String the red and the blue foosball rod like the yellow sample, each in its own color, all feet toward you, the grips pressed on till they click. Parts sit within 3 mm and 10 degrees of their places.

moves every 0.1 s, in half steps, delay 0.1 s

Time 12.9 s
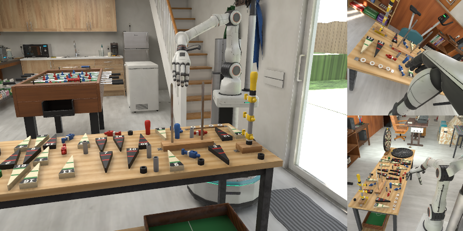C516 R519565665499600500496500400136t521485675i530648677m506649678r482650673l460647646e603467742

hold
Ri499500500m500498500
Ri497500500m500473498r500485502l500497502
Ri494500500m501437479r501441491l502469509
Ri493500499m502425446r502418458l509424494
Rm503449441r503434425l510416453
Rm502481460r502473443l505453435
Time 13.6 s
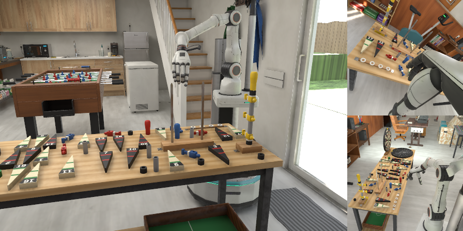C516 R519565665499600500496500400108t521484675i524647677m507581651r483584658l464604654e603467742

Rm501496486r501495474l502490452
Rm500499491l500500485
Ri500501500r501500493l501500494
R492504494501506498500t500506501i500496500
R478510486502514497500t500511501i500490500r500501496
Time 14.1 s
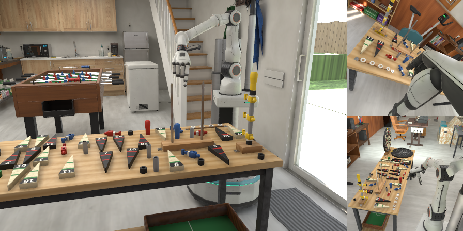C516 R519565665499600500495500400097t521485675i522643678m509562606r486557596l470555586e603467742

R460518474504526498500t500513501i500488500
R441526462505538496500t500513500i500489500
R428532452505548496500t500513500i500488500
R419538448502554497500t500512500i500489500
R419540448501554498500t500512500i500490500
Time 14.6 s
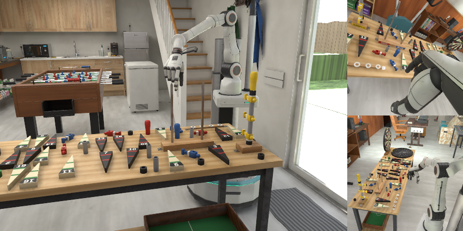C516 R504572656506600504463506407065t522506677i522623678m509562606r486557594l470555585e590469734

R420540450498552499500t500510500i500496500
R423538453497550500500t500503500i500497500
R426538455496548502500t500499500i500499500
R427538457493548502500t500507500i500491500m500500498r500500498l500500498
R431538459492546501500t500502500i500499500m500500499r500500499l500500499
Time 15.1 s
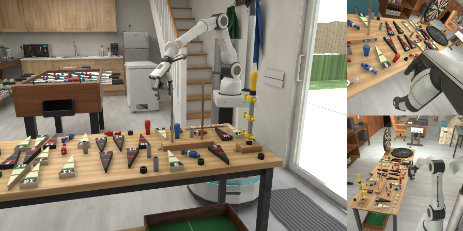C516 R485582644511599500428508431052t522515677i522616678m509562606r486557594l470555585e577474724

R431538462490544503500t500508499i500494499m500500499r500500499
R433540463490542503500t500498500i500504500m500500501r500500501l500500501
R437540464490542503500
R437540464489542504500
R439540465486542505500
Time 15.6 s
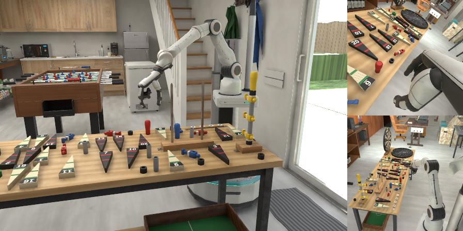C516 R466593633511599487406506465048t522519677i522614678m509562605r486557594l469555584e564484713

R440542466486540505500
R445540463485538506500
R449542461484538508500
R457540461482536507500
R467536462481532508500
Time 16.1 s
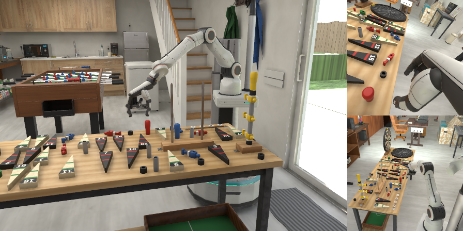C516 R450605621502596472400502501049t522518677i522615678m509562605r486557594l469555584e554497702

R477530464484526508500
R488520473486518505500
R494508485492510504500
hold
hold
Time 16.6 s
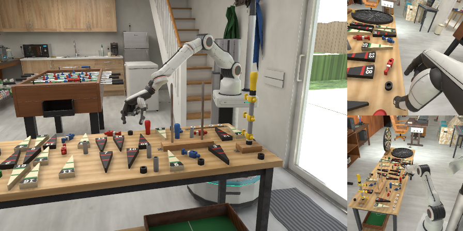C516 R443612612491591460402500521049t522518677i522615678m509562606r486557594l469555584e551506695

hold
hold
hold
R502496504
hold
hold
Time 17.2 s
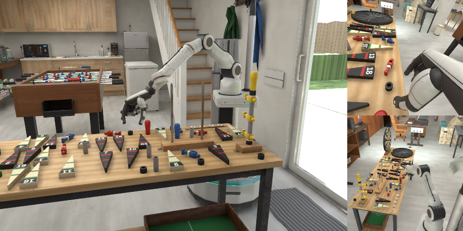C516 R443612612491591461402500521049t522518677i522615678m509562606r486557594l469555584e551506696

hold
R499504482t499505500i499497500
R496514459498500499500t499510500i499491500
R495528451t500513500i500488500
R494536452t500511500i500487500
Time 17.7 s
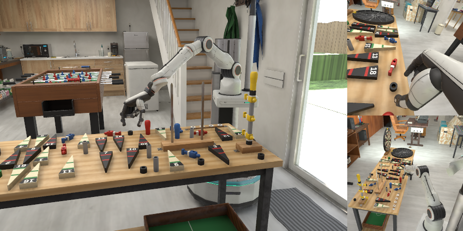C516 R442616605492591460402501521036t521527677i521607678m509562605r486557594l469555584e549512691

R496534469t500510500i500487500
R500526487t500510500i500487500
R500514500t500510500i501487500
Rt500510500i500493500
R500496503499498502500t500501499i500496499
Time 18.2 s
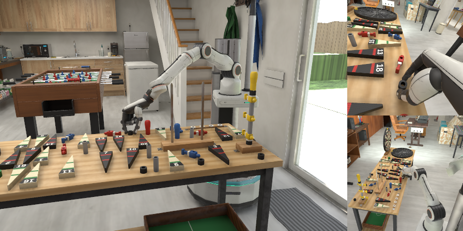C516 R442623601492591460402500521012t521542677i522588679m509562605r486557594l469555584e547519688

Rt500505498i501491497m500500498r500501498l501500499
R502496501t501510497i502486496m500499495r500500496l501501496
Rt501515496i502485496r500500496
Ri502487496m500500495r500500496l501501496
R502486501t502516496m500500495r500500496l501501497
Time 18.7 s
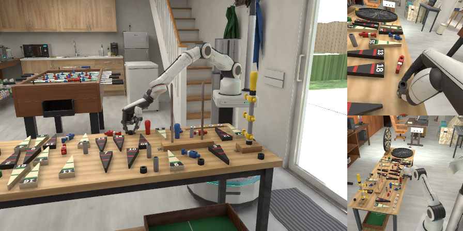C516 R441622601492591460402500520009t521543676i522584678m509561601r486557590l470556581e547519688

R502466501i502487496m500500496r500501496l501501497
R508438496502496501500m500500496r500501496l500501497
R519416489504486501500t501515496m500500496r500501496l500501497
R540406478508476499500m500500496r499501496l500501497
R566412467512466497500m500500496r499501496l500501497
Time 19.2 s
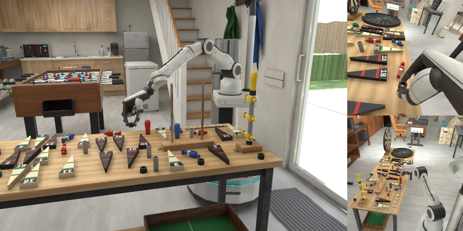C516 R446606598495592462401499511009t521543676i522585678m509562593r486558583l470559575e552510691

R583416458514460495500
R590420456509460495500m500501497r500502498
R589422457508460493500
R591422457506460492500m500502499r500502499l500500499
R593422458503460492500
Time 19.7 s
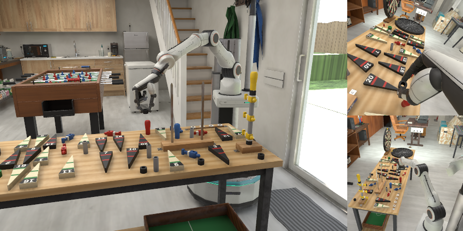C516 R467587588508595471402502479010t521543676i522585678m509563589r486560580l469559573e559500693

R595420459501458493500
R593420461499456494500
R592422463498456493500
R594424464496456492500
R594422464493456492500
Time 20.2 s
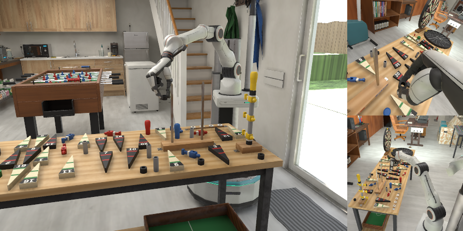C516 R493566577522595479418506443010t521543676i522585678m509564589r486561579l469559572e566493694

R597424463492456494500
R597426463489454494500
R594426464489456494500
R588432467489458494500
R571446474489466494500
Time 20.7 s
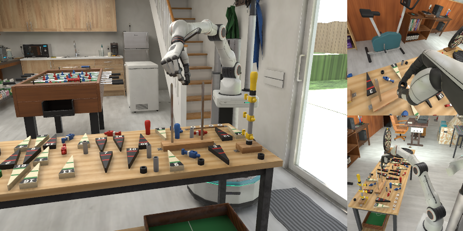C516 R518546567532593483448503415010t521543676i522585678m509564589r486561579l469559572e570492694

R549462482491476495500
R530478490494486495500
R514490498
R503496502498498499500
R500498503
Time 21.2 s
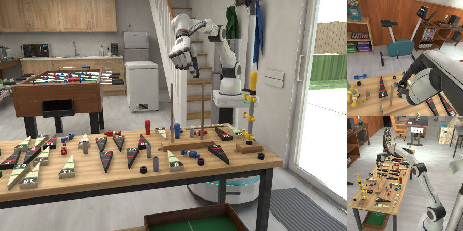C516 R528539563537592484462499407010t521543676i522585678m509564589r486561579l469559572e570493691

hold
R511500496
R529502489501500498500
R539508485
R535514487
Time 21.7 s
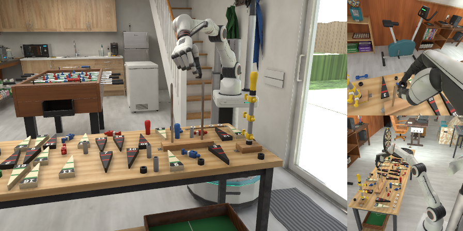C516 R532540561538591485463500407010t521543676i522585678m509564589r486561579l469559572e571493691

R526518492
R511520499
R503524502
R500528503
R500540503
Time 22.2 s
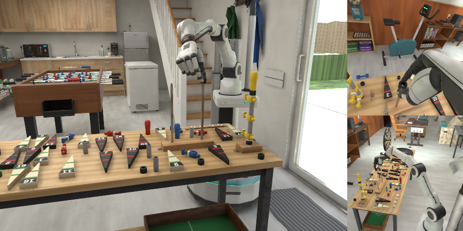C516 R536546559538591485463500407010t521543676i522585678m509564589r486561579l469559572e574492690

R502556501
R502578501
R502602501
R500618503
R500620503
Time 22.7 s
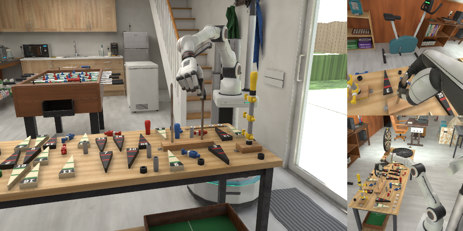C516 R536568559538591485463500407010t521543676i522585678m509564589r486561579l469559572e573494689

R500620503
R502622501
R502612501
R500602503
R500582503
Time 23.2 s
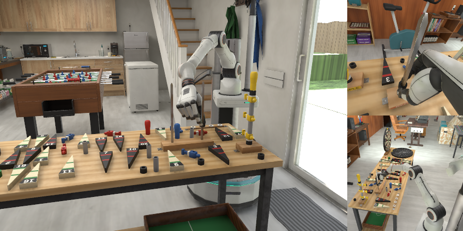C516 R536601559538591486463501407010t521543676i522585678m509564589r486561579l469559572e569502683

R500562503
R502542501
R502528501
R502518501
hold
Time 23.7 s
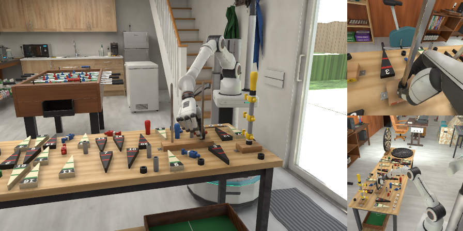C516 R536615559538591485463500407010t521543676i522585678m509564589r486561579l469559572e567509679

hold
hold
hold
R483486509t501507498i501493498
R465474519t501500500i500499500
R456452531501500498500t499499500i500501500
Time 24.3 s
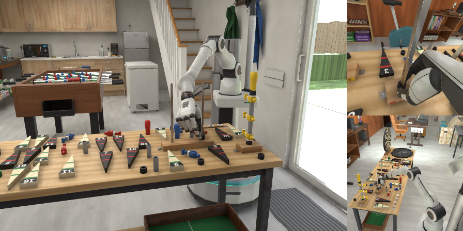C516 R532613561537592485462500407008t522545676i523583678m509564589r486561579l469559572e566508681

R462440546502498497500t499496500i499504500m500500501r500500501l500500501
R487450576504488498500t499491500i499511500m500501505r500496504l500499502
R512472603506478499500t500487500i499515500m500498509r500497509l501497507
R537496612506470499500t500484500i500518500m500499506r500499506l501498504
R556514611506464499500t500483500i500517500m499498508r500500504l501498507
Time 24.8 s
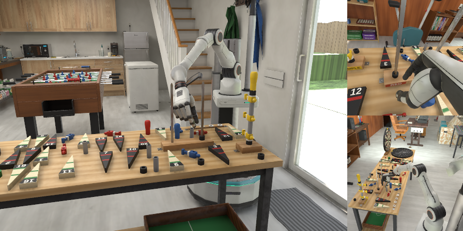C516 R531604583539592493475503403031t522530676i522601678m509563597r486558587l469557578e565496692

R571524608504462498500t500485500i500515500m499499507r500500503l501499506
R575524606502460497500t500492500m500499506l501499505
R574522603501460498500t500498500m500500503r500500503
R576520604500460497500r500500503l500500501
R571510601498462496500r500500503
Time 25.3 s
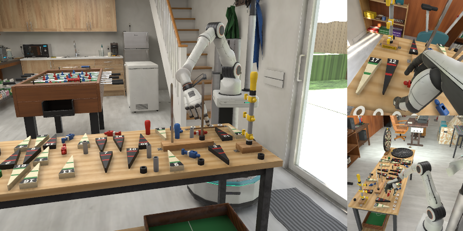C516 R551610612539592506510502401051t521517676i522616678m509562605r486557592l470555584e570487701

R562502596495466496500
R544502574497474498500
R528508549500482497500
R514508524502490497500
hold
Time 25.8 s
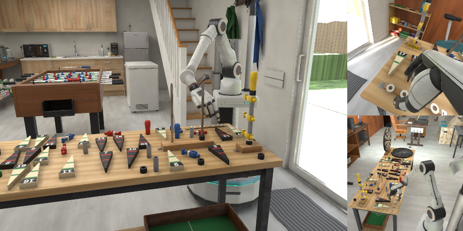C516 R561612629537592511530499405051t521517676i522616678m509562605r486557593l469555584e572483706

hold
R502498501
R503500502t500504500i500497500
R517510508t500509500i500491500
R531520512500498500500t500512500i500488500
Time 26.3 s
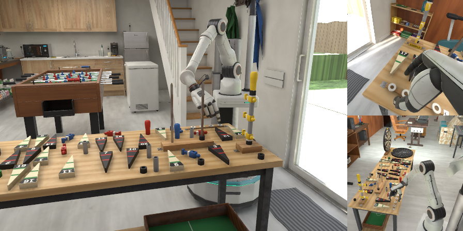C516 R562613629538592512530500405048t521519676i522614678m509562605r486557593l469555584e572483706

R537534514t500511500i500488500
R536542513t500509500i500489500
R524540511t500509500i500489500
R511528506t500509500i500488500
R502514501500500500500t500509500i500490500
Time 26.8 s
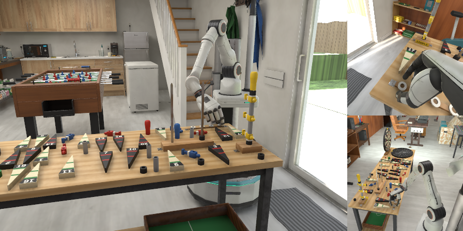C516 R570623632538592513531500405021t521536676i522595678m509562605r486557593l469555584e572484703

Rt500509500i500495500
Rt499500500i500497499l501500500
Rt500504499i501492498m500500498r500500498l501501498
R502496501t500509497i502487496m500500495r500500496l501501496
R502478501t500511497r500500496
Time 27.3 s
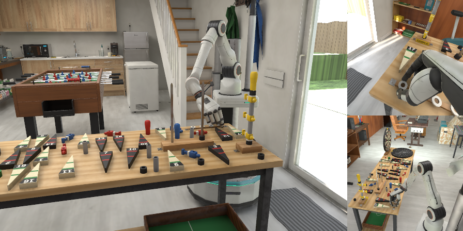C516 R570623632538592513531501405012t522541676i523586678m509562603r486558591l470556582e571485702

R498454499500502500500t500510497i501492497m500500495r500500496l501501496
R487426485500506500500t500505499i500497499m500500496r500500496l501501497
R473410466501512498500m500500496r500501496l500501497
R458406447504518498500t500506499i500494499m500500496r500501496l500500497
R447408431503520500500t501508498i501492498m500500496r499501496l500501497
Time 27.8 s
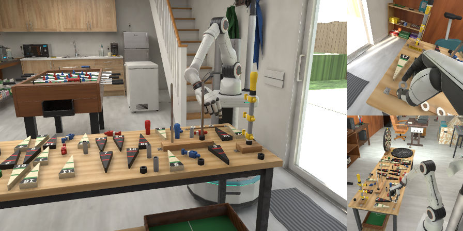C516 R564604624539591510522501403012t522541676i522587678m509562596r486558585l470557577e577479709

R443412423503520500500t500509497i501491497m500500496r499501496l500501497
R443416423503520500500t501511497i502490497m500500496l500501497
R443418423502522501500t501513497i502489497m500501497r500502498l500501498
R443416423500522503500m500501497r500502498
R443418423500522503500t500513497i501487496m500502498
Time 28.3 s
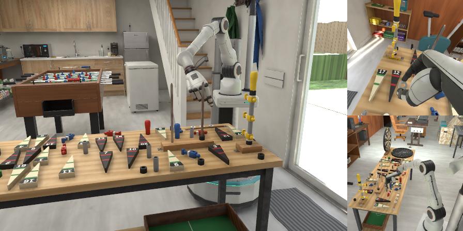C516 R550583605541591505505504400012t522542676i523586678m509563590r486560580l469559573e576480707

R442416422498524503500t500513497m500501499
R445416424498524503500
R446416426498524503500
R448416427495526504500
R452414425495528504500
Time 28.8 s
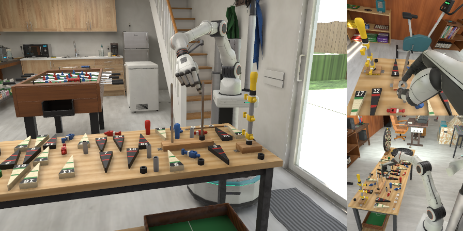C516 R534560583540592497483504402012t522542676i522586678m509564589r486560580l469559572e572485701

R466416426495526504500
R482424428493522502500
R500446444494516501500
R508464461494510501500
R507484481496506502500
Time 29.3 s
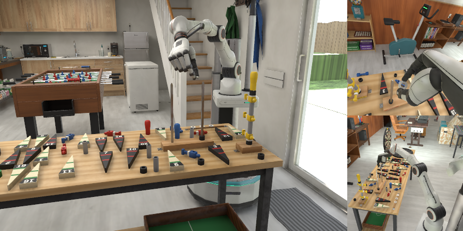C516 R528541565538592486464501407012t522542676i522586678m509564589r486560580l469559572e570493692

hold
Rt501511497i502489497
Rt500506499i501493499r499501499
R504498501t500505499i501494499
R518502496m500500501r500501500
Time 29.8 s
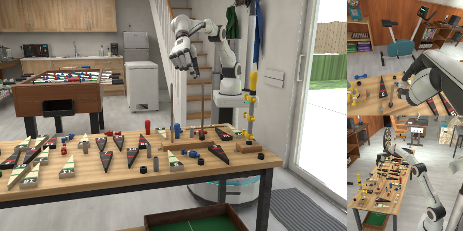C516 R528540563537592484462499407013t522542676i522587678m509564589r485561579l469559572e570494691

R534510489501500498500
R538516487r500500501
R533522487
R519522495
R507524501
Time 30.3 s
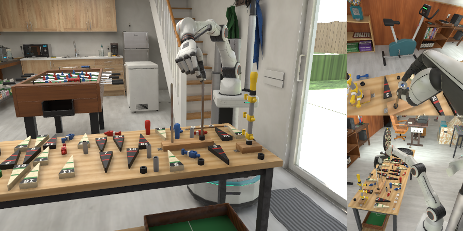C516 R536545559538591485462500407013t522541676i522587678m509564589r486561580l469559573e573493690

R502524504
R502526501
R502540501
R500558503
R500584503
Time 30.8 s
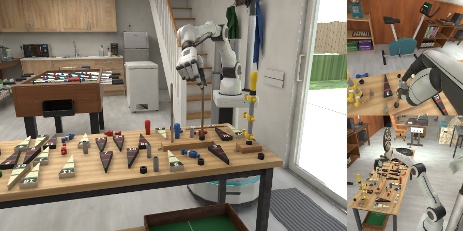C516 R536554559538591485462500407013t522541676i522587678m509564589r486561580l469559573e574492690

R500602503
R502612501t500508498i501492497r500500499
R503616502t500509498i501490497
R500618503t500511497i501489497
R500614503t501513497i502488497
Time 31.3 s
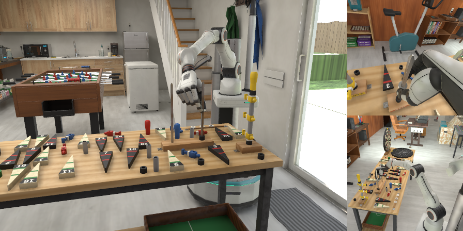C516 R536584559538591485463501407013t522541676i522586678m509564590r486561580l469559572e572496687

R500604503t501514496i502486496
R502590501m500500499
R502566501t500514497i502485496
R502548501t501514497
R502530501
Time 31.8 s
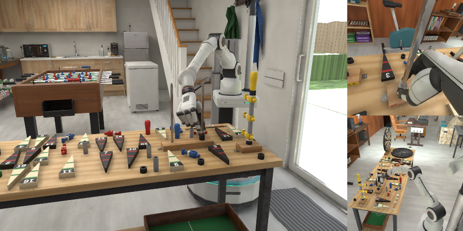C516 R536609559538591485463501407012t522542676i522586678m509564588r486561580l469559572e568506681

R500522503t501510498i502490497
R500510503t500506498i501494498
Rm500500501
R502498501
Rt500507499m500500501
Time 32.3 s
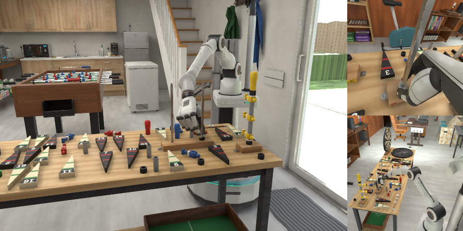C516 R536613559538591485462500407013t522541676i522586678m509564589r486561580l469559572e567507680

R499496502t500505499i501495499
R484488508t500502500i500498500
R467476517t500499500i500501500
R447456532500504497500t500498500i500501500
R435444545502510497500t500494500i499508500m500500503r500499502l501498503
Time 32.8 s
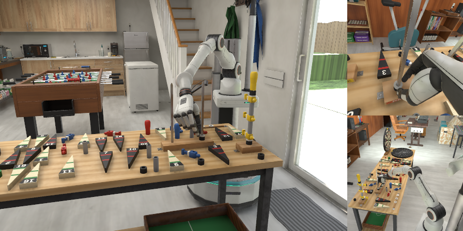C516 R531610562538591485462500408013t522541676i522587678m509564589r486561580l469559572e566507681

R420442557507520498500t500490500i499513500m500496506r500495505l501496504
R412452558508532499500t499486500i499516500m500498510r500497508l501498507
R399462539510538500500t500484500i500517500m500500505l500499505
R392468515509540502500i500512500m499501508r500500504l501500503
R393472498508538503500t500495500m499500506r500500503l501500502
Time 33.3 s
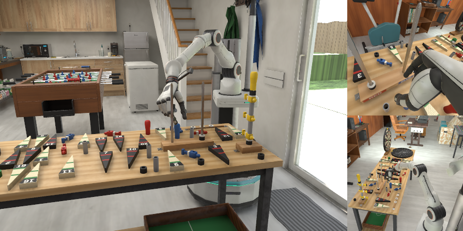C516 R506597574535591480439506421041t521523676i521608678m509562599r486557588l469556580e562500690

R406474493505534504500m500500505r500500503l501500502
R428480492504526505500r500500503l500500503
R451486495501518506500t500501500m500500501r500500503
R478492498l500500502
hold
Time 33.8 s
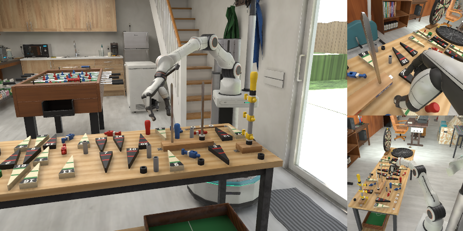C516 R485592572528593475422507438045t521521676i521612678m509562605r486557593l469556583e557506689

R503498500
hold
R502498501500502500500
B502495500
R502496501500500500500 B506486500
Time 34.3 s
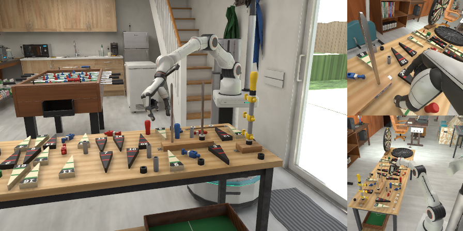C516 R485592572527593474421507439045t521521676i521612678m509562605r486557593l469556584e557506688

B510476500
B514468500
B517460500
B519453500
B522447500
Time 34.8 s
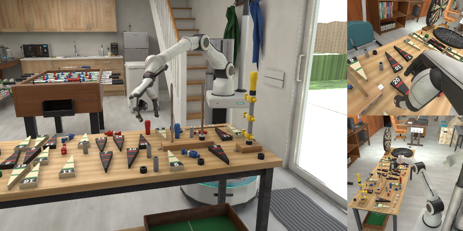C516 R468592566527593475421507439045t521521676i521612678m509562605r486557593l469556584e543506683

B524442500
B526439500
B526438500
B526438500
B524441500
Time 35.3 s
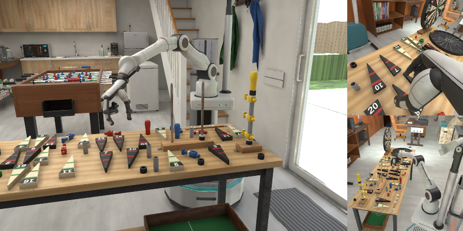C516 R432592552528593475421507439045t521521676i521612678m509562605r486557593l469556584e504507669

B523444500
B521450500
B519455500
B516462500
B512471500
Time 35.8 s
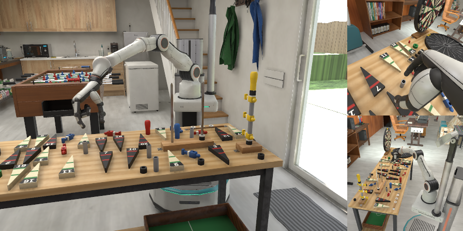C516 R404592542528593475421507439045t521521676i521612678m509562605r486557593l469556584e477506659

B508480500
B505490500
hold
hold
hold
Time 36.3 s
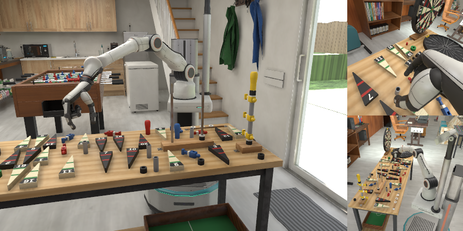C516 R399592540528593475421507439045t521521676i521612678m509562605r486557593l469556584e471506656

hold
hold
hold
hold
R485508503499506502500
R464522507499514502500
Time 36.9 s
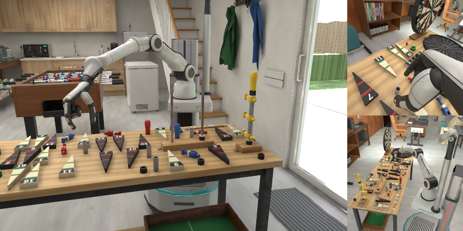C516 R399592540528593475421507439045t521521676i521612678m509562605r486557593l469556584e471507656

R441540515498522503500
R424548517494526505500
R418552520492528507500
R420552522492528507500
R439538516494522505500
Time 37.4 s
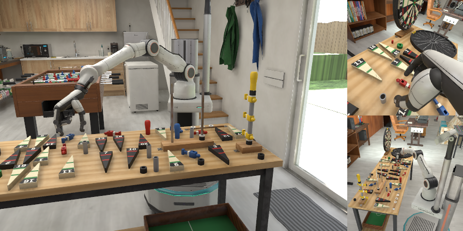C516 R382603543519592467410503456045t521521676i521612678m509562605r486557593l469556584e465514656

R459526514495516504500
R481510508496508505500
hold
hold
hold
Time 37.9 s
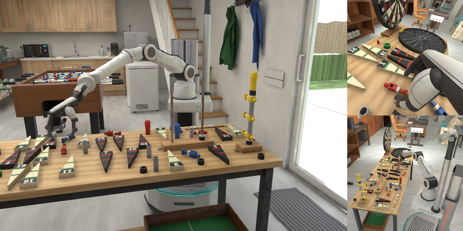C516 R371610546513591461406499466045t521521676i521612678m509562605r486557593l469556584e462519655

R508510486t500503500i500497500
R513524470500502500500t500509500i500491500
R515540464t500512500i500487500
R513544467t500511500i500487500
R509540479t500510500i500487499
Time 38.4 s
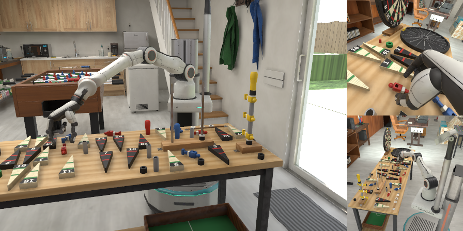C516 R373615540513591461406499467032t522529676i522603678m509562605r486557593l469556584e462525652

R506528492t500509500i501486500
R503514500t500510500i501488500
Rt500510500i500495500
Rt500501500i500497499
Rt500504498i501491497m500500498r500500498l501500499
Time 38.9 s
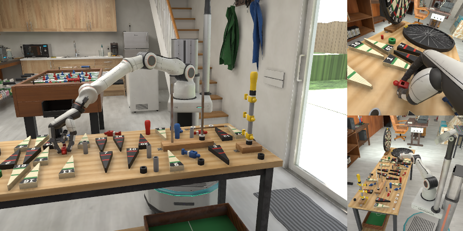C516 R374622537512591461406499467008t522544677i522585679m509562605r486557593l469556584e462531649

R500494503t501511496i502484495m500499495r500500496l501501496
R500476503t502517495i503482494r500500496
R506454502i503484495m500500495r500500496l501501496
R523430503501500498500t502518495m500500495r500500496l501501497
R544416506505500496500m500500496r500501496l501501497
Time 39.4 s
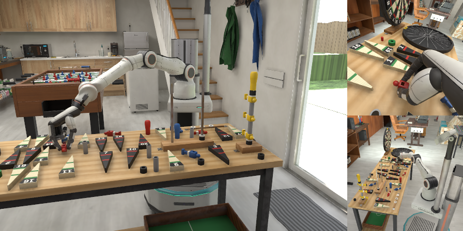C516 R375616537513591461406499467006t521544676i523582678m509561599r486557588l470557579e464524651

R565410507506500495500m500500496r500501496l500501497
R585412510508500493500m500500496r500501496l500501497
R596418513508500493500m500500496r499501496l500501497
R600422514506500495500m500500496r499501497l500501497
R601426517505502496500
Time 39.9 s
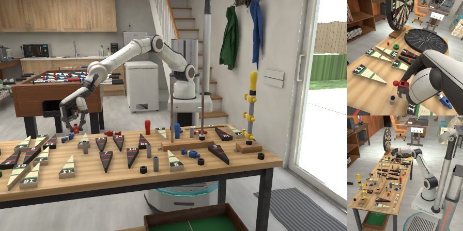C516 R393595539516592464405504468006t522544676i523582678m509562593r486558582l470559575e474505655

R601428517505502496500t502517495m500502498r500502498
R602430518
R602430518504500498500
R604432520504502498500
R605432521
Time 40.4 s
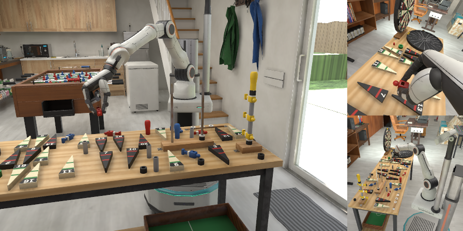C516 R420576543516593466405506470007t522545676i523582678m509564590r486560580l469559573e491486664

R604434522503500500500
R604434522501502498500
R604436522501502498500
R606436524500502500500
R604438525
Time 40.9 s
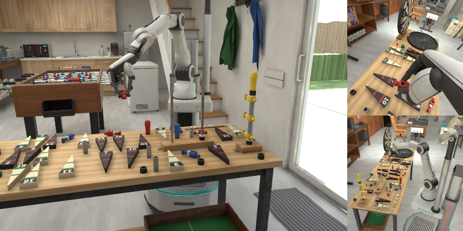C516 R448558548515593465404505473007t522545676i523582678m509564590r486560580l469559573e507474678

R606440526500500500500
R609444526498502499500
R612446526497502500500
R610454527497500500500
R614460530498500499500
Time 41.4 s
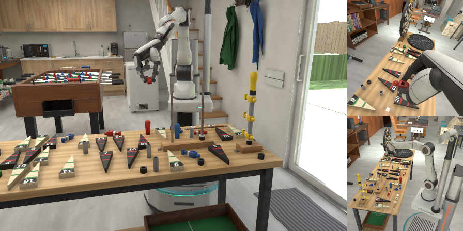C516 R477542555512592462403503475007t522545676i523582678m509564590r486560580l469559573e517469693

R615472531498500499500
R618484531500500500500
R618498531
R618506531500498500500
R608510530500498500500
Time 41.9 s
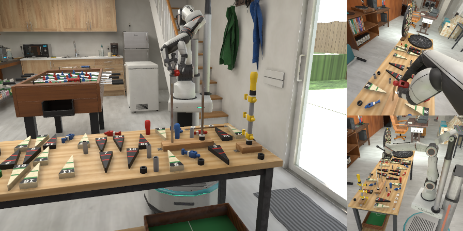C516 R512536563510591460403501477007t522545676i523582678m509564590r486560580l469559573e522467703

R598512527
R573512521503500500500
R547510514
R524504506501498498500
R506500502
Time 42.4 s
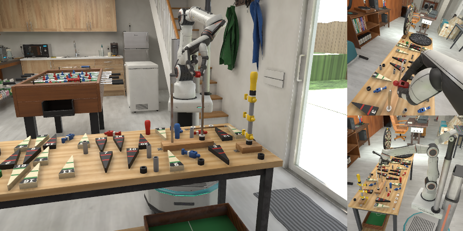C516 R532539568509591460403499477007t522545676i523582678m509564590r486560580l469559573e524467703

hold
hold
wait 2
R499500502
Rt503517495m500500499r499501499
hold
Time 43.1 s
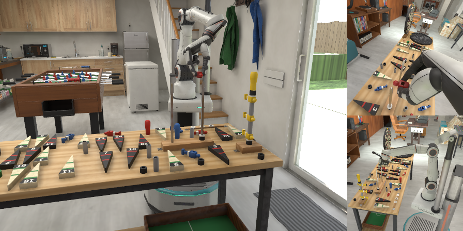C516 R533539568510591460403500476007t522545676i523582678m509564590r486560580l469559573e524467703

hold
R507500485502504501500
R516502469504506501500
R520508465504506501500
R516514472
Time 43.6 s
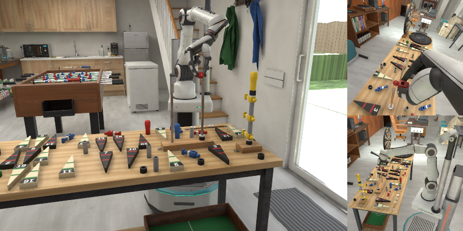C516 R535540564508592462402500479007t522545676i523582678m509564589r485561579l469559572e527468695

R508518486
R500520497
R498522503
R498526503
R499540502
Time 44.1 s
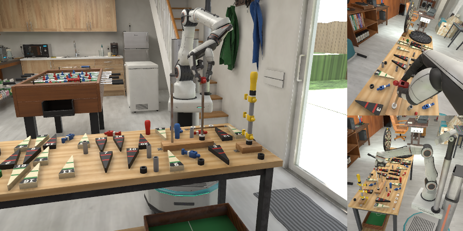C516 R537545561508592462402500480007t522545676i523582678m509564589r485561579l469559572e528469692

R499558502
R499582502
R499598502
R497610500
R497614500
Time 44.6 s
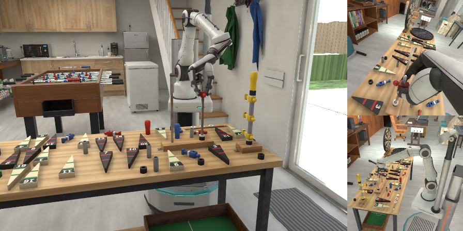C516 R537564561508592462402500480007t522545676i523582678m509564589r485561579l469559572e530470687

R499614502
R499612502
R499600502
R499584502
R499562502
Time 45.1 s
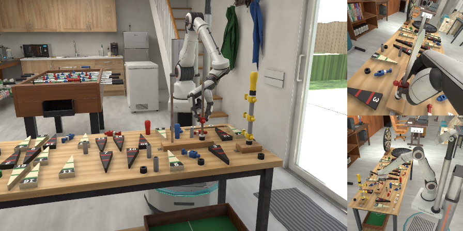C516 R537595561508592462402500480007t522545676i523582678m509564589r485561579l469559572e534476674

R499546502
R499530502
R499522502
hold
hold
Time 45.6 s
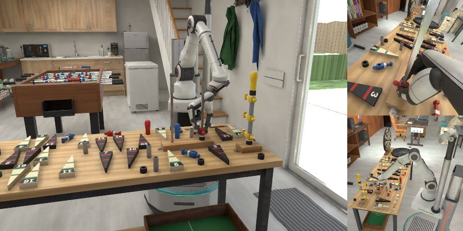C516 R537608561508592462402500480007t522545676i523582678m509564589r485561579l469559572e537480667

R499498502
hold
R498496503t502513497i501487496
R495490516t501504499i501496499
R491480534500502500500t500499500i500501500
R486464555500504500500t499499500i500501500
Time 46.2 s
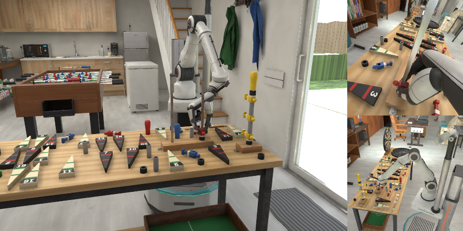C516 R537608562508592462402500480008t523544676i523583678m509564589r485561579l469559572e536480668

R483450568500506500500t499499500i500501500
R481460574498520499500t499498500i499503500m500500501r500500501l500500501
R481480577496534499500t499492500i499511500m500500503r501496504l500500504
R484508573497544500500t499489500i499514500m500498510r500497509l500499505
R489526567499548502500t499493500i499511500m500499507r500499506l501497507
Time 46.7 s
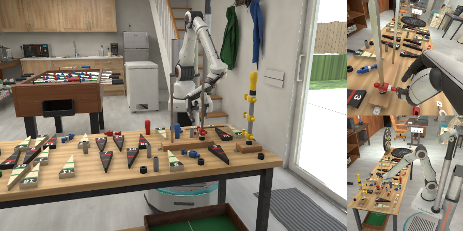C516 R532599579503591459400501495015t522540676i523588678m509564590r486559581l469559574e533473682

R494538554502548501500t500498500m500497507r500500504l501498504
R499538540503542500500m500498505r500500503l500500502
R503534525503530500500m500499505r500500503l500500502
R502526517503520500500r500500503l500500502
R498514509501510498500m499501502r500500503l501500502
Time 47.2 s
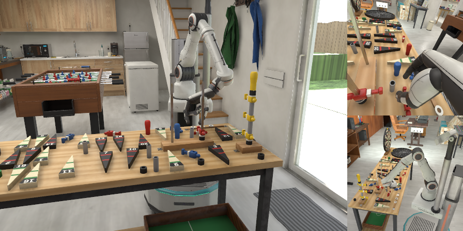C516 R531608592487591460406500533025t521534676i522599678m509560602r486557590l469557581e539477675

R499502502m499501502r500500503l501500502
R499498502m500501502l501499501
Rm500501502l500499501
R498500499l500499501
R491508485
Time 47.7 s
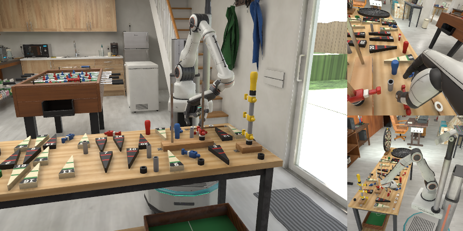C516 R531609593485591461407501537026t521534676i522600678m509561605r486557594l470556584e540478673

R486516472
R484524462
R482528461l501500500
R486528472
R493522487500498500500
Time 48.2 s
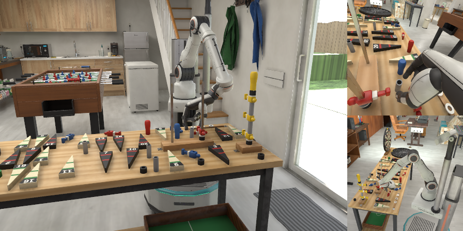C516 R527615585485591462407501537026t521534676i522600678m509561605r486557594l470556584e541482666

R497512498
R499502502500500500500
hold
hold
Rt500502501i500496500
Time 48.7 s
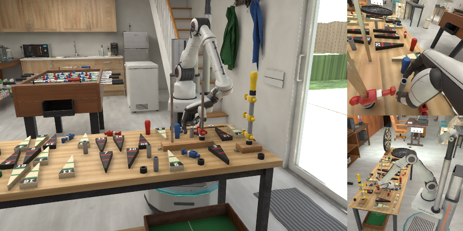C516 R527618583485591462407500537026t521534676i522600678m509561605r486557594l470556584e541484663

Rt500507501i500491500
Rt500512500i500487500
Rt500513500i501487500
Rt500503499i500496499
Rt500508498i501492498m500500497r500500497l500500498
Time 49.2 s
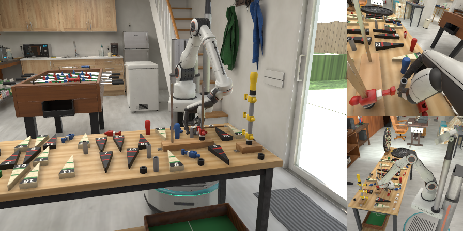C516 R527618583485591462407500537007t522546677i522586679m509562606r486557594l470556584e541484663

Rt501513496i502488496m500499495r500500496l500500496
Rt501515496i502486496m500500495r500500496l501501496
R499496502m500500495r500500496l501501496
R499478502t501514496m500500495r500500496l501501497
R499454504m500500496r500501496l500501497
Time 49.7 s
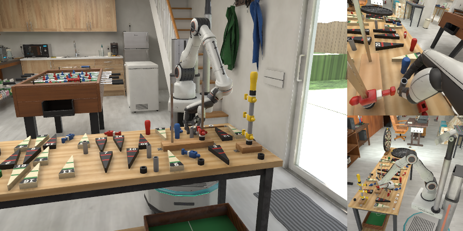C516 R527617583485591462407500537004t522547676i523584678m509562599r486557588l470557579e541484663

R499426517503498502500m500500496r500501496l500501497
R500406526505494504500m500500496r500501496l500501497
R505388516503490502500m500500496r499501496l500501497
R510382500503488500500m500500496r499501497l500501497
R515378487503486500500
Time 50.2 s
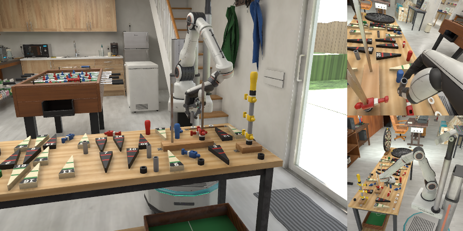C516 R528590586487592464405499530005t522547676i523584678m509562592r486559581l469559573e535473681

R519378479500484500500m500501497r500502498
R521380476498484499500
R521380473498484499500
R518380471498484499500
R517384468496484499500
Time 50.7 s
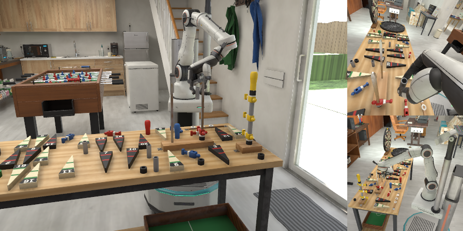C516 R534561580493592462401499517005t522547676i523584678m509563589r486560580l469559572e530469691

R515390464496484499500
R514406463496486499500
R508432463496488499500
R505458471497492500500
R501480483
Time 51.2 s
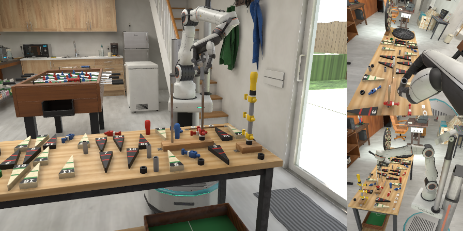C516 R537536571499592460400500504005t522547676i523584678m509563589r486560580l469559572e528469694

hold
hold
hold
R499500482
R498502463497500500500
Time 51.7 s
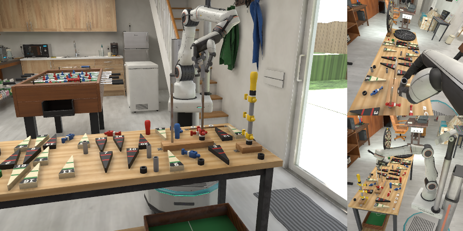C516 R538535568499591459400500503005t522547676i523584678m509563589r486560580l469559572e529469692

R499510459
R499516469
R498520483
R498522496
R498524503
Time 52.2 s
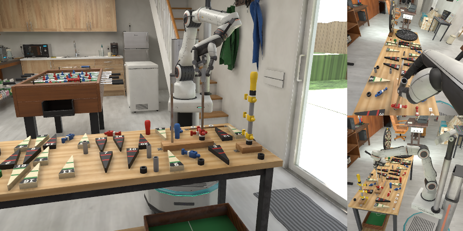C516 R538540560498591458400500503005t522547676i523584678m509563589r486560580l469559572e532471685

R498530503
R498550503
R498568503
R499594502
R499610502
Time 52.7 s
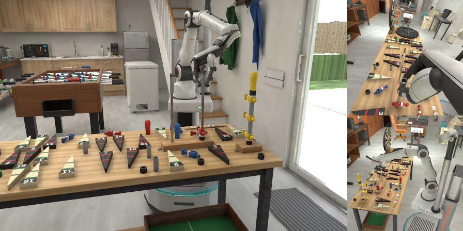C516 R538557560499591458400500503005t521547676i523584678m509563589r486560580l469559572e533472683

R499618502
R498618503
R498608503
R499592502
R499572502
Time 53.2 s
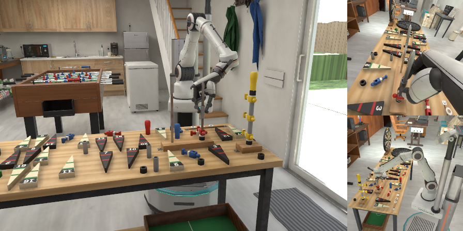C516 R538588560499591458400500503005t521547676i522584678m509563589r486560580l469559572e537478672

R498550503
R498534503
R499524502
R499510502
hold
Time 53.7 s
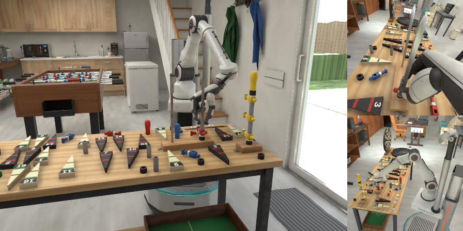C516 R538597560499591458400500503005t521547676i522584678m509563589r486560580l469559572e539480668

hold
R498488519t502511497i502490497m500501500
R499476537t501504499i501497499m500501500
R500454553t499499500i499500500m500499500
R498432554498498499500t498496500i499503500m500499500
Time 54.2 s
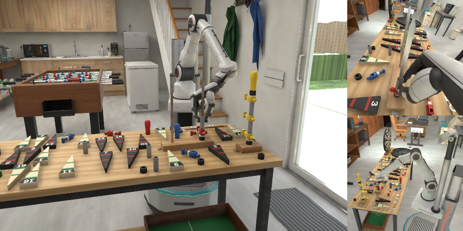C516 R538594565499591458400500503001t522551675i523581677m509564589r486560580l469559572e538478671

R497408530492498497500t499490501i498510501m500497505r500497504l500499502
R496392502489498494500t500487501i499514501m500499510r500497509l501497508
R495384484489496494500t500484500i499516500m500500508l500498505
R491384473488496496500t500483500i500517500m500500504r500500503
R488392463490496497500t500483500i500517500m499500503r500500503l501498504
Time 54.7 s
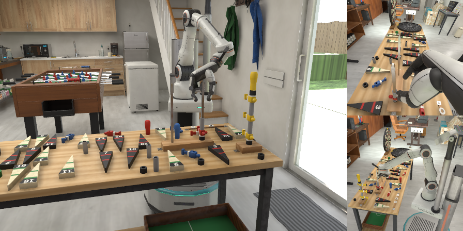C516 R538567568504587451400504500028t521532676i521600678m509562598r486557588l469556578e531470689

R483396447490496497500i500512500m499500507
R472424428493498499500r500500503
R465456412498500503500r500500503l501500502
R461496399504498505500r500500503l500501502
R462528395506498505500
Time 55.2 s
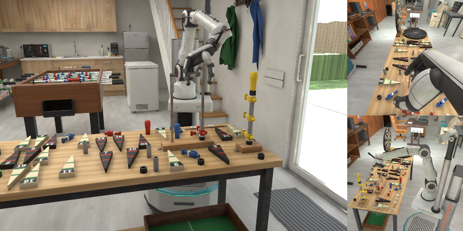C516 R531546549505585447400504497049t521518677i521615678m508562605r486557592l470554583e529470687

R471558400508500503500l500501501
R484576412507500501500
R498592425507500501500
R505602438507502501500
R511610453504502501500
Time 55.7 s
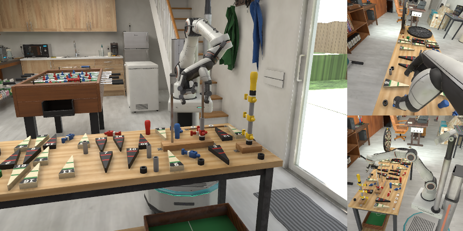C516 R526569523504590457400503498050t521518677i521615678m508562605r486557594l470556585e534488655

R513614467502502501500
R515616481502504501500
R516618489502504501500
R515612497500504503500
R514596501
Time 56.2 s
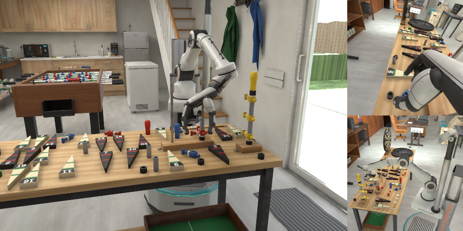C516 R530597518501591460400501501050t521518677i521615678m508562605r486557594l470556585e537501643

R510570503499502502500
R505546504
R503522502
R500506503
hold
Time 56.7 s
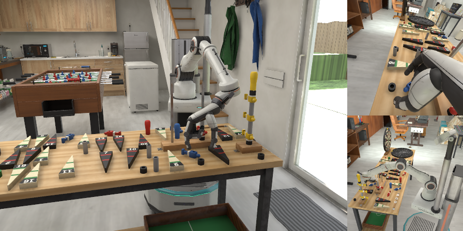C516 R532612518499591459400500502050t521518677i521615678m508562605r486557594l470556585e541510638

hold
R497508485500502500500t500503500i500497500
R497520468t500509500i500492500
R497536462t500512500i500488500
R497542465498500499500t500511500i500488500
R497538478t500510500i500487500
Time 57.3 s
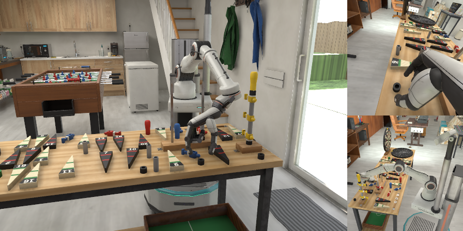C516 R532618511499592460400500503034t521528677i521605678m508561605r486557594l470556585e541522632

R499526492t500509500i500487500
R498512499t500510500i500487500
Rt500510500i500494500
Rt500502500i500497499
Rt500503499i501493498m500500499r500500499l500500499
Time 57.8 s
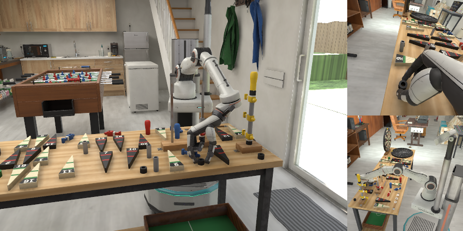C516 R532623509499591459400501503012t522542677i522589679m509561605r486557594l470556585e541525631

R499494502t500504498i501490498m500500495r500500496l501500496
R499476502i501493499l501501496
R496454505501498498500t500506499m500500495r500500496l501501496
R487428513512488497500m500500496r500500496l501501496
R473412525524478496500t501508498i501494498m500500496r500500496
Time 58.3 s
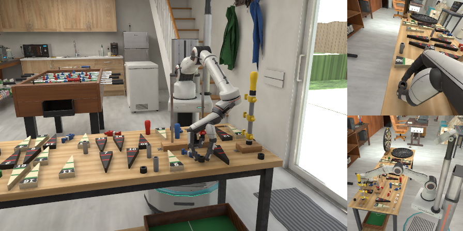C516 R532618509500591459400501502012t521541676i523586678m509562600r486557589l470556580e541522632

R457410535530468490500m500500496r500501496l500501497
R449420544534462486500t501509498i501492498m500500496r500501496l500501497
R443426547533460483500t501510497i501490497m500500496r499501496l500501497
R443430547532458482500t501512497i501488496m500500496r499501497l500501497
R447436540525454484500t501513497i502487496m500501497r499501497
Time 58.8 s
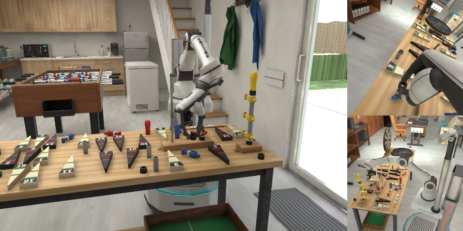C516 R521597520517598487404513474011t522542676i523586678m509562593r486558583l470558575e529502641

R447436532519450485500t501514497i502487496m500501497r500502498l500501498
R447426535506450482500m500502498
R452410539494452478500r500502499
R466394537483458479500
R480384533475462483500
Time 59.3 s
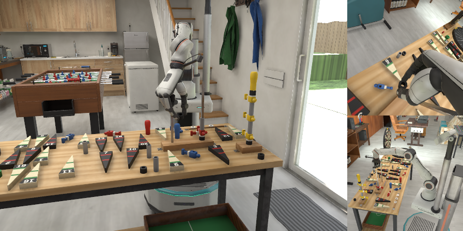C516 R508574532533594509431531434011t522542676i522585678m509564589r486560580l469559572e514486656

R487376533470466487500
R487376536467466487500
R474390540466466491500
R456412544468466498500
R445444551474468500500
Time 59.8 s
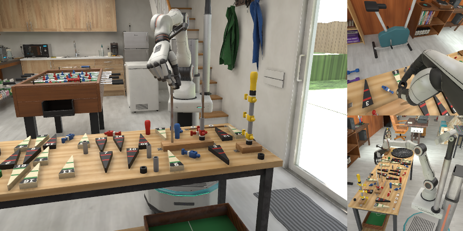C516 R504545540540592496458515411011t523542676i522585678m509564589r486561579l469559572e511475675

R444480556480474503500
R456504550489480501500
R473512538494488501500
R488510519500494500500
R497504508
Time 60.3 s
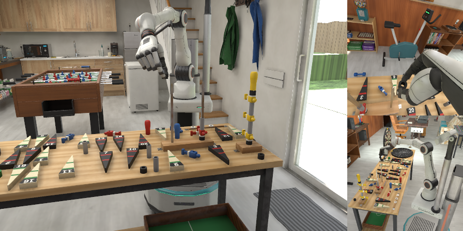C516 R491539553539591490478498402011t523542676i522585678m509564589r486561579l469559572e509471687

Rt499511497i501489497
Rt499507498i501494498r499501499
Rt499505499i501495499r499501500
Rm500499501l500500501
Rr500500501
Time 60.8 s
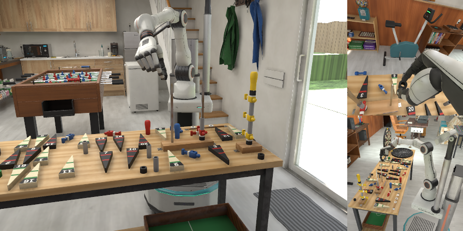C516 R491540553539591491479499402012t522542676i522586678m509564589r485561579l469559572e509471686

R502498504
hold
hold
hold
R520500497
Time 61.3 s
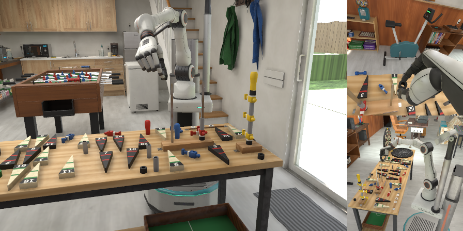C516 R491540553539591491479499402012t521542676i522586678m509563590r486561580l468559573e509471687

R539502492
R542508492500500503500
R532514494
R518520499
R506522502
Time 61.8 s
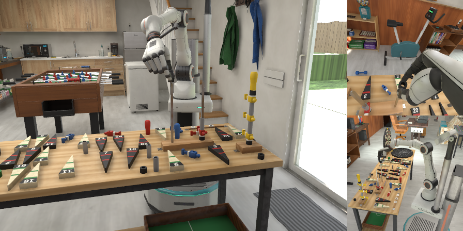C516 R500543551538592491479500402012t521542676i522586678m509563590r486561580l468559573e511471686

R499524502
R499532502
R500550503
R500566503
R499592502t501508498i500492498
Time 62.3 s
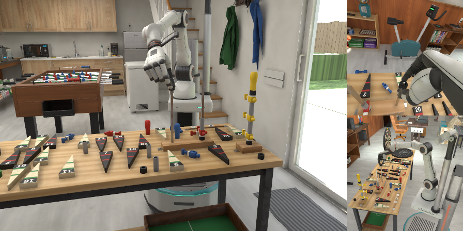C516 R500553551538592491479500402011t521542676i523586678m509563590r486561580l468559573e511471685

R499610502t502509498i501491498
R499622504t502511497i502489497r500500499
R499620504t501512497i502488496m500501500
R500620503t501513497i502486496
R499620502t501515496i502485495
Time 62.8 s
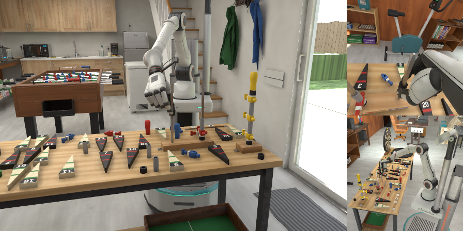C516 R500584551539592492479500402010t522543676i522585678m509564589r486561580l468559573e507475676

R499608502r500501499
R500594503
R500572503497500500500
R499552502
R499534502
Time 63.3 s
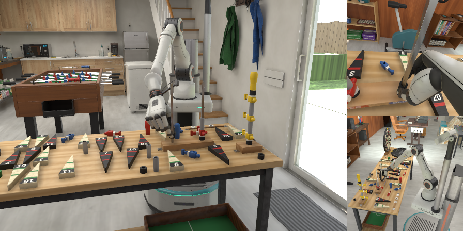C516 R500611551539592492480500402010t522543676i522585678m509564589r486561579l468559573e503484663

R500524500
Rt501512497i502488496l501500499
R499500502t500507498i501492498m500500499
Rt500506499i501494499l501500500
Rm500500501
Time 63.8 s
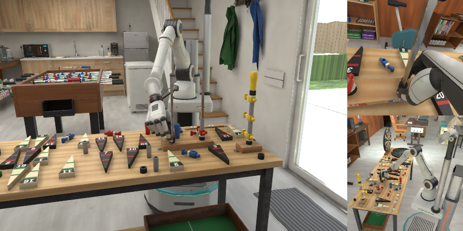C516 R499615551539592491479499402011t522543676i522585678m509564589r486561579l469559572e501486659

R499498502t500505499i501495499m500500501
R484490505t500502499i500498499
R464478510t500500499i500500499m500500499l500500499
R451460520501494506500t500499500i500501500l500500499
R452454533500488513500t500496500i499506500m500499502r500499502l500499502
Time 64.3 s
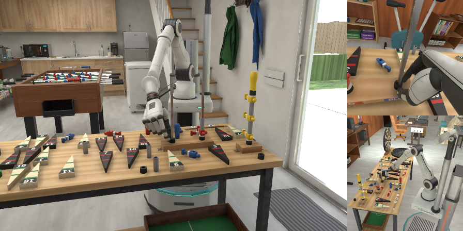C516 R494613552538592491480499402011t523543676i523585678m509564589r486561579l469560572e500485661

R472470556502476524500t499491501i498512500m500501506l502496504
R496494580501466531500t499486501i499515500m500499506r500497508l501499506
R516510601502460527500t499483500i499516500m499498510r500498505l501497506
R531514607502462517500t500483500i500516500m499499506r500496506l501499507
R552492593499462502500t500487500i500513500m500500508r500497505l501499506
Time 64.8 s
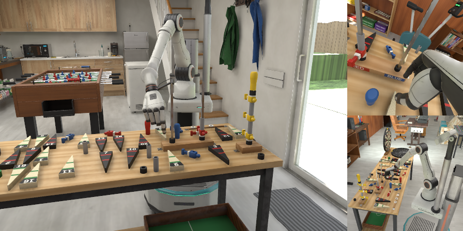C516 R491609575517599500510498401042t521522677i521608678m509562600r486557587l469555580e503476676

R572468576499464489500t500494500m500500505
R584468565501468483500t500499500r500500503l500500502
R587480567505470481500r500501502
R569500584508472483500r500501502
R547514602511472486500r500501502
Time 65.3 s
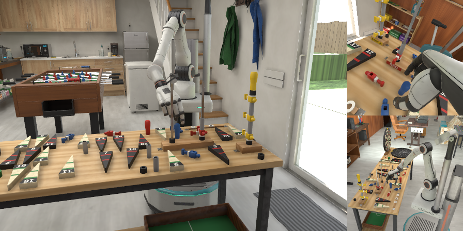C516 R510604593526597504536495407051t521516677i521616678m509562605r486556592l469555584e508472684

R542526603513468487500
R543530589513466490500
R535532560513472490500
R523530533512480491500
R510518513509488495500
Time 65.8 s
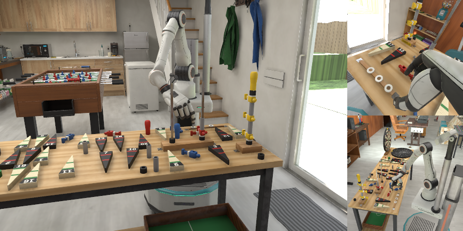C516 R521611615530593520559499419051t521516677i521616678m509562605r486557594l469555584e507472684

R505506504
hold
hold
R513508513t500503500i500497500
R526520522t500509500i500492500
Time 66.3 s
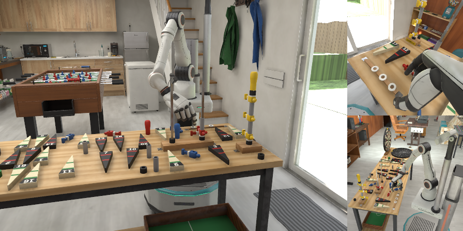C516 R523614617531592524561500421050t521517677i521615678m509562605r486557594l469555584e505474680

R532534527t500512500i500488500
R529542525t500511500i500488500
R518538516t500510500i500487500
R507528508t500510500i500487500m500500501
R500514503t500510500i500487500
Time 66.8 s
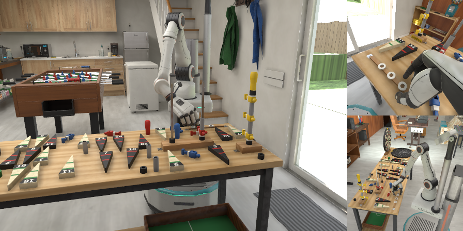C516 R529623622531592525562500421026t521533677i522598678m509562605r486557594l469555584e505475676

Rt500511500i500493500
Rt499502499i500497499
Rt499507498i501492498m500500498r500501498l501500499
R500498500t500512497i502487497m500499495r500500496l501501496
R500482500t500516496i502484496r500500496
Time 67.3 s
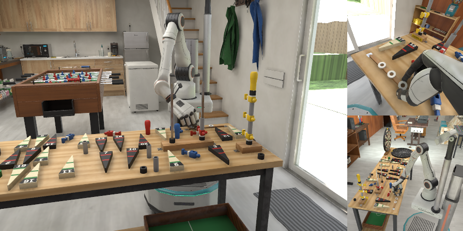C516 R529624622531592525561500421011t522541676i522586678m509562603r486557592l470556583e504476675

R497460498t501513497i502488496m500500495r500500496l501501496
R489438484500504500500t501508498i501493498m500500495r500500496l501501497
R479426466500510500500t501507498r500500496l501501497
R464426442498516499500t501509498i501492498m500500496r499501496l500501497
R452432425498520499500t501510498i501490497m500500496r499501496l500501497
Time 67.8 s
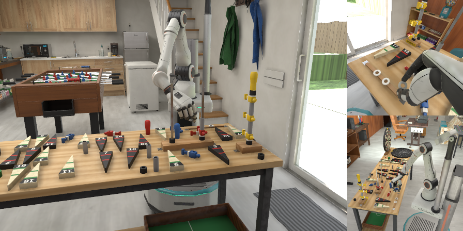C516 R526609616532592522557500418011t522541676i522586678m509562597r486557586l470557577e508472684

R446436416497522500500t501512497i501489496m500500496r500501496l500501497
R445438414494522501500t502513497i502487496m500500496r500501497l500501497
R444438422493522499500t502515496i502486496m500501497r500501497
R442434425493524499500m500501497r499502498
R441428429493524499500m500502498
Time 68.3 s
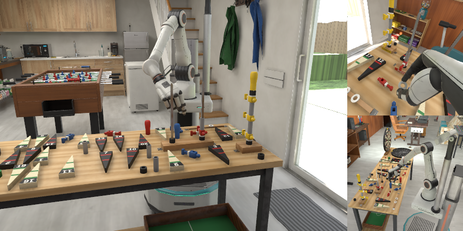C516 R511592593537592511538496408011t522542676i522585678m509562591r486559581l469559573e507471686

R443426433494522501500t501513497i502487496r499502499l500500499
R443420436496522502500t501514496i502486495r500502499
R445414437499524502500
R448412442500522500500t501513497i502487496
R453410443502522501500t501514497i502486496
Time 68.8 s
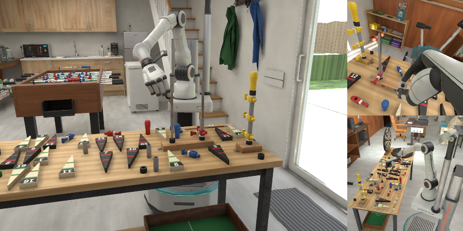C516 R495570575538593501518494402012t522542676i522585678m509564589r486561579l469559572e507471687

R464406439504522501500
R479406436506520499500
R495414435506516499500
R508430441503512500500
R515448454501508498500
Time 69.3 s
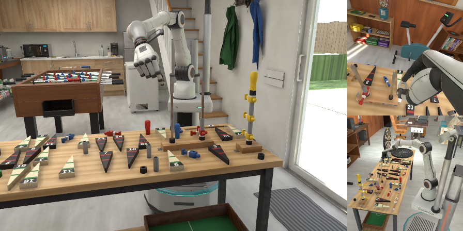C516 R488546557539592499500499400012t522542676i522585678m509564589r486561579l469559572e505473683

R515470471500506497500
R510486487t502512497i502488496
R504494498t501507498i501493498
Rt501506499i501494499
Rl501500501
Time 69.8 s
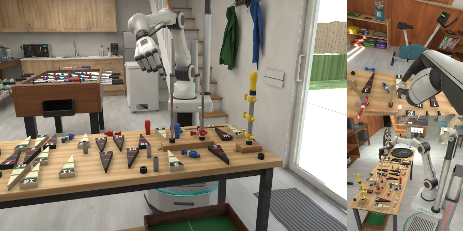C516 R491540551540592498497499400012t522541676i522586678m509564589r486561579l469559572e505474679

R503502502i501493498m500500501r500500501
R519506502
R536510500499500502500t500505499i500494498
R541516499i501494498m500499501l501500501
R536522500t501506498
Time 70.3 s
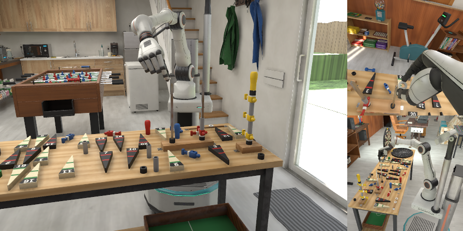C516 R496542551540592498497499400013t522541677i522586678m509564590r486561580l469559573e507473680

R519522502m500500501
R506522502500500500500
R500524503
R500526503t500506499
R500540503
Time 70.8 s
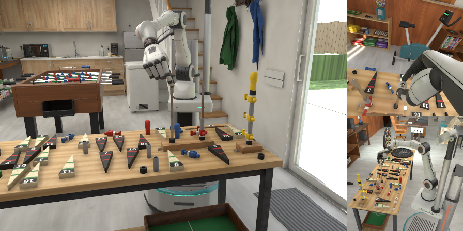C516 R500549550540592498497499400012t523541676i522586678m509563591r486561581l469559573e508473680

R500558503
R499582502
R500602503t501507499i501493498m500500499
R500612503t501509498i501491497l500500499
R500616503t501510498i501490497r499500499
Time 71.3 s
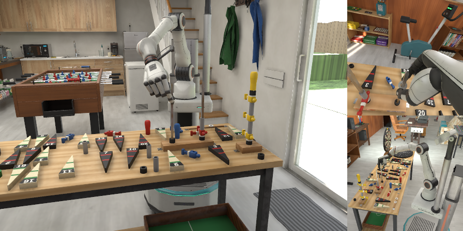C516 R500571550540592498497499400012t523541677i522586678m509563590r486561581l469559573e506475676

R500616503t501512497i502489497
R500612503t501513497i502487497m500501499
R500604503t501515496i502486496
R499588502
R499568502
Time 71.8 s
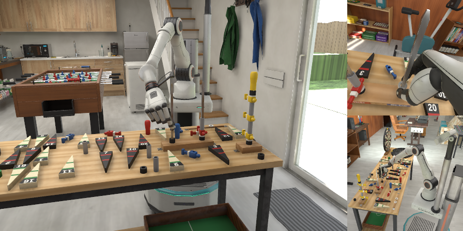C516 R500604550540592499497500400012t523542676i522585678m510564589r485561580l469559572e500485662

R499548502r500501499
R500532503
R502522501t501511497i502488496
R500510500t501510498i502489497
Rt501505499i501494498
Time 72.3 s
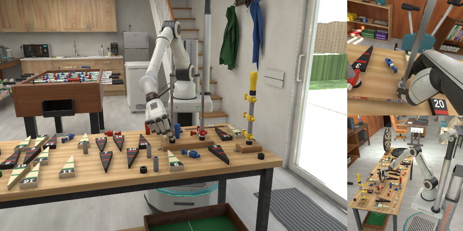C516 R500613550540592498497499400012t523542676i522585678m510564589r485561580l469559572e499488658

hold
Ri500494498m500499501
R499496502t500505499i500495499r500499500
R480486503t500502500i500498500m500501500r500499500
R461474505t500499500i501500500m500501499r500501500
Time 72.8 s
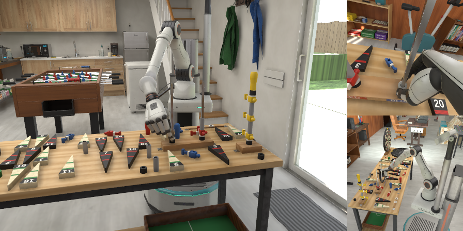C516 R499613550540592498497499400013t523541677i522586678m510563590r486561580l469559572e499488658

R446458514t500498500i501501500r500501500
R447446530499500502500t499494500i499509500m500500503r500499502l500499502
R471448566499502504500t499490500i499514500m499498509r500497508l501497508
R503460598499502504500t499486500i499516500m500495509r500498505l500499506
R538472611498500503500t499484500i499516500m499500506r500496506l501499503
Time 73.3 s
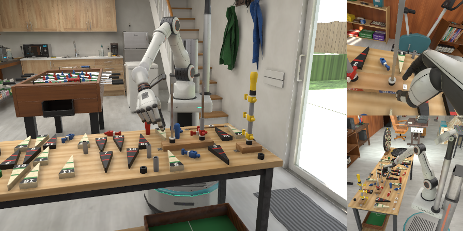C516 R489600564537593496495497400029t522531677i522600678m509561597r486559586l469557579e499479672

R565482609498496503500i499512500m500500507r500497505l501500502
R588492596500492503500t500496500m500501507l501500502
R604502585502488501500r500500503l500500502
R612512574503486500500r500501502l500500502
R614518565504484495500r500501502l500500502
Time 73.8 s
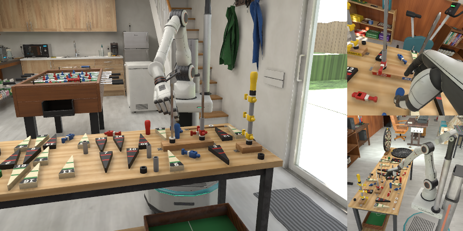C516 R509598586535594495500495400045t522521677i521612678m509562605r486556592l469557581e510470689

R609524552505482494500r500501502l501500502
R601528540506482492500
R577528519508486493500l501499501
R549524502505490496500l500499501
R524514498502496497500l500499501
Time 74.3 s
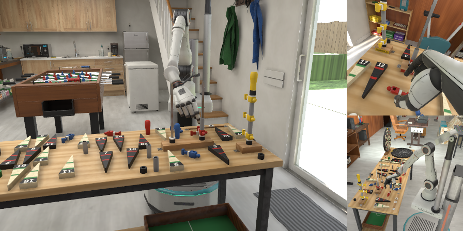C516 R534605596538592505513499401045t522521677i521612678m509562605r486557594l470556584e515469692

R507504501
hold
hold
R504518501t500506500i501494500
R509540502498498499500t500512500i501488500
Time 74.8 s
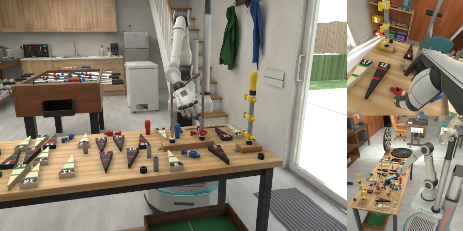C516 R536606596539592505514500401044t522521677i521611678m509562605r486557594l469555584e515470689

R510556503t500512500i500487500
R510558503t500511500i500487500
R508546503t500510500i500487500
R503532502t500510500i501487500
R500516503t499511500i500493500
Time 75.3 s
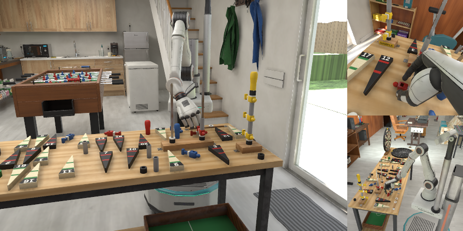C516 R539620596540592506516499401016t522539677i522590679m509562605r486557594l469555585e513474677

Rt500501499i500497499
Rt500506498i501491497m500500498r500501498l501500498
R500498500t501512496i502484495m500499495r500500496l501501496
Rt502518495i503482494r500500496
Rt502518495m500500495r500500496l501501496
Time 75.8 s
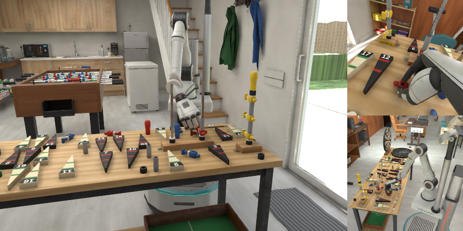C516 R539622596540592505515499401006t521544676i523582677m509562601r486557590l470556581e513475675

Rt502518495m500500495r500500496l501501497
Rm500500496r500500496l501501497
R497498500m500500496r500501496l500501497
Rm500500496r500501496l500501497
R500498500m500500496r499501496l500501497
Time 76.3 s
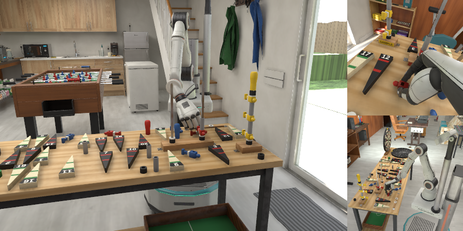C516 R539622596540592505515499401006t521545676i523582677m509562595r486558585l470558576e513475675

Rm500500496r499501496l500501497
R499488502
R499466502m500501497r500502498
R497444500503504500500
R495426496507510498500
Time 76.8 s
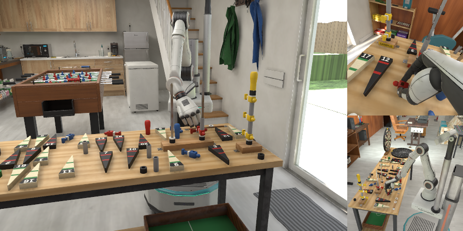C516 R539617596540592505515499401007t521545676i523582677m510563590r486559580l469559573e514474678

R491420493509516495500m500501500r499502499
R485422486511522496500
R484426485511524496500
R485428483510524497500
R485432483511524499500
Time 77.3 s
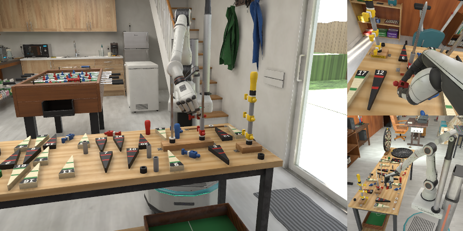C516 R536596593545589505496507400007t521545676i523582677m510564589r485561579l469559573e517468696

R485430483510524500500
R487432485507524501500
R488432486507526501500
R488434486507526501500
R489434484506528502500
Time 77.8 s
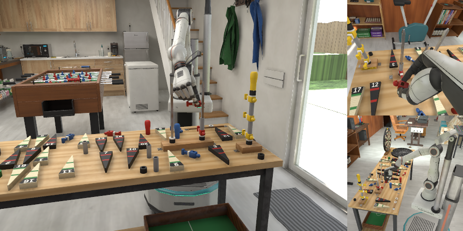C516 R532577588546589500472514405007t521545676i523582677m510564589r485561579l469559573e520466710

R491434485506528502500
R491430485506530502500
R492430484505534504500
R495430484504536505500
R497430485504538508500
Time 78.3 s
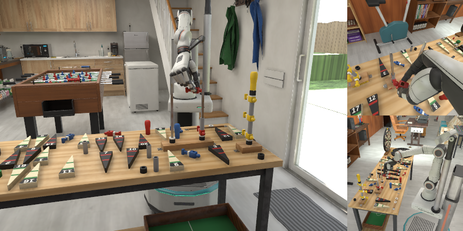C516 R530558583544589490445517418007t521545676i523582677m510564589r485561579l469559573e521467718

R498428483501542508500
R502432478497548510500
R505438474495552514500
R510452467493552515500t503518495i502485495
R516472459492548514500
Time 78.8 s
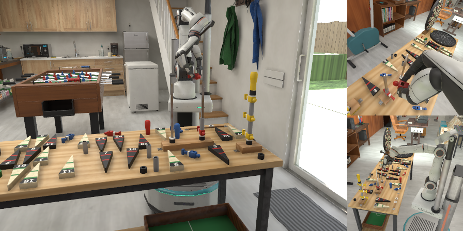C516 R529540577527592471414510450007t521545676i523582677m510564589r485561579l469559573e520467718

R519490462491540511500
R518500471493528509500
R511502483495516506500
R502504494
hold
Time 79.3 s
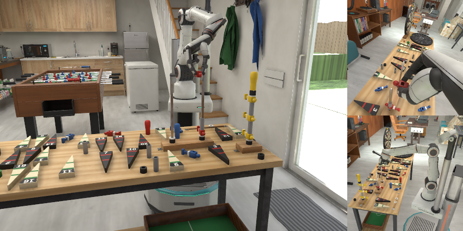C516 R532538568510591459403500476007t522545676i522583678m510564589r485561579l469559573e523467704

R499500502
hold
R505500494502500501500
R516504477504502501500
R521508466506502502500
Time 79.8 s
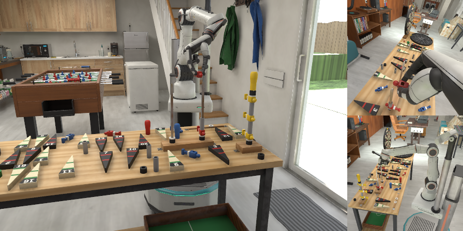C516 R533538567509591460403500476007t522545676i522583678m510564589r485561579l469559573e524467703

R519514469
R512518481503500500500
R505522494
R499524502
R498526503
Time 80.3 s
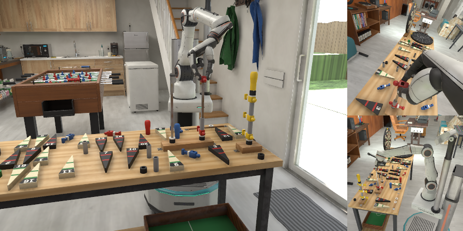C516 R537543561508593464403500477007t522545676i522583678m510564589r485561579l469559573e527469693

R499536502
R498556503
R499578502
R499600502
R499608502
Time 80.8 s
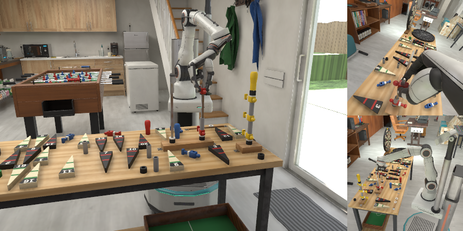C516 R537563561509593464403500477007t522545676i522583678m510564589r485561579l469559573e529470688

R498600503
R498580503
R498558503
R498540503
R499528502
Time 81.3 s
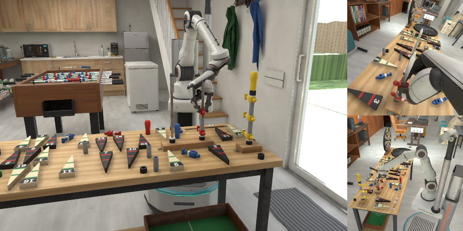C516 R537582561509593464403500477007t522545676i522583678m510564589r485561579l469559573e531473681

R499518502
hold
hold
hold
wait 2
R494490518t501509498i501492498
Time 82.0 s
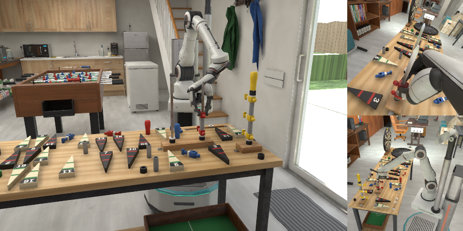C516 R537586561509593464403500477007t522545676i522583678m510564589r485561579l469559573e532473679

R490480535t501500500i500499500l500500501
R484462556502500501500t499499500i500501500l500500501
R480444565505498504500t498498500l501500500
R477438563516490505500t499497500i500504500m500499502r500499501l501499501
R472442556528484506500t499492500i499511500m500497505r501497504l500499502
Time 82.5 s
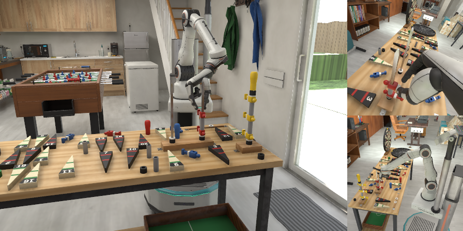C516 R534578571508593464403499476009t523544676i522584678m510564589r485561579l469559573e528469691

R470448548536482505500t499489500i499514500m500496507r501495506l501496505
R472454539539482505500t499493500m499499510r500498509l501498507
R472456536540480503500t500497500l501499505
R470456535540480503500m499501504r500500503
R471460534539482502500m500500503r500500503l501500502
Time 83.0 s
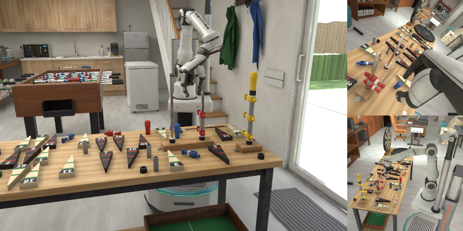C516 R527565585507600496408504461025t521534676i522599678m509561601r486557589l469556580e524467701

R475466529534482501500m500500503r500500503l501500502
R481474521527486501500m500501503r500500503l500500503
R488482516517492501500m500501502r500500502l500500502
R494490508509496502500
Rl501500501
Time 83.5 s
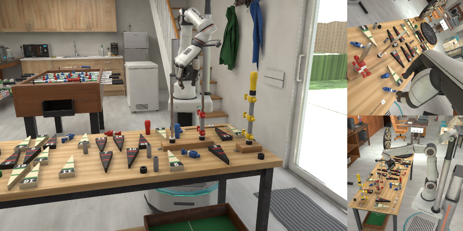C516 R521557594504597523414516451026t521533676i522600678m509561604r486557593l469556584e523467699

hold
hold
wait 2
R498500503
hold
hold
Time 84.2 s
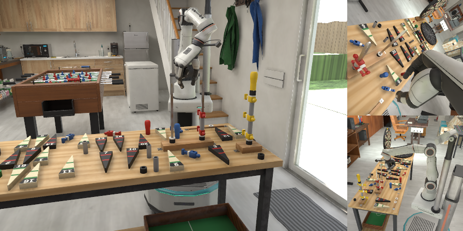C516 R521557594503597525414516451026t521533676i522600678m509561605r486557594l470556585e523467699

hold
B501499500
B502494500
B505487500
B508480500
B510474500
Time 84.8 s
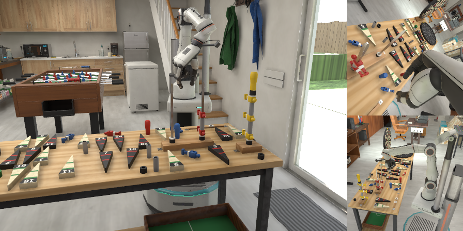C516 R517557593503597524414515451026t521533676i522600678m509561605r486557594l470556585e518467697

B512468500
B514463500
B517457500
B519453499
B520448499
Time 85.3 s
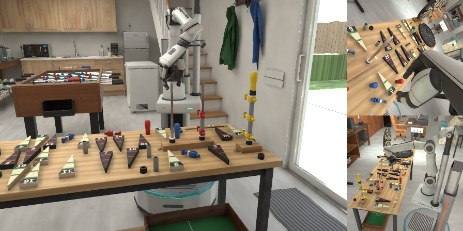C516 R499557587503597524414515451026t521533676i522600678m509561605r486557594l470556585e502467691

B521444500
B523441500
B524438500
B525435499
B525435499
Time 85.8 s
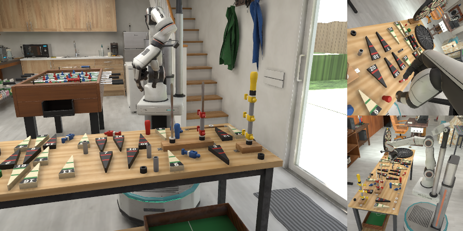C516 R467557576503597524414515451026t521533676i522600678m509561605r486557594l470556585e470467681

B526434500
B526434500
B526434500
B525436499
B524438499
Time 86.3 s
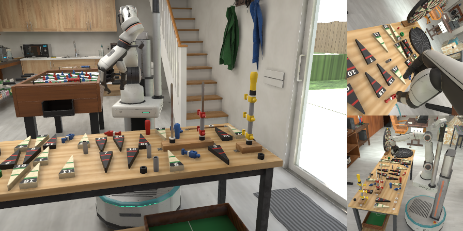C516 R430557563504597524414516451026t521533676i522600678m509561605r486557594l470556585e433467668

B523439500
B522442500
B521446500
B520451500
B517457500
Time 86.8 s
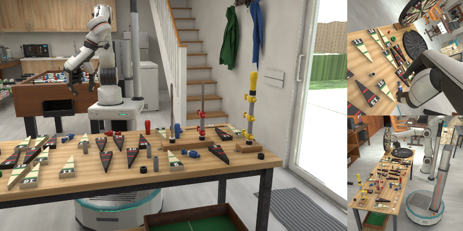C516 R396557552504597524414516451026t521533676i522600678m509561605r486557594l470556585e399467657

B515461499
B513467499
B511472500
B508479500
B505486500
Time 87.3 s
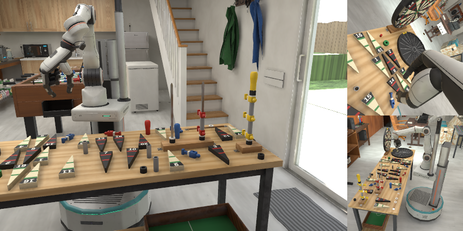C516 R374557545504597525414516451026t521533676i522600678m509561605r486557594l470556585e377467649

B503492500
hold
hold
hold
hold
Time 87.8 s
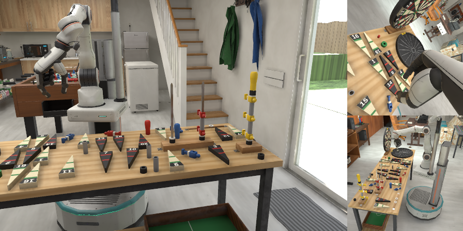C516 R371557544504597524414516451026t521533676i522600678m509561605r486557594l470556585e375467649

hold
R498504503502492497500
R495510506505484491500
R490518510507474485500
R489524511509464479500
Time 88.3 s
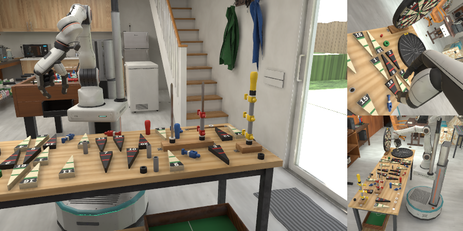C516 R371558545506596528419521444026t521533676i522600678m509561605r486557594l470556585e374467650

R489530514508456476500
R489532517507454475500
R490534520506452476500
R490536520504452475500
R490538520502452474500
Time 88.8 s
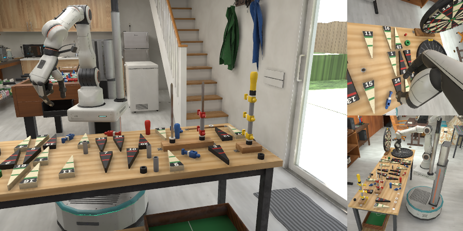C516 R369566549511592539452539422026t521533676i522600678m509561605r486557594l470556585e372467653

R490540523502450474500
R490540523501452476500
R491540521498454476500
R492542524498454476500
R493544525498452476500
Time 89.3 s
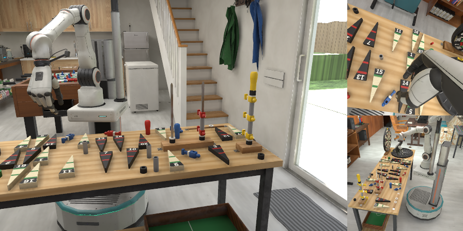C516 R367577555511588546501546411026t521533676i522600678m509561605r486557594l470556585e370467650

R493546525498452473500
R492546527496454472500
R492544527495454474500
R491546528495454474500
R492546529494454472500
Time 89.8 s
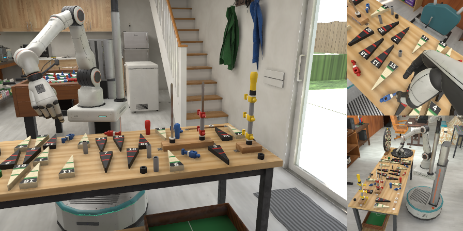C516 R365590562509587549551538423026t521533676i522600678m509561605r486557594l470556585e364470639

R492546529494454472500
R492546529492454474500
R492546527491454473500
R492544527491458473500
R493538525493464477500
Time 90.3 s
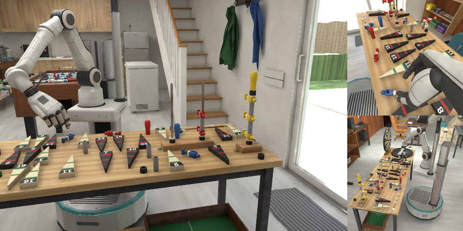C516 R362604570510589545589513456026t521533676i522600678m509561605r486557594l470556585e354478621

R494530521496472482500
R497520513497482488500
R499508507499492494500
hold
hold
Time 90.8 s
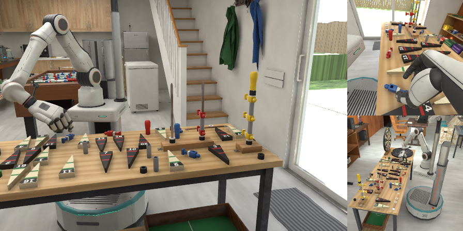C516 R362611574513589544596500473026t521533676i522600678m509561605r486557594l470556585e350482616

hold
hold
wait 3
R505510516
R509526535499498502500
R510540543
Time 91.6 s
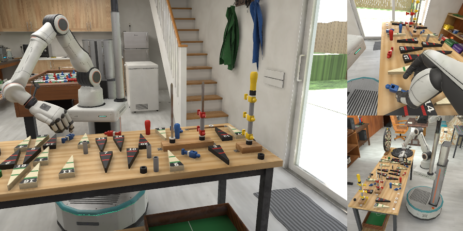C516 R362612576512589545596500473026t521533676i522600678m509561605r486557594l470556585e351482616

R509546537
R506542525
R503532512
R501516506
hold
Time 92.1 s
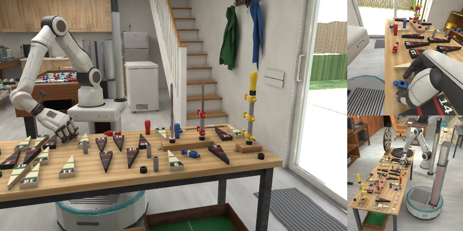C516 R364623583512589545596501474026t521533676i522600678m509561605r486557594l470556585e349485613

hold
Rt500502500i500498500
Rt500508500i500492500
Rt500511500i500488500
Rt500511500i500488500
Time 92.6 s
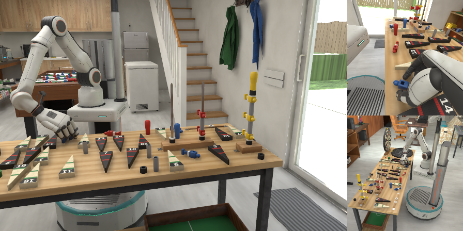C516 R364623583511589544596501474015t521541677i522592678m509561605r486557594l470556585e349484613

Rt500499500i500499500
Rt501505499i501494499m500500499r500500499l500500499
Rt501512497i502487496m500500496r500500496l500500496
Rt502520495i503481494m500500495r500500496l501500496
R500496500m500500495r500500496l501501496
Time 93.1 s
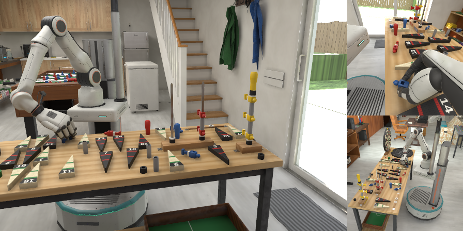C516 R364623583511589544596501474006t522546676i523585678m509562602r486557591l470556582e349484613

R500478500m500500495r500500496l501501496
R503454500500504500500t501517495m500500496r500500496
R519432495505516506500m500500496r500501496l500501497
R537422488512530514500m500500496r500501496l500501497
R556420483514540521500m500500496r499501496l500501497
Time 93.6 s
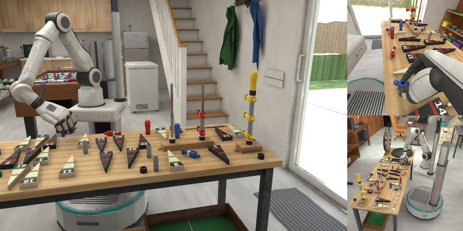C516 R367612581512588545594505465005t521547676i523585678m509562595r486557585l470557576e352479620

R570426478514544524500t502517495m500500496r499501497l500501497
R577432479512546524500
R579436480509546525500m500501497r500502498l500501498
R577440482506542522500
R575444482505540519500
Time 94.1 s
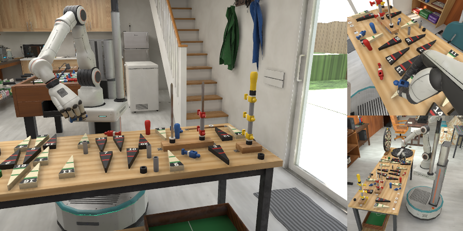C516 R389591575513585550565531431006t521547676i523585678m509563589r486559580l469559572e369468646

R575446482502540517500m500501500r499502499
R572448485501540516500
R571450487499540514500
R569452485500538513500
R568452487499538512500
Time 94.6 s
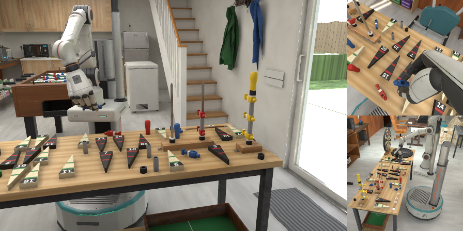C516 R407578570517587547533540414006t521547676i523585678m510564589r485561579l469559572e372466659

R570454488497538510500
R570456491497536508500
R569456490497536508500
R571456489494538508500
R576456490494540508500
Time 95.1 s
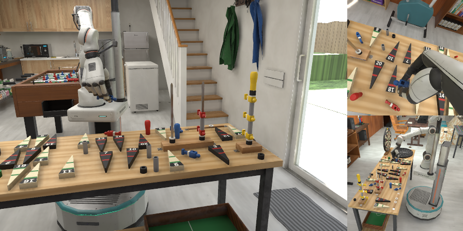C516 R430565566524590536494538408006t521547676i523585678m510564589r485561579l469559572e370467665

R576456493492542507500
R579456493491544508500
R586454493488548509500
R593456494485550509500
R592458498484552508500
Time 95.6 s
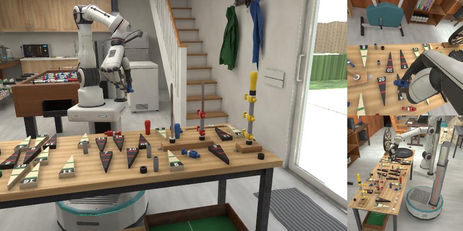C516 R453553563528595514452527416006t521547676i523585678m510564589r485561579l469559572e376467658

R592460498479552507500
R590464501478550506500t503517495
R590468504478550506500
R588474504475550503500
R588478504473550502500
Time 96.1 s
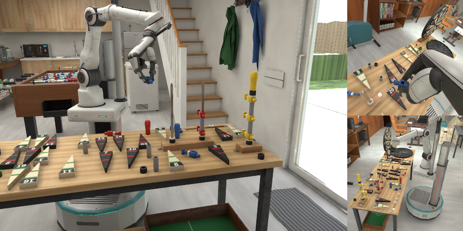C516 R476543561522596484419509442006t522547676i523585678m510564589r485561579l469559572e393470648

R580484504473544499500
R572488505474538498500
R554494506480528497500
R532500504486518495500
R514500501494510495500
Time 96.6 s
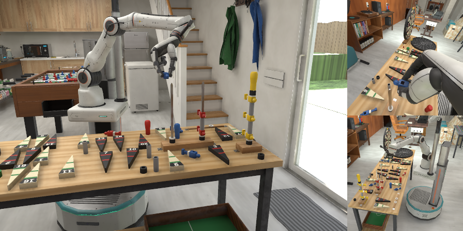C516 R495539561512589456404500473006t522547676i523585678m510564589r485561579l469559572e420483642

hold
hold
hold
hold
R497500500
R496500499
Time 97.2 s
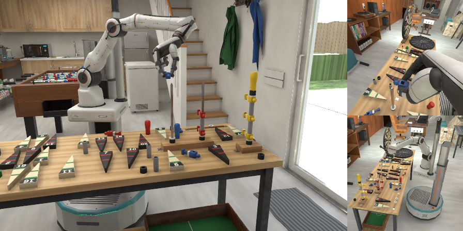C516 R496539561512588454403501476006t522547676i523585678m510564589r485561579l469559572e423485641

R494500498
R494500501
hold
R499498502
hold
R503500492502500501500
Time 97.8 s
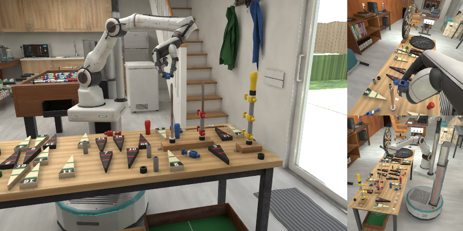C516 R496539561512588454403501475006t522547676i523585678m510564589r485561579l469559572e422485641

R513500477504502501500
R521504466504502501500
R521510466
R514516478500500500500
R505518491
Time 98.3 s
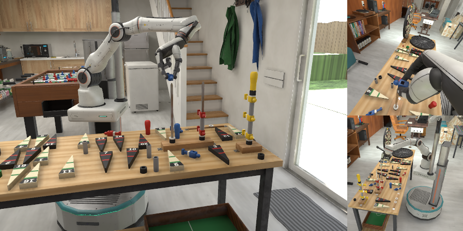C516 R500541555511589457403500477006t522547676i523585678m510564589r485561579l469559572e429492636

R500522500
R498522503
R498530503
R497546500
R497570500
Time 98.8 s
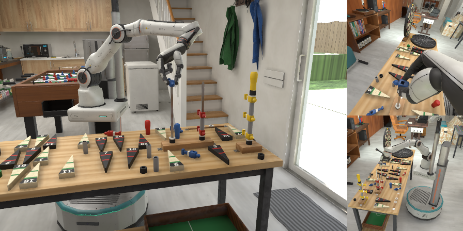C516 R501549554511589456403500477006t522547676i523585678m510564589r485561579l469559572e430493636

R497590500
R496606502
R498612503
R499616502
R499614502
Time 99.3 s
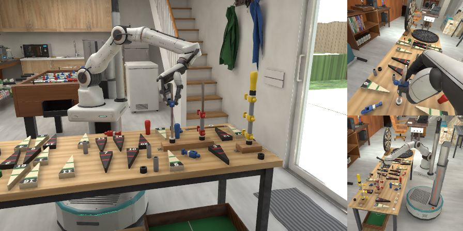C516 R501577554511589456403500477006t522547676i523585678m510564589r485561579l469559572e434498634

R496606502
R497592500
R499574502
R499554502
R497538500
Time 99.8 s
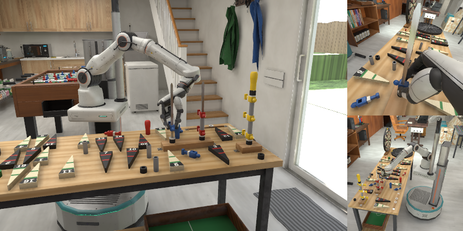C516 R501602554511589456403500477006t522547676i523585678m510564589r485561579l469559572e439504632

R497526500
R499514502
R499504502
hold
hold
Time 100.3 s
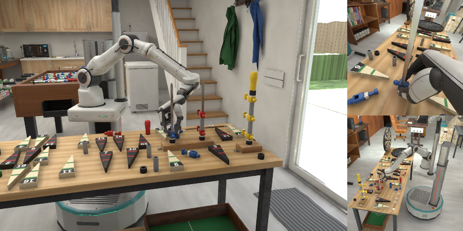C516 R501609554511589456403501477006t522547676i523585678m510564589r485561579l469559572e440507631

hold
hold
R499496502
hold
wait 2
R494488518t501509498i501492498
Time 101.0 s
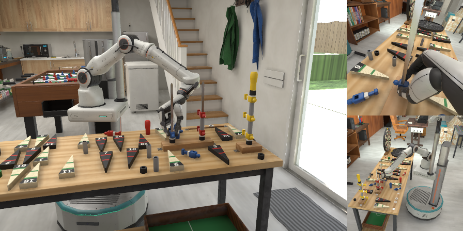C516 R501609554511589456403501477006t522547676i523585678m510564589r485561579l469559572e440507631

R489476537t500499500i500499500
R479460550502496501500i500501500
R466446547504488501500t499499500i500501500
R445446513507476501500t499498500i499503500m500499502r500499501l500499501
R424456474510464500500t499491500i499509500m500498507r500498506l501498505
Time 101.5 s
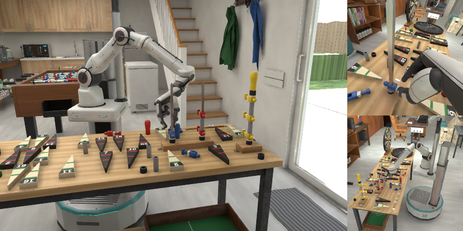C516 R496599563515590459405501469008t522546676i523586678m510564589r485561579l469559572e434497637

R418468439513458500500t499486500i499514500m500499505r500498505l501498504
R424474416513460500500t499483500i499517500m499499509r500498509l501498508
R448480397509466502500t500484500i499516500m499500507l500499505
R476488388504472501500m500500508r500499506l500500504
R492506380500474503500i500505500m500500505l501500502
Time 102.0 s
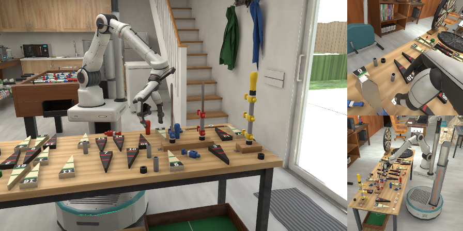C516 R479592543527593475422506438040t521524677i521609678m509562601r486557590l469556581e412480635

R497524384496476502500r500500503l501500502
R497538386492476501500l501500502
R493548391490476500500
R490552401490476497500l501499501
R489546416489480494500
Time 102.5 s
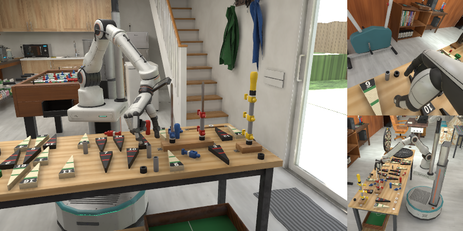C516 R478602512530593480439503421044t521521677i521611678m509562605r486557594l470556584e413488620

R492534438491486495500
R493522459492492497500
R497510480495496496500
hold
R500498500
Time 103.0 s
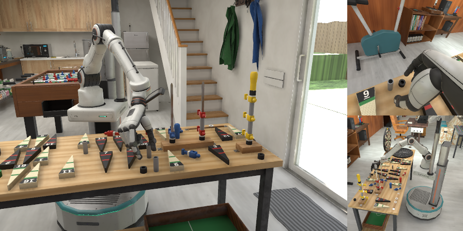C516 R476609500535591479448501414044t521521677i521611678m509562605r486557594l470555584e412494611

hold
R501500498t500504500i500497500
R513506493t500509500i500492500
R527516485499502502500t500513500i500488500
R536524480t500511500i500488500
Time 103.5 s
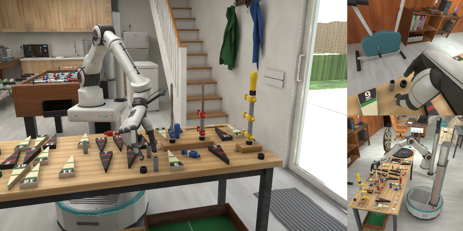C516 R478610498535591479448500415035t521527677i521606678m509562605r486557594l470555584e413496610

R536528480t500510500i500488500
R524526486t500510500i501488500
R513522493t500510500i501487500
R504510498t500510500i500494500
Rt500503500i500495500
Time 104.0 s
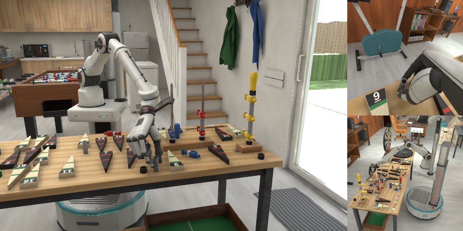C516 R485618494534591479447500415008t522544677i522586678m509562605r486557594l470555584e419505605

Rt500499500
Rt500504498i501492497m500500499r500500498l500501499
R499494502t501511497i502488496m500500495r500500496l500501497
R499478502t501515495i502487495r500500496l501501496
R499454504i502488496m500500495r500500496l501501496
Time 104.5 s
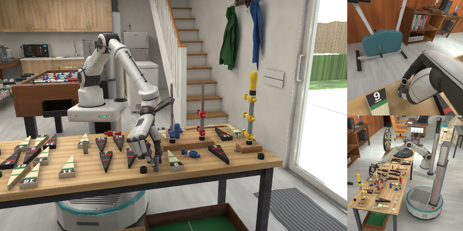C516 R485617494534591478447500415005t522546676i523582678m509562602r486557591l470556582e419506605

R497428518496500499500t501515496i502487496m500500496r500500496l501501497
R496408532493500499500m500500496r500501496l501501497
R497400553492500501500m500500496r500501496l500501497
R500398566490502500500t501514496m500500496r500501496l500501497
R508400572490506500500m500500496r500501496l500501497
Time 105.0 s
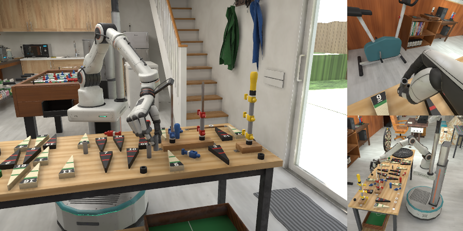C516 R485595502535590473447495415005t521547676i523583678m509562595r486558585l470558576e415493614

R513402571494512501500m500500496r500501496l500501497
R520398569498514503500m500501496
R523396568502516504500r499502498
R520398566505516504500
R516396568506516502500
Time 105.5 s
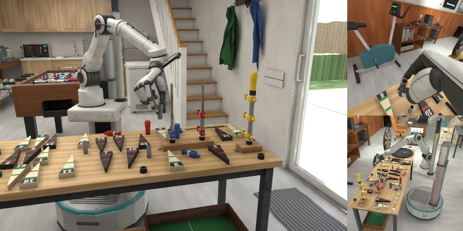C516 R490567520530589465437491423005t521547676i523583678m509564590r486560580l469559573e411482630

R505400572508512503500
R497402576508508503500
R491408584507504501500
R491420589507502498500
R500440591507498498500
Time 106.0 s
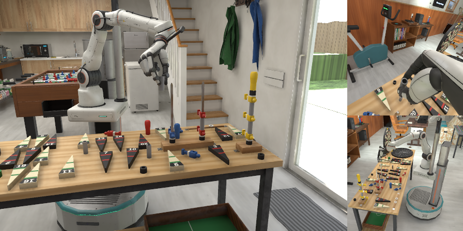C516 R490542541527590467431494428005t521547676i523583678m509564590r486560580l469559573e405476641

R510460586508496496500
R517482563508494496500
R518496542
R511502521504498498500
hold
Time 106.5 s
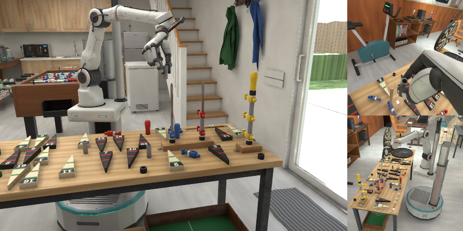C516 R494535559530591471433499426005t521547676i523583678m509564590r486560580l469559573e399472649

hold
hold
R514500485502500501500
R526502472503500502500
R529512469
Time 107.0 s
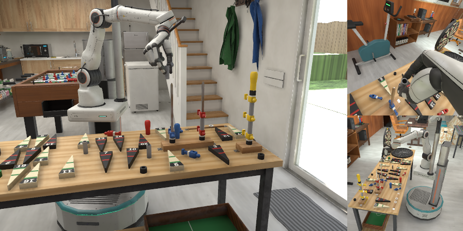C516 R496535557530591473433500426005t521547676i523583678m509564590r486560580l469559573e401472648

R524516476
R513520487
R502520497
R496524502
R496530502
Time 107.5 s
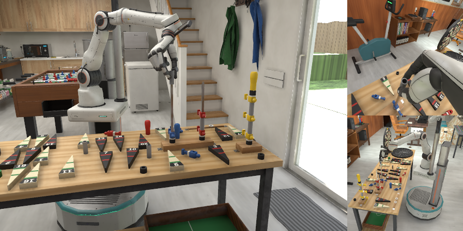C516 R501540552530592474433500426005t521547676i523583678m509564590r486560580l469559573e408476643

R499548502
R499568502
R497592500
R497608500500500500500
R497618500
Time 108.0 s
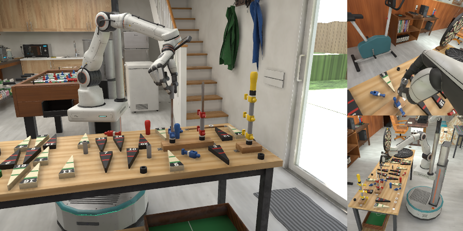C516 R501559552530592474433500425005t521547676i523583678m509564590r486560580l469559573e410477642

R497620500
R497608500
R496592502
R496570502t503514496r500501499l500500499
R499552502
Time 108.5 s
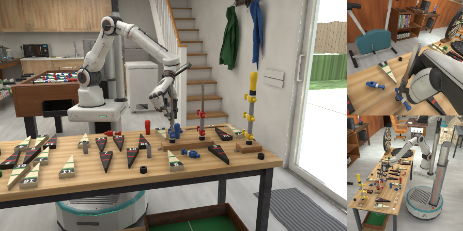C516 R501591552530592474433500425005t522547676i523583678m509564590r486560580l469559573e419484638

R499536502
R497522500
R497510500
hold
hold
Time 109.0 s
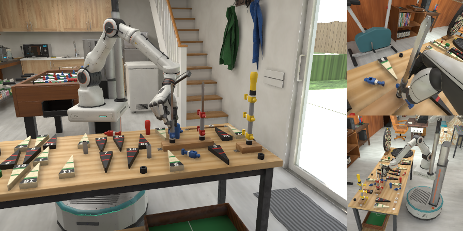C516 R501597552530592474433500425005t522547676i523583678m509564590r486561579l468559572e421486637

R483488515t501510497i502490497
R468476528t500504499i500497499
R459462547t499500500i500501500
R464458563500502500500t499496501i499505501m500500501r500500501l500500501
R488484584500504500500t499489501i498511501m500497505r500499502l500499502
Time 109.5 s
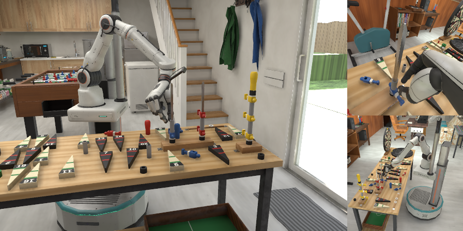C516 R494590562530592473433500426005t523547676i523583678m509564590r486561580l468559572e413479643

R513516601501506498500t499486500i499515500m500498510r500497509l501497507
R527538612501506498500t499483500i499518500m500501507r500498506l501498505
R528548615503506500500t500483500i500518500m500500504l501498507
R520554614t500486500i500514500m499500503r500498505l501499506
R515556615t500493500i500508500m499500506l501499505
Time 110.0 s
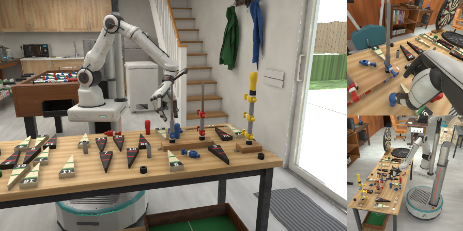C516 R500599588530591472429501429038t522526676i522607678m509562599r486558587l469556581e418480650

R510550611502498501500r500499504
R506540603499496502500m500500503r500500503
R503524578r500501502
R501514554m500500501
R499506527503498500500
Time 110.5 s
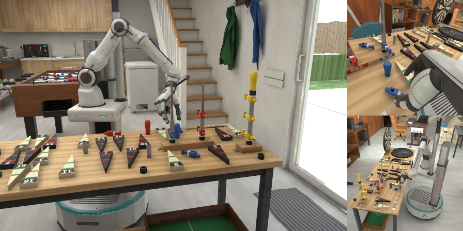C516 R502609614529591471430500428045t521521676i522612678m509562605r486557593l470555584e425484660

hold
hold
hold
hold
hold
R500500500
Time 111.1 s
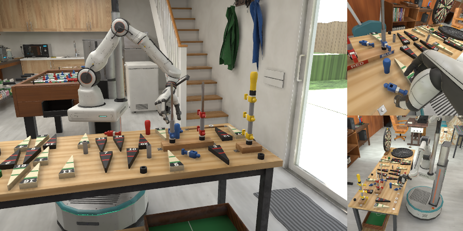C516 R502610616530591472431500428045t521521676i522612678m508562606r486557593l470555584e425484661

hold
R498500499
hold
R498498499
R500500497t500503500i500497500
R510510487t500509500i500492500
R521524476t500512500i500488500
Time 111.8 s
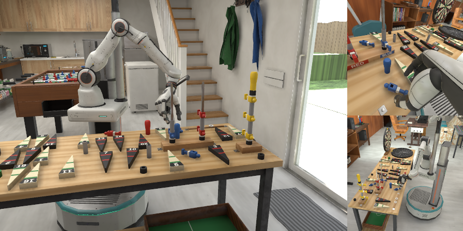C516 R503611615530591472431501428040t521525676i522608678m509562606r486557593l470555584e427485661

R526540472t500511500i500488500
R524546476t500510500i500488500
R515542484t500509500i500488500
R506530492t500509500i500488500
R501514498t500510500i500494500
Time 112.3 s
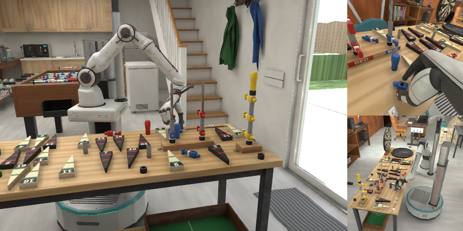C516 R509622609529591472431500428013t521541677i522589678m509562605r486557593l470555584e435493658

Rt500505500i500497500
Rt500503499i501494498m500500499r500500499
Rt501508497i502486496m500500496r500501496l501501497
R498496499t502515495i503481494m500499495r500500496l501501496
R498478499t502517495m500500495r500500496l501501496
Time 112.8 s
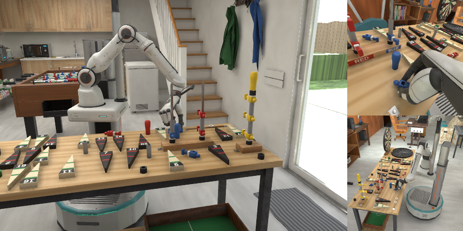C516 R509623609530591472431501428007t521545676i523583678m509562603r486558591l470556582e435493658

R498454499t502518495m500500495r500500496l501501497
R496426492500506500500m500500496r500500496l501501497
R496404479498512499500m500500496r500501496l500501497
R494394465499518502500m500500496r500501496l500501497
R491390453499524504500m500500496r499501496l500501497
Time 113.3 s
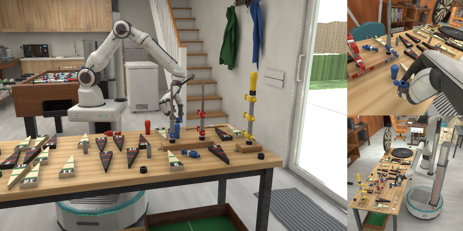C516 R508604606528591470427500432006t522546676i523583678m509562596r486558585l470558577e429487658

R490390447499524504500m500500496r499501496l500501497
R490390444498524503500m500501496l500501497
R488388443496524502500m500501497r500502498
R487388442499524502500
R484390439499522502500
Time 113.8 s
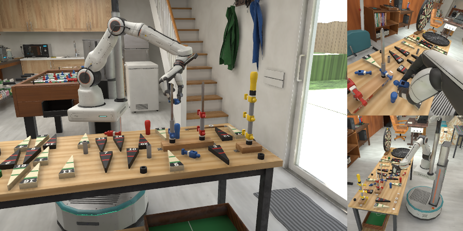C516 R504571590518592464413498451006t522546676i523583678m509563590r486560580l469559572e422483652

R482394438498522499500
R480394434497522498500
R480402431497520498500
R479420426498520496500
R478438420500518497500
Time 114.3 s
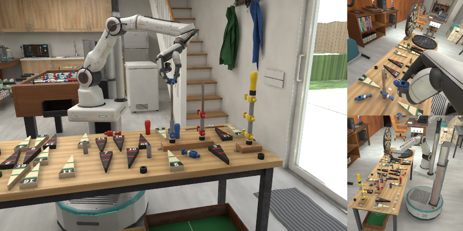C516 R499546574513591462406499467006t522546676i523583678m509563590r486560580l469559572e422483646

R484464432498514499500
R488484453498510499500
R494494475
hold
hold
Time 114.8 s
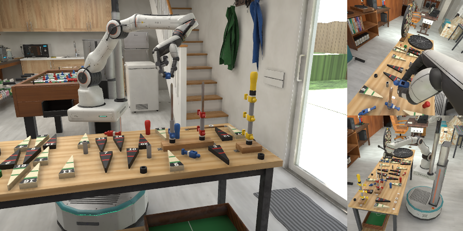C516 R496539561511592461403501476006t522546676i523583678m509563590r486560580l469559572e425487639

hold
R508500483502502501500
R519502466504504501500
R521512463
R516518472
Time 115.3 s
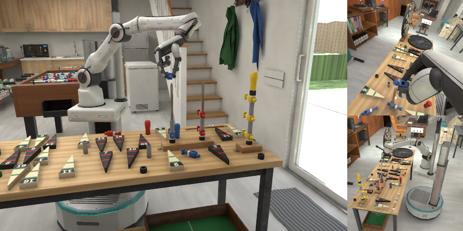C516 R499540556509592462403500478006t522546676i523583678m509563590r486560580l469559572e429492636

R508520486500500500500
R501520496
R497524500
R496528502
R499546502
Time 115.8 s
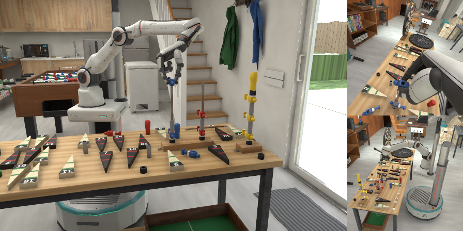C516 R500547553509592463403500478006t522546676i523583678m509563590r486560580l469559572e432497633

R499566502
R497590500
R497602500
R497604500
R499588502
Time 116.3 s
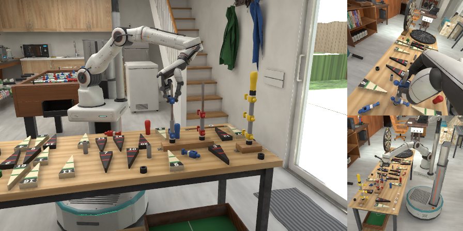C516 R501570553509592462402500478006t521546676i523583678m509563590r486560580l469559572e433497633

R499566502
R497550500t503517495m500501499r499501499
R497534500
R497522500
R497512500
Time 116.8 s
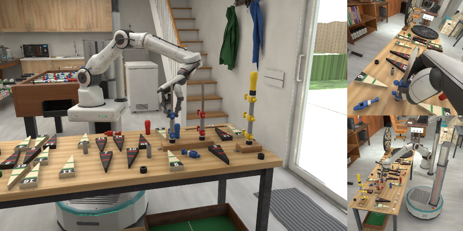C516 R501586553509592462403500478007t522546676i523583678m509564589r485561579l469559572e435501632

hold
hold
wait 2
R494486518t503513496i502487496
R488474539t501504499i501496499
R475458552506496499500t498500500i500501500
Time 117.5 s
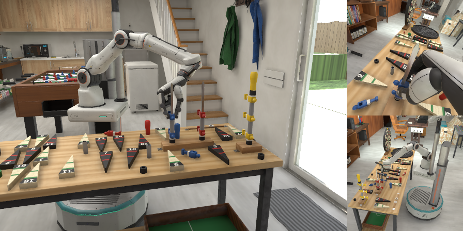C516 R500586554509592463403500477007t524546676i523583678m509564589r485561579l469559572e435500632

R458448551513490500500t497499500
R431450527522478497500t498499500i499503500
R409466500532470494500t499493500i498509500m500497504r500500504l501498505
R389482480537466491500t500488500i499514500m500499505r500498505l500498505
R377490473536464490500t500484500i499517500m500499511r500497509l501497508
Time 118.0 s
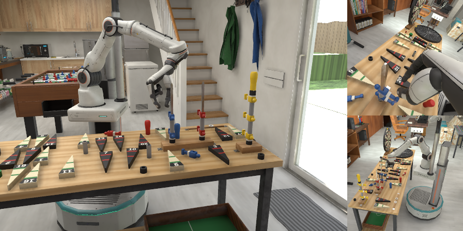C516 R487576563517596479407508463012t522542676i522588678m509563590r485560580l469559573e417482639

R371498474531464486500t500483500i500517500m500501507r500499506l500499505
R370502475527466485500i500513500m500500503r500500505l500500504
R370506475522468484500i500507500m500499506r500500503l501500502
R373510475518468483500r500500503l501499503
R373514478515468484500r500500503l501500502
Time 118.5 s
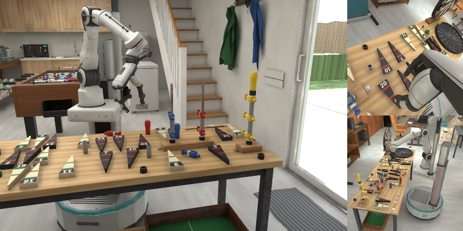C516 R453576558531594514427533440044t521522676i522611678m509562601r486558590l469556582e388470644

R375514482512470484500r500499502l501500502
R377516483509472482500r500499502
R381518487506474482500
R386518488505474484500
R387520489502474484500
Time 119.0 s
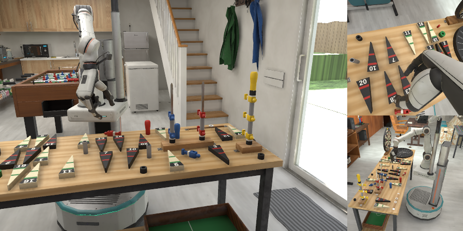C516 R417580553541583536457553427044t521521676i522611678m509561605r486557594l470556585e375468648

R386522490501476483500
R388522492499476482500
R388522494497476480500
R387524496496476479500
R386526498494476478500
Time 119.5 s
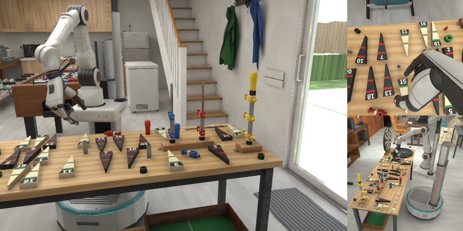C516 R389586551546576546483558421044t521521676i522611678m509561605r486557594l470556585e370469640

R383528498491476475500
R383530501490476474500
R394526504488478476500
R416522504489484481500
R446514504491490488500
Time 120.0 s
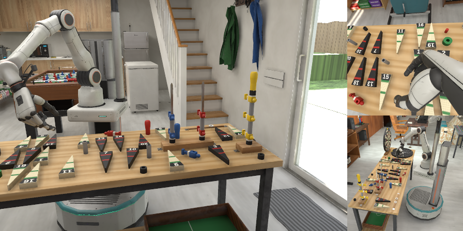C516 R357593552552569551514552416044t521521676i522611678m509561605r486557594l470556585e353477625

R474506505495494494500
hold
hold
R502500501
hold
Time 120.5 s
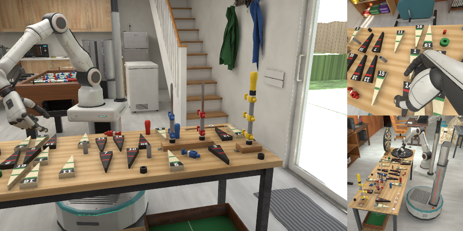C516 R350595552554567551522547415044t521521676i522611678m509561605r486557594l470556585e347480621

R502492501e500494500
R502478501e500480500
R502464501e500466500
R500452503e500458503
R500448503e502456504
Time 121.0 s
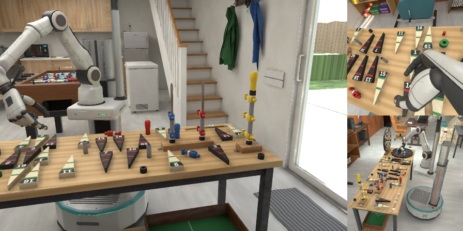C516 R350591552554567551521547415044t521521676i522611678m509561605r486557594l470556585e347476621

R500450503e502456504
R500456500e500460500
R502462501e498462499
R500460503e498460499
R500458503e500458500
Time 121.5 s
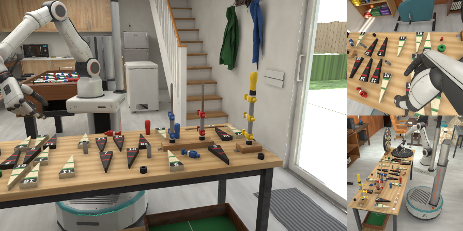C516 R350578552554567551521547415044t521521676i522611678m509561605r486557594l470556585e348464622

R499458502e498458499
R502464501e498460496
R502474501e496468495
hold
hold
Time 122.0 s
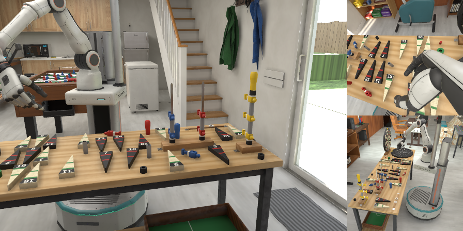C516 R350569552554567551521547415044t521521676i522611678m509561605r486557594l470556585e348453621

hold
hold
hold
B500501500
B500506500
R500498503 B501515500
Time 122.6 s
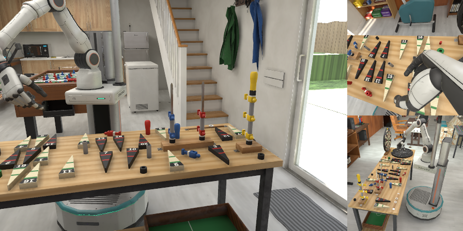C516 R350569552554567551521547415044t521521676i522611678m509561605r486557594l470556585e348453621

B501525500
B501535500
B502544500
B502551500
B502556500
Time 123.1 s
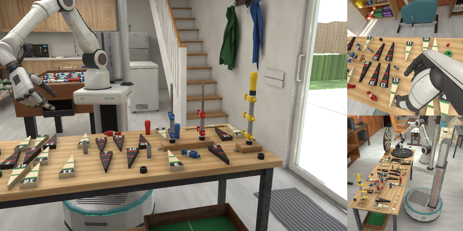C516 R365569551554567551521547415044t521521676i522611678m509561605r486557594l470556585e363453620

B503561500
B503565500
B503567501
B502568501
B502565500
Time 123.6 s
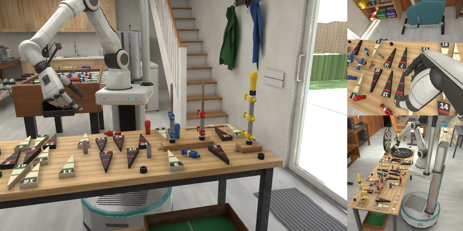C516 R399569547554567551522547415044t521521676i522611678m509561605r486557594l470556585e397453617

B503563500
B503558500
B502552500
B502546500
B501537500
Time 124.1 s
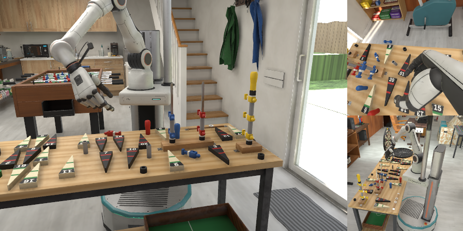C516 R435569544553567551522547415044t521521676i522611678m509561605r486557594l470556585e435453614

B501527500
B501518500
B501508500
hold
hold
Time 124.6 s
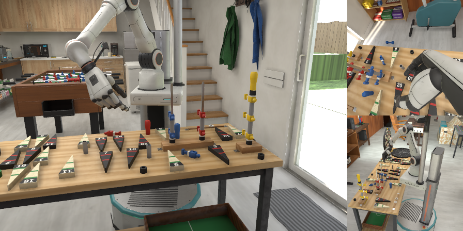C516 R447569543553568551522547415044t521521676i522611678m509561605r486557594l470556585e444453613

hold
hold
R486510499496500502500
R467522497490500503500
R444536494485500503500
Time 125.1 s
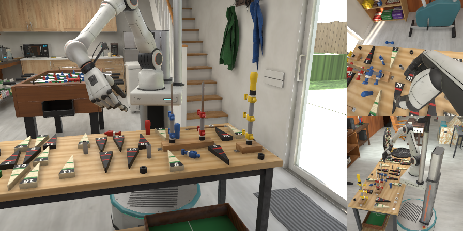C516 R445570543553568550521547414044t521521676i522611678m509561605r486557594l470556585e443454612

R425548492479502504500
R412558493475502506500
R408562492474502508500
R406564491473502509500
R403568491471502511500
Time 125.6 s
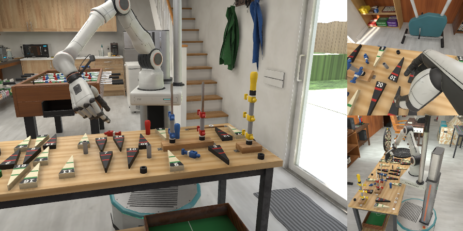C516 R421586540550580534519528406044t521521676i522611678m509561605r486557594l470556585e428462609

R403568491471502511500
R403566491473504512500
R412560493474504510500
R424554494477504510500
R444542497483504509500
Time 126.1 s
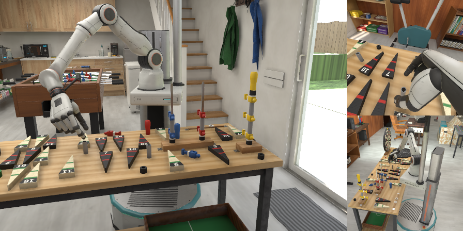C516 R395604536543589513516507401044t521521676i522611678m509561605r486557594l470556585e413476608

R464526497487502507500
R483510499
R494500501498502503500
R502498501
hold
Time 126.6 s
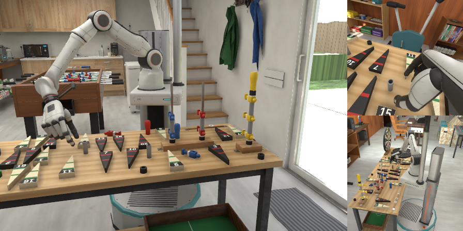C516 R388610535540592506514500401044t521521676i522611678m509561605r486557594l470556585e410479608

hold
hold
hold
R503498502
hold
hold
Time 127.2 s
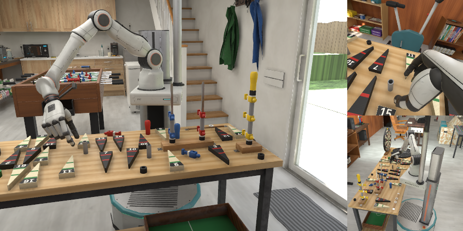C516 R388610535539592505514500401044t521521676i522611678m509561605r486557594l470556585e410478609

hold
R518506503t500506500i500495500
R535516507t500512500i500489500
R547524508t500512500i500488500
R544528509499498502500t500511500i500489500
R534528506t500509500i500489500
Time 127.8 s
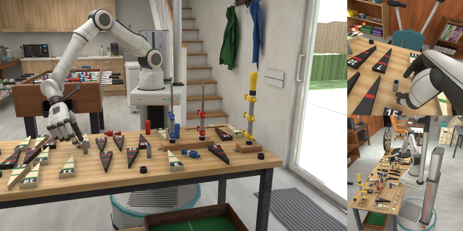C516 R395614536539592505514500401027t521533676i522600678m509561605r486557594l470556585e412478607

R518522503t500509500i500488500
R506512502t500510500i501488500
Rt500510500i500495500
Rt500499500
Rt500502499i500494498m500500499r500500498l500500499
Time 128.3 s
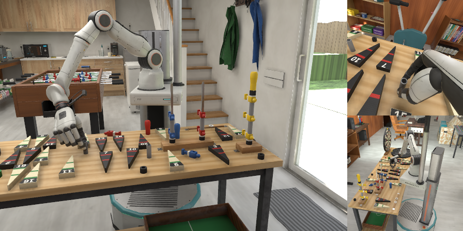C516 R399618537539592505515500401006t521546677i522585678m509561605r486557594l470556585e411479606

R502494501t501507497i502488496m500500496r500500496l501500496
R503476502t501515496i502484495m500499495r500500496
R507452501502498501500i502487496m500500495r500500496l501501496
R527428501500486503500m500500495r500500496l501501496
R553410500499472502500m500500496r500501496
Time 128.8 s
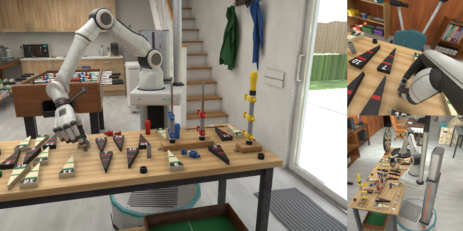C516 R399614537539592506515500401005t521546676i523582677m509561600r486557589l470556580e413475607

R578408500500462500500i502487496m500500496r500501496l500501497
R594414499503456500500m500500496r500501496l500501497
R606418501504454498500m500500496r500501496l500501497
R608422500502456497500m500500496r500501496l500501497
R609424503502458494500
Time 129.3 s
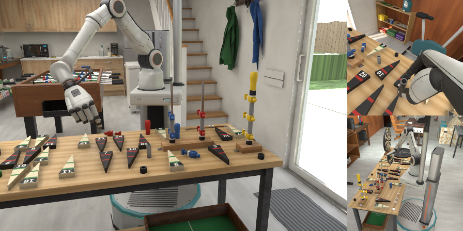C516 R423588537532593520551501414005t521546676i523582678m510562593r486558582l470558574e432460609

R612422503504458495500m500501497r499502498l500501498
R609424503504458495500
R609424503504458495500
R610424504502460497500
R612424506502460497500
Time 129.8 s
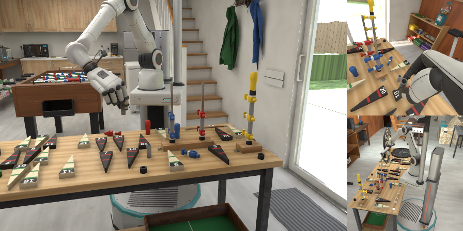C516 R449570537523592531578501437005t521546676i523582678m510563589r486560580l469559572e445454610

R614424507502460497500
R611426507502460497500
R611424510501460496500
R610426512501462496500
R606430514502464497500
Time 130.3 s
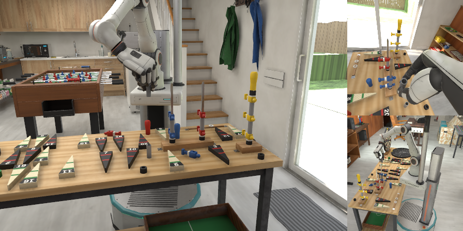C516 R478550539510592538595502470005t521546676i523582678m510563589r486560580l469559572e459450613

R595440515502468497500
R573454513502476497500
R545470510501486498500
R522484507
hold
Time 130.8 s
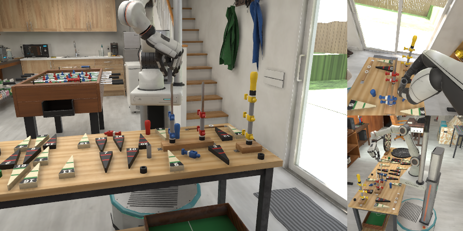C516 R500536542500592539600502496005t521546676i523582678m510563589r486560580l469559572e467449613

R499500502501500498500
hold
R498498506500500497500
R496500525
R495502542
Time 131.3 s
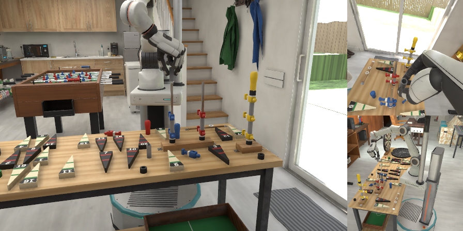C516 R501536543501592540600500497005t521546676i523582678m510563589r486560580l469559572e467449614

R498510542499500502500
R498518532
R499522517
R499524507
R499528502t502514496m499501500r500502499
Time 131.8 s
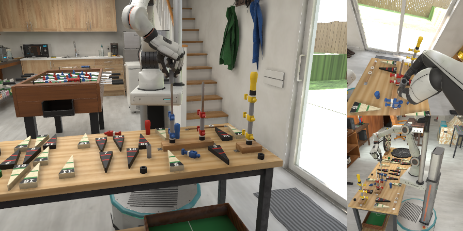C516 R501540550500592539600501497005t521546676i523582678m510563589r486560580l469559572e468447619

R499538502
R498560503
R498582503
R499596502
R499596502
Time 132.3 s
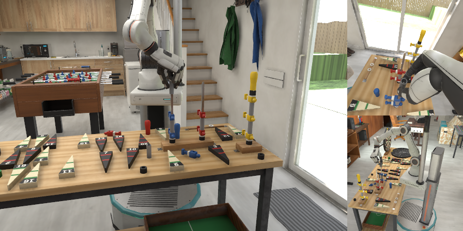C516 R501557550500592540600501497006t522546676i522582678m509564589r486561579l469559572e467451610

R499580502
R499558502
R498540503
R498526503
R499510502
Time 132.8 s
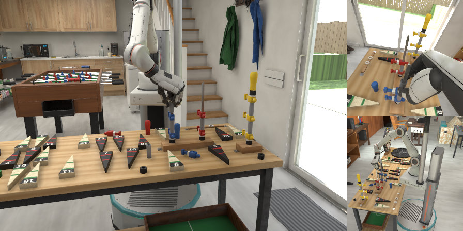C516 R501574550500592540600501497006t522546676i522582678m509564589r486561579l469559572e467455603

hold
hold
hold
hold
hold
R498500503
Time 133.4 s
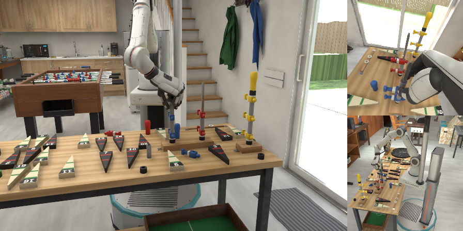C516 R501576550501592539600501497006t522546676i522582678m509564589r486561579l469559572e467455603

hold
hold
R497490485t501510497i501490497
R497480468t500503499i500497499
R500466447497496500500t499499500i500500499
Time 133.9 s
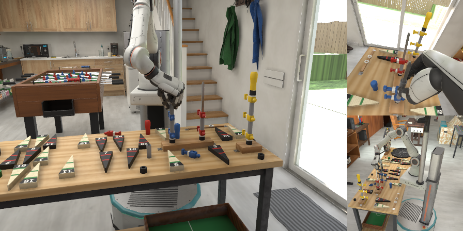C516 R501575549501592539600501497006t523547676i522583678m509564589r486561579l469559572e467455603

R505462438498490499500t499495501i499504501
R520486445498478499500t500491501i499511501m500500503r500499502l500499502
R534516453498464499500t500487501i499515501m500498510r500497509l501497508
R549546462498454499500t500484500i499518500m500499507r500498506l501498505
R557566466498450499500t499483500i499518500m500497507r500496506l501498508
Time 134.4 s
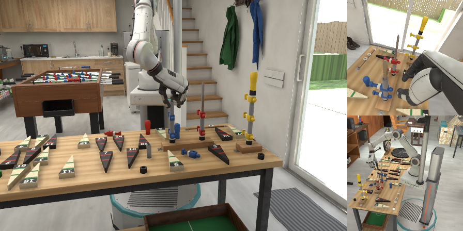C516 R504571534495593538599500514016t522539676i522591678m509563594r486560583l469558575e471464592

R562580469498450496500t500486500i500515500m500498506r500497505l501499506
R563584471496450495500t500493500m500500507
R564586473495448496500t500497500r500500503
R564584476492450497500r500501502l500500501
R559578480492456497500r500501502
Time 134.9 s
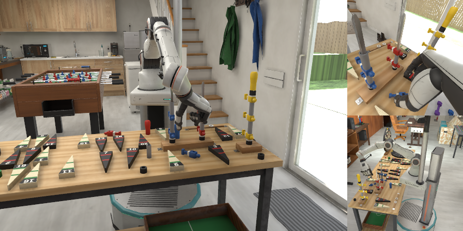C516 R520593524480593530581498559044t521521676i522612678m509561605r486556591l470556584e486493574

R548568484492460497500r500501502
R536552490492470497500
R522532494492482497500
R510514497495490496500
R501502498
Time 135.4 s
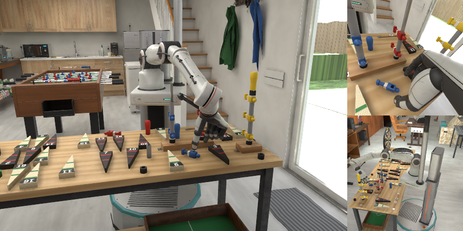C516 R532610520475595517558500582045t521520676i522612678m509562605r486557594l469555584e498517570

hold
hold
R486510512t500504500i499497500
R471524521500502500500t500509500i499492500
R463538525t500512500i500488500
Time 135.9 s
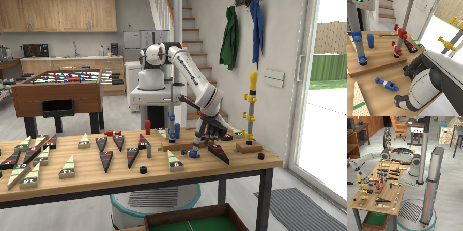C516 R532611520475595516556501583044t521521676i521611678m509562605r486557594l469555584e498516570

R467544523t500511500i500488500
R478540516t500510500i500488500
R491528508t500510500i500488500
R498514503t500510500i501487500
R499502502t500510500i500494500
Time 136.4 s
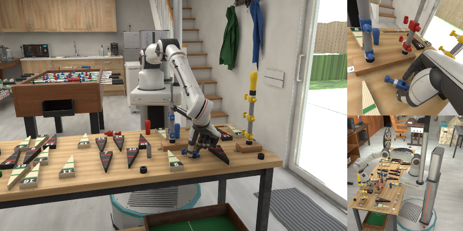C516 R525622525475595517557500582018t521539677i521593678m509562605r486557594l469555584e496514570

Rt500503500i500495500
Rt500499500
R499494502t501505498i502490497m500500498r500500498l501500499
R499480502t501514496i502485495m500499495r500500496l501501496
R499458502t502519494i503483494r500500496
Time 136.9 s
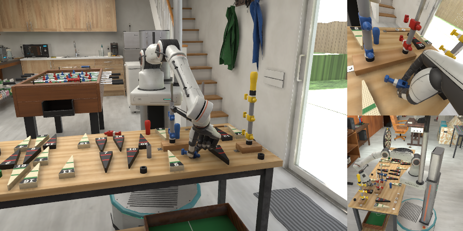C516 R525623525475595517557501582008t521544677i522584678m509562605r486557593l470555584e496514570

R496430505502506501500m500500495r500500496l501501496
R494412511503512502500t502519494i503483494m500500495r500500496l501501497
R493396515504520501500t502518495m500500496r500500496l501501497
R491388521504526501500m500500496r500501496l500501497
R489386527504528501500m500500496r499501496l500500497
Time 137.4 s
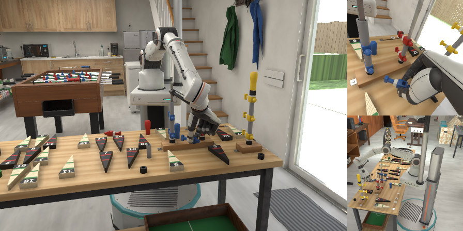C516 R525603526476595520564500577005t521546676i523583678m509561597r486557586l470557578e493498573

R488386531504530501500m500500496r499501496l500501497
R487386533503530502500m500501496r499501497l500501497
R484386533503530502500
R480388535503530500500m500502498r500502498l500501498
R477390536503530500500
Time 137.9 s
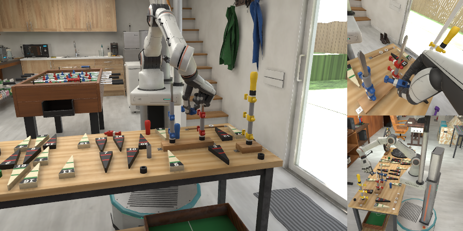C516 R523573534482595527582500557006t521546676i523583678m509563591r486558581l469559573e485472586

R472388536503530500500
R464392533503530500500m500500499r499502499
R450412525502528501500
R441434515499524502500
R444462504497518500500
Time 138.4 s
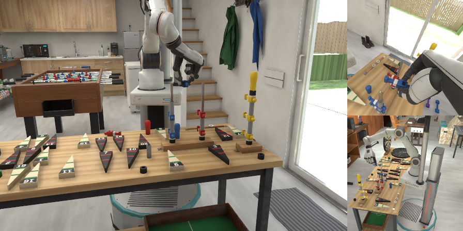C516 R513543543491595530595500530007t521546676i523583678m510564589r485561579l469560572e473452609

R457482500497510500500
R477494500
R492498501
hold
hold
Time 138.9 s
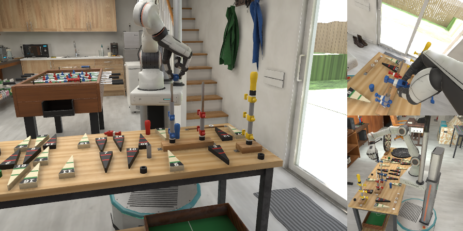C516 R505540543493596529597500524007t521546676i523583678m510564589r485561579l469560572e471450611

R488500521503502502500
R479504537505506504500
R475508539
R480516530503502500500
R489522517
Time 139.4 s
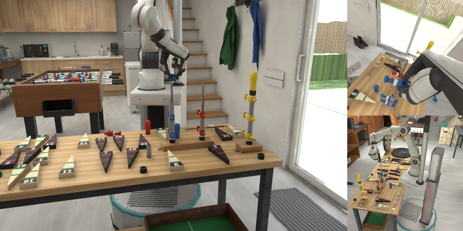C516 R502541549492595531598501521007t521546676i523583678m510564589r485561579l469560572e470448615

R497524508
R499526502500500500500
R499532502
R499548502t503519495
R499562502
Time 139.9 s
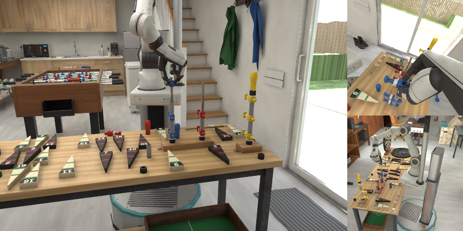C516 R501549551493594532598501521007t521546676i523583678m510564589r485561579l469560572e469449614

R499560502
R499550502
R498536503
R498526503
hold
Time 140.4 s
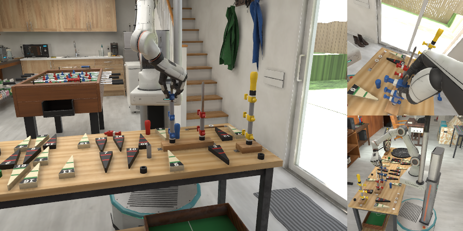C516 R501563551493594533598501521007t522546676i523583678m510564589r485561579l469560572e470452608

R499502502
hold
hold
R503490487t502514496i502487496
R507480468t501505499i501496499
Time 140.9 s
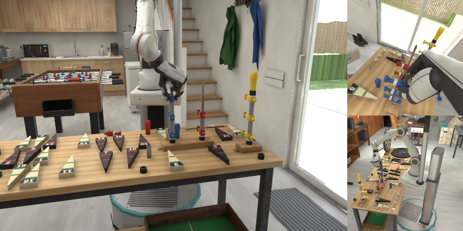C516 R501565551493594532598501521007t522546676i523583678m510564589r485561579l469560572e470453607

R508466448t499500500i500501500
R506464434500498500500t497499500
R495496438502492501500t499495500i499506500m500500503r500499502l500499502
R483536444503488502500t499490500i498511500m500499507r500498506l501498505
R469570448506486502500t499487500i498515500m500496508r501495507l502496506
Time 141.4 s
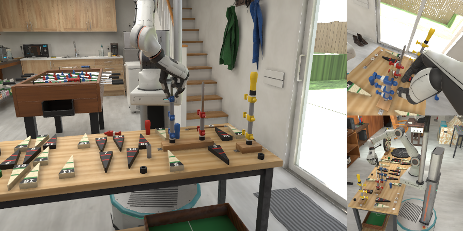C516 R501561536491594532597501525011t522543677i523587678m510564591r485560581l468559573e471462594

R460590451506486502500t499484500i499517500m499499508r500498508l501499505
R456600456504486501500t500484500i500517500m499501506r500500505l500500505
R458600460503486500500t500490500m499501506r500501505l500500504
R457602461502484501500m500500505r500500503
R458600463500486503500r500500503l501500502
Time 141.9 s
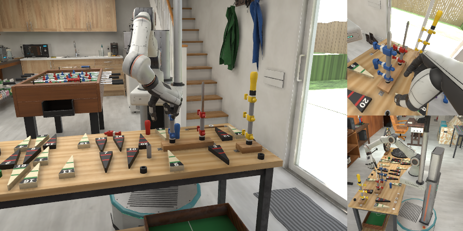C516 R491584524486592536593500536043t521522677i521610678m509562602r486558591l469557582e469482578

R462594468499488502500l501500502
R465582473497488500500r500500501l501499502
R472562481497490500500
R481540488497494500500
R491518495
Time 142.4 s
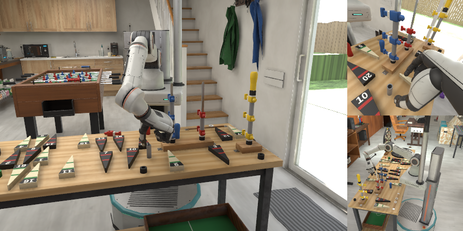C516 R482607516482591536589500546044t521521677i521611678m509562605r486558594l470556585e467506567

hold
hold
R491508515499500502500t500504500i500497500
R484518531t500509500i500492500
R479524540t500513500i500488500
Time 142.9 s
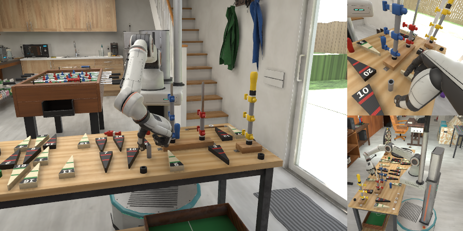C516 R480610516481592535588501547043t521522677i521611678m509562605r486557594l470555585e466508567

R478526538t500512500i500488500
R484528528t500511500i500488500
R491524515t500510500i500488500
R497512508500498500500t500510500i500488500
Rt500509500i500495500
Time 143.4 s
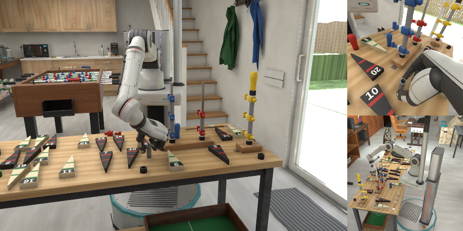C516 R476618524481592535588501547015t521540677i522592678m509562605r486557594l470555585e464504568

Rt500504500i500495500
Rt500500499i500498499
R499496502t500504498i501492498m500500498r500500499l500500499
R499478502t501511496i502488496m500499495r500500496l500500496
R503456502t501515496i502486496l501501496
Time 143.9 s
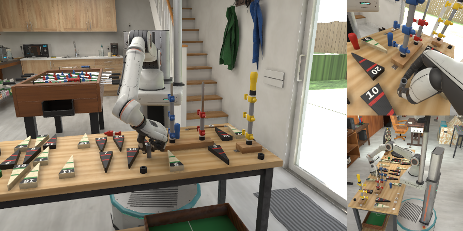C516 R475618524480592535588501548006t521546676i522585678m509562605r486557593l470555584e464504568

R516428505m500500495r500500496l501501496
R534410511500496500500t501514496m500500495r500500496l501501496
R553402516502494501500r500500496
R570402524504494501500m500500496r500501496l500501497
R579406528504494501500m500500496r500501496l500501497
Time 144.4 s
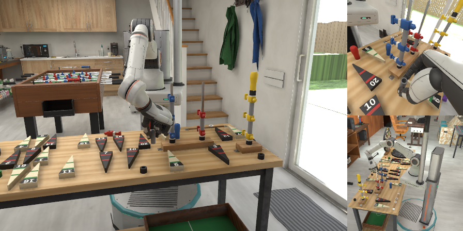C516 R482599526479592533587502550004t521547676i522583678m509562597r486557586l470557578e468490573

R582410528503494500500
R584410529503494500500m500500496r499501496l500501497
R582412531503496500500
R584412532501496498500m500501497r500502498l500501498
R583412534501496498500
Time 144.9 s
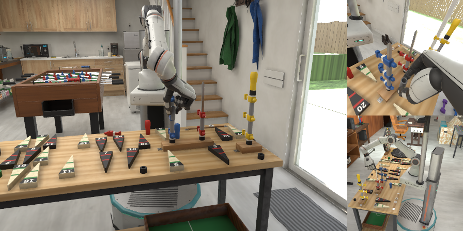C516 R507572533477592533583501555005t521547676i522584678m509562591r486559580l469559573e481473585

R581412535500496500500m500502498r500502499
R580416537500496500500
R581416540500496497500
R578416543500496497500
R569422548501496498500
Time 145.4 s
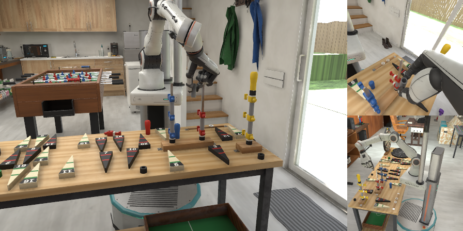C516 R530549543476592530581502559006t521547676i522584678m509564589r486561580l469559572e489464595

R559434551501496498500
R543454543503496500500
R524472531
R511486516
hold
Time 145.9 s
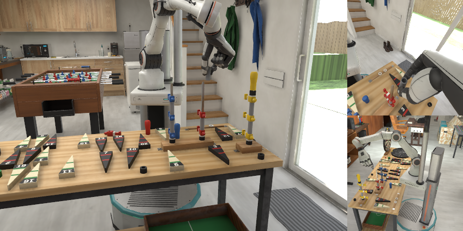C516 R543536553475592530578502562006t521547676i522584678m509565589r486561580l469559572e492460601

hold
R496500502
R494500505
R483500519501500498500
R471504531
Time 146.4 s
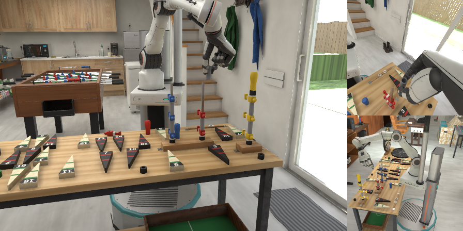C516 R543536553475592530579501562006t521547676i522584678m509565589r486561580l469559572e492460602

R470510532
R478516526501500498500
R487522513
R495524504500500500500
R499530502
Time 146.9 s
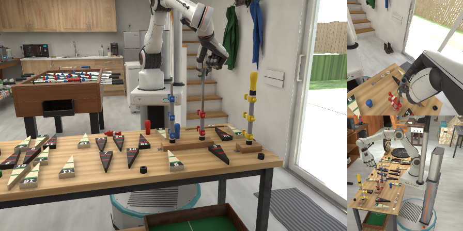C516 R538540560476592531579499562006t521547676i522584678m509565589r486561580l469559572e489456606

R498536503
R498558503
R497580500
R499596502
R498598503
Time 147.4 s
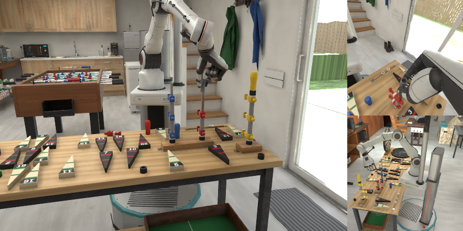C516 R538554560476592532579500562006t521547676i522584678m509564589r486561580l469559572e490459603

R498580503
R497558500
R497538500
R498524503t502513496i502486495
R498512503
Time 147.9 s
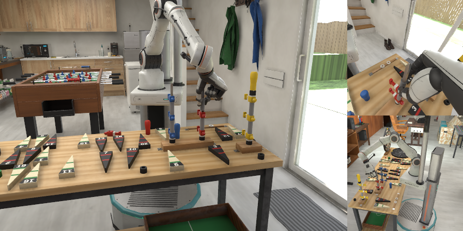C516 R538574560476592532579500562006t521547676i522584678m509564589r486561580l469559572e493465596

hold
hold
hold
R510488487t501507498i501493498
R522476472t500499500i500499500
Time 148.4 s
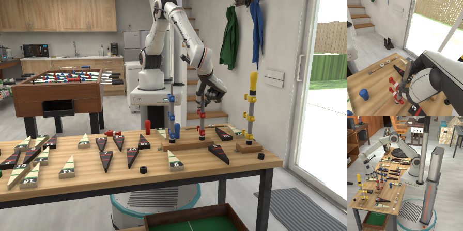C516 R538576559476592531579500562006t522547676i522583678m509564589r486561580l469559572e493465596

R534464466497494498500i500501500
R541458473494486495500t499495501i499506501m500500502r500499501l500499501
R542472507490474490500t499491500i499511500m500498507r500499502l501498505
R539492541487462485500t499486500i499515500m500495508r500497509l500498504
R537514574486454482500t500483500i499517500m499499506r500498506l501498508
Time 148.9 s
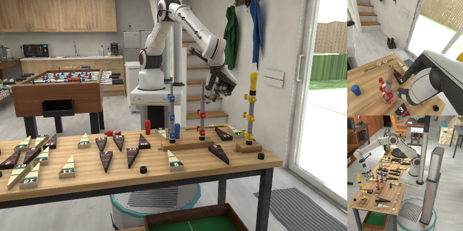C516 R548569555477595523569499573015t521541676i522591678m510563593r486559582l469557575e498468595

R532528593488454483500t500482500i499517500m499500503l501499505
R520542604493464489500t500483500i500516500m500500503r500500503l500500504
R507552609497474498500t500490500i500511500m500500508l500500503
R497562609500482503500r500500503
R494564606502488507500r500500503l501500502
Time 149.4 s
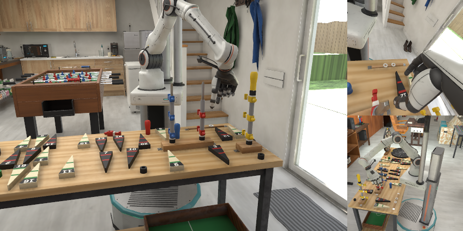C516 R555580580480598507540501592050t521517676i521615678m509561603r486558590l469556583e503461608

R492568602504490508500r500500503
R493570601504488508500l501500501
R494574599506488512500r500500502
R498574597506488512500
R500568588504488511500
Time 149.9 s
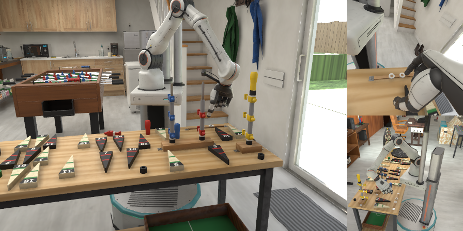C516 R554602610468594507527502596051t521516676i521616678m509562605r486557594l470556585e516465614

R500560578504490511500
R500544558505492506500
R498528539503496502500
R498512519
R498504506501500498500
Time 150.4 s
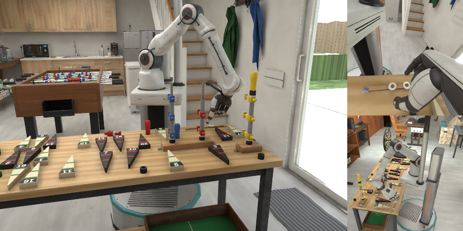C516 R554613624461592507520501598051t521516676i521616678m509562605r486557594l470556585e525471617

hold
hold
hold
hold
R483508502t500506500i500494500
R467520507t500512500i500489500
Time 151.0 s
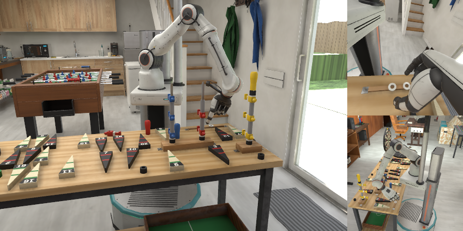C516 R554613625461592507520501598051t521517676i521616678m509562605r486557594l470556585e526471617

R461534508t500512500i500488500
R464540505t500510500i500488500
R475538503t500509500i500488500
R489528501t500508500i500488500
R496514502t500509500i501488500
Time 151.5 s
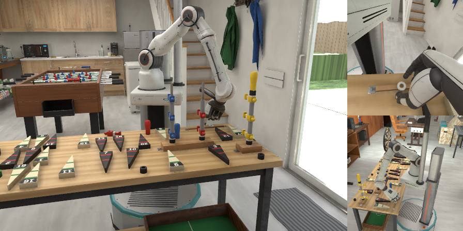C516 R545623626461592508520501598024t521534676i521597678m509562605r486557594l470556585e527475614

R499504502t500509501i500494500
Rt499509500i500495500
Rt500505499i501493499m500500499r500500499l500500499
R498498503t500510497i502486497m500500496r500500496l500500496
R499482502t500514496i503483495m500500495l501500496
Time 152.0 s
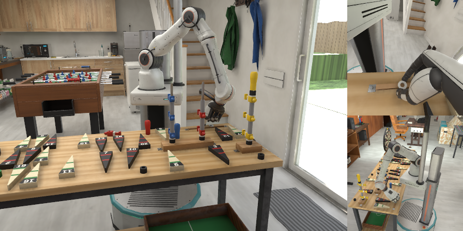C516 R546624626461592507520501598012t523541677i522587679m509562605r486557594l470556584e527475614

R498460499500502500500t500513496i502487496m500500495r499500496l501501496
R495432486502506501500t500508498i501493498m500500495r499500496l501501496
R491412473502512501500t500507498m500500496r500500496
R490402454502516501500t501509498i501492497m500500496r500501496l500501497
R484402442500518503500t501510498i501490497m500500496r500501496l500501497
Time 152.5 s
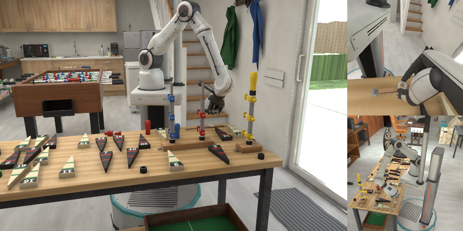C516 R545610623462592509525501597012t522541676i523585678m509562597r486557587l470557578e519466616

R483400431500520503500t501512497i501489496m500500496r500501496l500501497
R481402430500520503500t502514496i502487496m500500496r500501496l500501497
R481404427500520503500t502515496i502486496m500501496
R479406428500518503500r499502498l500501498
R479406428500518503500m500501498
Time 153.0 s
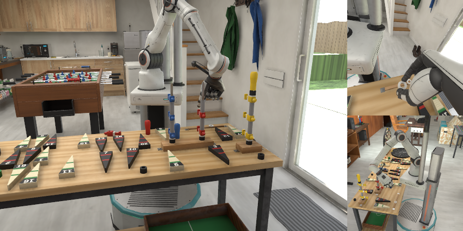C516 R540583606465592516542500591011t522542676i522585678m509563591r486559581l469559573e501454617

R478406427499520502500m500501499r499502499
R476406423499520502500
R473410421498520503500
R467418419498522503500
R462424412499524502500
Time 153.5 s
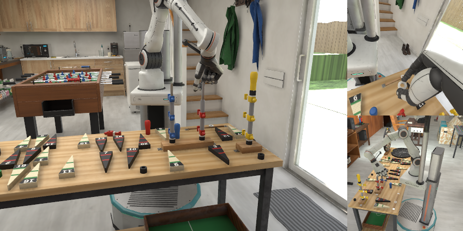C516 R534558586469593521558500581012t523542676i522585678m509564589r485561580l469559572e490450618

R453440408500526503500
R445452402500528503500
R436464403500528503500
R431476406502526504500
R429486415502524504500
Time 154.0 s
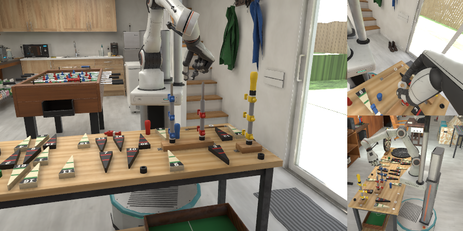C516 R521543561476593529577500563012t523542676i522585678m509564589r485561580l469559572e482452610

R432492425500524503500
R445496447499518502500
R462500471500510500500
R480500487499506502500
R491500495499502502500t501512497i502488496
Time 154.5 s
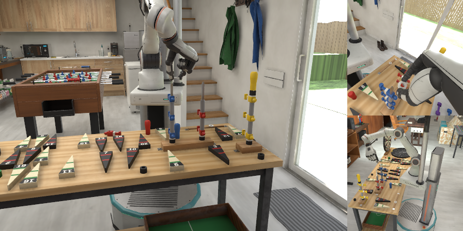C516 R505541543482592535588500547012t523542676i522585678m509564589r485561580l469559572e475457600

Rt501510498i502489497r500501499
Rt501505499i501494498
R499500504t501506499m500500501
R491504521r500500501l501500501
R482512537
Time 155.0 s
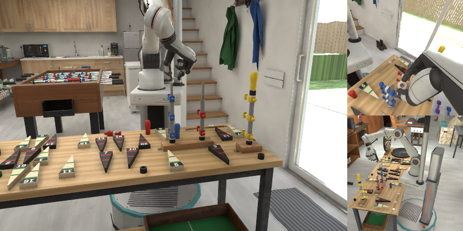C516 R505541544481592535588500547013t523541677i522585678m509564589r486561579l469559572e475457601

R481518538
R485524529i501493498
R492526517
R495526506
R499528502
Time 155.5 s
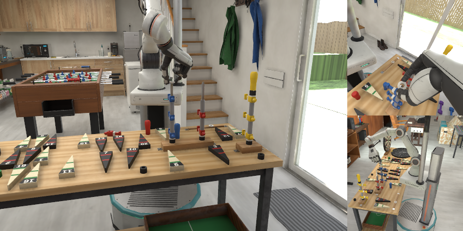C516 R502547551481592534588501547013t523540677i522585678m509564590r486561580l469559573e474454605

R499534502
R498540503
R498546503
R499538502
R499526502t501508498i501492498
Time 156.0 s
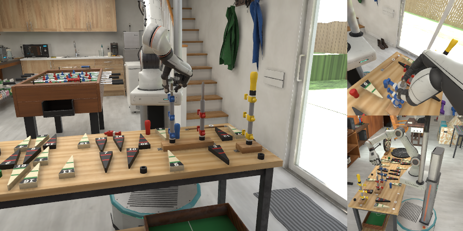C516 R502559551481592535588500547013t523540677i522585678m509564590r486561580l469559573e474457600

R499512502t501510498i501491498r500500499
Rt500506498i500494498
R498498503t500506499
Ri501493498
hold
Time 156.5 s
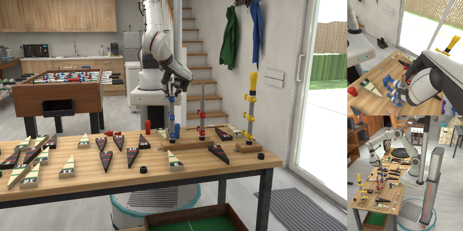C516 R502561551481592535588500547013t523541676i522585678m509564590r486561580l469559573e475457600

hold
R507490488t501505499i501495499
R516478469t500502500i500498500
R521466450501504498500t500499500i500500499
R516466439503508500500t499495500i499507500m500500503r500499502l500499502
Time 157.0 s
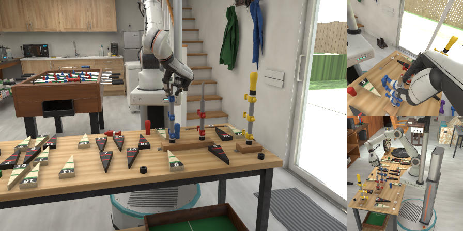C516 R503559547481592534588500547010t524543676i523583678m509564590r486561580l469559573e475459598

R495494431503520500500t499490500i499513500m500497506l501497504
R474526422503532500500t499487500i499517501m500496508r500497508l501496505
R457554419502536501500t499485500i500517500m499499508r500499506l501498507
R450568421499538502500t499484500i500517500m499501506r500499504
R445576424499540502500i500512500m500501506r500500503l500501504
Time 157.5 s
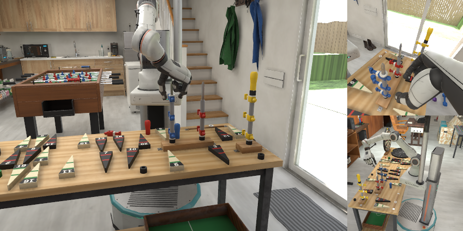C516 R500563525490590541597500524037t522525677i522605678m509561600r486559588l470555580e469474583

R442578428497538500500t500495500r500500503l500500503
R444580429497536500500m500500503r500500503
R444580429494538501500t500501500r500500503l501500502
R441582429494538501500r500499502l501500501
R440580431494538501500r500499502
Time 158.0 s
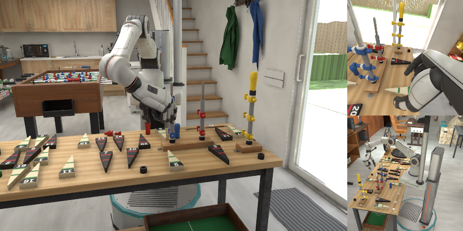C516 R487582507503590544600500492050t521517677i521615678m509562605r486558592l469556584e460489574

R441582432494538501500
R443580433493538502500
R448574440493536502500
R453566446493532502500
R463552459493524502500
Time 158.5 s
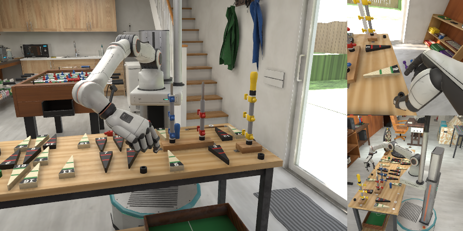C516 R473604489517591539591501459049t521518677i521615678m509562605r486557594l470556585e449510568

R475534473494516501500
R488514486494510501500
hold
hold
hold
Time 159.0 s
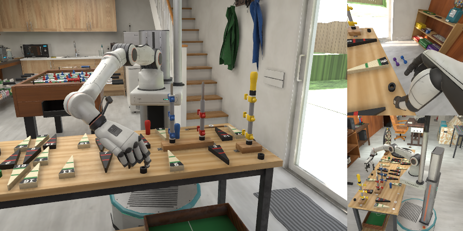C516 R467612482521592534585500447049t521518677i521615678m509562605r486557594l470556585e446518568

R509512517t500503500i500497500
R518524532t500509500i500492500
R522534537499498502500t500512500i500488500
R520540533t500511500i500488500
R514540524t500510500i500488500
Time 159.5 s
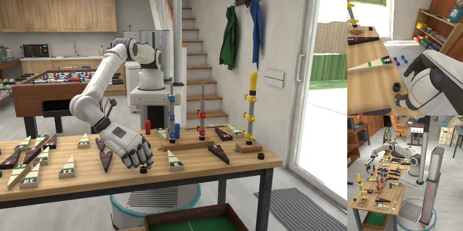C516 R471618488520592533585500447034t521528677i522604678m509562605r486557594l470556585e448511568

R506530512t500510500i500488500
R502514504t500510500i500487500
Rt500511500i500494500
Rt500505500i500497500
Rt500503498i501494498m500500499r500500499l500500499
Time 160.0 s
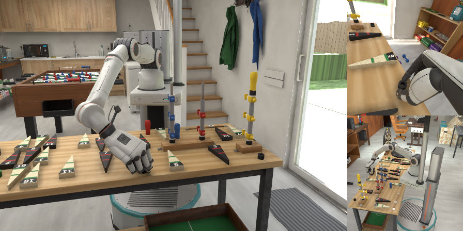C516 R472623490520592534585501448012t522542677i522589679m509562605r486557594l470556585e448512568

R500498503t500507497i502487496m500500496r500500496l500500496
R500478503t500511497i502486496m500500495r500500496l501501496
R500452503t500507499i501494499m500500495r500500496l501501496
R503422512501502498500i500496499m500500495r500500496l501501496
R509402527503504500500i500495499m500500496r500500496
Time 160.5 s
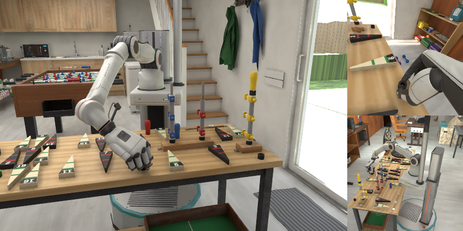C516 R472619490520592533585500448011t522542676i523585678m509562600r486557589l470556580e448508569

R517392546504504501500t500506498m500500496r500501496l500501497
R525392560507504501500t500507498i501492498m500500496r500501496l500501497
R529394568507504501500t500509498i502491497m500500496r499501496l500501497
R529394573507504501500t500511498i502490497m500500496r499501497l500501497
R530398576504504501500t500512497i501489496m500501496r499502498
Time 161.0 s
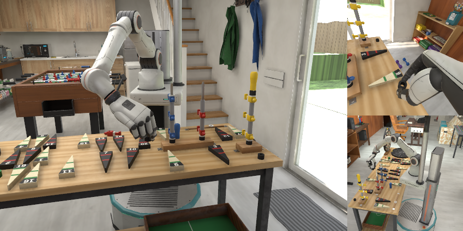C516 R478591502522591535583502444011t522542676i522585678m509562593r486558583l470558575e452479581

R528400578503504500500t500514496i501487496r500502498l500501498
R530402579503506500500m500501498
R529402580503506500500r500502499
R530402582501506498500i502487496
R529406580500506497500
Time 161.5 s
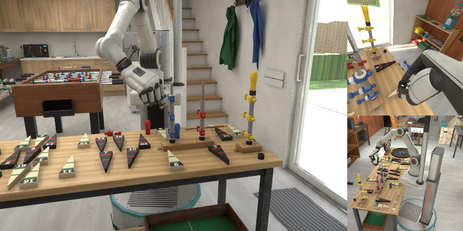C516 R486564523523591534579503438010t522543676i522586678m509564589r486560580l469559572e459454606

R527412579500506497500
R523422571498506499500
R518440555498504499500
R512460537501502498500
R507480518
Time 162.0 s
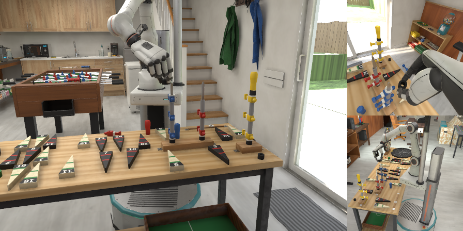C516 R493542543526592528574499433010t522543676i522586678m509564589r486561580l469559572e465441637

R502492507
Rt500510497i502489496
Rt500506498i501493498
R500500503t500504499i501495499
R512502517t500505499m500500501l501500501
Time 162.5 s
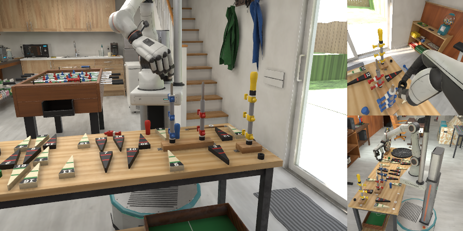C516 R494540544527592529574500433011t522542676i522586678m509564589r486561580l469559572e465441637

R524504528
R525510530t500507499
R520516523
R510520513
R502522504
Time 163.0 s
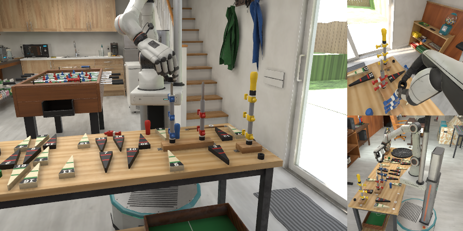C516 R499543550526592529574500433011t522542676i522586678m509564590r486561580l469560573e466440642

R499528502
R499532502
R499538502
R499542502
R499536502
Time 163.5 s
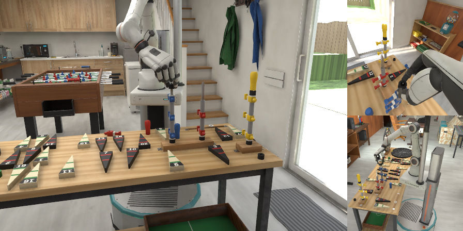C516 R500551550527592530575500433011t522543676i522586678m509564590r486561580l469560573e466441637

R499524502
R499512502i500493498
hold
Ri501493498r500499500
hold
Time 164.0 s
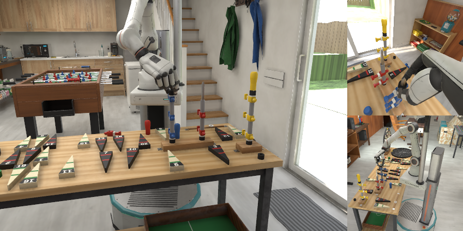C516 R500557550527592530574500433011t522542677i522586678m509564590r486561580l469559573e465442634

R496498499t501505499i501495499
R487490487t500502500i500498500r500501500
R474480475t500499500i500501500
R459468465501504498500t499498500
R446466468501508498500t499495500i499507500m500500503r500499502l500499502
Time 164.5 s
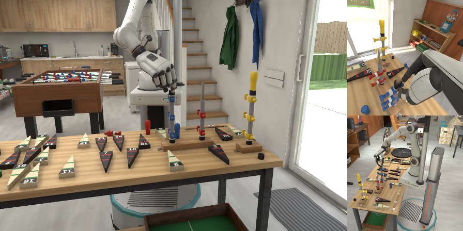C516 R496555546527592529574500433012t523542677i522586678m509564590r486561580l469559573e465442633

R428488492502514497500t499490500i499512500m500496506l501496504
R415520518505520496500t499486500i499516500m499498509r500496506l501497507
R405544538504524498500t500484500i500517500m499500506r499499504l500499504
R405556548503526500500t500488500i500513500m500500503r500496505l500500503
R407560555503526500500t500494500m500500506r500498505l500500502
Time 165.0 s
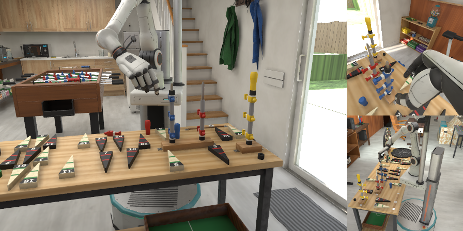C516 R474558548535590526561500421039t521524677i521607678m509562599r486558586l469556579e460442633

R410562557502524501500m500500506l501500502
R414564560500524503500r500500503l501500502
R414566560502524504500r500501502l501500502
R415564561502524504500r500501502l500500503
R415564561502524504500r500501502
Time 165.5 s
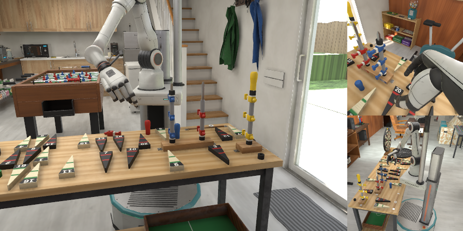C516 R450575563541590518540500408045t521521677i521612678m509561605r486556592l470556583e452443634

R415564561502526504500
R417564562501526506500
R417564562501526506500
R418564563501524506500
R415566564502526507500
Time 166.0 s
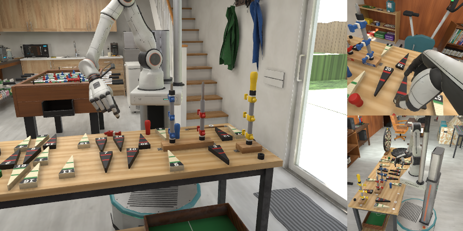C516 R425594582543590505513499401045t521521677i521612678m509561605r486557594l469556584e433449635

R419564562502526507500
R426558559501524506500
R433552554501520506500
R449540539502516507500
R470526525504510505500
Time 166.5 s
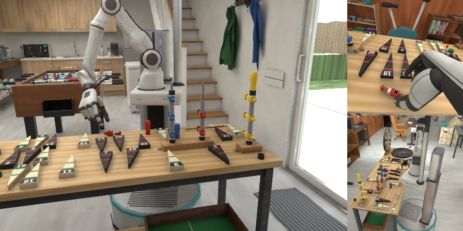C516 R406608595542591496493499400045t521521677i521612678m509561605r486557594l469556584e418456640

R487512513502504504500
R496504505
hold
R503500500502500501500
R504500498t500504500i500497500
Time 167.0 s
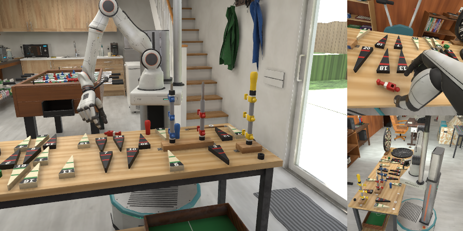C516 R403611598540592496489500401045t521521677i521612678m509561605r486557594l469556584e415458642

R518510496t500509500i500491500
R534524496502500501500t500513500i500488500
R541540496t500512500i500488500
R541548496t500511500i500487500
R527542498t500510500i500487500
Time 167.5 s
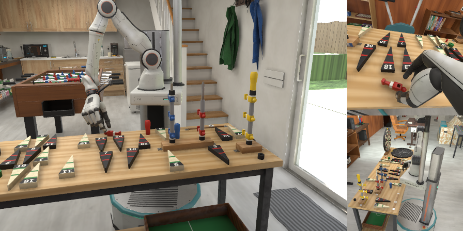C516 R410617597540592497489501401024t521535677i522598678m509561605r486557594l469556584e413460640

R513530500t500511500i501488500
R503516500t500509500i500493500
Rt500504500i500496500
Rt500502498i501494498
Rt501509497i502488496m500500497r500501496l501500497
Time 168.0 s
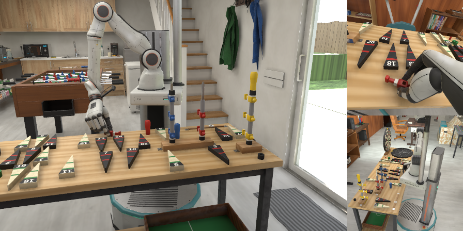C516 R413623596540592496489501401007t521545677i522585679m509561605r486557594l469556585e407465638

Rt501514496i502485495m500500495r500500496l501501496
Rt502518495i503484495r500500496
R503500500t502518494i503483494m500500495r500500496l501501496
R504500498t502519494i503482494m500500496r500500496
Rm500500496r500501496l500501497
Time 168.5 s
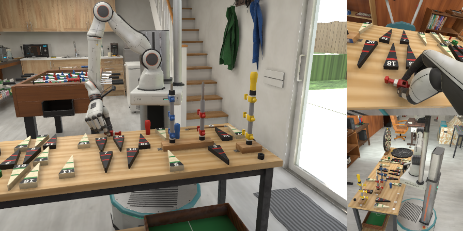C516 R413623596540592496489501401005t522546676i523583678m509562598r486557588l470557579e407465638

Rm500500496r499501496l500501497
hold
Rm500500496r500501496l500501497
R502488501m500500496r500501497l500501497
R502468501
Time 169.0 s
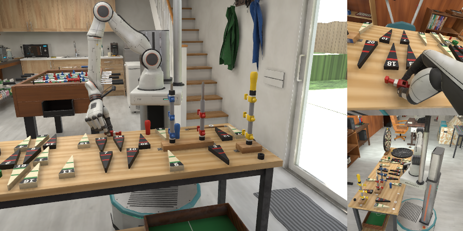C516 R413623596540592496489501401006t522546676i523583678m509562593r486559582l469559574e407465638

R510444490499492502500m500501497r499502498
R525424474497480500500
R544418456496470495500
R560418442496464492500
R569422434496460489500
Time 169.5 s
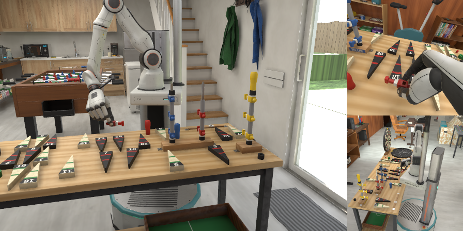C516 R420605589540592501506499400006t521546676i523583678m509563589r485560580l469560573e422455637

R573422432495460486500
R573424432498462486500
R573424435498464486500
R575422436498464486500
R576422438500464487500
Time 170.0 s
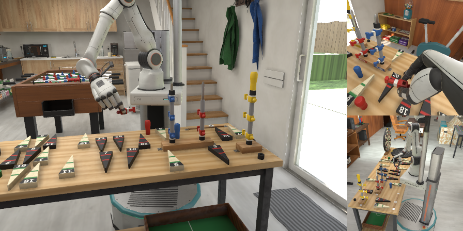C516 R441582570545588517544495410006t521546676i523583678m509563589r485560580l469560573e440448629

R578420439500464487500
R578418442501464488500
R581418444500464490500
R584422446502464491500
R588422452503464492500
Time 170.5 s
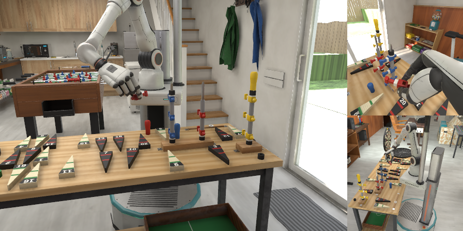C516 R463560555542584534572493431006t521546676i523583678m509563589r485560580l469560573e450447623

R590424456503466492500
R596426461502466494500
R603430466502464497500
R609438473500464500500
R615450482499462502500
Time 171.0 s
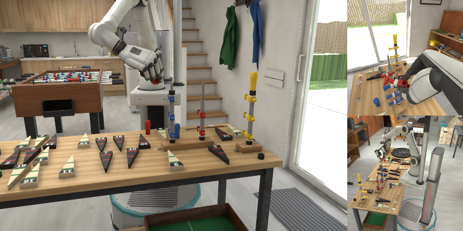C516 R486543546530583547590493456006t521546676i523583678m509563589r485560580l469560573e457448616

R623462494496462502500
R626476504492460504500
R627490515489460504500
R626500524488460503500
R620508532486460502500
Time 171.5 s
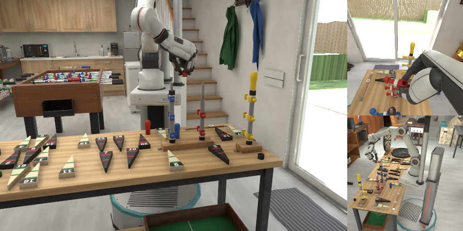C516 R519536545505587549600497494006t521546676i523584678m509563589r485560580l469560573e470451610

R608512533486464502500
R586514529487470500500
R560512521491478498500
R535508514494488498500
hold
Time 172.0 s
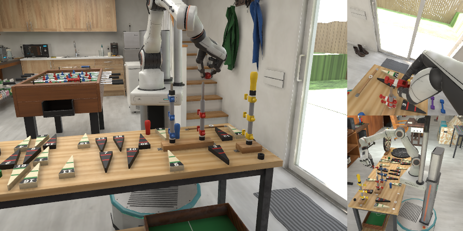C516 R543540551489592539597501524006t521546676i523584678m509563589r485560580l469560573e484454608

hold
hold
hold
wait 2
R495498504
hold
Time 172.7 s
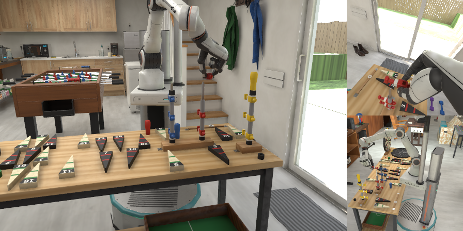C516 R543540551490592539597500524006t521546676i523584678m509563589r485560580l469560573e484454608

hold
Rt503518495m500501500r500501499
hold
R495498506
R486500522501504498500
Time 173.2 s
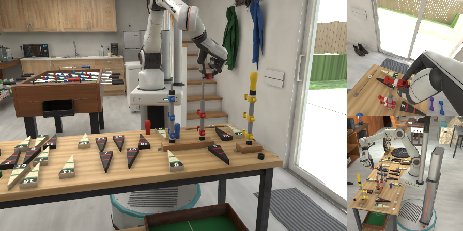C516 R543540552490592539597500523006t522546676i523584678m509564589r486561579l469559573e484454608

R476502537501508498500
R474506540
R479514534500502500500
R485520519
R492522507
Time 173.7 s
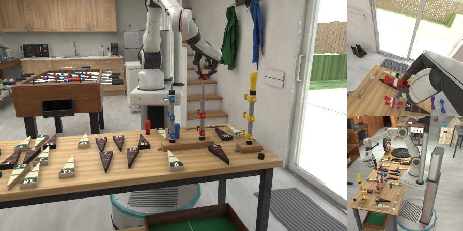C516 R538542559493592539598500520007t522546676i523584678m509564589r486561579l469559573e480449615

R497526500
R499532502
R498548503
R498562503
R499562502
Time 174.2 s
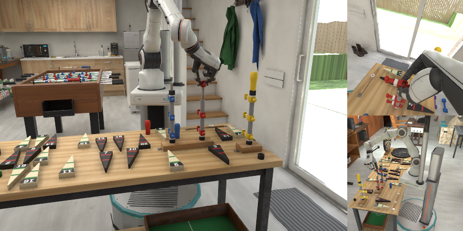C516 R537552560492591540598500520007t522546676i523584678m509564589r486561579l469559573e481451612

R498552503
R498538503
R496524502
R496512502
hold
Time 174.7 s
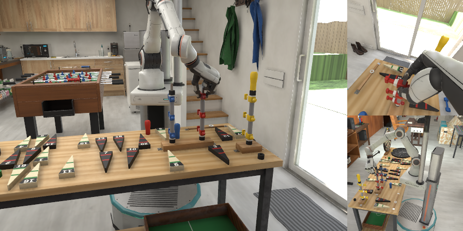C516 R537566560492591540598500520007t522546676i523584678m509564589r486561579l469559573e483454607

hold
hold
R499498502
R501492493t501509498i501490497
R504484475t499500500i500499500
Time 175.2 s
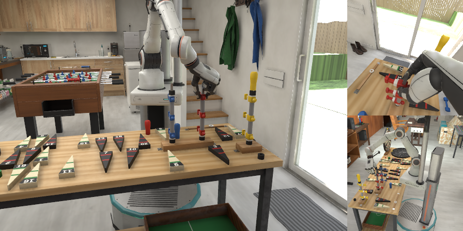C516 R538565560492591540598500520007t522546676i523584678m509564589r486561579l469559573e483454606

R506472459496498499500t500499500i500501500
R508462448491496498500t499499500i500502500
R510470457480490497500t500498500i500502500
R512492479465482493500t499493500i499509500m500497505r500498506l501497504
R528506496455478490500t499488500i499514500m500499505r500498505l500498504
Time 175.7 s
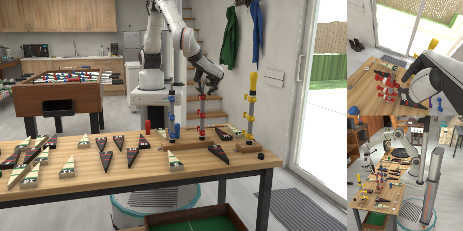C516 R540559548492595529597501525011t522543677i523587678m509564589r486561580l469559573e484454607

R554514506450478489500t500484500i499517500m500499510r500498509l501498507
R574522522450482489500t500483500i499517500m500500507
R587526547455488490500t500483500i500516500m499500508r500499506l500500502
R577528574471500492500t500490500m499500506r500499504l500500502
R551532598491512495500t500496500r500500503l500500502
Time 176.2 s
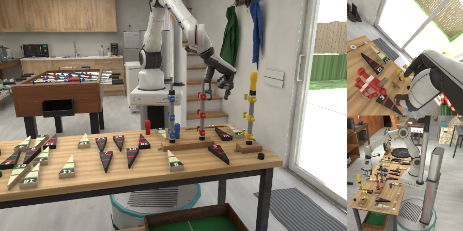C516 R559565552498599487592507538048t521518677i522613678m509562602r486557591l469557580e486447622

R519542606508520499500m500500502r500500502l501500502
R496554603519524502500l501500502
R487566601525512507500
R490572598521488512500l500499502
R497572592519468515500
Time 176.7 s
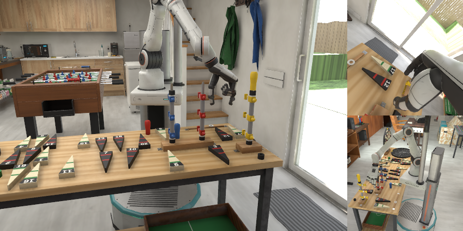C516 R562578577493600497596507526051t521517677i522616678m509562605r486557594l470556583e487445628

R503570591521458516500
R506566590522452514500l501500500
R508562587521450512500
R512558585521450512500
R516554583523450510500
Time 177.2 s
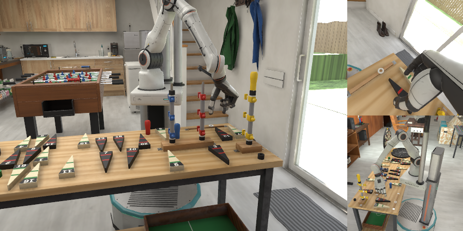C516 R563597602478597509577512562051t521517677i522616678m509562605r486557594l470556584e504455619

R516552581522452507500
R514548574521456506500
R509538560516466505500
R505528542512476504500
R502514527509486502500
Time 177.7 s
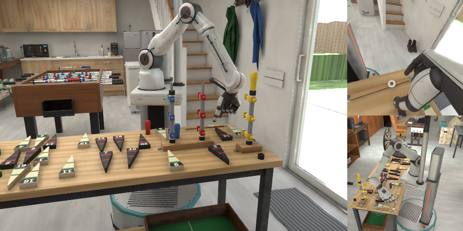C516 R567611623465593513543503590051t521517677i522616678m509562605r486557594l470556584e525471616

R500504510
hold
hold
hold
hold
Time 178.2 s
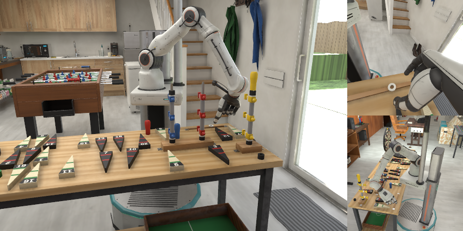C516 R567613626463592515537500593051t521517677i522616678m509562605r486557594l470556584e528474617

R482510507t500503500i499498500
R467522513t500509500i499492500
R461534515t500512500i500488500
R465542513t500511500i500487500
R477538507t500510500i500486500
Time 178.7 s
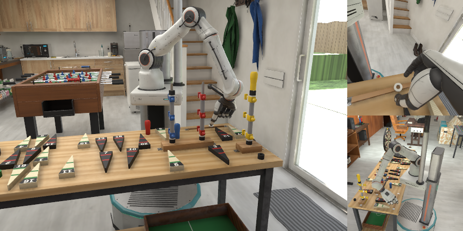C516 R560620629463592515537500593033t521528677i521604679m509562605r486557594l470556584e529476615

R488528503t500510500i500486500
R496514502t500510500i501487500
R499504502t500511500
Rt499502499i500495499
Rt499509497i501491497m500500497r500500497l500500498
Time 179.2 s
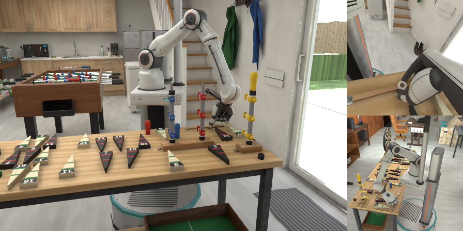C516 R559624629463592514538501593014t523539677i522587679m509562605r486557594l470556584e530477615

R498500503t499514496i502484495m500499495r500500496l501500496
R497482500t500517496i502485496m500500495r500500496
R498460496m500500495r500500496l501501496
R499434484500504500500t500511498i501491498m500500496r500500496l501501496
R500416467500510500500t500509498i501492498m500500496r500501496
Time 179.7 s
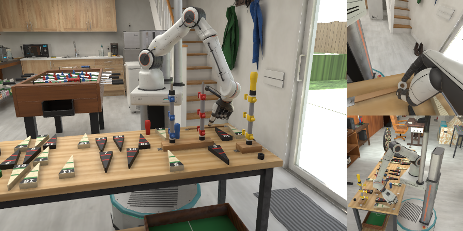C516 R559616628464592515539501592012t522540676i522585678m509562598r486557587l470557578e526472616

R497410445501516498500t501510498i502490497m500500496r500501496l500501497
R498412425501520498500t501511497i502489496m500500496r499501496l500501497
R496416414501520498500t501512497i502488496m500500496r499501496l500501497
R497420412500518500500t501514497i502487496m500500496l500501497
R496420411500518500500t501515497i502486496m500501496r500502498l500501498
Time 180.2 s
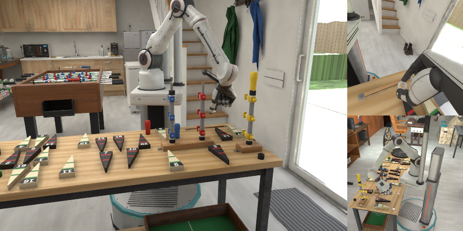C516 R559595611469593520552499585012t523540676i523584678m509563592r486558582l470558574e513463614

R496418411500518500500t501515496
R496420411500518500500r500502499
R494422410498518499500t501513497i502487496r499502499
R493422411497518500500t500511497
R491420410497518500500i501488496
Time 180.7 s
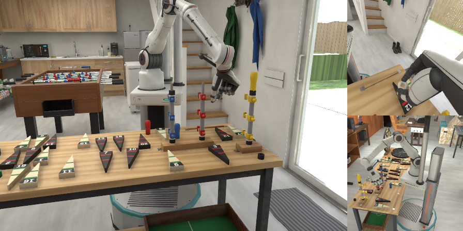C516 R558573587475594525566498575012t523541676i523585678m509564589r486561580l469559572e502458610

R490420409497518500500t500510497i501489496
R486422411499520502500t501512497
R479424413499522502500t501515497i502487496
R468426414500522503500i502486496
R454434429502522507500
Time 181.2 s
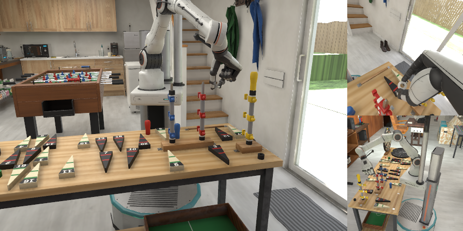C516 R554552562481594528580498561012t523541676i522585678m509564589r485561580l469559572e495458606

R445446447504522508500
R449460468505518506500
R459474484504512505500t500512497i502487496
R479488494t500511497i502488496
R493496499i502489496
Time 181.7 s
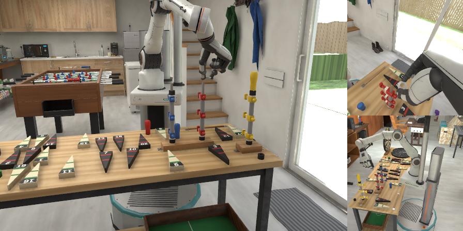C516 R542541552482592534588500547012t523541677i522585678m509563589r485561580l469559572e488458603

Rt500509498i501491497m500501500
Rt500508498i501494498
R495498506t500507499
R488504521502500501500m500500501
R483512538l500500501
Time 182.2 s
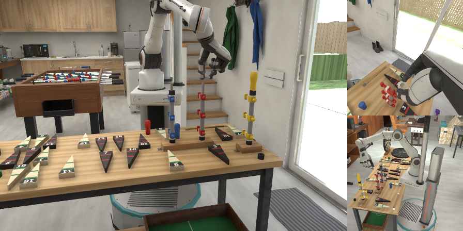C516 R541541554481592535588501547014t523540677i522585678m509564589r485561580l469559572e488457604

R482518539m500499501
R486522532t501508498
R491524518t501510498i501491498l501500500
R495526506t501507498i501494498m500500499
R497528500i501493498
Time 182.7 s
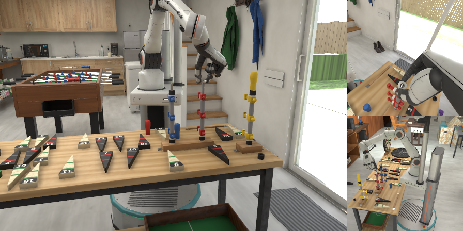C516 R538547560481592535588501547013t523541677i522585678m509563590r485561580l469559573e486454608

R499534502t500506498
R498542503m500500501
R498546503
R496536502
R496526502
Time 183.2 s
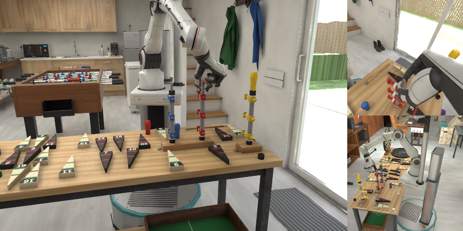C516 R539559560480591536588501547013t523540676i522585678m509563590r485561580l469559573e488457604

R499512502t500508498i501492498m500500499
Rt500507499i501493499
hold
Ri501493498m500500501
R498496499t500505499i500495498m500500501
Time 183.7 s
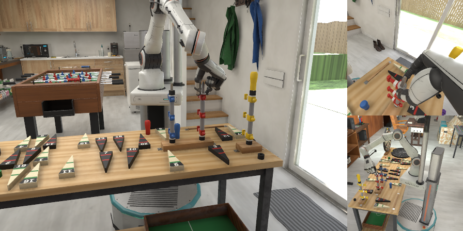C516 R539561560481592535588501547013t523540677i523585679m509563589r485561580l469559573e488458603

R507488485t500502499i500498499
R517478468t500499500i500501500m500500499
R530468452500504500500i500501500
R538468441502510501500t499493500i499510500m500500503r500499502l501498503
R552502436503520500500t499489500i499514500m499498510r501495505l501497505
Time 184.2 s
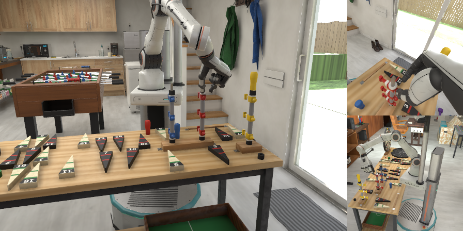C516 R544556551481591536589501545014t523539677i522586678m510563589r485561580l469559573e490461599

R562544437501530498500t499486500i499517500m499500508r500497508l501498508
R568572441500534500500t499484500i499517500m500500504r500499505l501499506
R569582447497536500500t500485500i500515500m500500503r500500503l501499505
R569586450496536499500t500491500m500499507r500500503l500500503
R568588451495538496500t500498500r500500503l500500503
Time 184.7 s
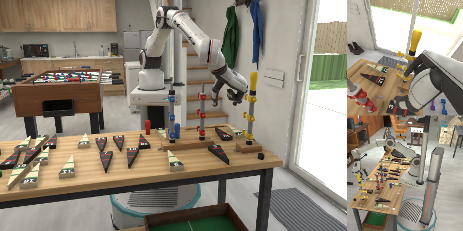C516 R564573533492590543599502516051t522516677i521614678m509562601r486557589l469555583e498480585

R568592451495538496500t500502500m500500504r500500503l501500502
R568590451492538497500r500500503l501500501
R570588453492538497500
R568588454492538497500
R563586455494536498500
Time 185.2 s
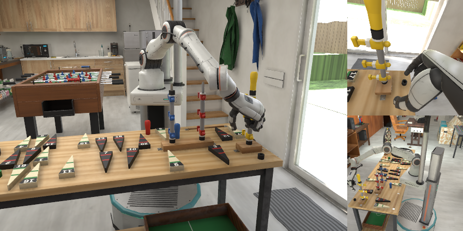C516 R584598519506591542598502482049t522518677i522615678m509562605r486557593l470555585e504497578

R556576460494532498500
R542558472492524497500
R527536481492518497500
R515516491
hold
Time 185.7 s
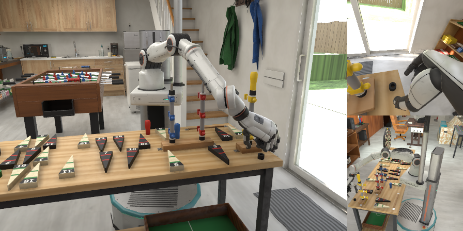C516 R595612512514591538593500463049t522518677i522615678m509562605r486557593l470555585e508508577

hold
hold
hold
R504508518t500503500i500497500
R510520533500502500500t500508500i500492500
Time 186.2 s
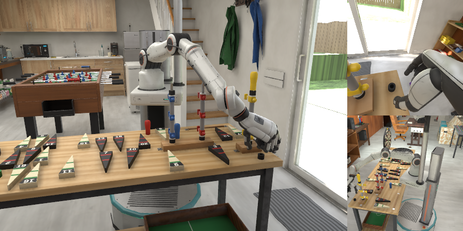C516 R595612512515592537593499463049t522518677i522615678m509562605r486557593l470555585e508507577

R512534540t500512500i500488500
R509540535t500511500i500488500
R506538525t500510500i500488500
R503528512t500509500i500488500
R499514504t499510500i500487500
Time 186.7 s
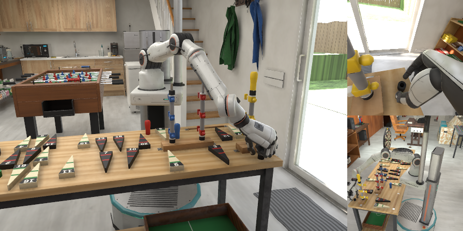C516 R598622520515592537593500462025t522534677i522597678m509562605r486557593l470556585e511507578

Rt500510500i500494500
Rt500503500
Rt501503499i501493499m500500499r500500499l500500499
R499494502t501508498i502487497m500500496r500500496l501500496
R499476502t501514496i502483495m500499495r500500496
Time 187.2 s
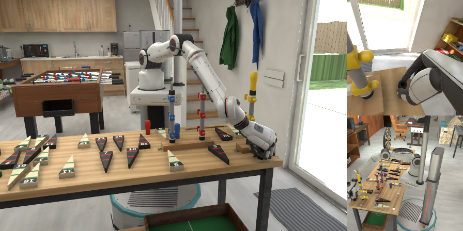C516 R598623520515592537593500462011t522542676i522586678m509562605r486557593l470556584e512508578

R499452502502502501500t501515496i502486495m500500495r500500496l501501496
R506424502507508508500t501516496i502486496m500500495r500500496l501501496
R518402503512514514500m500500496r500501496
R525392507516522522500m500500496r500501496l500501497
R530390510515526529500m500500496r500501496l500501497
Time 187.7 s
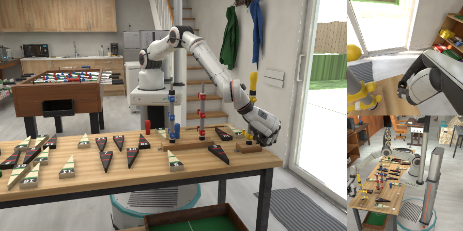C516 R601605521512590542589509455009t521543676i522585678m509562597r486557586l470557578e512499581

R531386516511530531500t501514496m500500496r499501496l500501497
R530382523506534532500m500500496l500501497
R526378532501538531500t501513497i502487496m500501496r499502498
R519378540497538530500r500502498l500501498
R513378548493540525500m500502498
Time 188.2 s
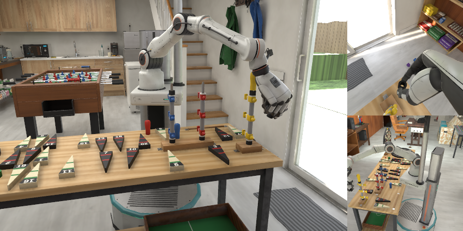C516 R608574526503589546564534431010t521543676i522585678m509563590r486559581l469559573e516484593

R507380556490540523500r500502499
R497382563491538518500t501512497i502488496
R489388570489538514500
R476392577488540509500t502511497i502489496
R465400581489540507500t502513496i502488496
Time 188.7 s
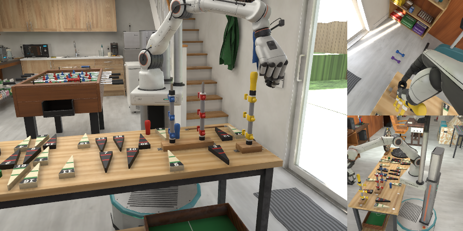C516 R609543542507593537527534410011t521543677i522585678m510564589r486561580l469559572e513463612

R446414580490542503500t502515496i502486496
R429428579490544500500
R408452570490548500500
R389476558490552500500i502485495
R380500544487554500500
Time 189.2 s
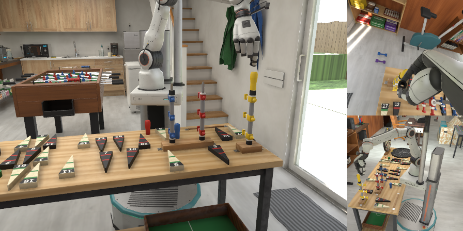C516 R591525561522595521486524404010t522543676i522585678m510564589r486561580l469559572e493445636

R379514533484554501500
R382524525484554501500
R383532521484554501500
R384536516483554502500
R388538514480552503500
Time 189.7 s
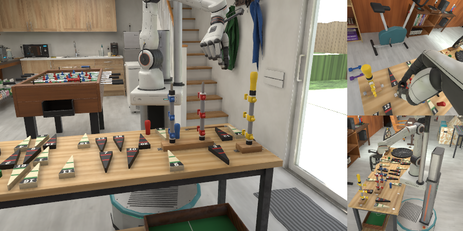C516 R557531568529595489436511424010t522543676i522585678m510564589r486561580l469559572e469440653

R393538514479550501500
R406536511480546503500
R425530505485536503500
R450520502490524503500
R473510502495514504500
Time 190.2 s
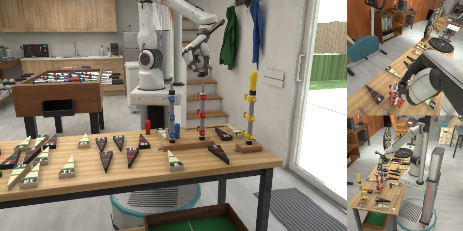C516 R534539569522591465413502450010t522543676i522585678m510564589r486561580l469559572e463440656

hold
R497502500
hold
hold
hold
R508500483
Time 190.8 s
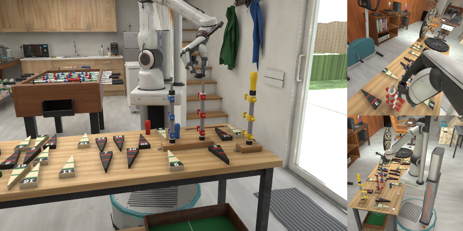C516 R533540569520591464412500453010t522543676i522585678m510564589r486561580l469559572e464440655

R516502467
R517510462
R512514471
R507518485
R500522497
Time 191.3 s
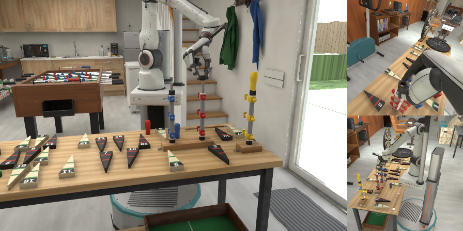C516 R537542562519591464412500453010t522543676i522585678m510564589r486561580l469559572e471440651

R497528500
R497532500
R497538500
R497540500
R496536502
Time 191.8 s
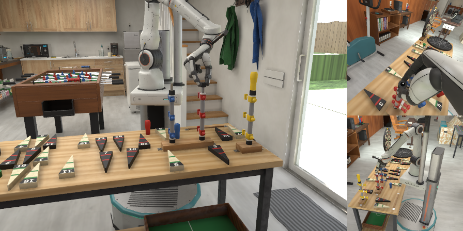C516 R537551561519591464412500453010t522543676i522585678m510564589r486561580l469559572e475440649

R497524500
R497512500
hold
hold
R491490515t501511497i502489496
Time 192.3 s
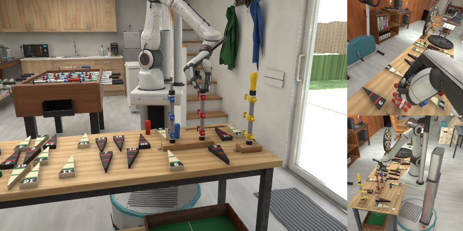C516 R537557561520591464412500453010t522543676i522585678m510564589r486561580l469559572e479441647

R481480531t500504499i500496499
R469468550502500501500t499499500i499500500
R466464557505498504500t499496501i499504501
R463494557513496510500t500491501i499511501m500500503r500500504l500499502
R462536552521494516500t500488500i499515500m500498510r500499506l501497508
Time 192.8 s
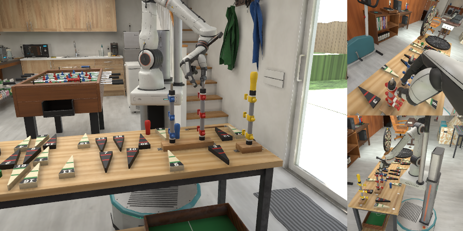C516 R532551571519592465412500452010t522543676i522584678m510564589r486561580l469559572e468440653

R462570546525492520500t500484500i500517500m499499506r500495507l501498505
R460588542528492522500t500483500i500517500m499499509r500497507l502497505
R461598538530494523500t500483500i500517500m499499507r500501505l501498504
R463600532531494522500t500490500m500499507r500501505
R460600525531494519500t500497500i500505500l500500502
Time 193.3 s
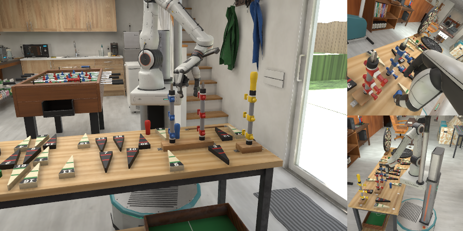C516 R521570584503599487416496446045t522520677i522610678m509562602r486558590l470555581e475440649

R458600518531494519500l500501502
R460590502528492516500r500499501
R465578486526492512500r500499501l500501502
R473556479521494506500
R483534479512496501500
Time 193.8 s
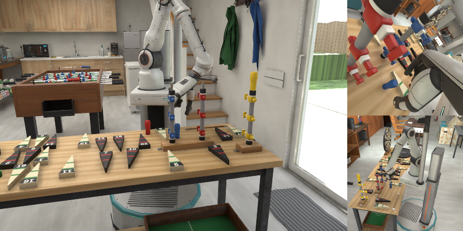C516 R510597588486598515421498439050t522517676i522615678m509562605r486557593l469555584e496446634

R490514487l501500500
R496502495
hold
hold
R499516502t500503500i500498500
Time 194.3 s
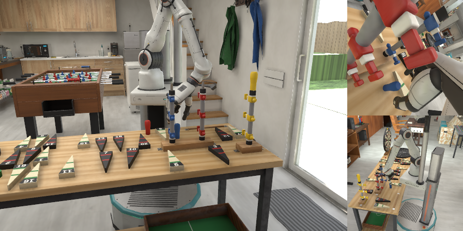C516 R508602585485597520422501438050t522517676i522616678m509562605r486557594l470556585e499449629

R499536502t500509500i500492500
R499550502t500512500i500488500
R500552500t500511500i500488500
R498542499t500510500i500487500
R498528499t500509500i500487500
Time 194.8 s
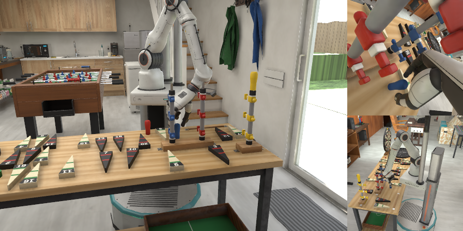C516 R508613586484597520422500438031t522530677i522602678m509562605r486557594l470556585e508455622

R499512502t499510500i500487500
R499502502t500510500i500493500
Rt500500499i500496499
Rt500505498i501490497m500500498r500500498l500500498
R497496500t501512496i502484495m500500495r500500496l500500496
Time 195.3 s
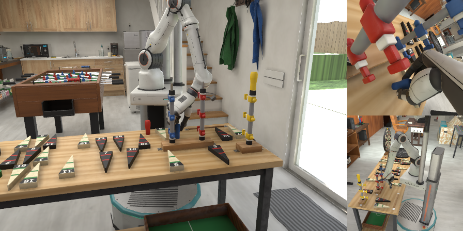C516 R508616586485597520422500438014t521540676i522588678m509562605r486557594l470556585e509456621

R499476502t502519495i503482494r500500496l501500496
R500452503500502500500i503484495m500500495r500500496l501501496
R505422516500510497500m500500496r500500496l501501496
R509402527500518497500m500500496r500500496
R510384520504524498500t502517496m500500496r499501496l500501497
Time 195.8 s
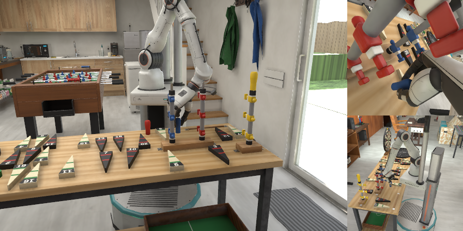C516 R509606587487597520420501440012t521541676i523586678m509562598r486557587l470557579e502451627

R512376501507528498500m500500496r499501496l500501497
R507376481508532499500m500500496r500501496l500501497
R501376466510534500500m500500496r500501497l500501497
R494382452510536500500
R488384440508540499500m500502498r499502498l500501499
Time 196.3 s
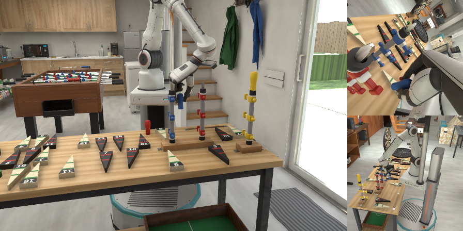C516 R511572586495596526407505464012t521541676i523586678m509562591r486558581l469558574e484442639

R482390435506542502500
R474392432502544504500
R472404435497542508500m500500499r500502499
R471414440495540509500
R477436454497532508500
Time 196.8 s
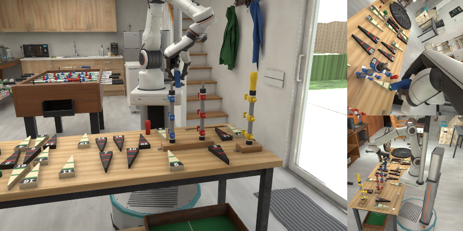C516 R506542568505596528400505503013t521541676i523586678m509564589r486560580l469559572e480442635

R482460468498520506500
R489482484499510504500
hold
R499500502499500502500
hold
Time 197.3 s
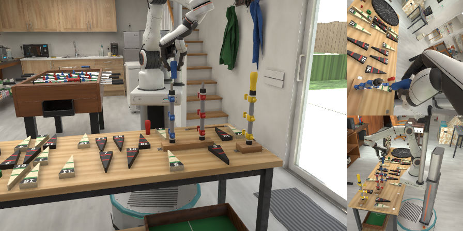C516 R503532561506597525402501520012t521541676i523586678m509564589r486561579l469559572e481444630

hold
R492500481
R488500463
R486502459
R489504466
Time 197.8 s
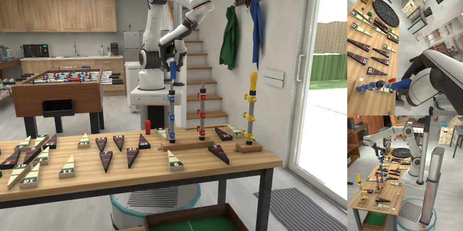C516 R501533556506597525402501520012t521541676i523586678m509564589r486561579l469559572e483445625

R493510477
R496516489
R497520498t504517496
R496522502
R498522503
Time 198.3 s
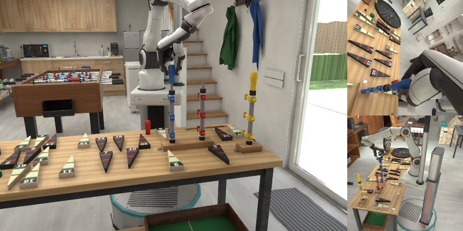C516 R500537551506597525402501520012t522541676i523586678m509564589r486561579l469559572e484447622

R498522503
R499522502
R497522500
R497522500
R498522503
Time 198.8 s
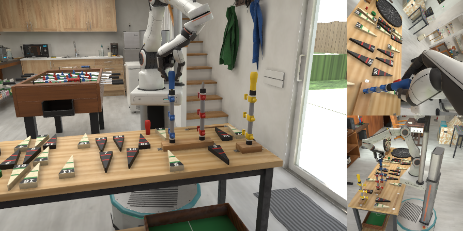C516 R500544551506597525402501520012t522542676i523586678m509564589r486561579l469559572e485448620

R498528503
R499530502
R499528502t501515496
R499532502t500514496i502484495
R499532502
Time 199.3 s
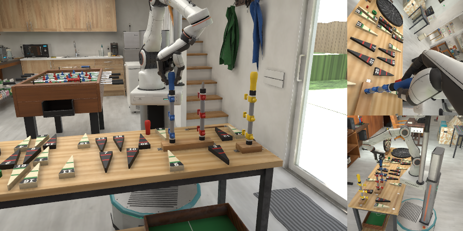C516 R500547551506597523402501520011t523543676i523584677m509565586r486561579l469559572e485448620

R500528500
R502520501
R502510501
R502508501
hold
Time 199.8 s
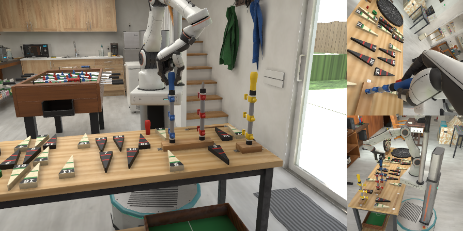C516 R500547551506597523402501520011t523542676i522583677m509565586r486561579l469559572e485448620

hold
R500504500
R500498500
R500496500
R500494500
hold
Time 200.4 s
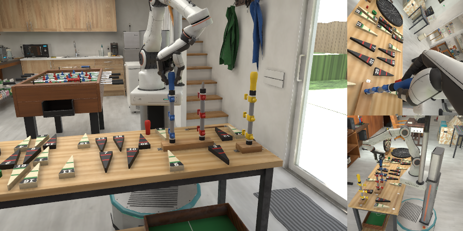C516 R500547551506597524402501520011t523542676i523584677m509564587r486561579l469559572e485448620

R500494500
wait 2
R499494502500500500500t500508498i501492497
Rt500499500i500499500m500500501
Ri500501500m500500501
Rt500499500i500501500m500500499
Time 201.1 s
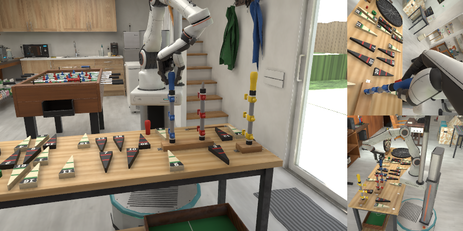C516 R500547551505597524402500520013t523541676i522585678m509564588r486561579l469559572e485448620

R499496502t500498500i500501500m500500499
Rt500497500i500502500
Rt499492500i499512500m500497504r500498505l501498503
Rt499487500i499518499m500498510l500498504
Rt499484500i499519500m500499508r500498509l501497508
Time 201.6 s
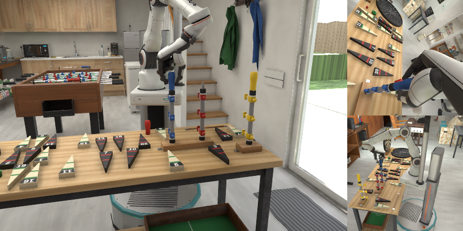C516 R500546551505597524402500520023t522534676i522595678m510562590r486559582l469558574e485448620

Rt500483500i500517500m499500508r500498507l500499505
Rt500490500m499500506r500500505
Rt500496500m500500507r500500503l501500502
Rm500501508r500500503l501500502
Rm500501509l501500502
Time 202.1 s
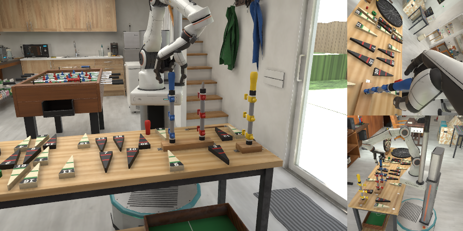C516 R500545551505597524402500520050t522517676i521615678m509560599r486558592l469556582e485448620

R498494503m499502510r500499502l500500502
R498474503m499502511
R494448501m500503508l501499501
R493422499498504499500m500501499l501499501
R485434491497516498500m500500495
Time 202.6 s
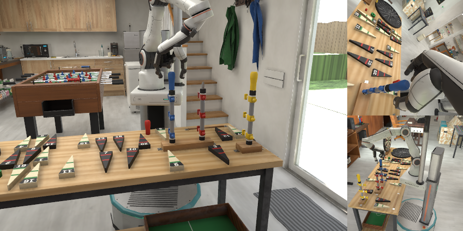C516 R500537550505597524402500521051t521517676i522615678m509563612r486557594l470556584e484447622

R471474475495530496500m500499495
R451522472494540495500
R429560481492548494500m500499499
R421582507494546495500
R423590537497542498500
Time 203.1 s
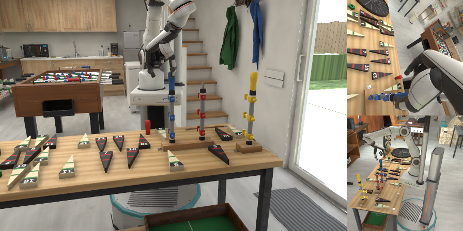C516 R486543546517598514417507555051t522517676i522615678m508562606r486557594l470555584e478447618

R437590562498536499500
R450584578498530499500
R457582588500528500500
R465580591503526500500
R469578592506526499500
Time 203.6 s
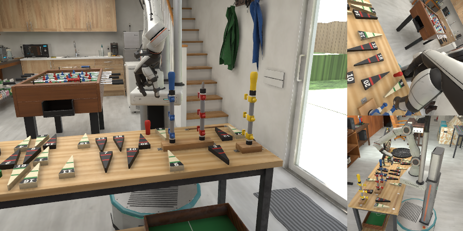C516 R474565563522597508435509576051t522517676i522615678m508562606r486557594l470555584e473445623

R471580596506526499500
R473578593507526501500
R475580594507526501500
R480580588507524501500
R483576581506522502500
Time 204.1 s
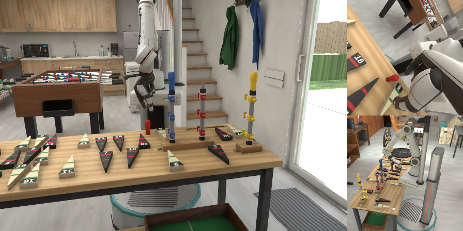C516 R467588589525597507457505590051t522517676i522615678m508562606r486557594l470555584e469444624

R487564563506518502500
R491546544504512501500
R496526525502508501500
hold
hold
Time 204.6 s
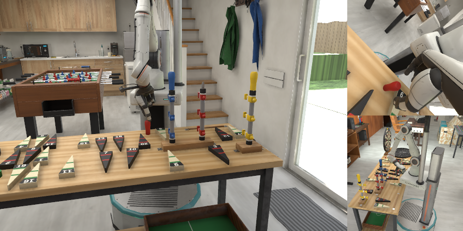C516 R465602602525597507469501595051t522517676i522615678m508562606r486557594l470555584e466447617

R500498500
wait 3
R500500500
hold
R500500500
hold
hold
R499518502t500506500i500494500
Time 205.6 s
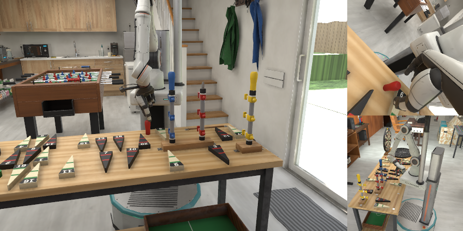C516 R465602601524597507469501595051t522517676i522615678m508562606r486557594l470555584e466448617

R502538501t500512500i500489500
R500548500t500512500i500488500
R500550500t500510500i500489500
R499542502t500509500i500489500
R497530500t500509500i500489500
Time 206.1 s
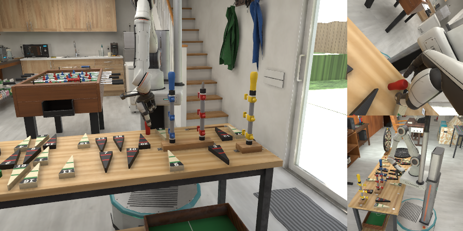C516 R466613601524597507469501595029t522531676i522601678m508561606r486557594l470555584e466454604

R497514500t500509500i500489500
Rt500510500i500496500
Rt500508500i500495500
Rt499499500i499500500
R499496502t500502499i501492498m500500498r500501499l500500499
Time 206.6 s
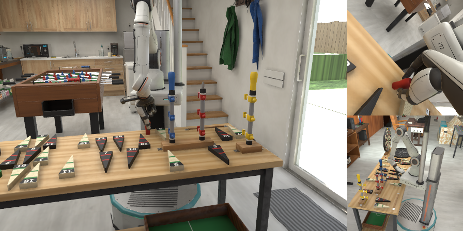C516 R465616601524597507469501595012t522543677i522591678m509561606r486557594l470555584e466455603

R499478502t501510497i502486496m500500495r500500496l500500497
R503454500500496500500t502518495i503482495r500500496l501501496
R512428494497486500500i502484495m500500495r500500496l501501496
R526408490493474499500t501519495i502483495m500500495r500500496l501501496
R545398484490464500500m500500496r500500496l501501497
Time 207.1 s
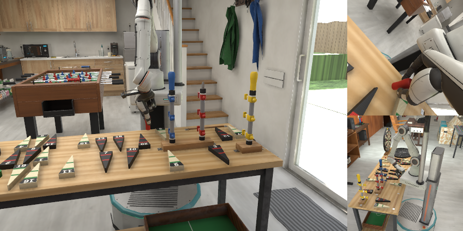C516 R466607601524597507465502593011t522543676i523587678m509562600r486557589l470556580e468450612

R561396477489456501500m500500496r500501496l500501497
R570402468494456501500t502518495m500500496r499501496l500501497
R578406462499456502500m500500496r499501496l500501497
R583412455502456501500m500500496r499501496l500501497
R585416455504456501500
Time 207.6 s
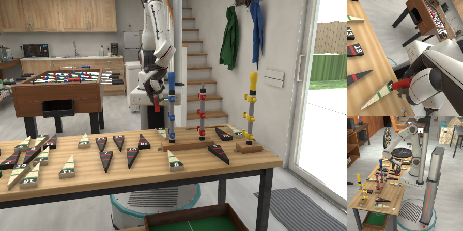C516 R483579593520598508432508573010t522543676i522588678m509562593r486558583l470558575e473441638

R588418455507454501500m500501497r500502498l500501498
R591422454509454502500
R593424455509452502500
R596422458507452501500m500501500r499502499
R595422462506452499500
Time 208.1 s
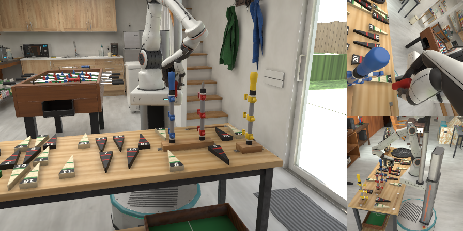C516 R507556582511597521407502537011t522543676i522588678m509563589r486560580l469559572e480442635

R594422464503450500500
R588430467500454500500
R582438470498460499500
R561452477500468497500
R541468483500478497500
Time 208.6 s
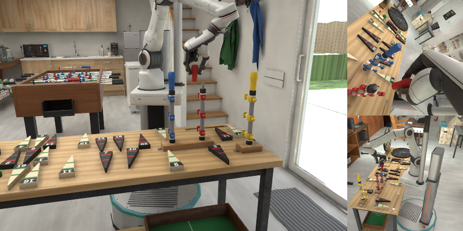C516 R530537572499597526400500496011t522543676i522588678m509564589r485561579l469559572e491446631

R519484492498490499500
hold
hold
hold
hold
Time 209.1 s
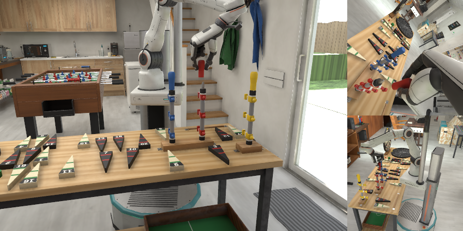C516 R536532570496597525401500486011t522543676i522588678m509564589r485561579l469559572e494447630

R502500481
R505502464497500500500
R507504458
R505502464
R501508476
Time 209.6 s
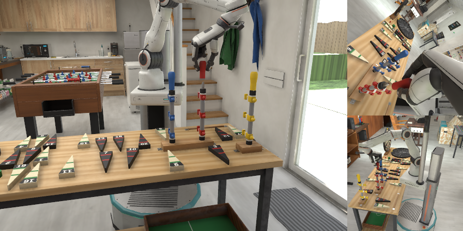C516 R537533563496597524401500486011t522543676i522588678m509564589r485561579l469559572e497449626

R499516489
R500520497
R499522502
R499522502
R498522503
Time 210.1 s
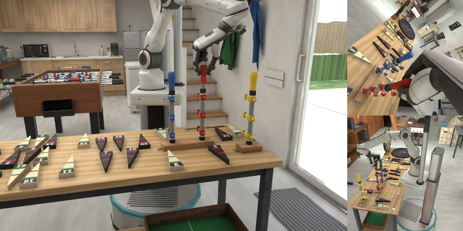C516 R538538560496597524401500486011t522543676i522588678m509564589r485561579l469559572e499451623

R496522502
R499522502
R499522502
R499522502
R498528503
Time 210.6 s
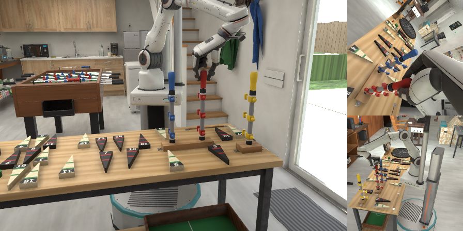C516 R538544560496597524401500486011t521544676i522588678m509564589r485561579l469559572e500451622

R499532502
R499528502
R499534502
R499534502
hold
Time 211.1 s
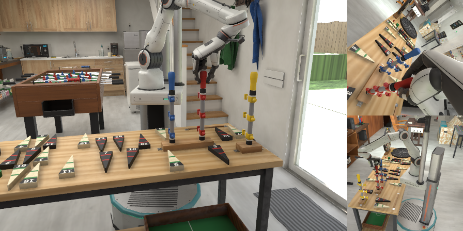C516 R537547559497597523401500486010t520545676i522586678m509565586r485561579l469559572e500452622

R500524503
R500514503
R500512503
hold
hold
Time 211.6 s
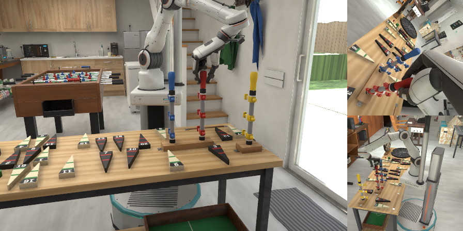C516 R537547560497597523401500486010t520545676i522586678m509565587r485561579l469559572e500452622

R500506503
R502498501
R502496501
R499494502
R499494502
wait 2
Rt501508498i501491497
Rt499500500i500500501
Rt500499500i500501500
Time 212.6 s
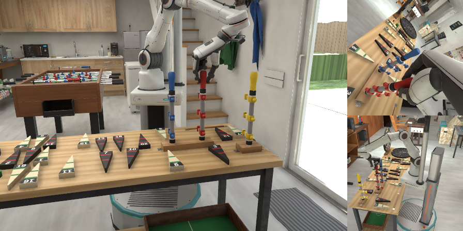C516 R538546560496597524401500486010t521545676i522587678m509564589r485561579l469559572e500452622

Rt500499500i500501500
Rt501498500i500501499
Rt501497500i500502499m500500499
Rt500492500i499509499m500500503r500498505l501498505
R499498502t500487500i499514500m500498510l500498505
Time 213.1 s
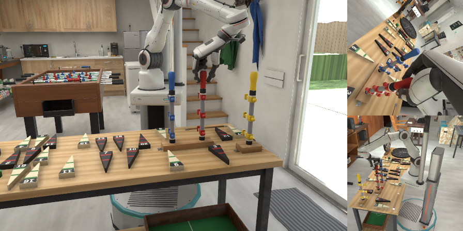C516 R538546560496597524401500486018t521539676i522593678m509564589r485560581l469559573e500452622

Rt500487500i499514500m500499507r500498509l501497508
Rm500499505l501499505
Rt500496500i500503500m500500504r500501505l501501504
Rm500500506r500500503l501500502
R496490502m500500507l500500502
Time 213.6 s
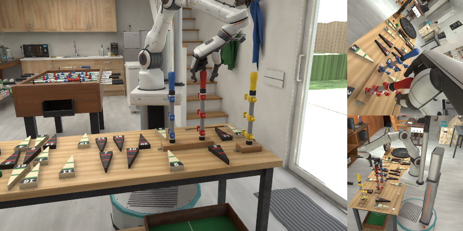C516 R538545560496597524401500486037t521527676i521607678m509562598r485559590l469557582e500452622

R496470502m499501508r500499502l500499502
R496438502m499500507r500499502
R496410505m500500502l501499501
R486412522m500500499l501500501
R469434550502500501500
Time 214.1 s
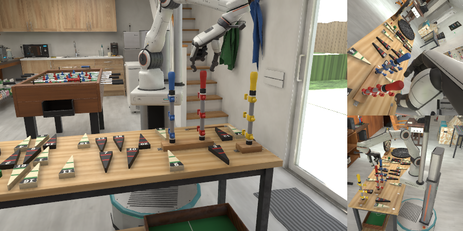C516 R537530560497597523401500486037t521526676i521607678m509562607r486557593l469555584e498450625

R452460575m500500499
R440482590
R444496583
R457500563
R475502536
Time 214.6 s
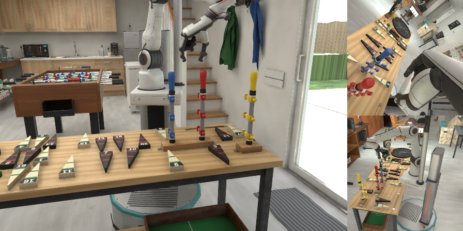C516 R525523580497597523401501486037t521526676i521607678m509562606r486557593l470556585e483442640

R488502516502500501500
hold
hold
hold
hold
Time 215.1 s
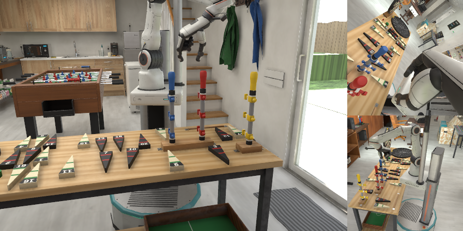C516 R523523583497597524401500486037t521526676i521607678m509562606r486557593l470556585e479441643

hold
R494498501
hold
hold
hold
hold
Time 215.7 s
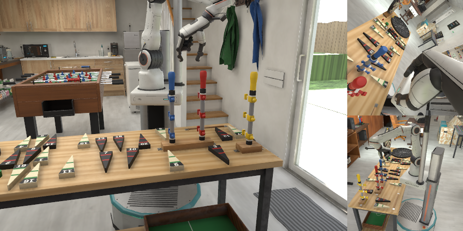C516 R523523583497597524401500486037t521526676i521607678m509562606r486557593l470556585e479441643

hold
hold
hold
hold
hold
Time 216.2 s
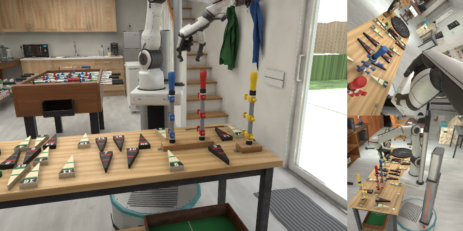C516 R523523583497597524401500486037t521526676i521607678m509562606r486557593l470556585e479441643

done
